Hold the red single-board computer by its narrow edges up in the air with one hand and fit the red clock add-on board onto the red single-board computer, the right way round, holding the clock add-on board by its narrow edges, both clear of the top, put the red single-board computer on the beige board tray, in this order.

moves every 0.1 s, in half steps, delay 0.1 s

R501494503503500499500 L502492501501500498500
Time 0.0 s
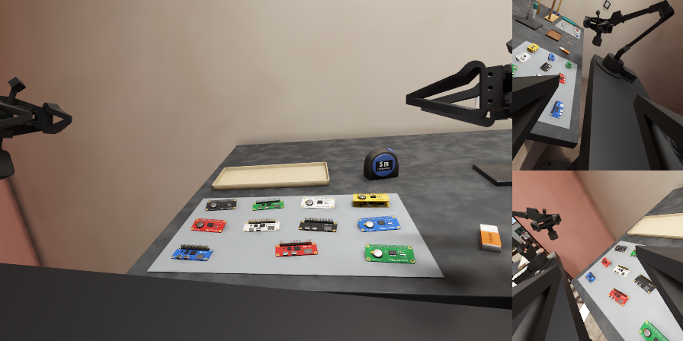C519 R548515353422508563562525574066 L420512382595510472476466409066

R498492503505500498500 L518498501503498502500
R492490502509500496500 L543510497504498509495
R485486503515502494500 L575522494507498516500
R478484502519502495500 L602534491511498522497
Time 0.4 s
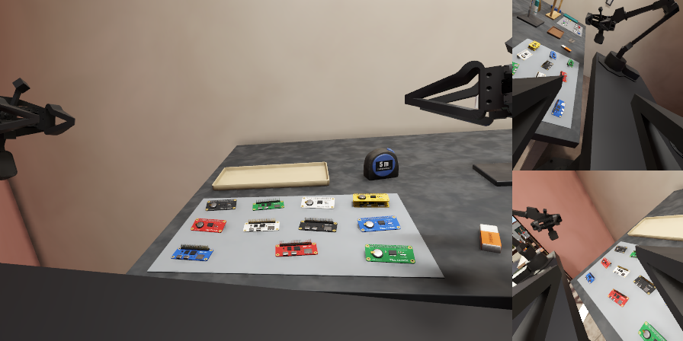C519 R548515353422507563563522575066 L425514381595515472478466408061

R472482500522500494500 L618538486513496526500
R469482503525500493500 L628540480516496529500
R467480502527500492500 L631540480516496529500
R462480502530500492500 L632538482516496529495
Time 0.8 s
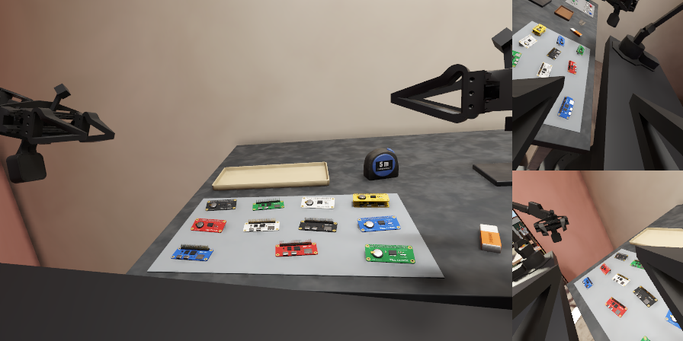C519 R543513353422502563563510577066 L443522377591532475485469406058

R462480502530500492500 L631538484517498528500
R462480502530500492500 L630538486517498528500
R464482503527502492500 L632538482519498527500
R466486504525502493500 L634536482519498527495
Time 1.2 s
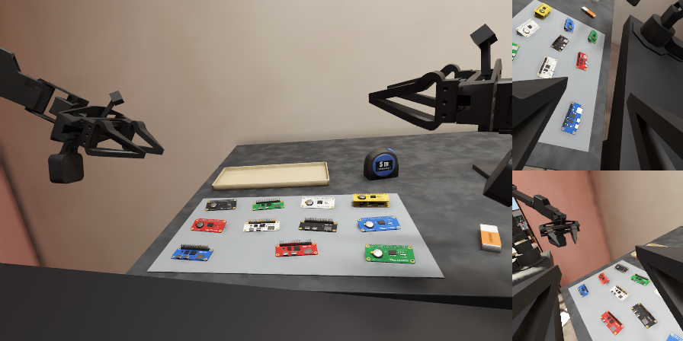C519 R536511353422496562562493578066 L465532374583552479493473404048

R465486505525502493500 L634534482520500525500
R464484507527500492500 L634534482520502525500
R463482509527500492500 L632534482521502523500
R462478511530500492500 L630534481520504525500
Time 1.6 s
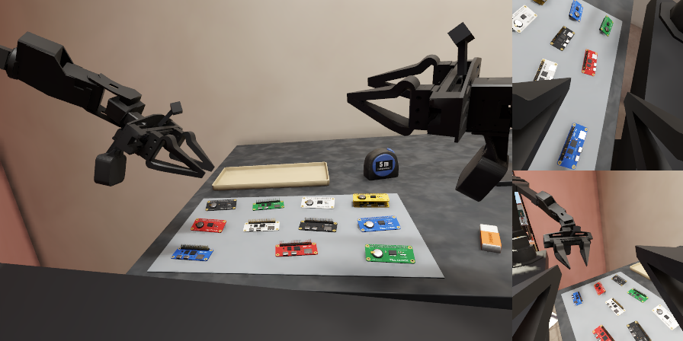C519 R530509354421491561561478576066 L486540371573566484499478402048

R464476512529500493500 L629536479522506526500
R466476511529500493500 L632538478523506529497
R471476511525500493500 L616548481523506529497
R475478511522500494500 L591560485523504529500
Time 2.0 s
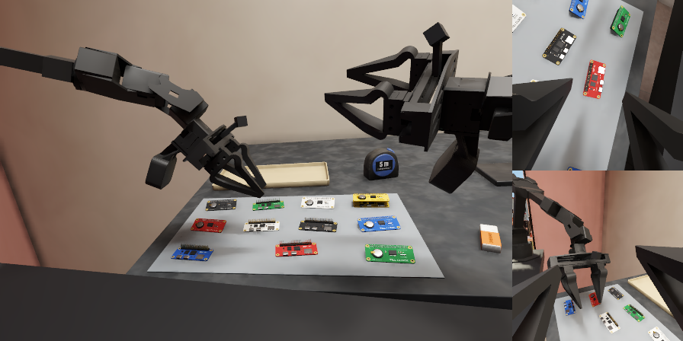C519 R525507354420486559560466573066 L503548367562578488501485401045

R478480511518500496500 L558566491519502522500
R483484509515500497500 L529564498514500515500
R488486509513500498500 L515544502
R493486508 L509516505
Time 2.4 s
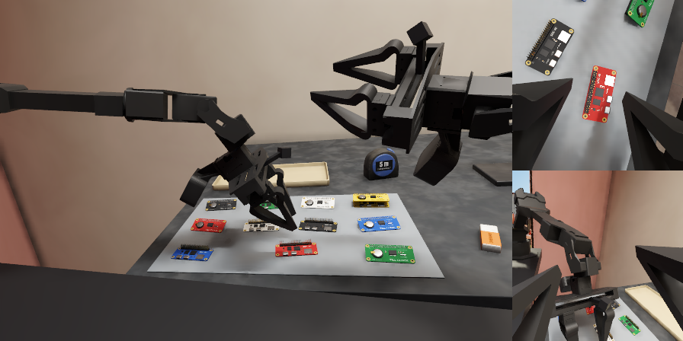C519 R522506355420484558558459570066 L509562366551586494501493400045

hold
hold
L511476501
L516472495500498488500
L521472491498498483496
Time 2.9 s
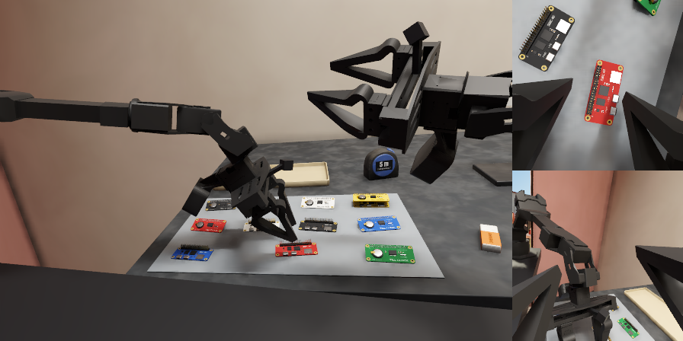C519 R522506355420484557558458570066 L509564366550586495501493400045

L520492488496496482500
L515508486
L511510488
L509506492500500491500
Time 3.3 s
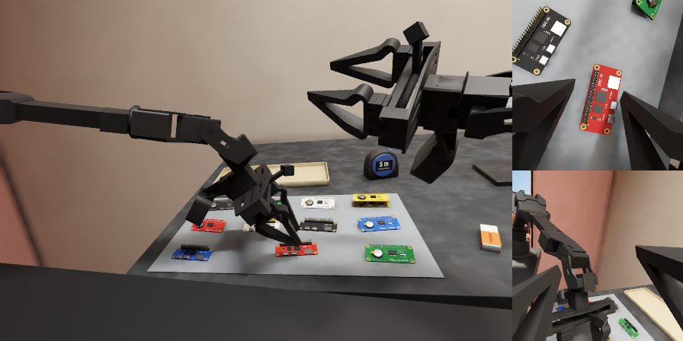C519 R522506355420484557558458570066 L511567365555583495503492400041

L507502495
L506496497500500496497
L506490497500500496497
hold
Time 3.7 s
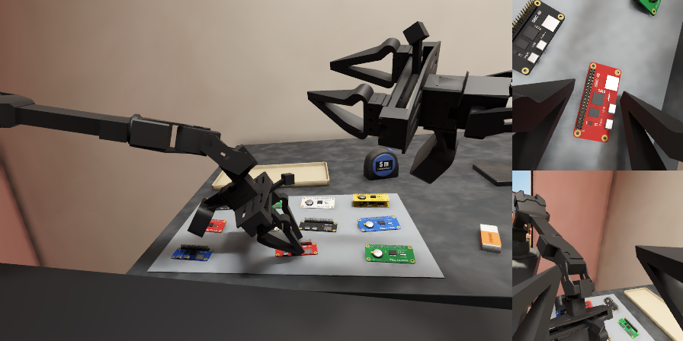C519 R522506355420484557558458570066 L511569365556582495503492400038

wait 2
L505488498
L505490498
hold
L505488498499500497500
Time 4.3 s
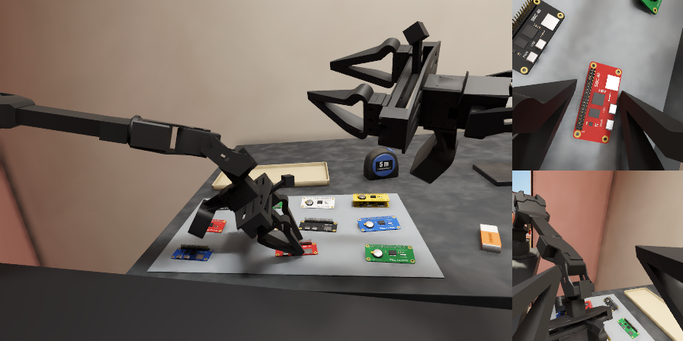C519 R522506355420484557558458570066 L511570365557582495503492400038

R500490504 L505488498
hold
L505488498499500497495
hold
L504490500499500497487
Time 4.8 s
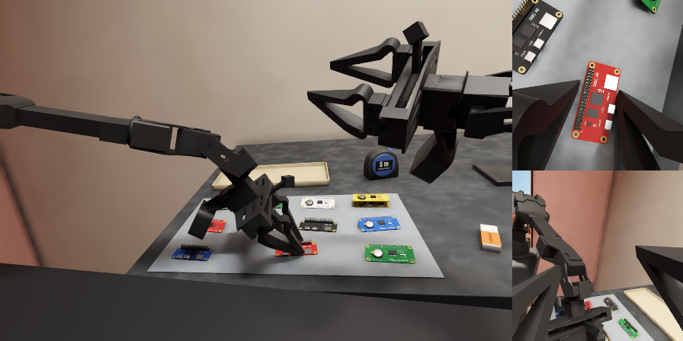C519 R522506355420484557558458570066 L511570364557582495503492400033

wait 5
L507456504501500494500
L508422507501502489500
L509384508502504480500
L512348511502508469500
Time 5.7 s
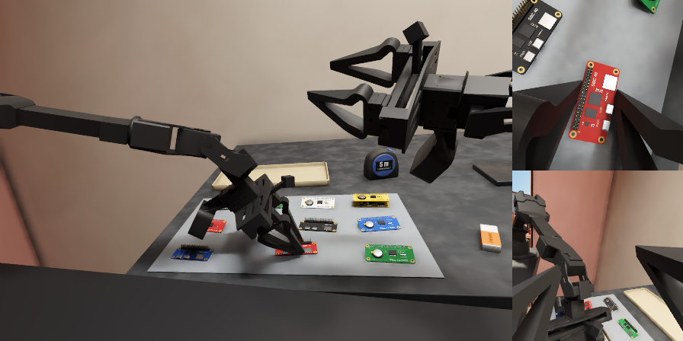C519 R522506355420484557558458570066 L511570364556582494502492400029

L513328514500510454500
L506332517500512447500
L498350520501510445500
L490364522498510446500
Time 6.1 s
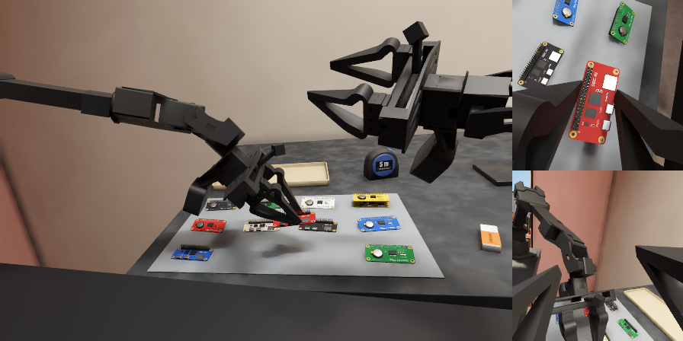C519 R522506355420484557558458570066 L511553365570571489491493401029

L486376520497510448500
L483384518494512449500
L481384517492510449500
L480382519492510449500
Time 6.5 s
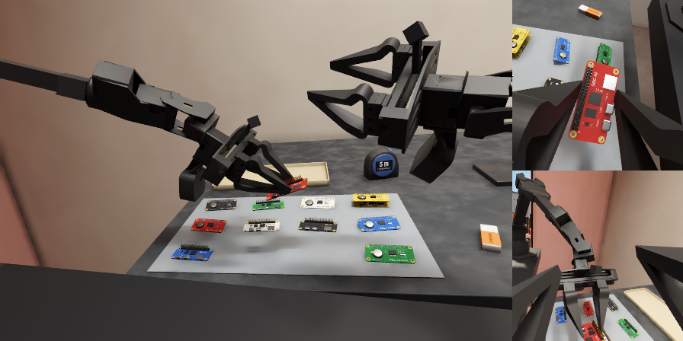C519 R522506355420484557558458570066 L508541367584550481478500402029

L480380519490512448500
L480380516491514447500
L480380516492514445500
L478382515494516446500
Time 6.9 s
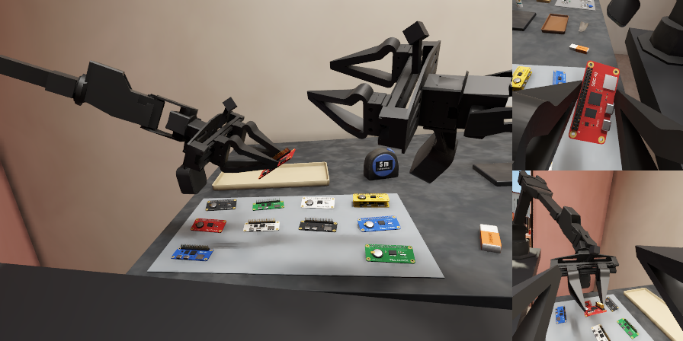C519 R522506355420484557558458570066 L504530370592529472470503405029

L478390515494516446500
L478400515495518447500
L480400516496518445500
L481402517498518446500
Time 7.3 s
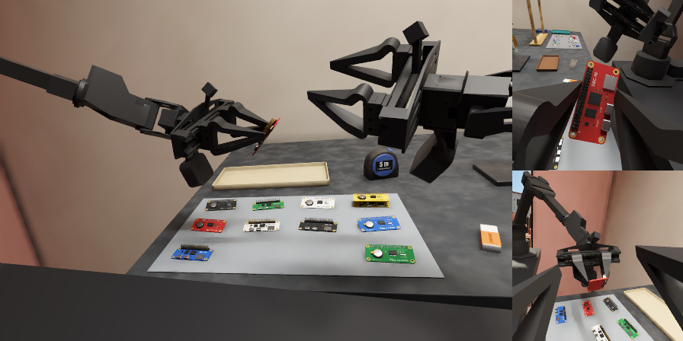C519 R522506355420484557558458570066 L502520371593507464463510408029

L482410515497518448500
L484410512498518446500
L486414508500518447500
L494420503500520447500
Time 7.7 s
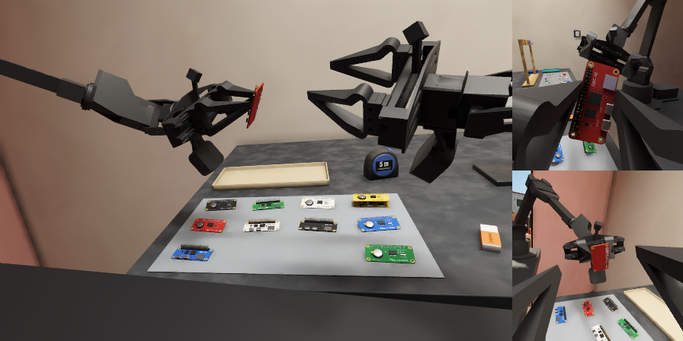C519 R522506355420484557558458570066 L499510373587483455458519411029

L509434492499520449500
L528448479499520453500
L543464469497514464500
L550472464498510476500
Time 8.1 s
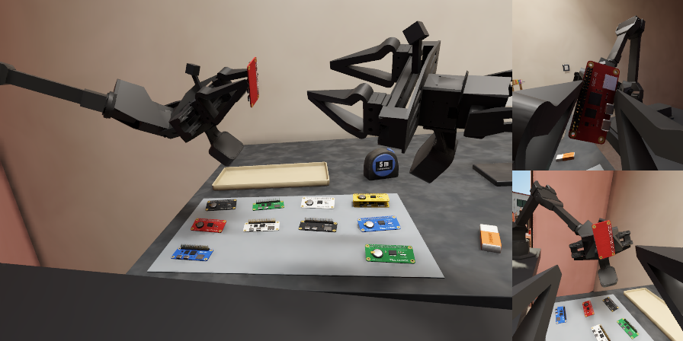C519 R522506355420484557558458570066 L501503373576463446455529416029

L538476469
hold
hold
L502474505
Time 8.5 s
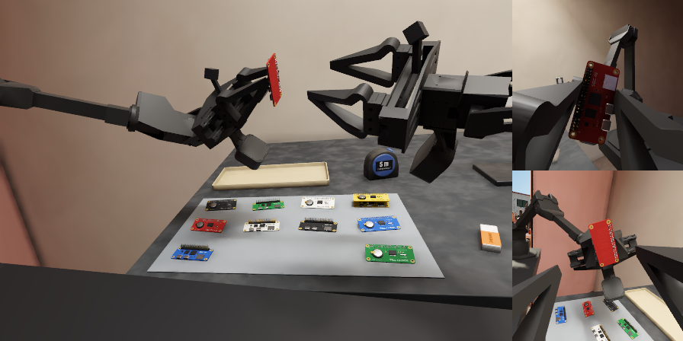C519 R522506355420484557558458570066 L507503368571458444453531417029

R499490506503502502495
R488482514505500503500
R475474525506500506495
R461468537506498506500
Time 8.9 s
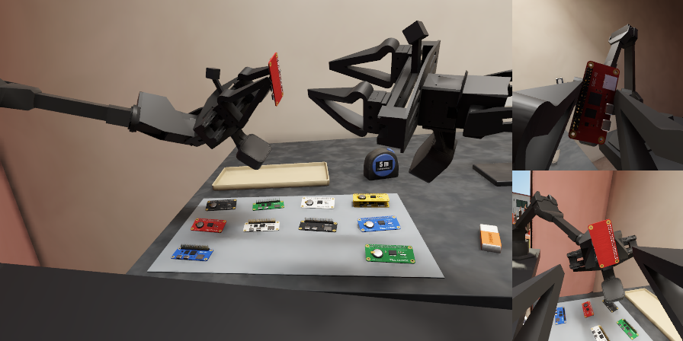C519 R520505356420483557559458569056 L507503368571458444453531417029

R454466545508498507495
R451468546506498506500
R453470542506498506495
R460476535504500505500
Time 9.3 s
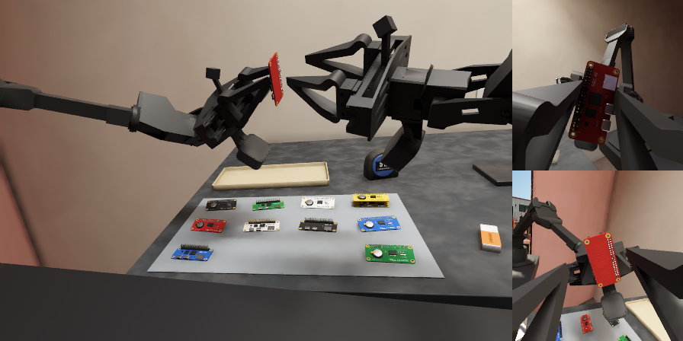C519 R514502362419480556559458569046 L507503368571458444453531417029

R469480526
R480484519
hold
hold
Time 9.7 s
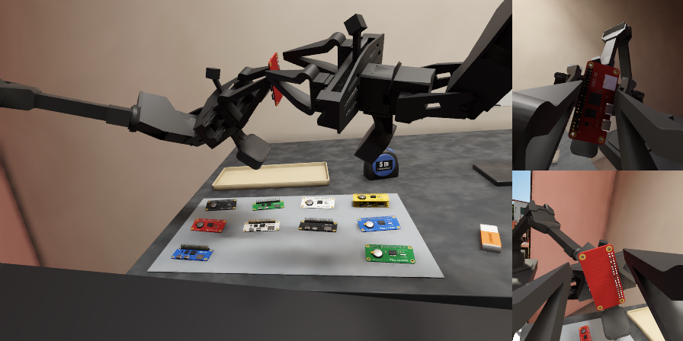C519 R509500365420479556559459570046 L507503368571458444453531417029

hold
R497486505503502502493
hold
hold
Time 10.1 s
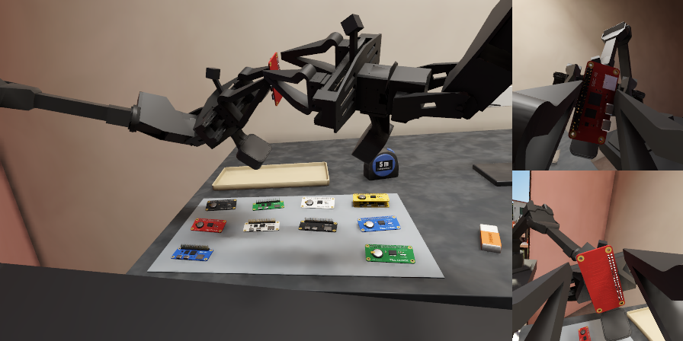C519 R509500365420479556559459569039 L507503368571458444453531417029

hold
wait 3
R497484505505502503500
R495482504
hold
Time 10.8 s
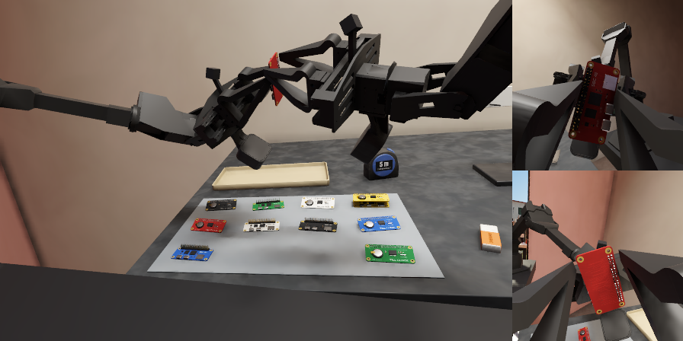C519 R509500365420478557560459569039 L507503368571458444453531417029

hold
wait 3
R499484502503498502500
hold
hold
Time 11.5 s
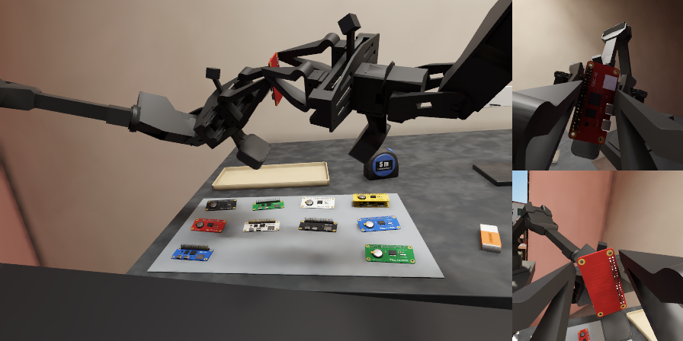C519 R508500365420478556560460569039 L507503368571458444453531417029

R503484504
hold
R503484504505500503494
hold
hold
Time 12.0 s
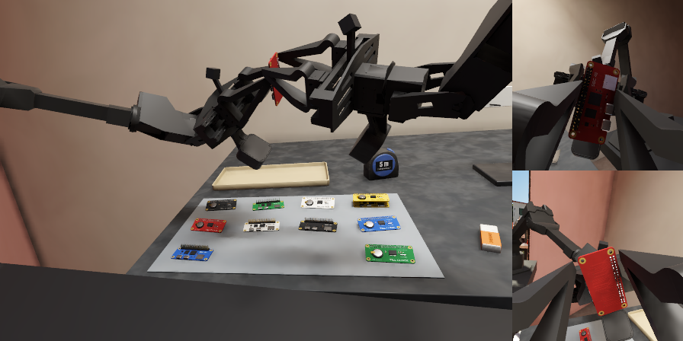C519 R508500365420478556560460569033 L507503368571458444453531417029

hold
R501486503504500500467
hold
hold
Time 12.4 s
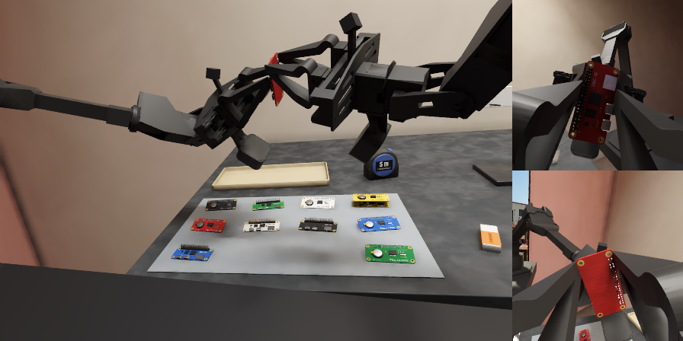C519 R508500365420478556560460569029 L507503368571458444454532417029

hold
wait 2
R499486502503500502504 L500476504500500496517
R497486501 L496474507
L479470513503498495500
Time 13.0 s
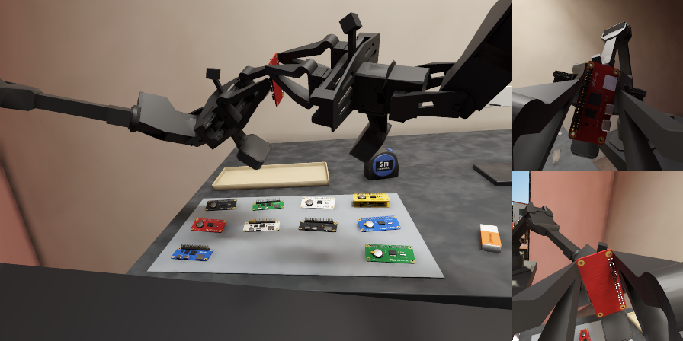C519 R508500365420478556560459569029 L507503368571458444453531417046

L460466521507494499500
L444462530508490509500
L436446535513486519500
L437454534515482527500
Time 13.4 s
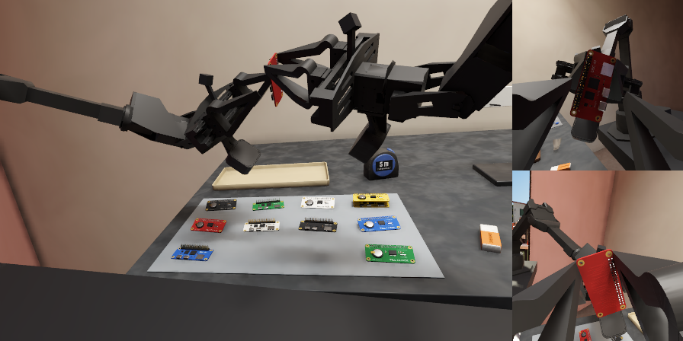C519 R508500365420478556559460569029 L501505371576465446454529416046

L444478530515480534500
L452496524516480537500
L458508522516480537500
L460514521518480538500
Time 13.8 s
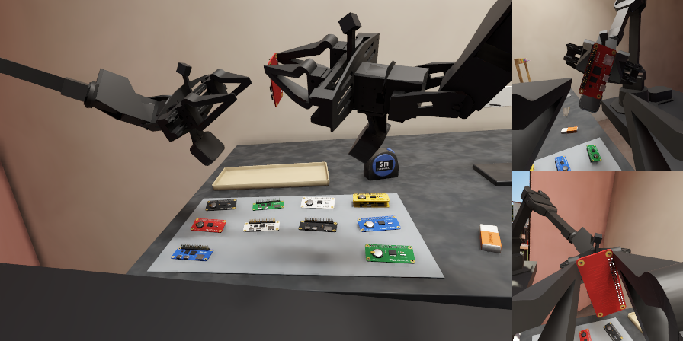C519 R508500365420478556559460569029 L493510377588491454457524413046

L461518524518478538500
L463520525518478538500
L465524526518478538500
L467526523517480539500
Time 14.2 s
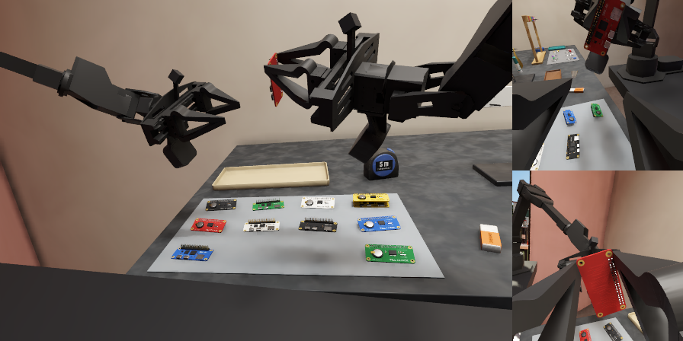C519 R508500365420478556559460569029 L488520380592516464461520410046

L469528519518482538500
L470528520518482538500
L471530518518482538500
L471530518518480538500
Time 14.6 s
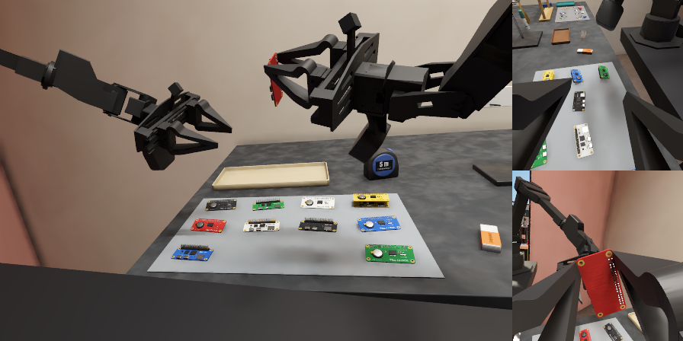C519 R508500365420478556559460569029 L483531384588541475466516407046

L473530519521480537500
L477532524521482537500
L482534524521482537500
L485534523521484537500
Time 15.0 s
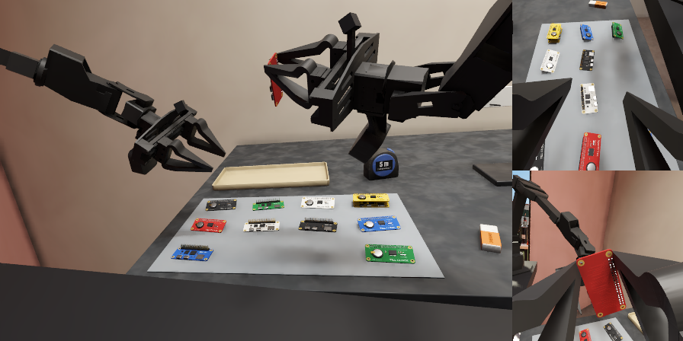C519 R508500365420478556559460569029 L479541387577563488474514404046

L489534524522486535500
L493544517522488535500
L495558513519490536500
L496564507517492528500
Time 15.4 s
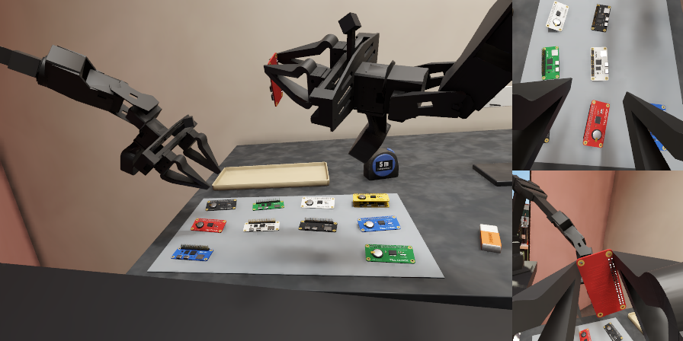C519 R508500365420478556559460569029 L476550389564577498479515403046

L496562503513496519500
L499540502
L503516504
hold
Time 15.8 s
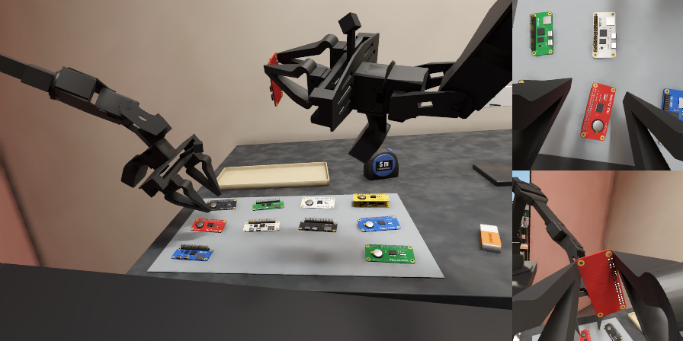C519 R508500365420478556559460569029 L475559389556583503479517404046

hold
L505504503502500497497
L505516503502502497496
L506530501
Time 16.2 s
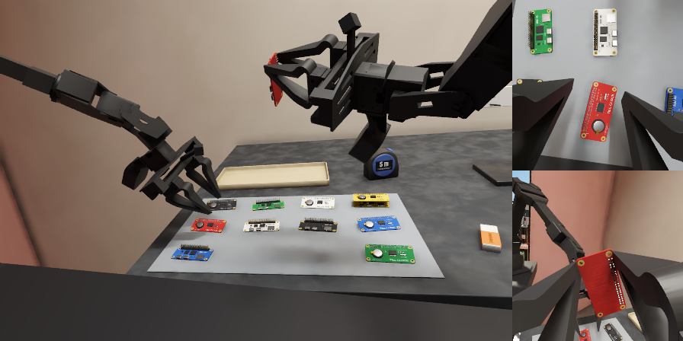C519 R508500365420478556559460569029 L475561389556582503479518404042

L505534503
L503532504
L503528504501498498497
L503522504
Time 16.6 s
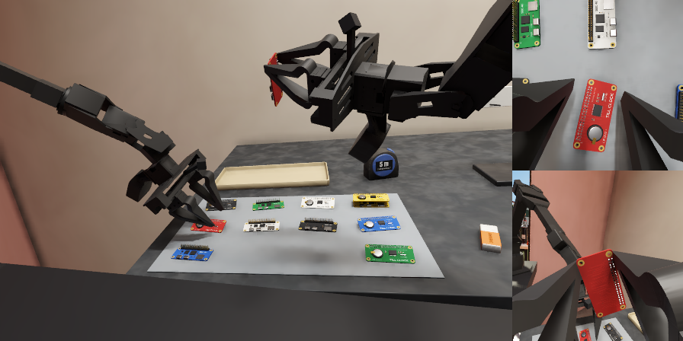C519 R508500365420478556559459569029 L475568389556583503478518404039

L504514505
L503506504
hold
hold
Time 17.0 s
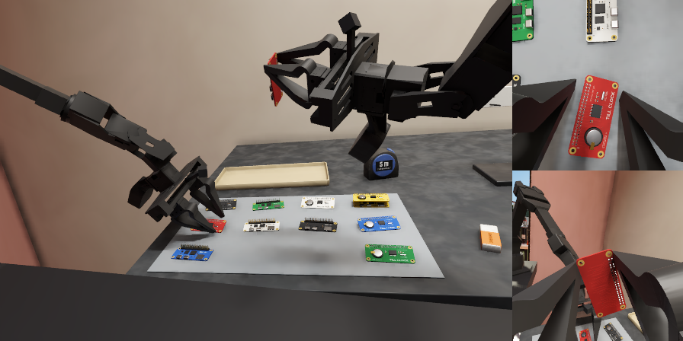C519 R508500365420478556559459569029 L476569389557582503479518404040

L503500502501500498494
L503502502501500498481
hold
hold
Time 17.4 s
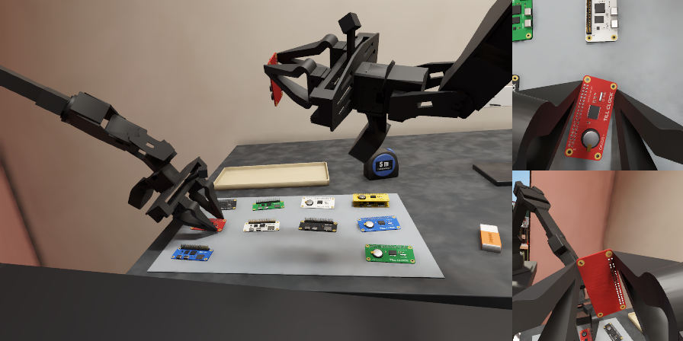C519 R508500365420478556559459569029 L476569389557582503479518404029

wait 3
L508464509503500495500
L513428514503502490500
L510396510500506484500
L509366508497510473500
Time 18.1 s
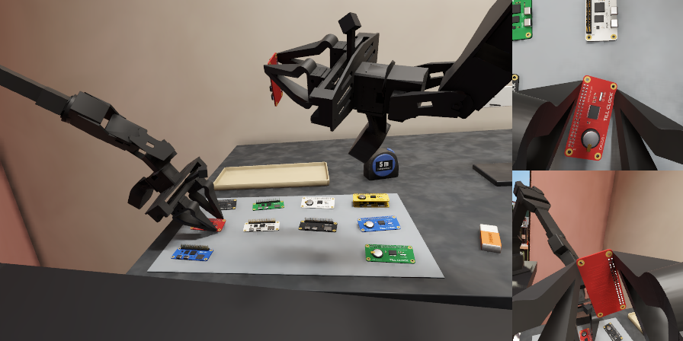C519 R508500365420478556559459569029 L475567389557582502477517404029

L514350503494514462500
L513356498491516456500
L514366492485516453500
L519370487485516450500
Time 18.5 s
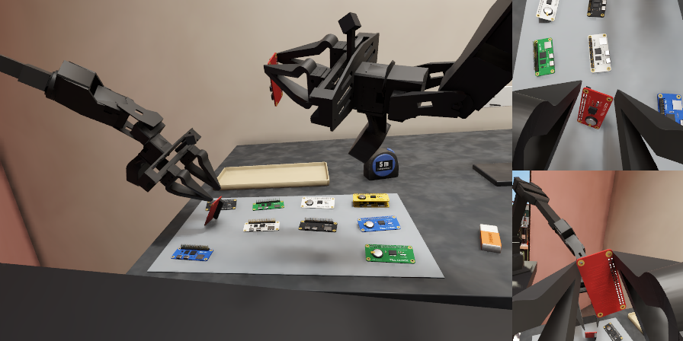C519 R508500365420478556559459569029 L477550389570571492470519407021

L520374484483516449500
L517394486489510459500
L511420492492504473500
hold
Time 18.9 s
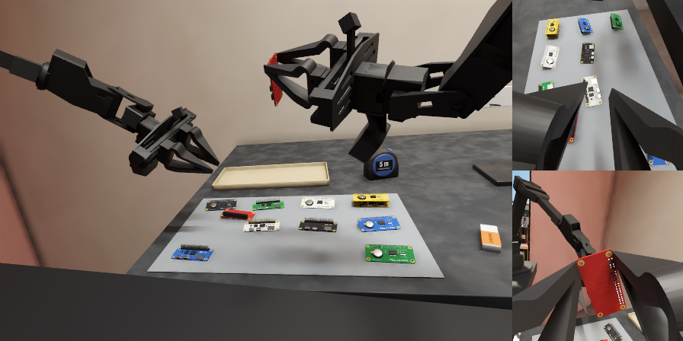C519 R508500365420478556559459569029 L479538387582554482467518407021

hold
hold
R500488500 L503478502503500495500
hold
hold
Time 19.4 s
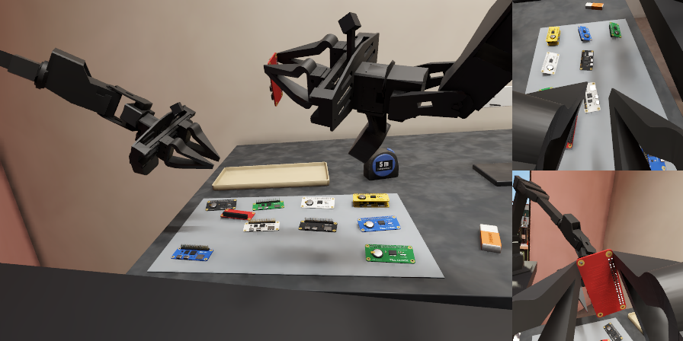C519 R508500365420478556560460569029 L479538386582554481467518407021

L503478502
hold
L504480505501498498508
L507486516499498502500
L508494530496496507513
L511510545495494513500
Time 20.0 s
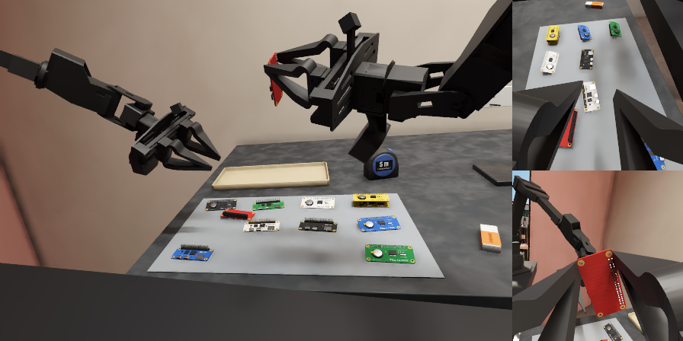C519 R508500365420478556560460569029 L480539387581555481468516407036

L510526560493492521508
L507538568491492527500
L506548570492492530500
L504554562493494528500
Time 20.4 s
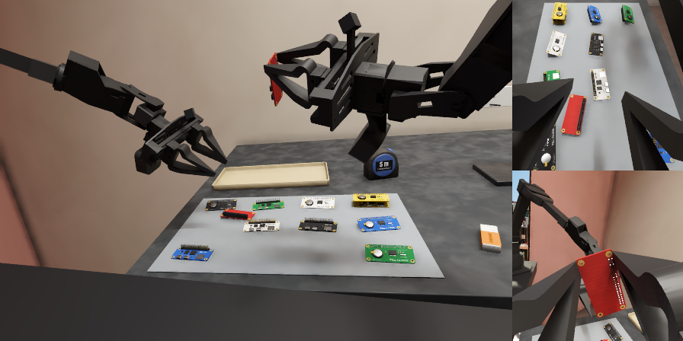C519 R508500365420478556560460569029 L480545395574564481471506404044

L505556549495494525500
L506554526497496517500
L507548508499498511500
L506528501
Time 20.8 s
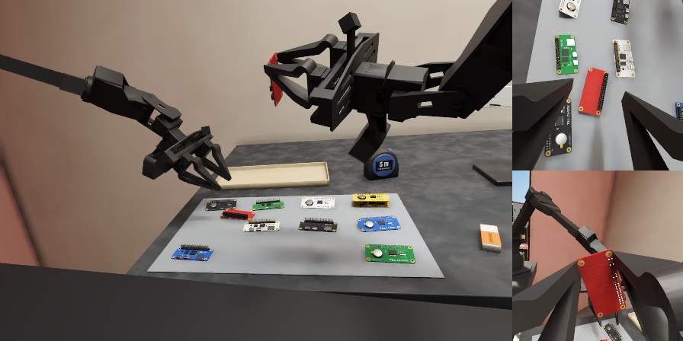C519 R508500365420478556560460569029 L480557402565574481475497403044

hold
hold
hold
L512496507506500494500
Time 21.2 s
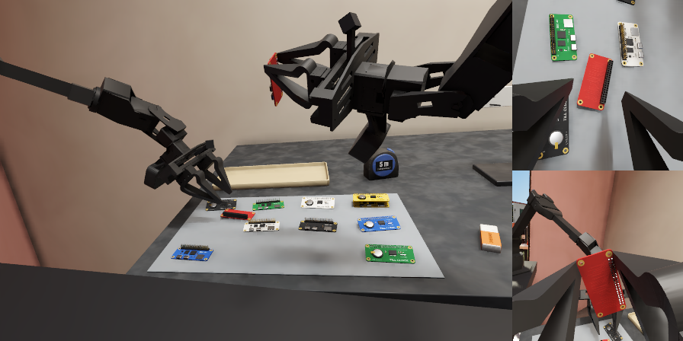C519 R508500365420478556560460569029 L479561401563575480475496403044

L515510511507500495496
L516520509507500495500
L515524506506500494500
L516516504506500494500
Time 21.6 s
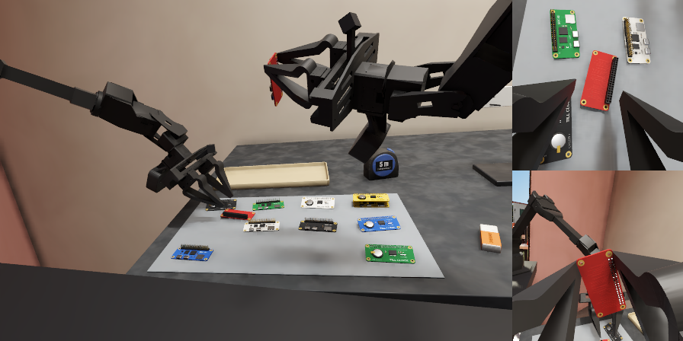C519 R508500365420478556560460569029 L480565402563576482474498403040

L514510503
L511502501
hold
hold
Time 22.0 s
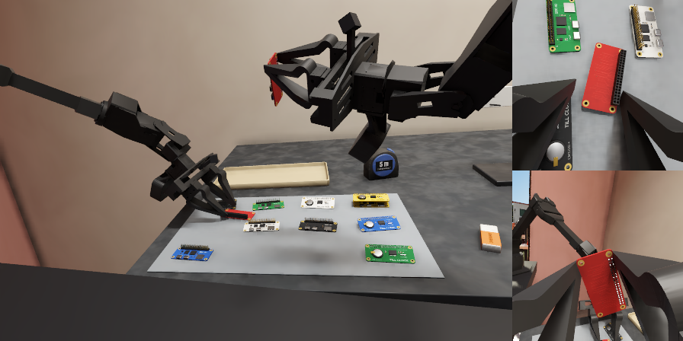C519 R508500365420478556560460569029 L480569402564575483474500403040

hold
L505490498501500498495
L503494495502502501500
hold
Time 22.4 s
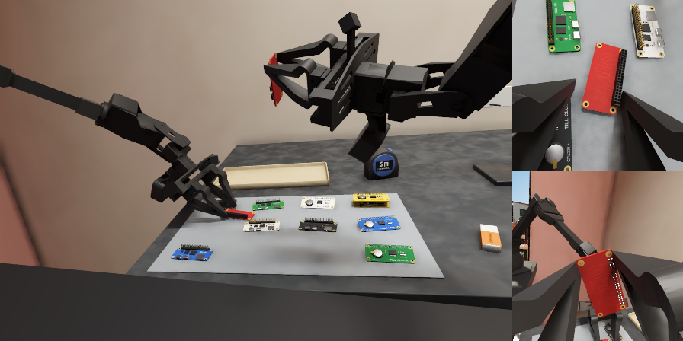C519 R508500365420478556560460569029 L480569402563576483474500403035

L503492495502502501500
hold
hold
L505488498
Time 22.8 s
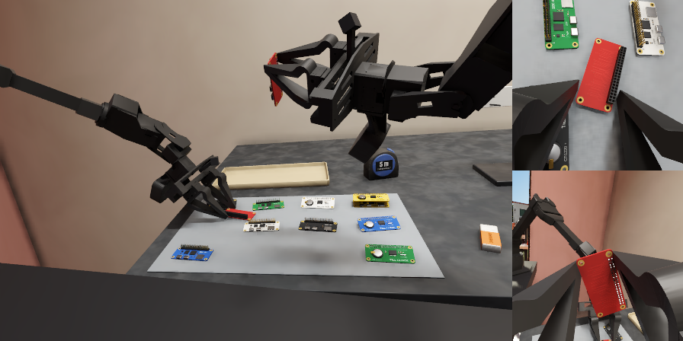C519 R508500365420478556560460569029 L480570402563576483474499403035

hold
hold
L505488498501502498493
hold
L505488498501502498497
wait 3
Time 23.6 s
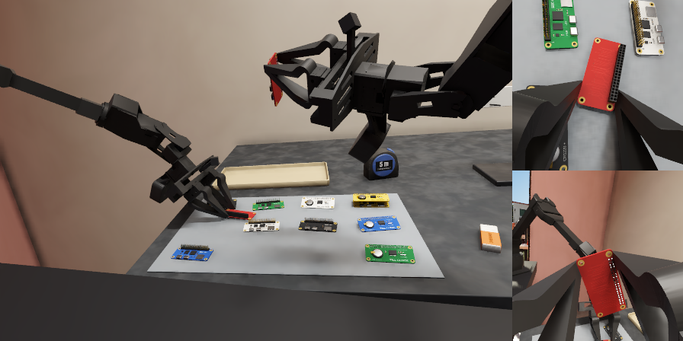C519 R508500365420478556560460569029 L480570402562576482474499403029

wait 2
L511462504506504494500
L517438507508506491500
L514416508515514486500
L510398506524524481500
L510388503535538474500
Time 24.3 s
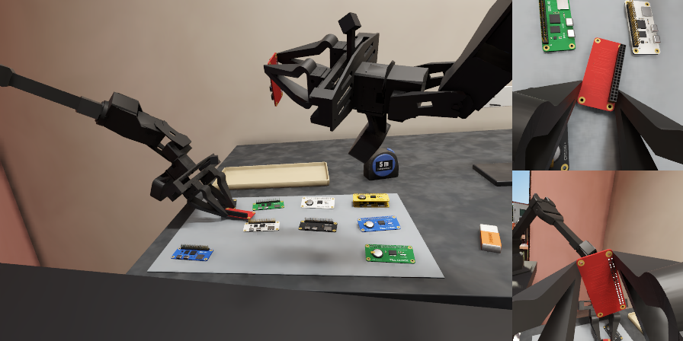C519 R508500365420478556560460569029 L480566401563576482468504405030

L505392498544548470500
L502408497551554467500
L502418497556556465500
L502426497559556464500
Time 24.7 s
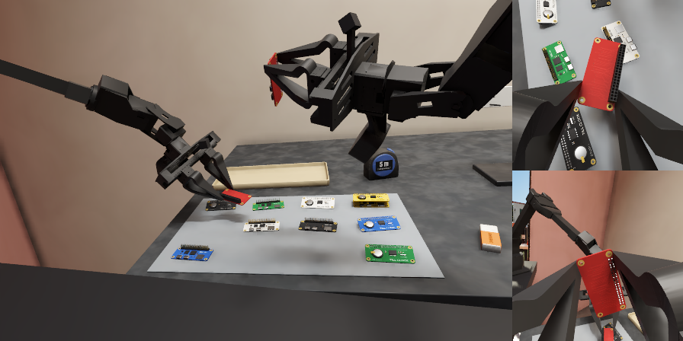C519 R508500365420478556560460569029 L480557400568571481441537428030

L501432498560556463500
L501436498560556463500
L499440497562556464500
L500442496563554462500
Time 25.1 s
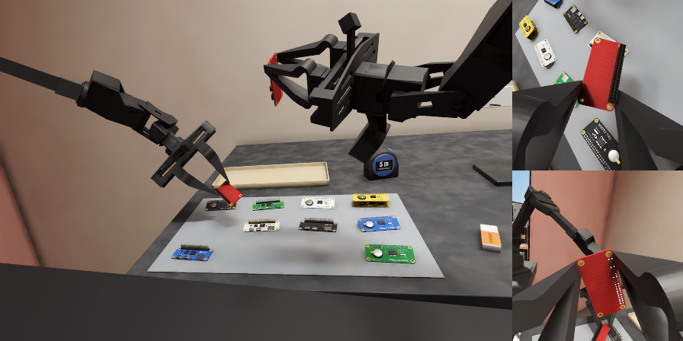C519 R508500365420478556560460569029 L479554399572567479431563464030

L499442493563552462500
L500444491563552462500
L500444488563552462500
L499446490564550460500
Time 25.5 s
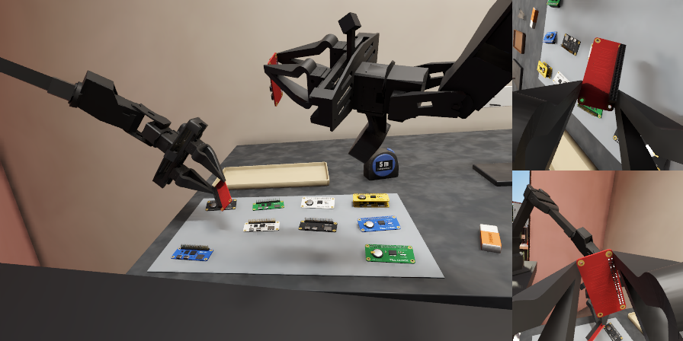C519 R508500365420478556560460569029 L479552396576561478440579512030

L499448490565550458500
L499450490566548459500
L499450493566546459500
L499450493567544458500
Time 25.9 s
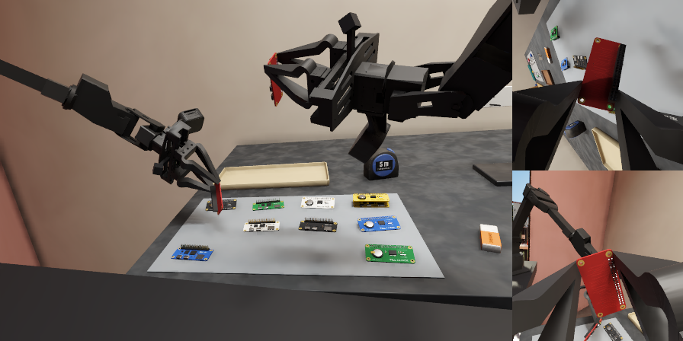C519 R508500365420478556560460569029 L478551394580555476465575556030

L499454493569544459500
L498464492569542459500
L498476492568540460500
L497480494565536463500
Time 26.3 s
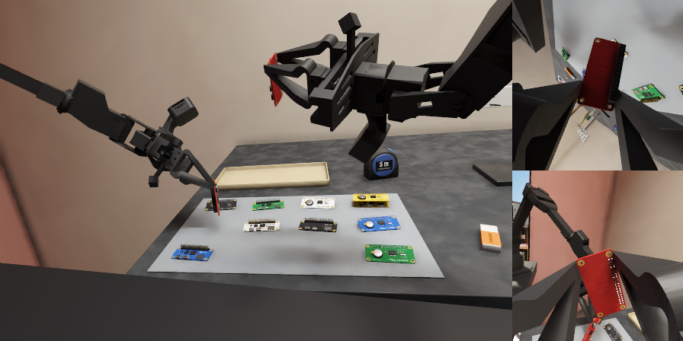C519 R508500365420478556560460569029 L477550392583549474498550587030

L497486496559532464500
L498492499552528469500
L500500500542522473500
L499512502529514482500
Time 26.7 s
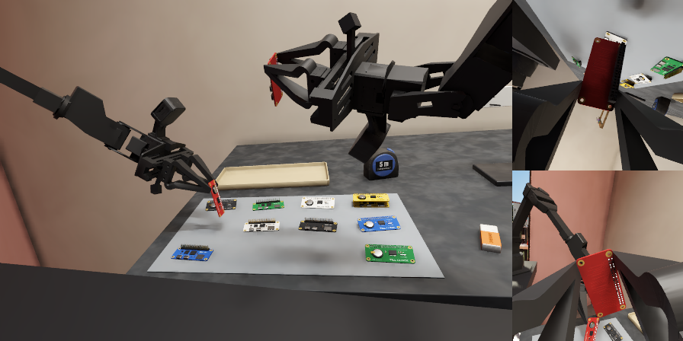C519 R508500365420478556560460569029 L476551391587543474522514596030

L500514500519508487500
L501508503
hold
hold
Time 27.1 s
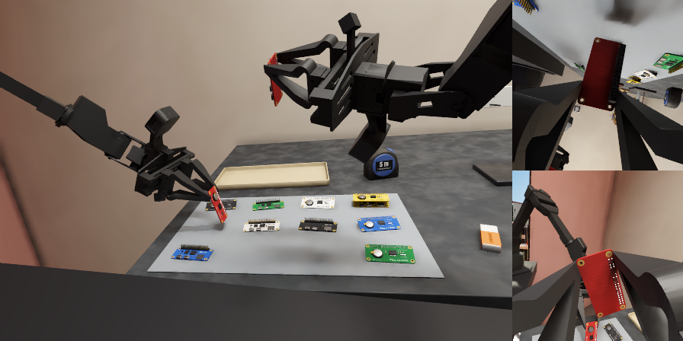C519 R508500365420478556560460569029 L476554391587542474525508596030

hold
L503494504500500496500
L504500505
L502508505
L496514507
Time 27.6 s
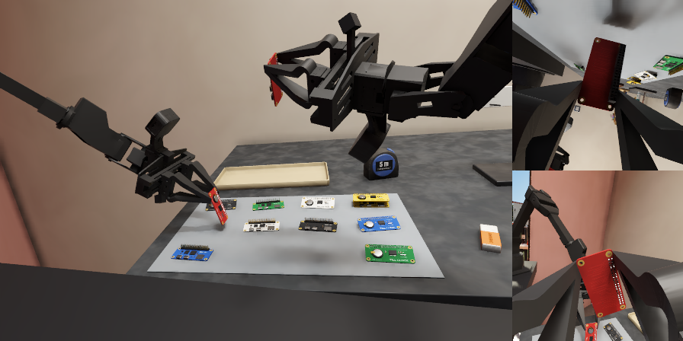C519 R508500365420478556560460569029 L476556391587541474525508596030

L491508508
L484502512502498497500
L479498513503498499500
L475498516505498503500
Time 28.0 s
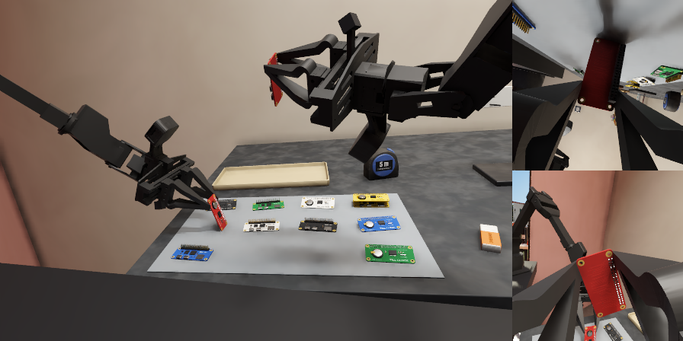C519 R508500365420478556560460569029 L474558392587541474525507596030

L471502516507498508500
L471506516507498513506
L474508513506498515500
L478510511507500513500
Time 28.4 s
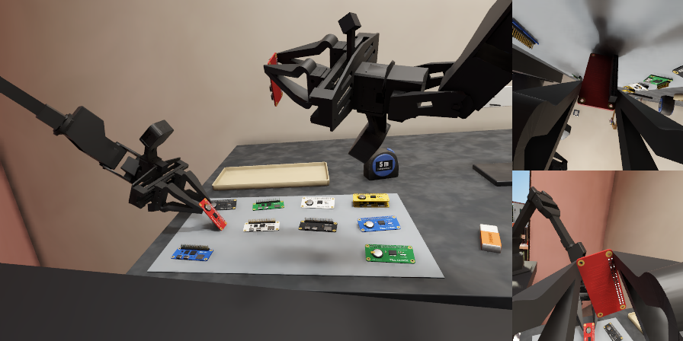C519 R508500365420478556560460569029 L470561393585546475524507597030

L478522506506500515500
L480530503506500515500
L486528501503500511500
L493522501
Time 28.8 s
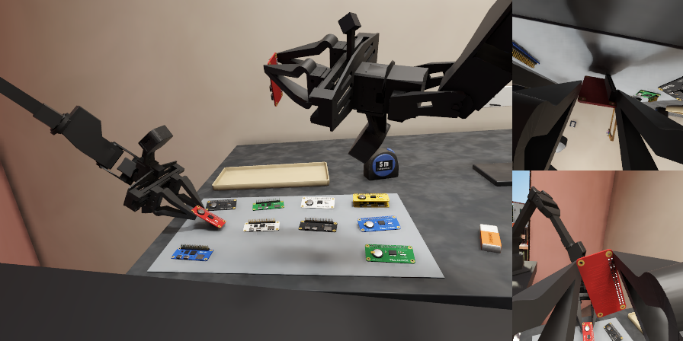C519 R508500365420478556560460569029 L467565395581553476524507597030

hold
hold
hold
L502498497502500501500
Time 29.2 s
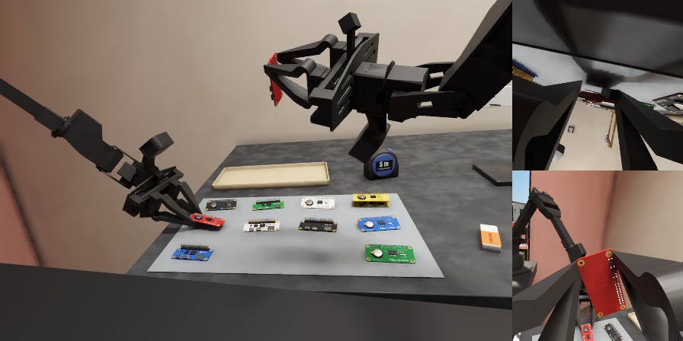C519 R508500365420478556560460569029 L466568395580555476523508597029

hold
hold
L509492500502500497500
L512490502
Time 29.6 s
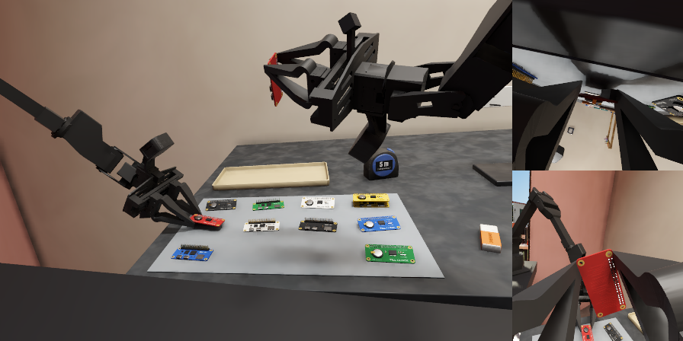C519 R508500365420478556560460569029 L466568395580555477523508597029

L514490503503500495500
L514488503503500495511
hold
L511486504
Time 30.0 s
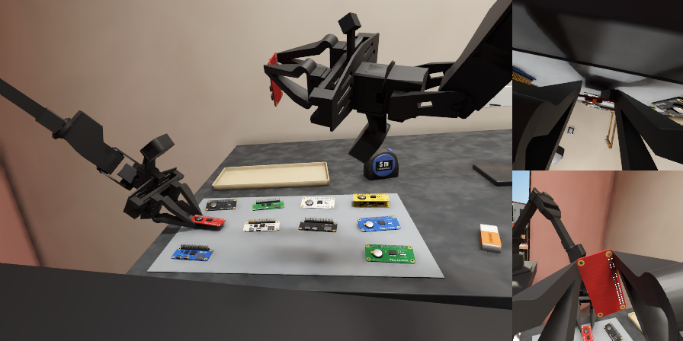C519 R508500365420478556560460569029 L466568395580555477523507597040

hold
L509484505502500497506
L506474506
L503464506499498497500
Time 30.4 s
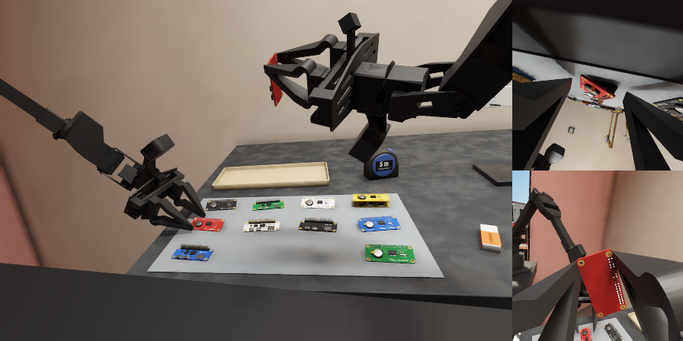C519 R508500365420478556560460569029 L466569395580555477523507597046

L502452508
L504436509497494496500
L511416509488484500500
L519404504473472508500
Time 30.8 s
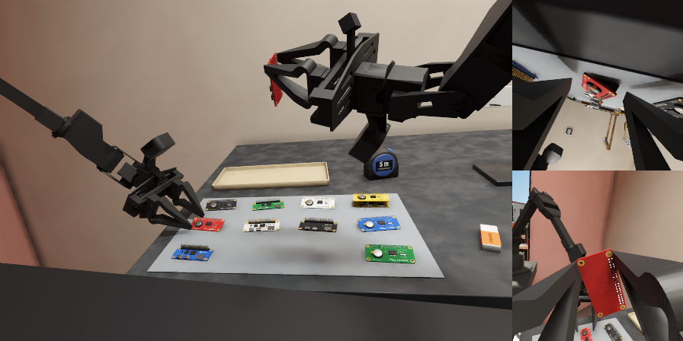C519 R508500365420478556560460569029 L466566395580555476521511597046

L522410501454458516500
L526420499444448521500
L525432500439440523500
L524442502439436523500
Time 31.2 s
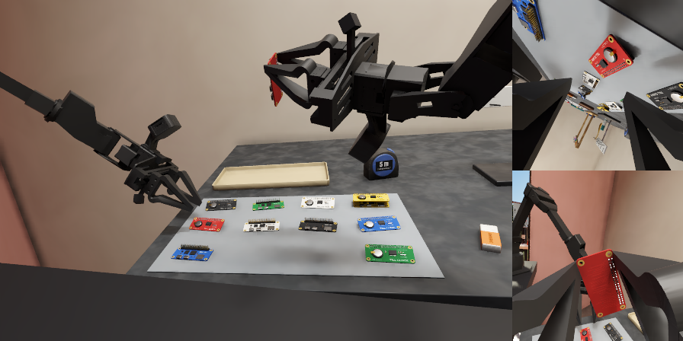C519 R508500365420478556560460569029 L468558394577560480487546588046

L523446504440434521500
L523448504440432521500
L523450504441428519500
L524450502442428518500
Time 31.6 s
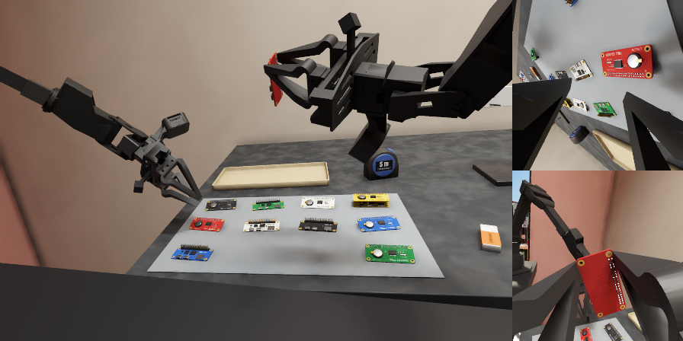C519 R508500365420478556560460569029 L469557394573567485447568550046

L524450502443426516500
L524450502444426514500
L524450502445424513500
L526452503447424512500
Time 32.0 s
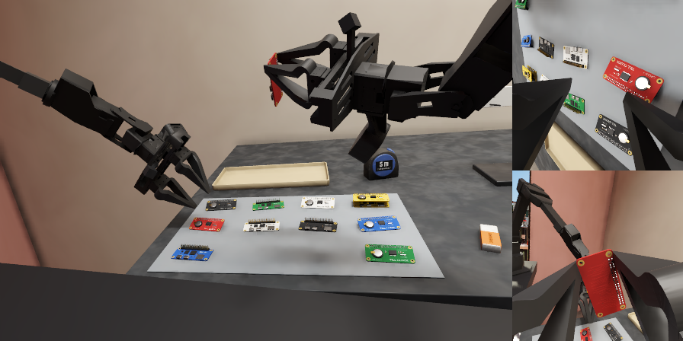C519 R508500365420478556560460569029 L471556393569572490428569501046

L525462500447422512500
L527472501450422511500
L525478500451420509500
L525484500451420509500
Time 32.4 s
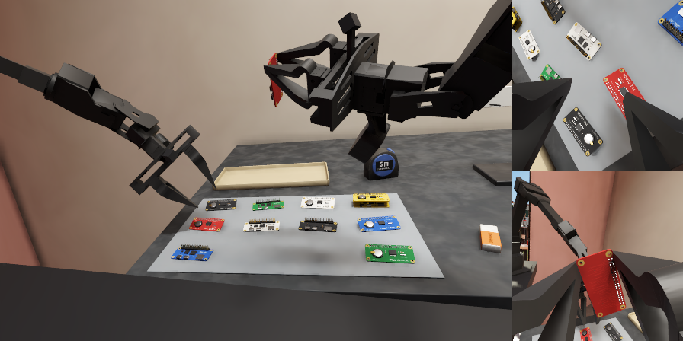C519 R508500365420478556560460569029 L473555392563577497437549439046

L522492501455424507500
L521498500460430505500
L521498500469442503500
L520498502478456502500
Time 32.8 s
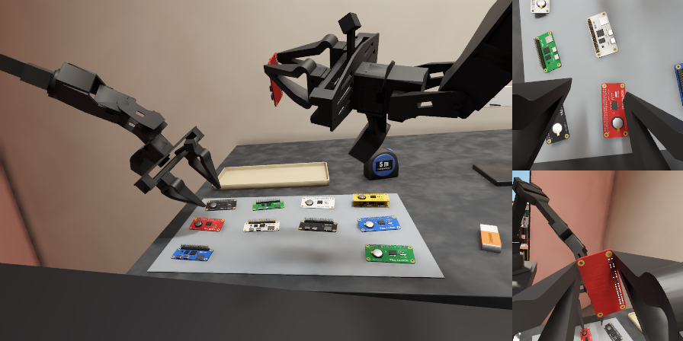C519 R508500365420478556560460569029 L474557392559581502465527410046

L517492503489474499500
L514488503
hold
hold
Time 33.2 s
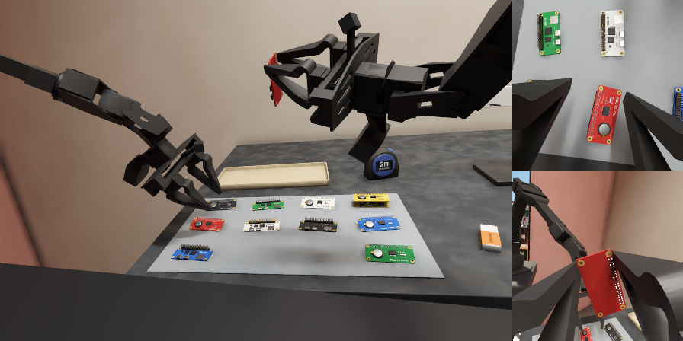C519 R508500365420478556560460569029 L475558391557582504479519404046

L504500500502500497497
L500518496499500497496
L496532491498500499500
L495542488
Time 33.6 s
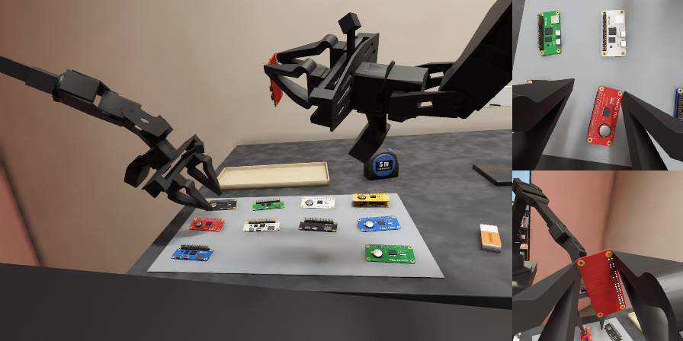C519 R508500365420478556560460569029 L475562391557582503479519404042

L498538492
L499532493501498498497
L502524497
L504516497
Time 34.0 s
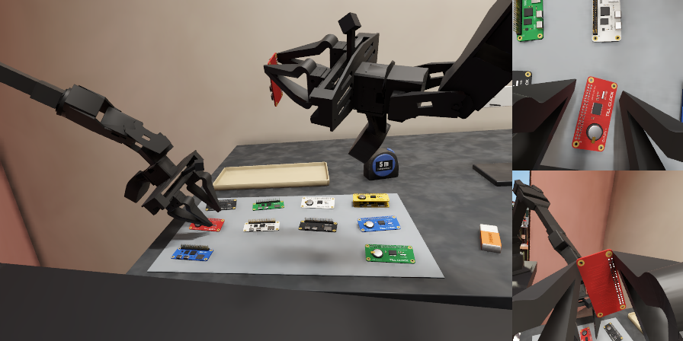C519 R508500365420478556560460569029 L474568390556583503480518404039

L505508498
hold
hold
L504504497
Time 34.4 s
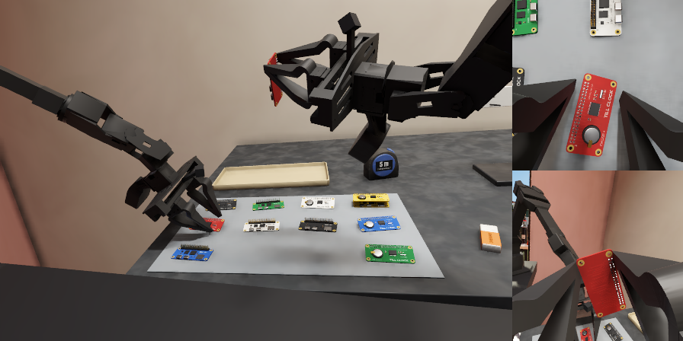C519 R508500365420478556560460569029 L474569390557582504480518404040

L504506497
hold
hold
L504508497500500500493
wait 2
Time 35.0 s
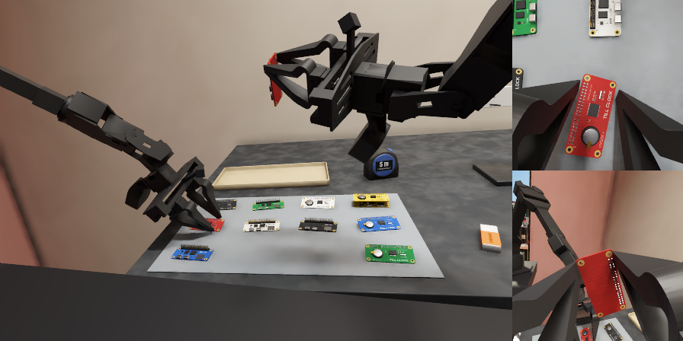C519 R508500365420478556560460569029 L474569390557582504480518404033

hold
L503506499500500500487
hold
hold
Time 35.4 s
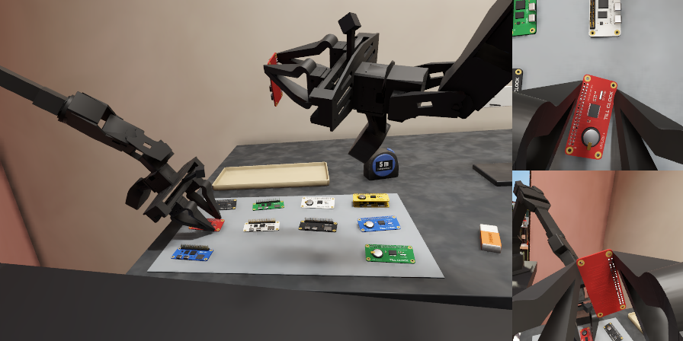C519 R508500365420478556560460569029 L474569390557582504480518404029

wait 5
L504468505500500496500
L507432508500500491500
L503398506498504483500
L503366504497508473500
L504354500494514462500
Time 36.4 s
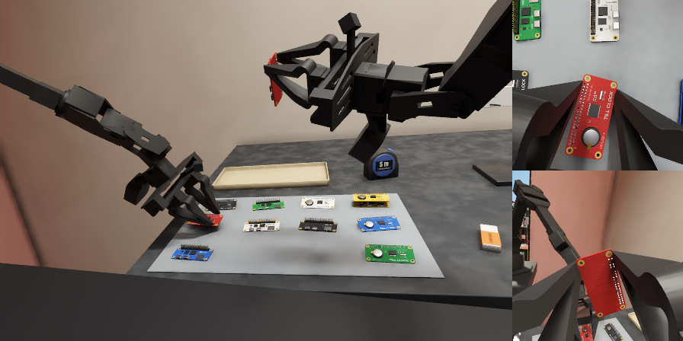C519 R508500365420478556560460569029 L474562390560580501478518404029

L506360497490514457500
L512368491486514451500
L517374486485514450500
L521378482484516447500
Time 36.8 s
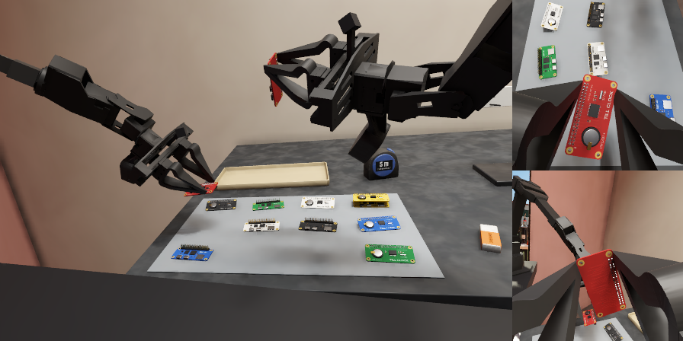C519 R508500365420478556560460569029 L475547388575565490471519406029

L522380481484516447500
L526382482485516446500
L529384484487516447500
L529386484487516447500
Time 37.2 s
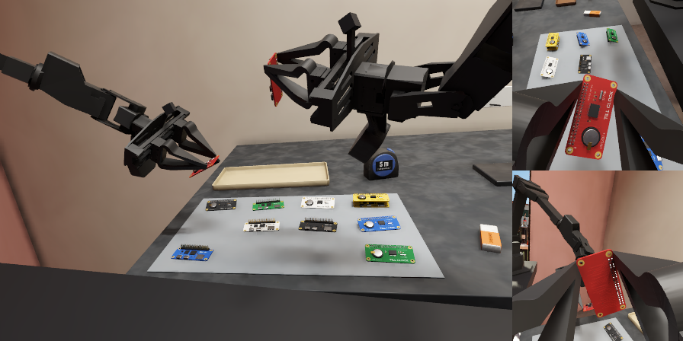C519 R508500365420478556560460569029 L478534385587544477466519408029

L528388483486518448500
L528390483486518448500
L525398484487520449500
L524400481487520449500
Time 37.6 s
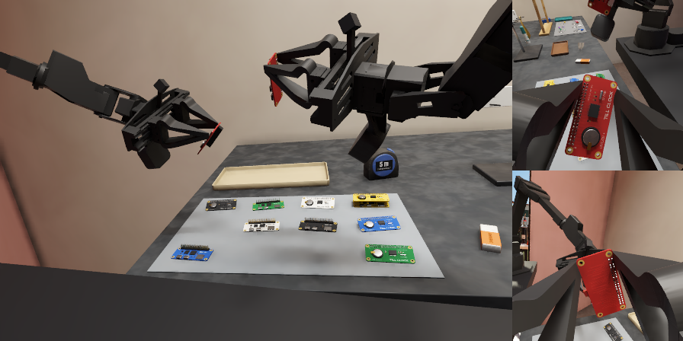C519 R508500365420478556560460569029 L482520382592519466462522410029

L524400477487520449500
L523404476487520449500
L522406473487520449500
L523410472487522449500
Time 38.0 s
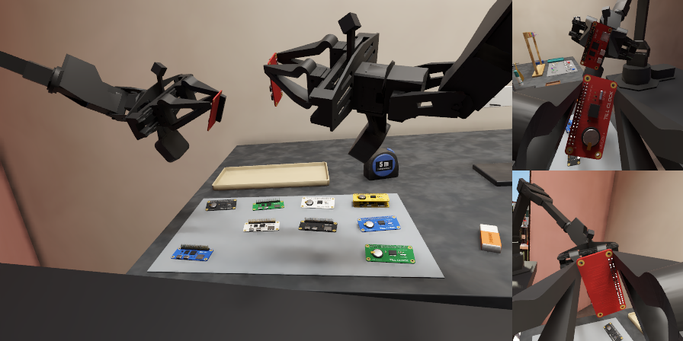C519 R508500365420478556560460569029 L486507378588490454458527413029

L527414472487522449500
L537428470489520450500
L547444469489518455500
L554464469492512466500
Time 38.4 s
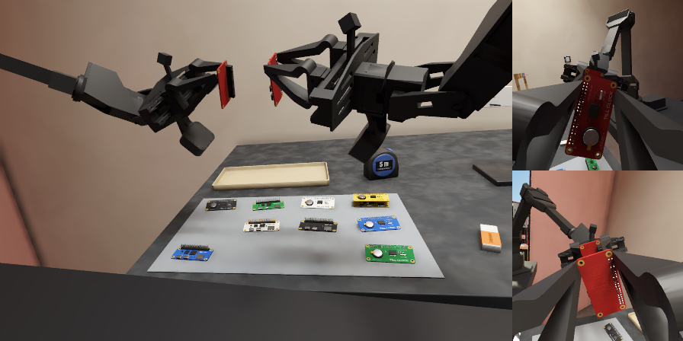C519 R508500365420478556560460569029 L491500374579469447456531416029

L554476469495508476500
L540480479
L522478489
hold
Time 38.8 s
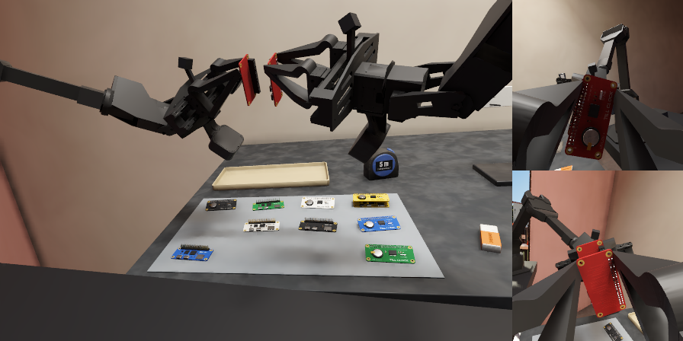C519 R508500365420478556560460569029 L498500370574462445455532417029

hold
L508476502
L514478499498500495500
L518478496
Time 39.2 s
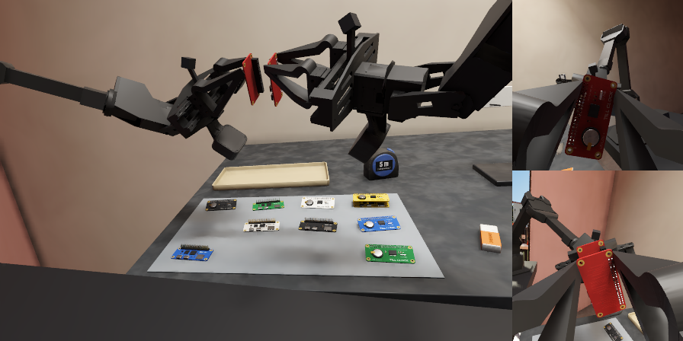C519 R508500365420478556560460569029 L499500370574462445455532417029

L517478494
L514476492
L510476494
L506476497
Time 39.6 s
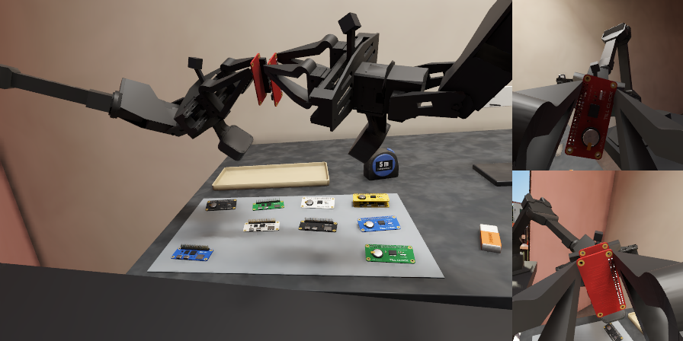C519 R508500365420478556560460569029 L501500369574462445455532417029

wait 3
L500478496501500494500
L498478492501502494500
hold
hold
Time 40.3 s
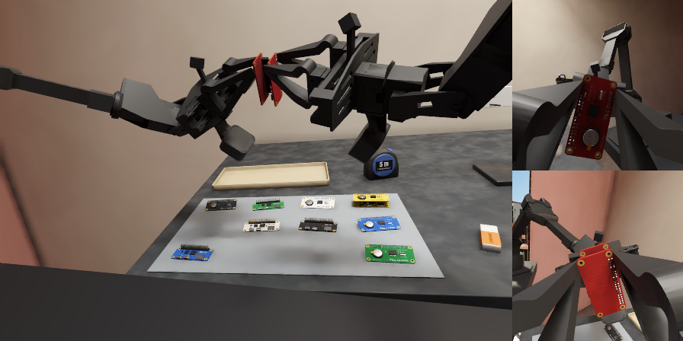C519 R508500365420478556560460569029 L502500369574462445454532417029

L497478494501502494500
hold
R500488500503500502490
L500480496
L502480497502500497500
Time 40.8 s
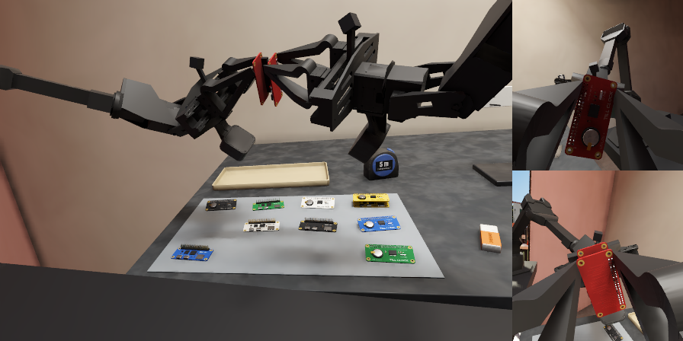C519 R508500365420478556560460569029 L502500368574461445454532417029

L504480497500498496500
L505476498
hold
L504476497
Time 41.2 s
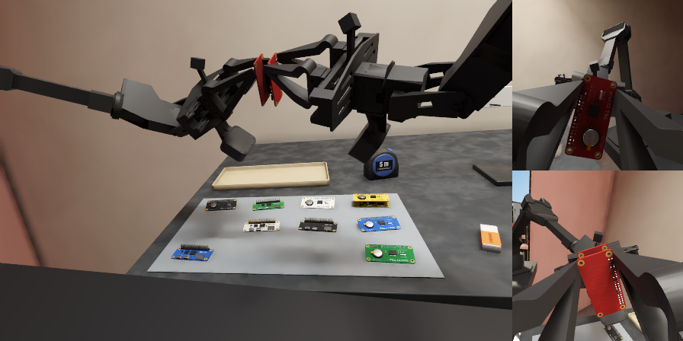C519 R508500365420478556560460569029 L502500368574462445455532417029

R496488495503498502500 L504478489
R492486493 L507480476502502497500
R488486489503496502500 L508480465501502498500
R486486488504494500500 L510482458502504501500
R483484486 L510482450503506502500
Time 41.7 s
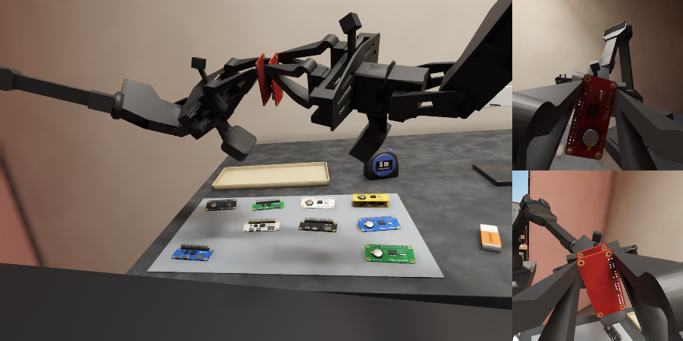C519 R509500366420478557560460569029 L503500369575462446455532416029

R479484484 L510480446
L507478442
R480480482 L504476447
R486480488505494503500 L500470468504504497500
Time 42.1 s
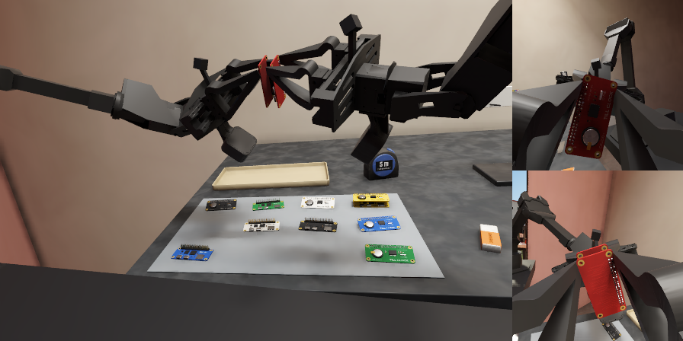C519 R509500366421479557560460569029 L503501369576463446456531416029

R493480492505496503500 L496466491503502495500
R495480493 L494464494
hold
R495480493
R495480493507498504500
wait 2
L497466498503500495511
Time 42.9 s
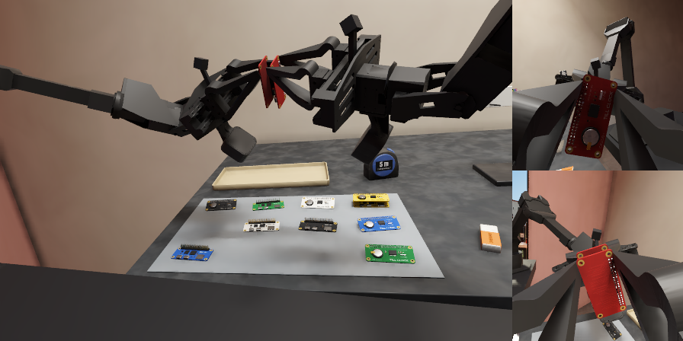C519 R509501366420479557560460569029 L503501368576464446455531416029

L498468499501500494500
L500466500500494491500
L499466502500488488500
L499468502499482486500
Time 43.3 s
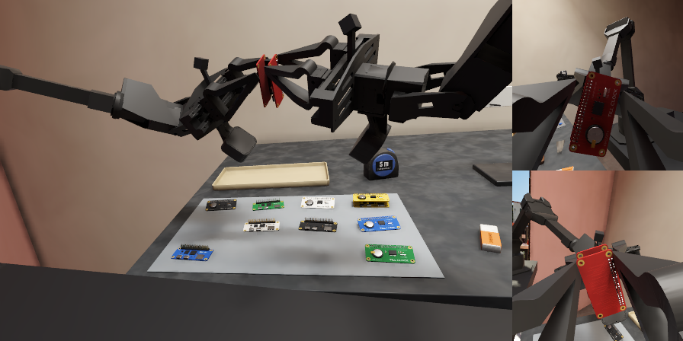C519 R508500365420479556559460570029 L504501369577463447457532415040

L498468499498480483500
L495460497498480483500
L492452498499482481500
L490448497498486483500
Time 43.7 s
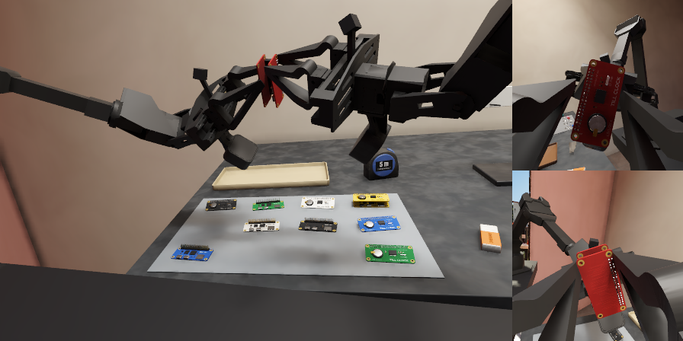C519 R508500365420479556559460570029 L504504369580459456468532411040

L489444499500488484500
hold
hold
hold
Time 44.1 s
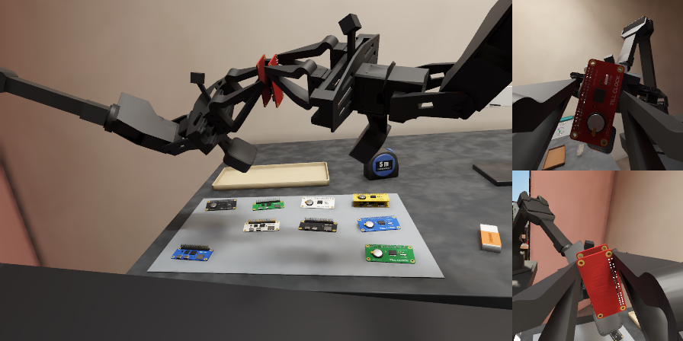C519 R508500365420479556559460570029 L504504369581457461473532409040

hold
L488440493
L486436492503498490500
L485430489504496489500
L485430489
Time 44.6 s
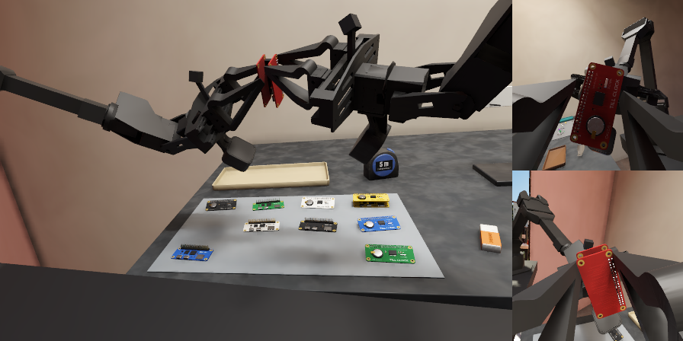C519 R508500365420479556559460570029 L503502369581456461474533409040

hold
hold
hold
hold
L491448495503500490493
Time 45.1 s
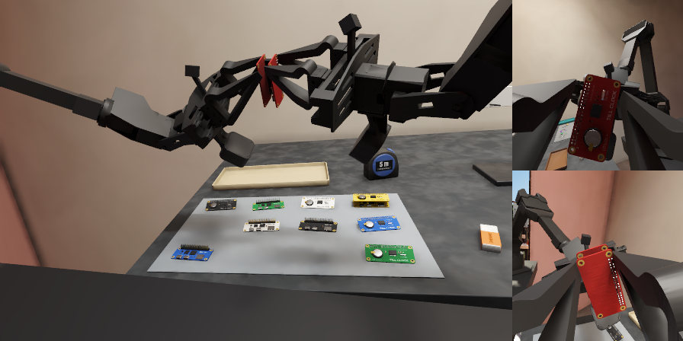C519 R508500365420479556559460570029 L503501368581456462475533409040

hold
hold
hold
L491448495503500490467
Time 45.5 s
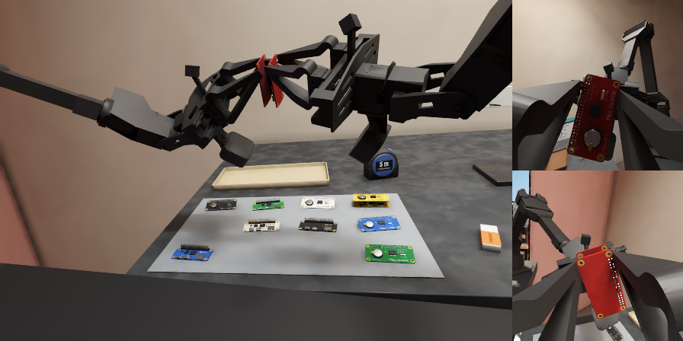C519 R508500365420479556559460570029 L503501368581456462475533409033

hold
hold
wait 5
L491448495503500490512
hold
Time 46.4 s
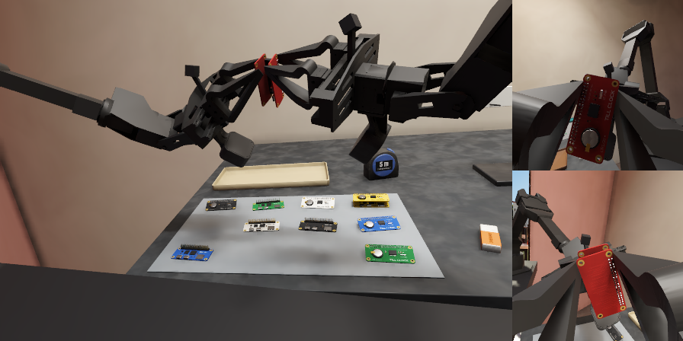C519 R508500365420478556560460570029 L503501368581456461475533409037

hold
hold
L492454498504502493500
L496466500503508495500
L497472501504512497500
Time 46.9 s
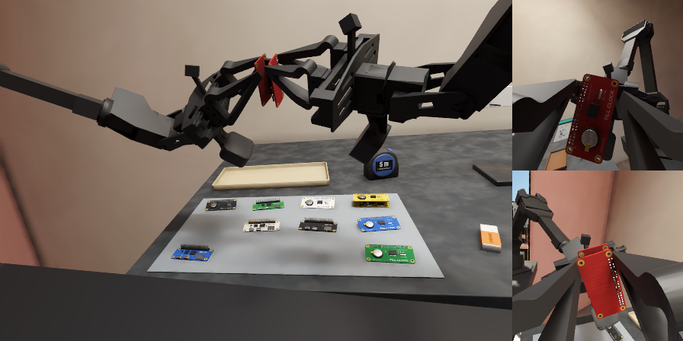C519 R508500365420478556560460570029 L503501368581457460473533410040

L497470505503516499500
L496480507504516500500
L495478504504514500500
hold
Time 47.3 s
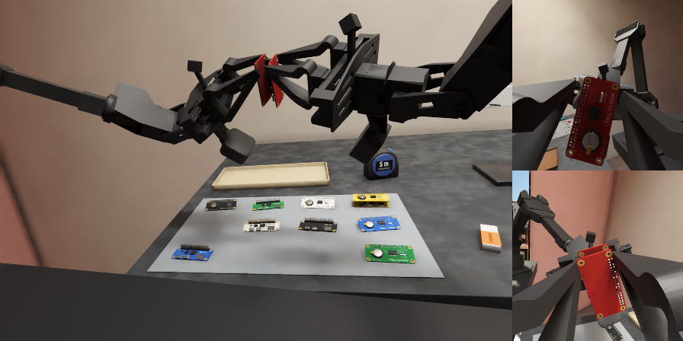C519 R508500365420478556560460570029 L503500368579459453465533412040

L496478500
hold
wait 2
L501480498
L503482495502500497500
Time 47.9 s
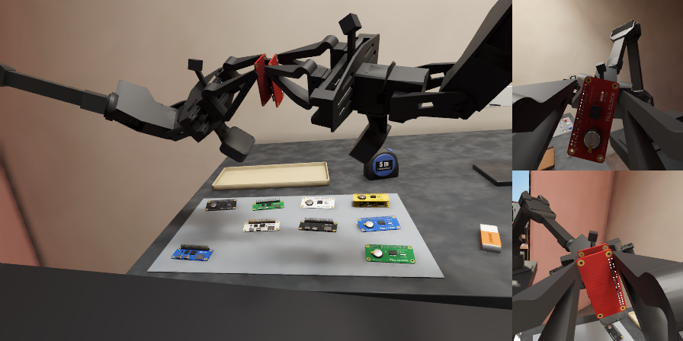C519 R508500365420478556560460570029 L503500368578460452463533413040

hold
L503480495
hold
hold
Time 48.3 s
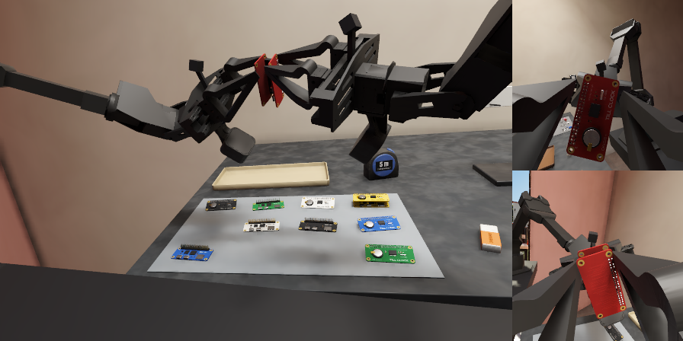C519 R508500365420478556560460570029 L503500368578461452463533413040

L498478499
L496478503501502494500
hold
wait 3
L496476503
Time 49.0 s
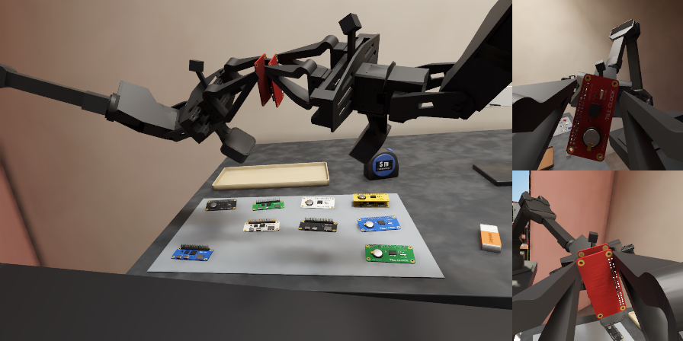C519 R508500365420478556560460570029 L503501368578460451463533414040

hold
hold
L496476503501500494493
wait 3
L496478503500500496467
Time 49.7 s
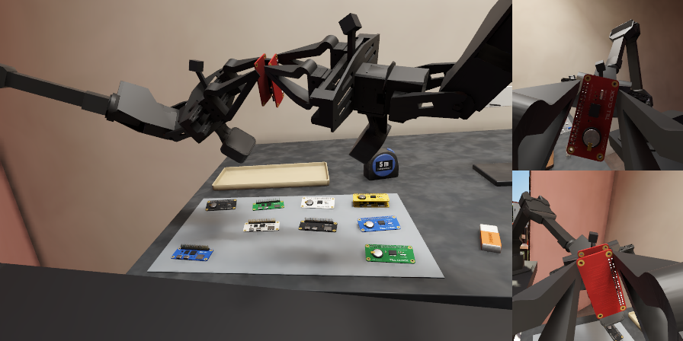C519 R508500365420478556560460570029 L503501368578460451463533414033

hold
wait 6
L494464499502496492500
L493454496501492489500
L493452496501488487500
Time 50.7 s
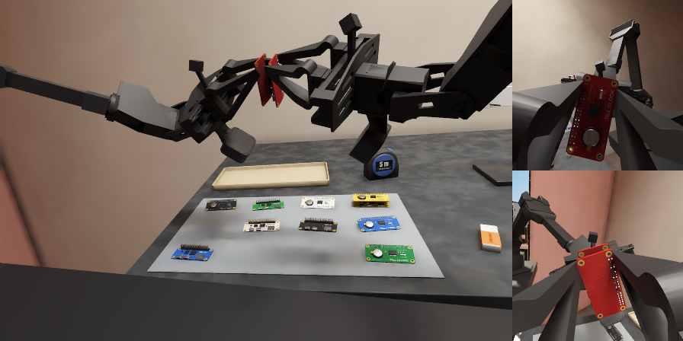C519 R508500365420478556560460570029 L503501368578460452464534413028

L493454492500488488500
R492484493503496502500 L502468471500494491500
R486486488503494502500 L510482450500504496500
R478486483504492500500 L512488429501510498500
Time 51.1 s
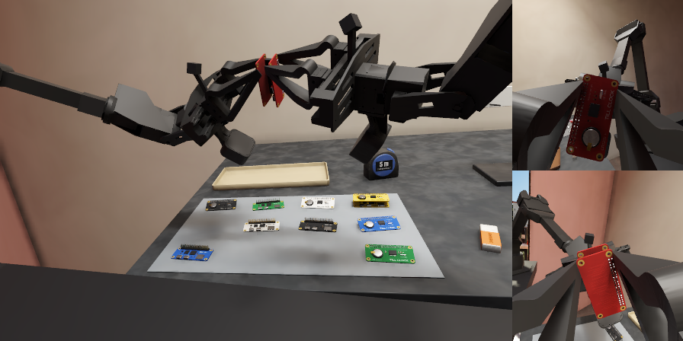C519 R509500365420478556560460569029 L503501368580458456469534411028

R472486477504490500500 L514490409501514498500
R468486475504488500500 L517492397503516499500
R465484473 L517492388503518499500
R465484473506486501500 L516490385503520499500
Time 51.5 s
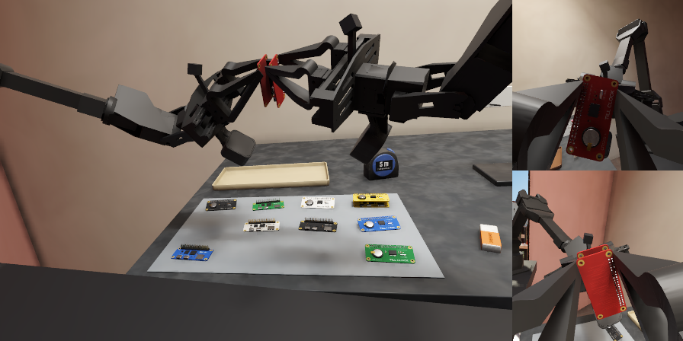C519 R508500365420479556560460569029 L504501368580458457469534411029

R466484474 L513490391
hold
R470486476503488502500 L510488400
R479486484503492502500 L506480432502512497500
R492486491503496502500 L500470468503506495500
R498486495503498502500 L495466488502502492500
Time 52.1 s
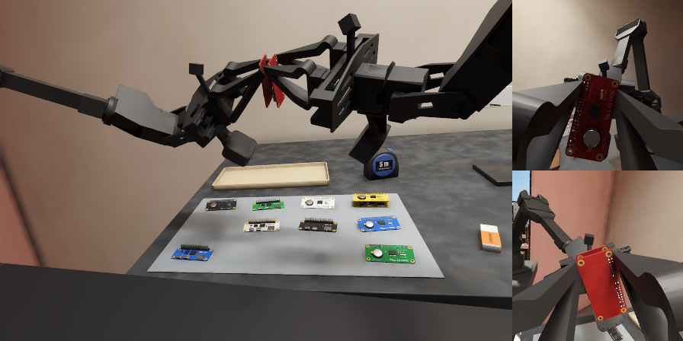C519 R508500365420479556559459570029 L504501367580459456469534411029

R503486499503500502500 L494462503502500492500
L493462505502498492500
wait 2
L495470504503506495500
L496476503503512499500
R504484500 L498476503503518502500
L499476502503520502500
hold
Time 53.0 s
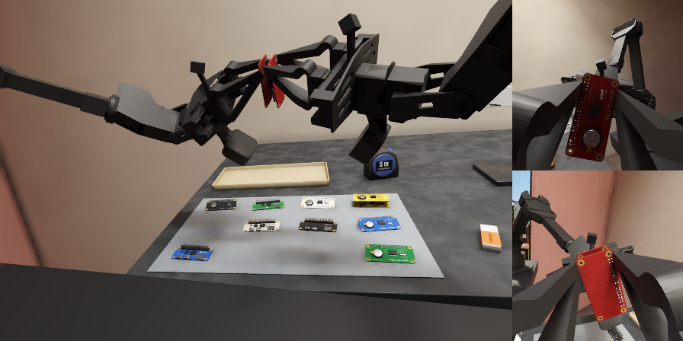C519 R508500365420479556559460570029 L504501367577461450460532414029

L497478501
hold
hold
R501484498503500502512
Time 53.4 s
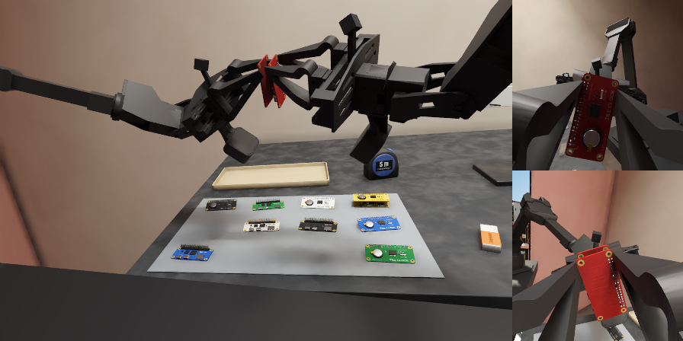C519 R508500365420479556559460570029 L504501367576462447457532416029

R503488499
R509500500502500501500
R514516503501502498500
R517532514498502495500
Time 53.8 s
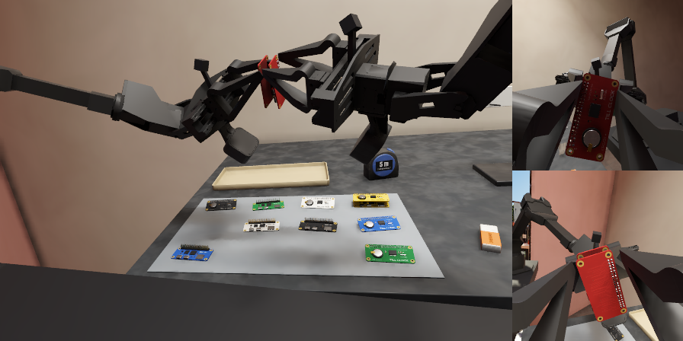C519 R509500365420479556559460570041 L504501367576463447457533416029

R517542523500502491500
R515544527500500491500
R510538526499500493500
R501526523500500496500
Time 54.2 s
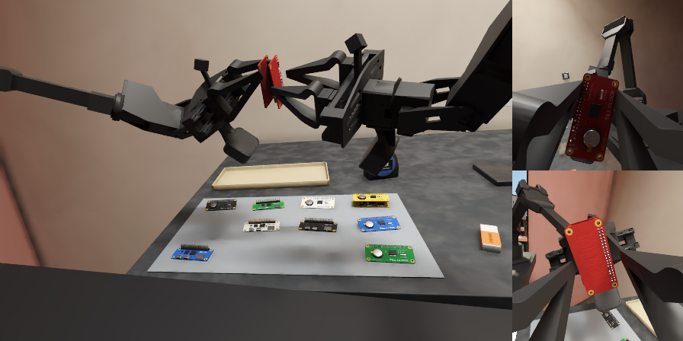C519 R511509368419485557558458570041 L504501367576463447457533416029

R494516519500500496500
R492504514
hold
hold
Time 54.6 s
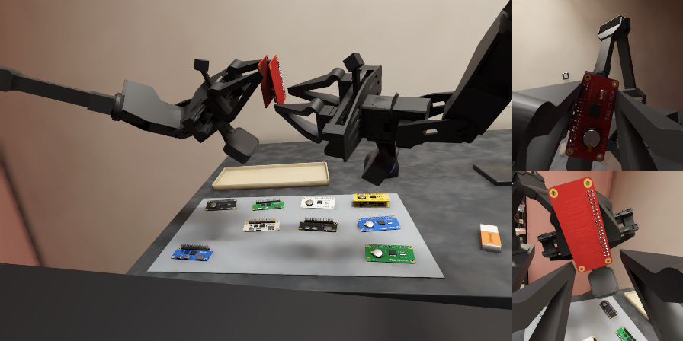C519 R511512370419487557557458571041 L504501367576463447457533416029

hold
R496492507
R496494507503502499500
hold
hold
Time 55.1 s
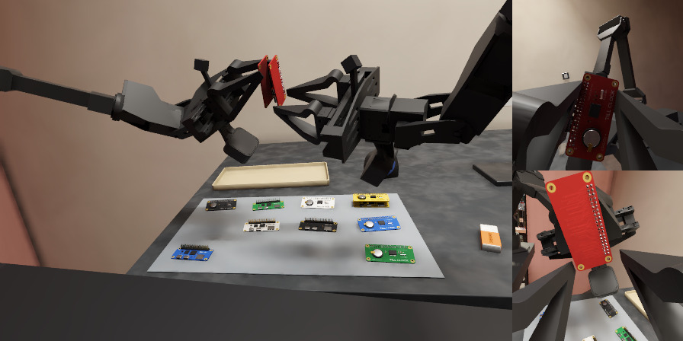C519 R511513370419488557557458571041 L504501367576463447457533416029

hold
R500488504
hold
R501486503503500502500
hold
R503484504504498505500
hold
R503484504505500503500
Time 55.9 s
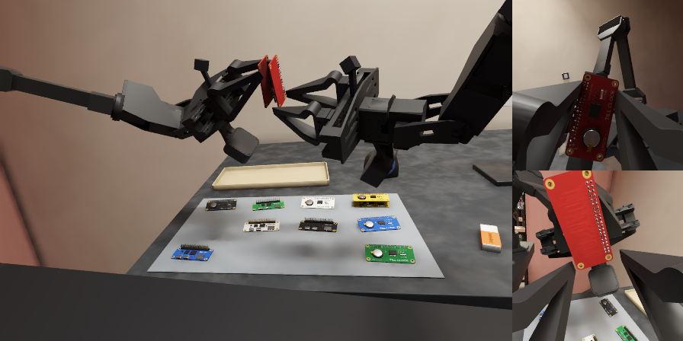C519 R511513371419487557557459571041 L504501367576463447457533416029

hold
hold
R500488504503500502493
hold
hold
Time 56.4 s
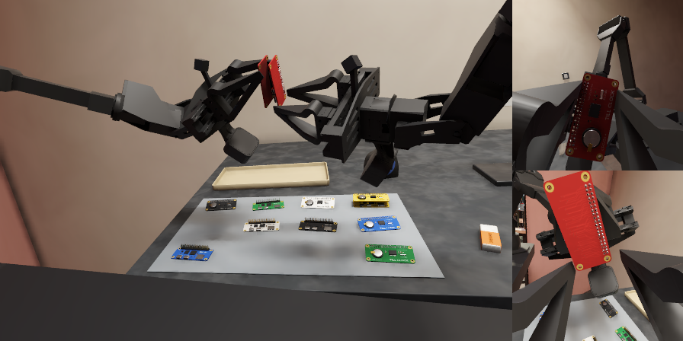C519 R511513371419487557557459571034 L504501367576463447457533416029

hold
R501488503504500500467
hold
hold
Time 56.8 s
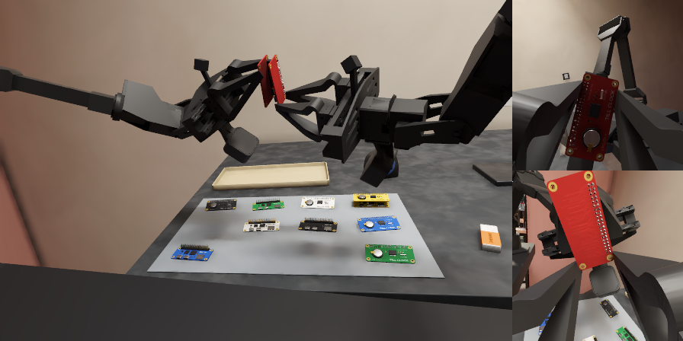C519 R511513370419487557556459571029 L504501367576463447458533416029

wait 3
L497478498501502494511
L496480500501500494500
L493496512498496495500
L491516525498488495500
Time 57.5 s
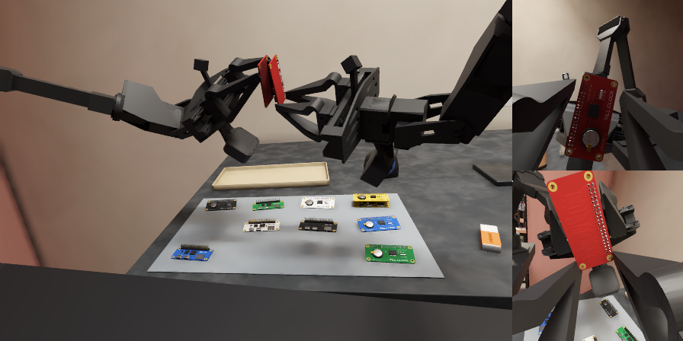C519 R511513370419487557556458571029 L504501367576462447458533416040

L492536535498484492500
L496542539496480491500
L503530531497484489500
L510512519499488490500
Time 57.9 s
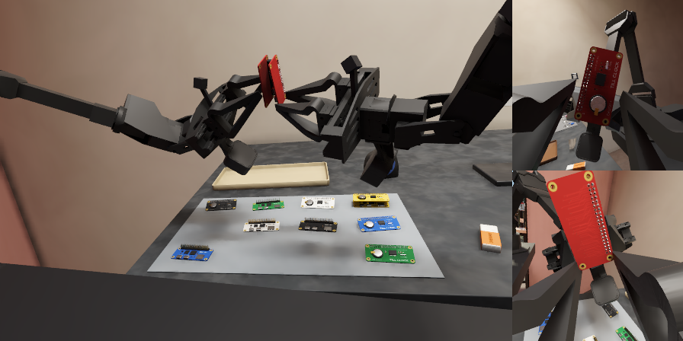C519 R511513370419487557556458571029 L503509372579460454467534412040

L509498508
L506484501499496493500
hold
hold
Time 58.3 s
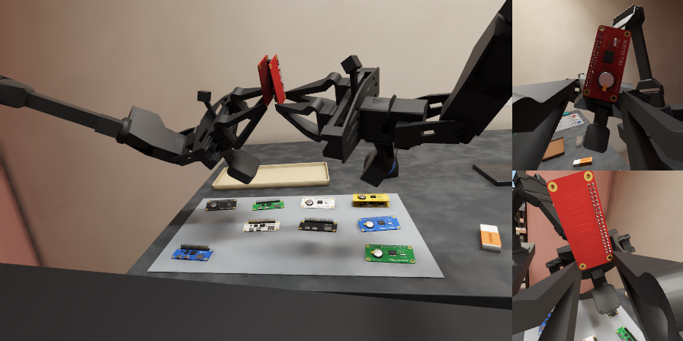C519 R511513370419487557556458571029 L504511373580458457470534411040

L503478499501498494496
L503478499501498494493
hold
L503478499500500496467
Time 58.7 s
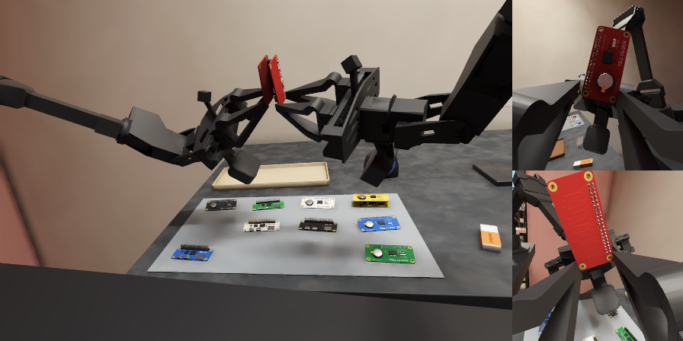C519 R511513370419487557556458571029 L505511373580458457470534411033

hold
L502478501500500496500
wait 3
R490488497504498500500 L507480476499502493500
R484488491504494500500 L511482451497506489500
R477488487504492500500 L517486429496510486500
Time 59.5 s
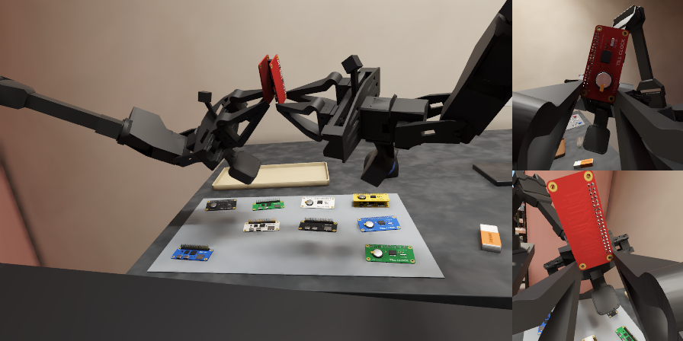C519 R511513371419487557557459571028 L505512373580457458471534411028

R470488483504490500500 L521486411495518484500
R465486480504488500500 L523488398495522484500
R463486477 L522488388496524486500
R461486476504486500500 L519488385
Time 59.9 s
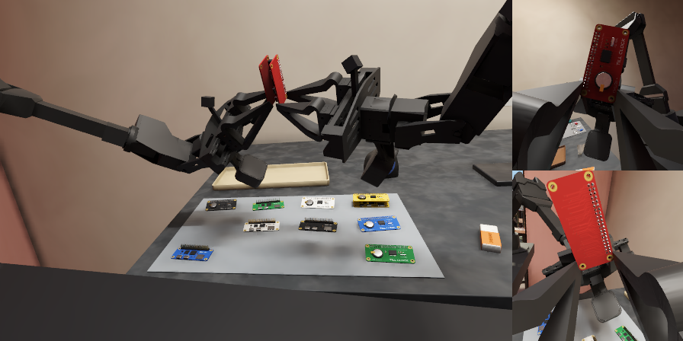C519 R511513371419488557557459571029 L506512373576450458472533410028

hold
hold
R463484477 L514484393502520497500
R474484485504490500500 L510474425503514495500
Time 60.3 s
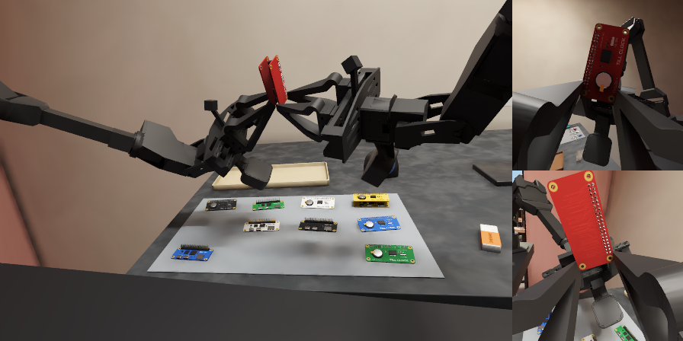C519 R511513371419488558557459571029 L507512373575449458472533410028

R485484494503494502500 L505464459502508492500
R492484498503498502500 L500460479502504492500
R497484501 L497460494503502490500
R498486499503500502500 L497460498
L497460498503500490500
hold
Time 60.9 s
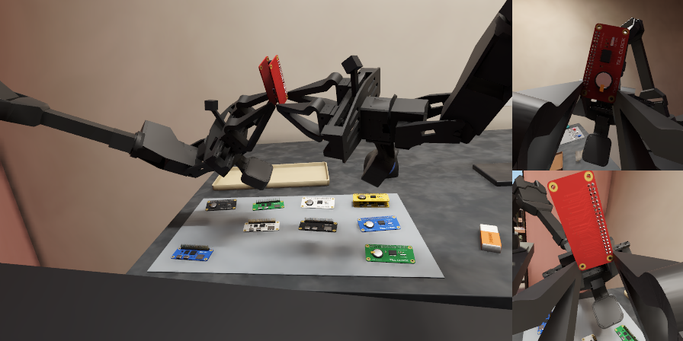C519 R511513371419488558557459571029 L507512373575449458471533410028

R498486499
L497460498500500491512
hold
L496458495
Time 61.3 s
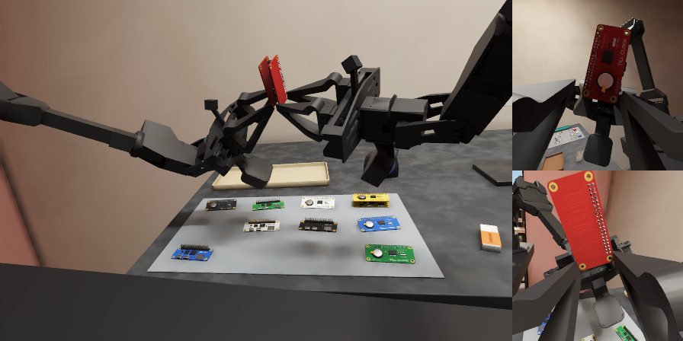C519 R511513371419488558557459571029 L507512373575448458472533410040

L488444493502502492500
L478424490502504492500
L474406481503506490500
L474386474504508489500
L477388471
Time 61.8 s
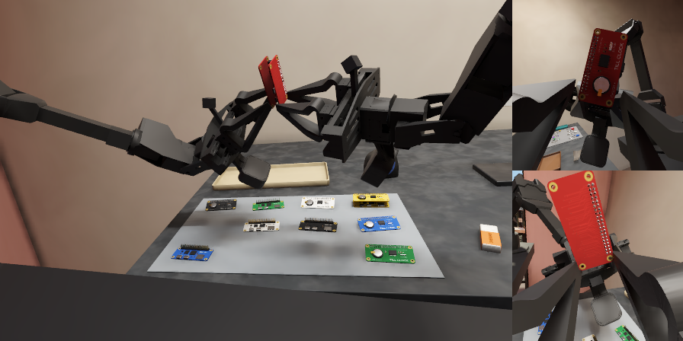C519 R511513371419488558557459571029 L505508372574449457470532410040

L482398471501506489500
L487402474501504489500
L493408480501502487500
L492418489
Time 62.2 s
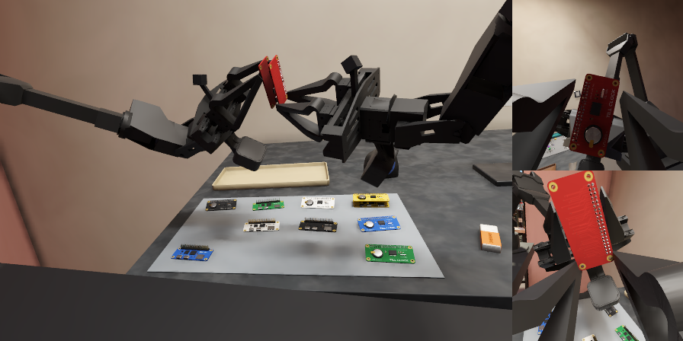C519 R511513371419488558557459571029 L504500368572448455468532411040

hold
hold
hold
L488436498
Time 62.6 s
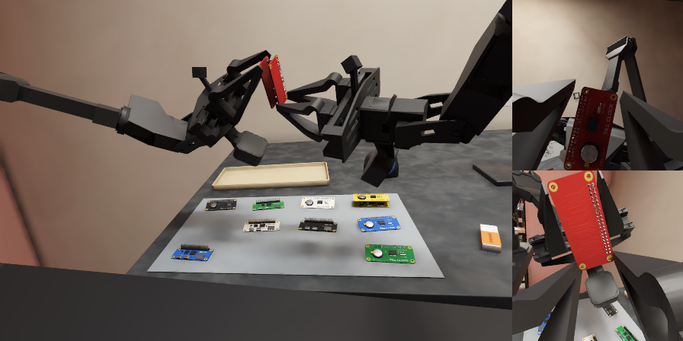C519 R511513371419488558557459571029 L504499368572447455468532411040

L484438500505502487500
hold
hold
L486440501504500489500
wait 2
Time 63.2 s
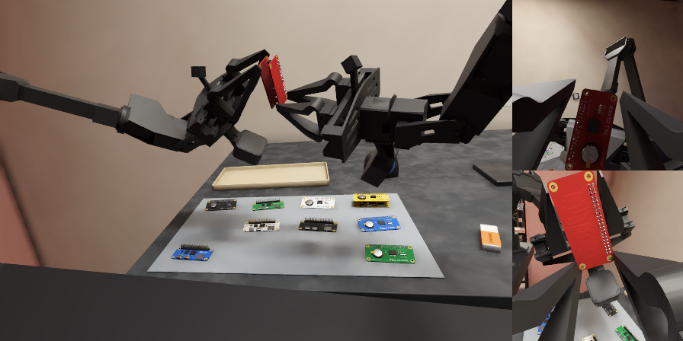C519 R511513371419488558557459571029 L503498368572447454467533411040

L489444499
L491446500505500491500
L491448500
hold
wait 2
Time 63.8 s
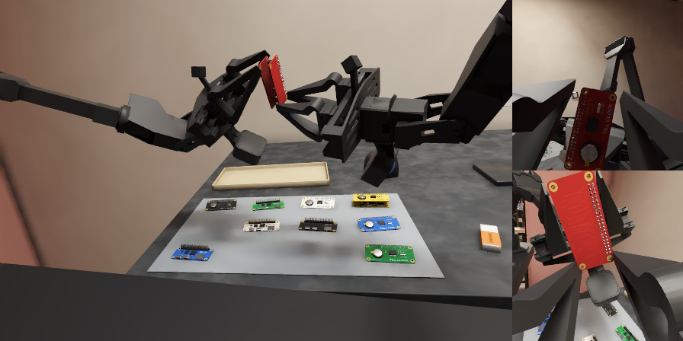C519 R511513371419488558557459571029 L504499368572448454467533412040

L492444502503498490493
hold
hold
L490444501
L490444501503500490467
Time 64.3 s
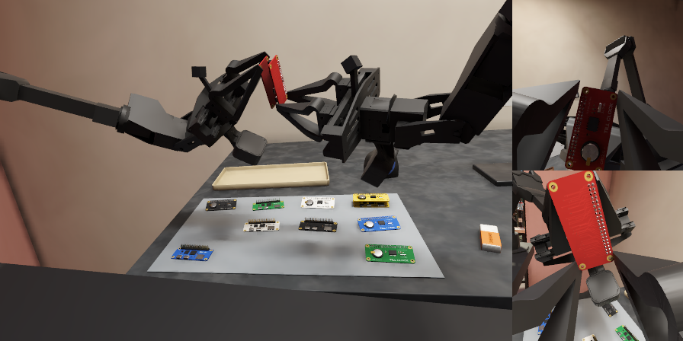C519 R511513371419488558557459571029 L504499368572448454467533412033

hold
hold
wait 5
R500488500504500500512
R500486500
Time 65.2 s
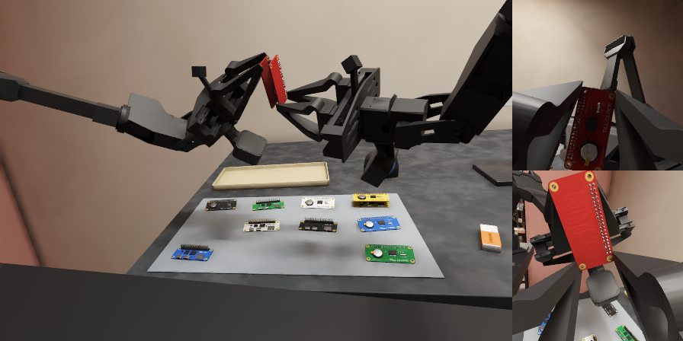C519 R511513371419488558557459571029 L504499368572449453467533412029

R504478493503500502500
R504466484
R504450477504500505500
R500442472504500505500
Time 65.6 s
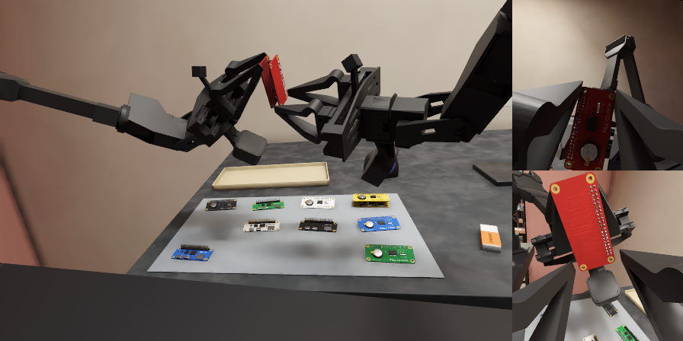C519 R511511370419488558557460572041 L504499368572449453467533412029

R494440474504500505500
R491440475
R492440482505500503500
R492442489507500504500
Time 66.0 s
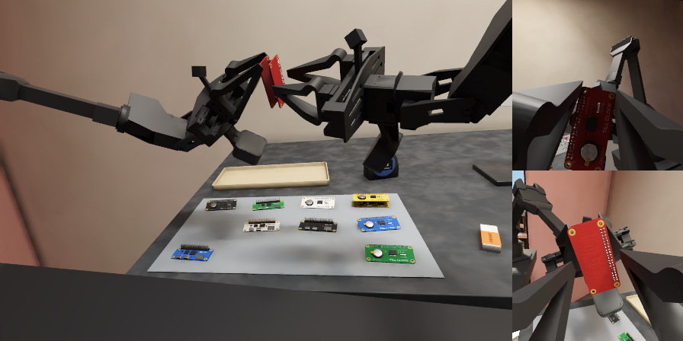C519 R511503366419486558558461572041 L504499368572449453467533412029

R491450492
R490456497
R492464498
hold
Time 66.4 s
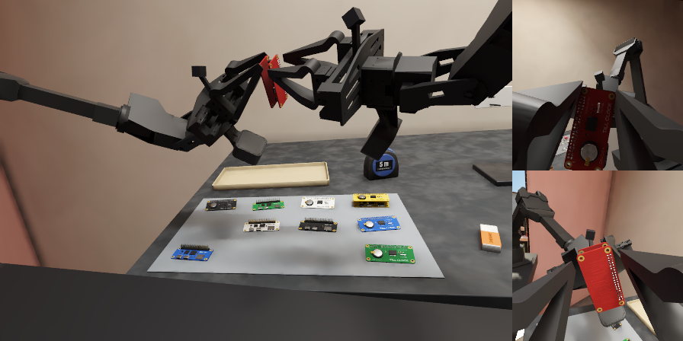C519 R509500365419486557558461572041 L504499368572449453467533412029

hold
hold
R496474503507502504500
R495472504507504504500
R495474504507504504500
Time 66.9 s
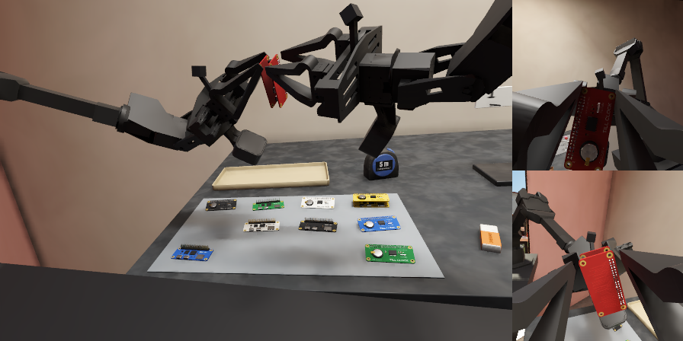C519 R509499365420485558558461571041 L504499368572449453467533412029

hold
R499476502
hold
R500476500505500503493
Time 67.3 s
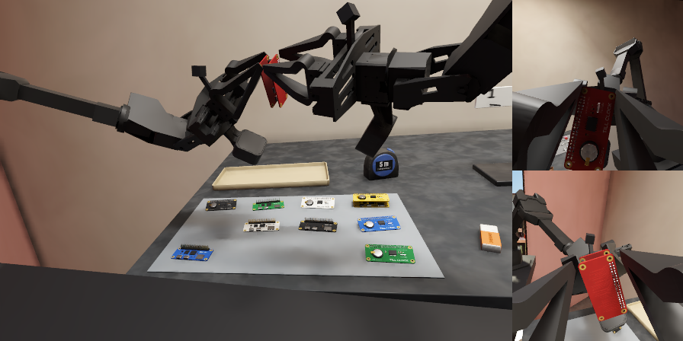C519 R509499365420485559559461571041 L504499368572448453467533412029

hold
hold
R500476500
R500476500508500502467
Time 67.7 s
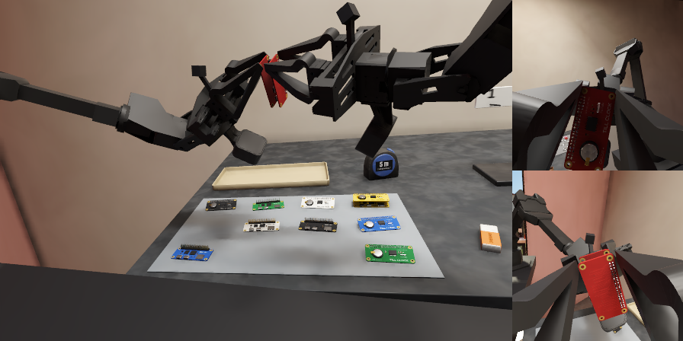C519 R508499365420485559559462571029 L504499368572448453467533412029

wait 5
R493482496506498501500 L493450471503504490500
R486484492503496502500 L496454442504508493500
R481486489503494502500 L499458424504510493500
R477486487 L501458409505512496500
R477486485503492502500 L504460399
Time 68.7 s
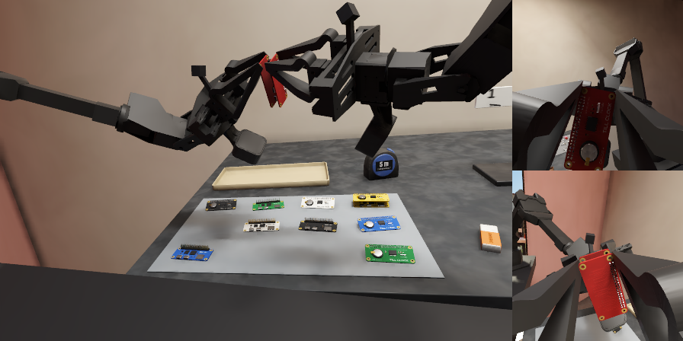C519 R508499365421485559559462571029 L504499368572449454467533412029

R475486484 L505462393505512498500
R473486483504490500500 L506462387
L506462384
R474486481
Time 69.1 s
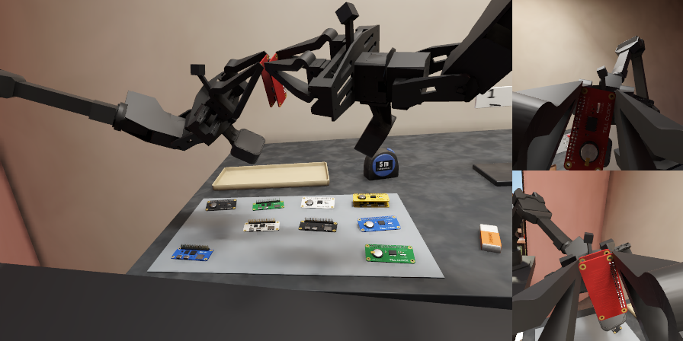C519 R508499365421485559560462570029 L504498368574450455469533411029

L504462383505518496500
hold
R474486481 L503462389505518496500
R482488487503492502500 L500464422503512495500
R492488493503496502500 L498466458503506495500
R497488496503498502500 L496464479501504494500
R503488499503500502500 L494464494501500494500
L494464499
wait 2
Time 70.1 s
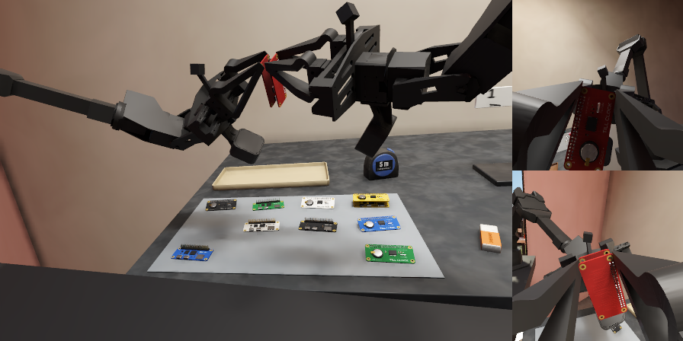C519 R508499365421485559560462571029 L504499368575450456469533411029

R505486503503502502500 L492462509502498492500
R507486504 L490462517502496492500
L489462519
L490462517
R505486503 L491462508502498492500
R502486501 L492464502
L493464501
L493464501502500492500
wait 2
R502488501503500502518
R504488497
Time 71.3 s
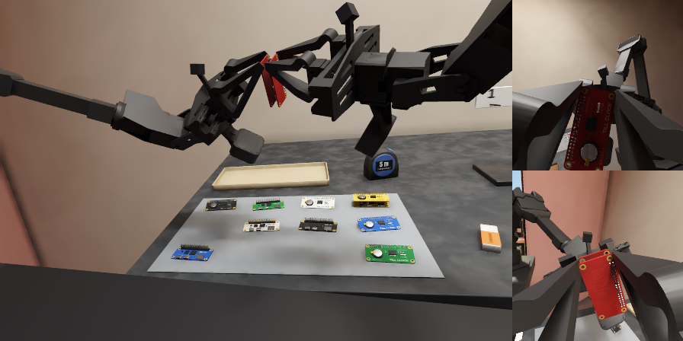C519 R508499366421485559560462570043 L504499368575450456469533411029

R518488489
R536490477 L491462500
R559490464 L476458505502496497500
R572492458506500501500 L463452513503494502500
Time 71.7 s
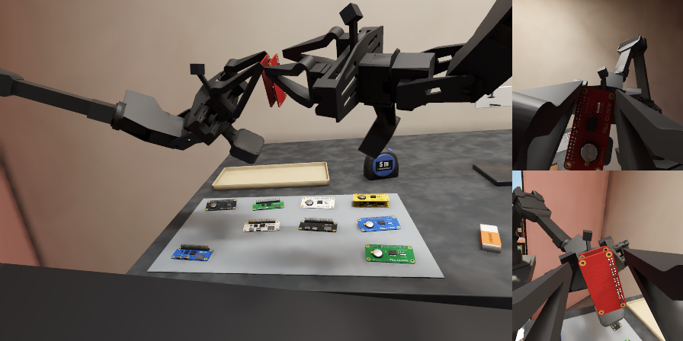C519 R511500364421485559560462571047 L504499368575450456469533411029

R572494458 L452446521503488511500
R561494461 L449442529504484518500
R537492470 L452458540503480527500
R518492480 L459476548500480532500
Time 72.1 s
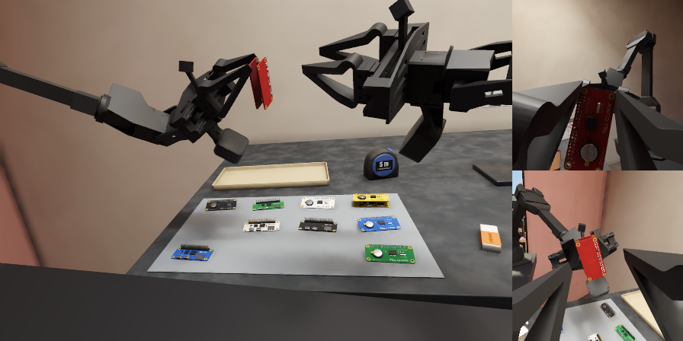C519 R522500359421485560560462570047 L499499371582459460471530409029

L465492563501478535500
L470500577501478535500
L472508590504476534500
L475516598503476536500
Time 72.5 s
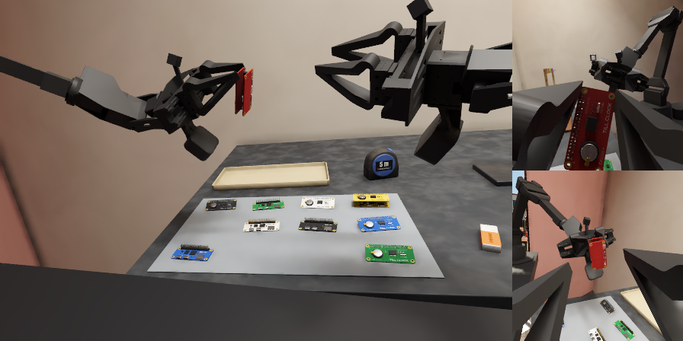C519 R523500357421485559560461570047 L494504381593479470475522406029

L481532604503478536500
L483546608502478538500
L485544609503478539500
L487544609503478539500
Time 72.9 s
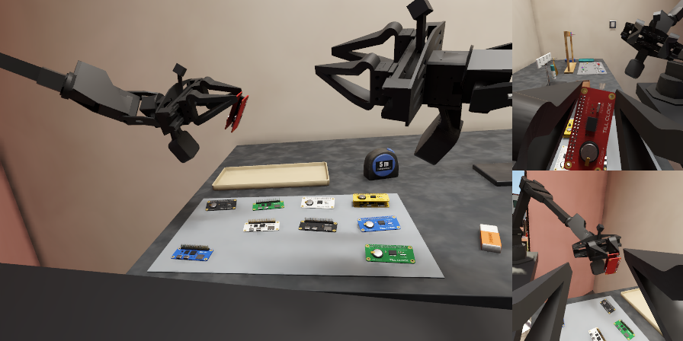C519 R523500357421485559560461570047 L491514397598501482482515403029

L487546609503478539500
L485546609503478539500
L486544607505480540500
L488542608505480540500
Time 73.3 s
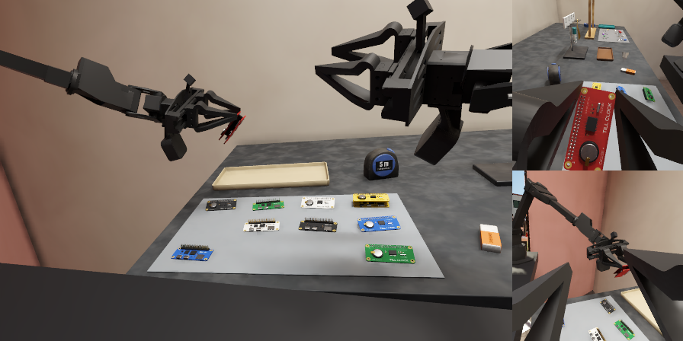C519 R523500357421485559560461570047 L488526415596528494492509401029

L488540608506480538500
L489542606508480539500
L490544603508482539500
L493546597508484539500
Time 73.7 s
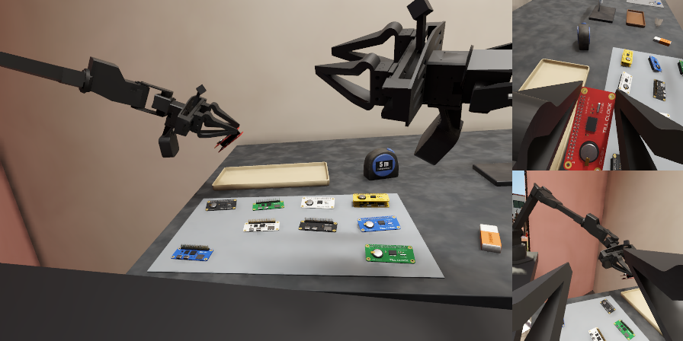C519 R523500357421485559560461570047 L486536431587549504501506400029

L500548585508484539500
L507550573508486539500
L517556555507488536500
L526562540508490530500
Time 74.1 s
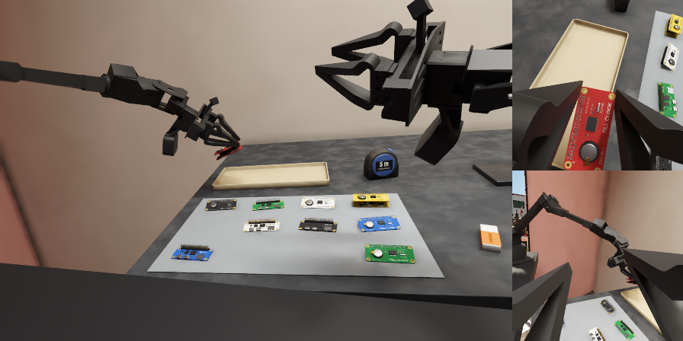C519 R523500357421485559560461570047 L485546442575566511509506401029

L530554524507496520500
L529538514
L522512510505502503500
L513492510
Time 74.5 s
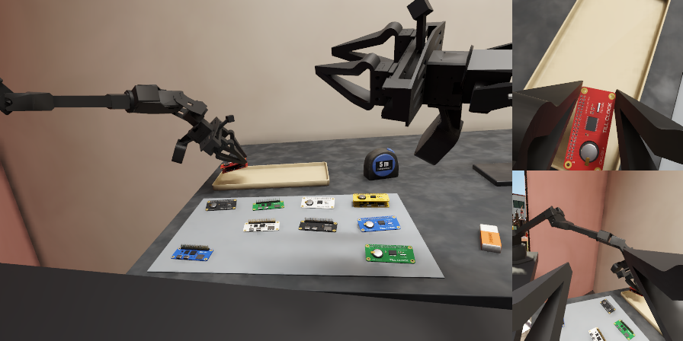C519 R523500357421485559560461570047 L488558445565574514511509401029

hold
hold
hold
L505486507503498495500
L502498508
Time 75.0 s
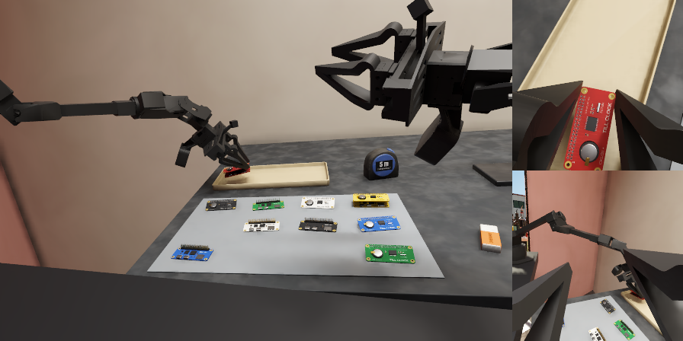C519 R523500357421485559560461570047 L489560446565575514511509401029

L501506510
L499512511502496497500
L499510511
L500506512
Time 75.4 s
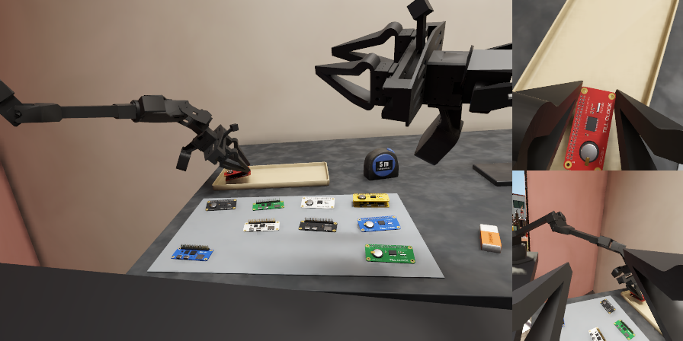C519 R523500357421485559560461570047 L489563446565575515512510401029

L501504510503498495500
L501500510
hold
hold
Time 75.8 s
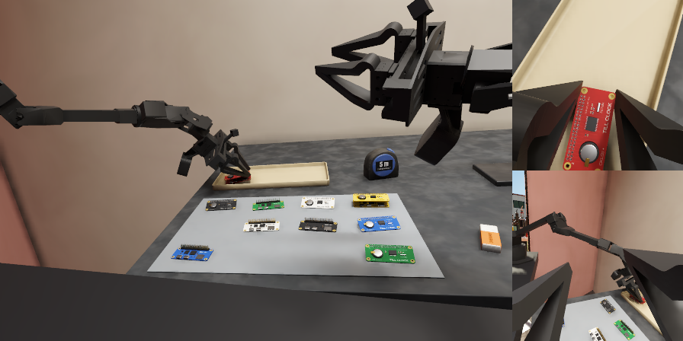C519 R523500357421485559560461570047 L489566447566574516513510401029

hold
L498494508
L500498509
L500500509
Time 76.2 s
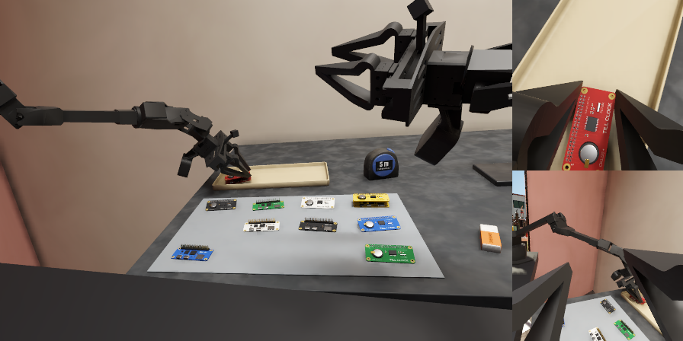C519 R523500357421485559560461570047 L489566447566574516513510401029

L500500509501498498500
hold
hold
L501486510502498497512
L503472511503498495518
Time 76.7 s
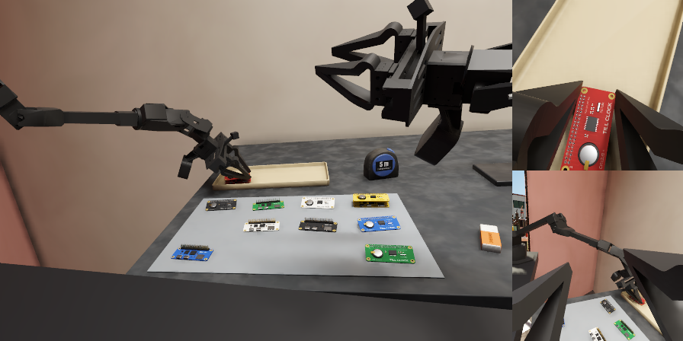C519 R523500357421485559560461570047 L489567447566574516512510401029

L505436512507498492500
L507396513508498491500
L502372508
L497350505508500491504
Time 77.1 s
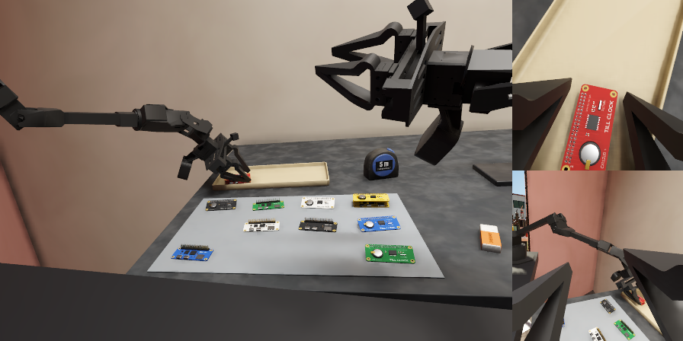C519 R523500357421485559560461570047 L488566447565574516513510401047

L490336501
L482334499506502494505
L475332495
L472336493507500492505
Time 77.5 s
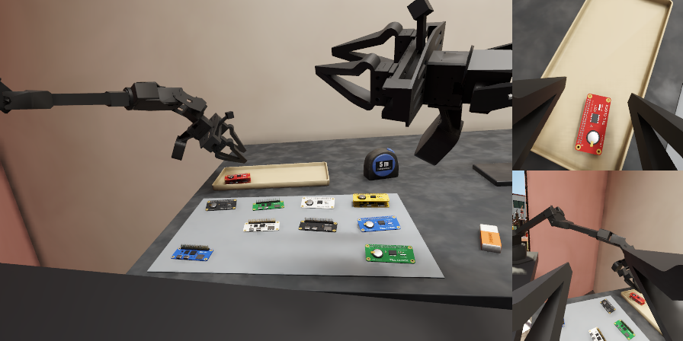C519 R523500357421485559560461570047 L487550446566574516512510401056

L473350494507500492500
L478370494
L486398497
hold
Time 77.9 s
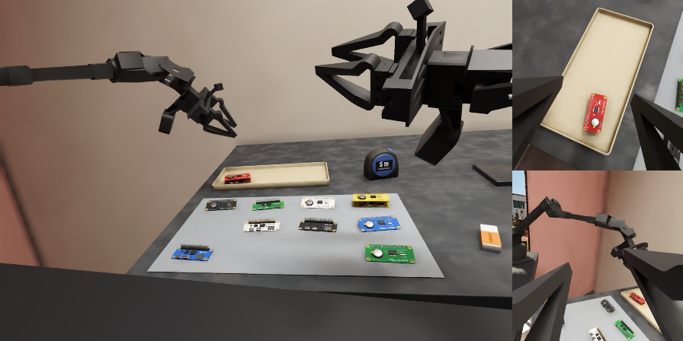C519 R523500357421485559560461570047 L483535445566573516512510401061

hold
hold
hold
hold
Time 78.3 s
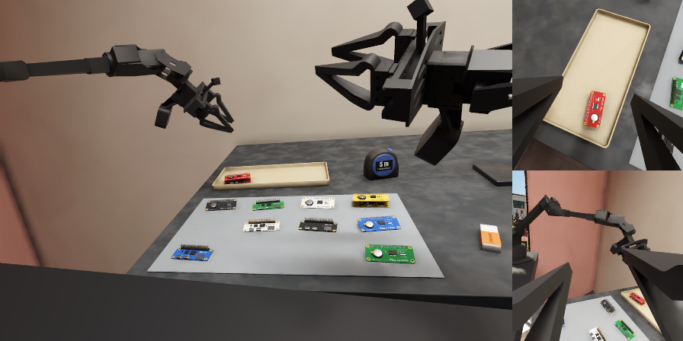C519 R523500357421485559560461570047 L482534445565574515512510401061

hold
hold
hold
hold
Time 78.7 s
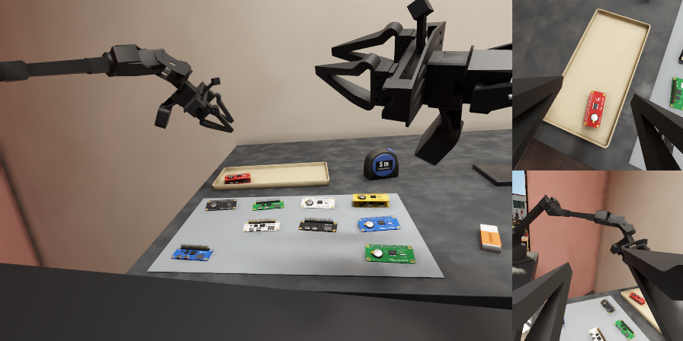C519 R523500357421485559560461570047 L482534445565574515512510401061

hold
hold
hold
hold
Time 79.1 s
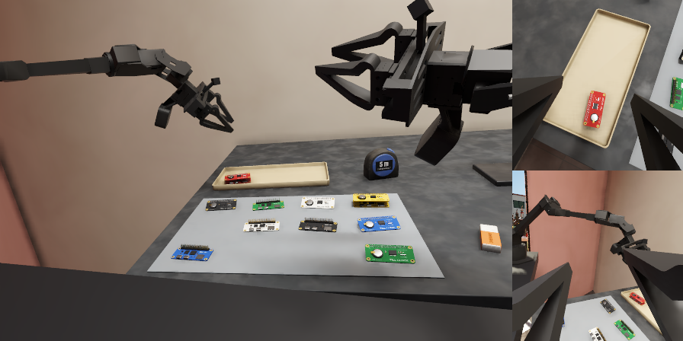C519 R523500357421485559560461570047 L482534445565574515512510401061

done
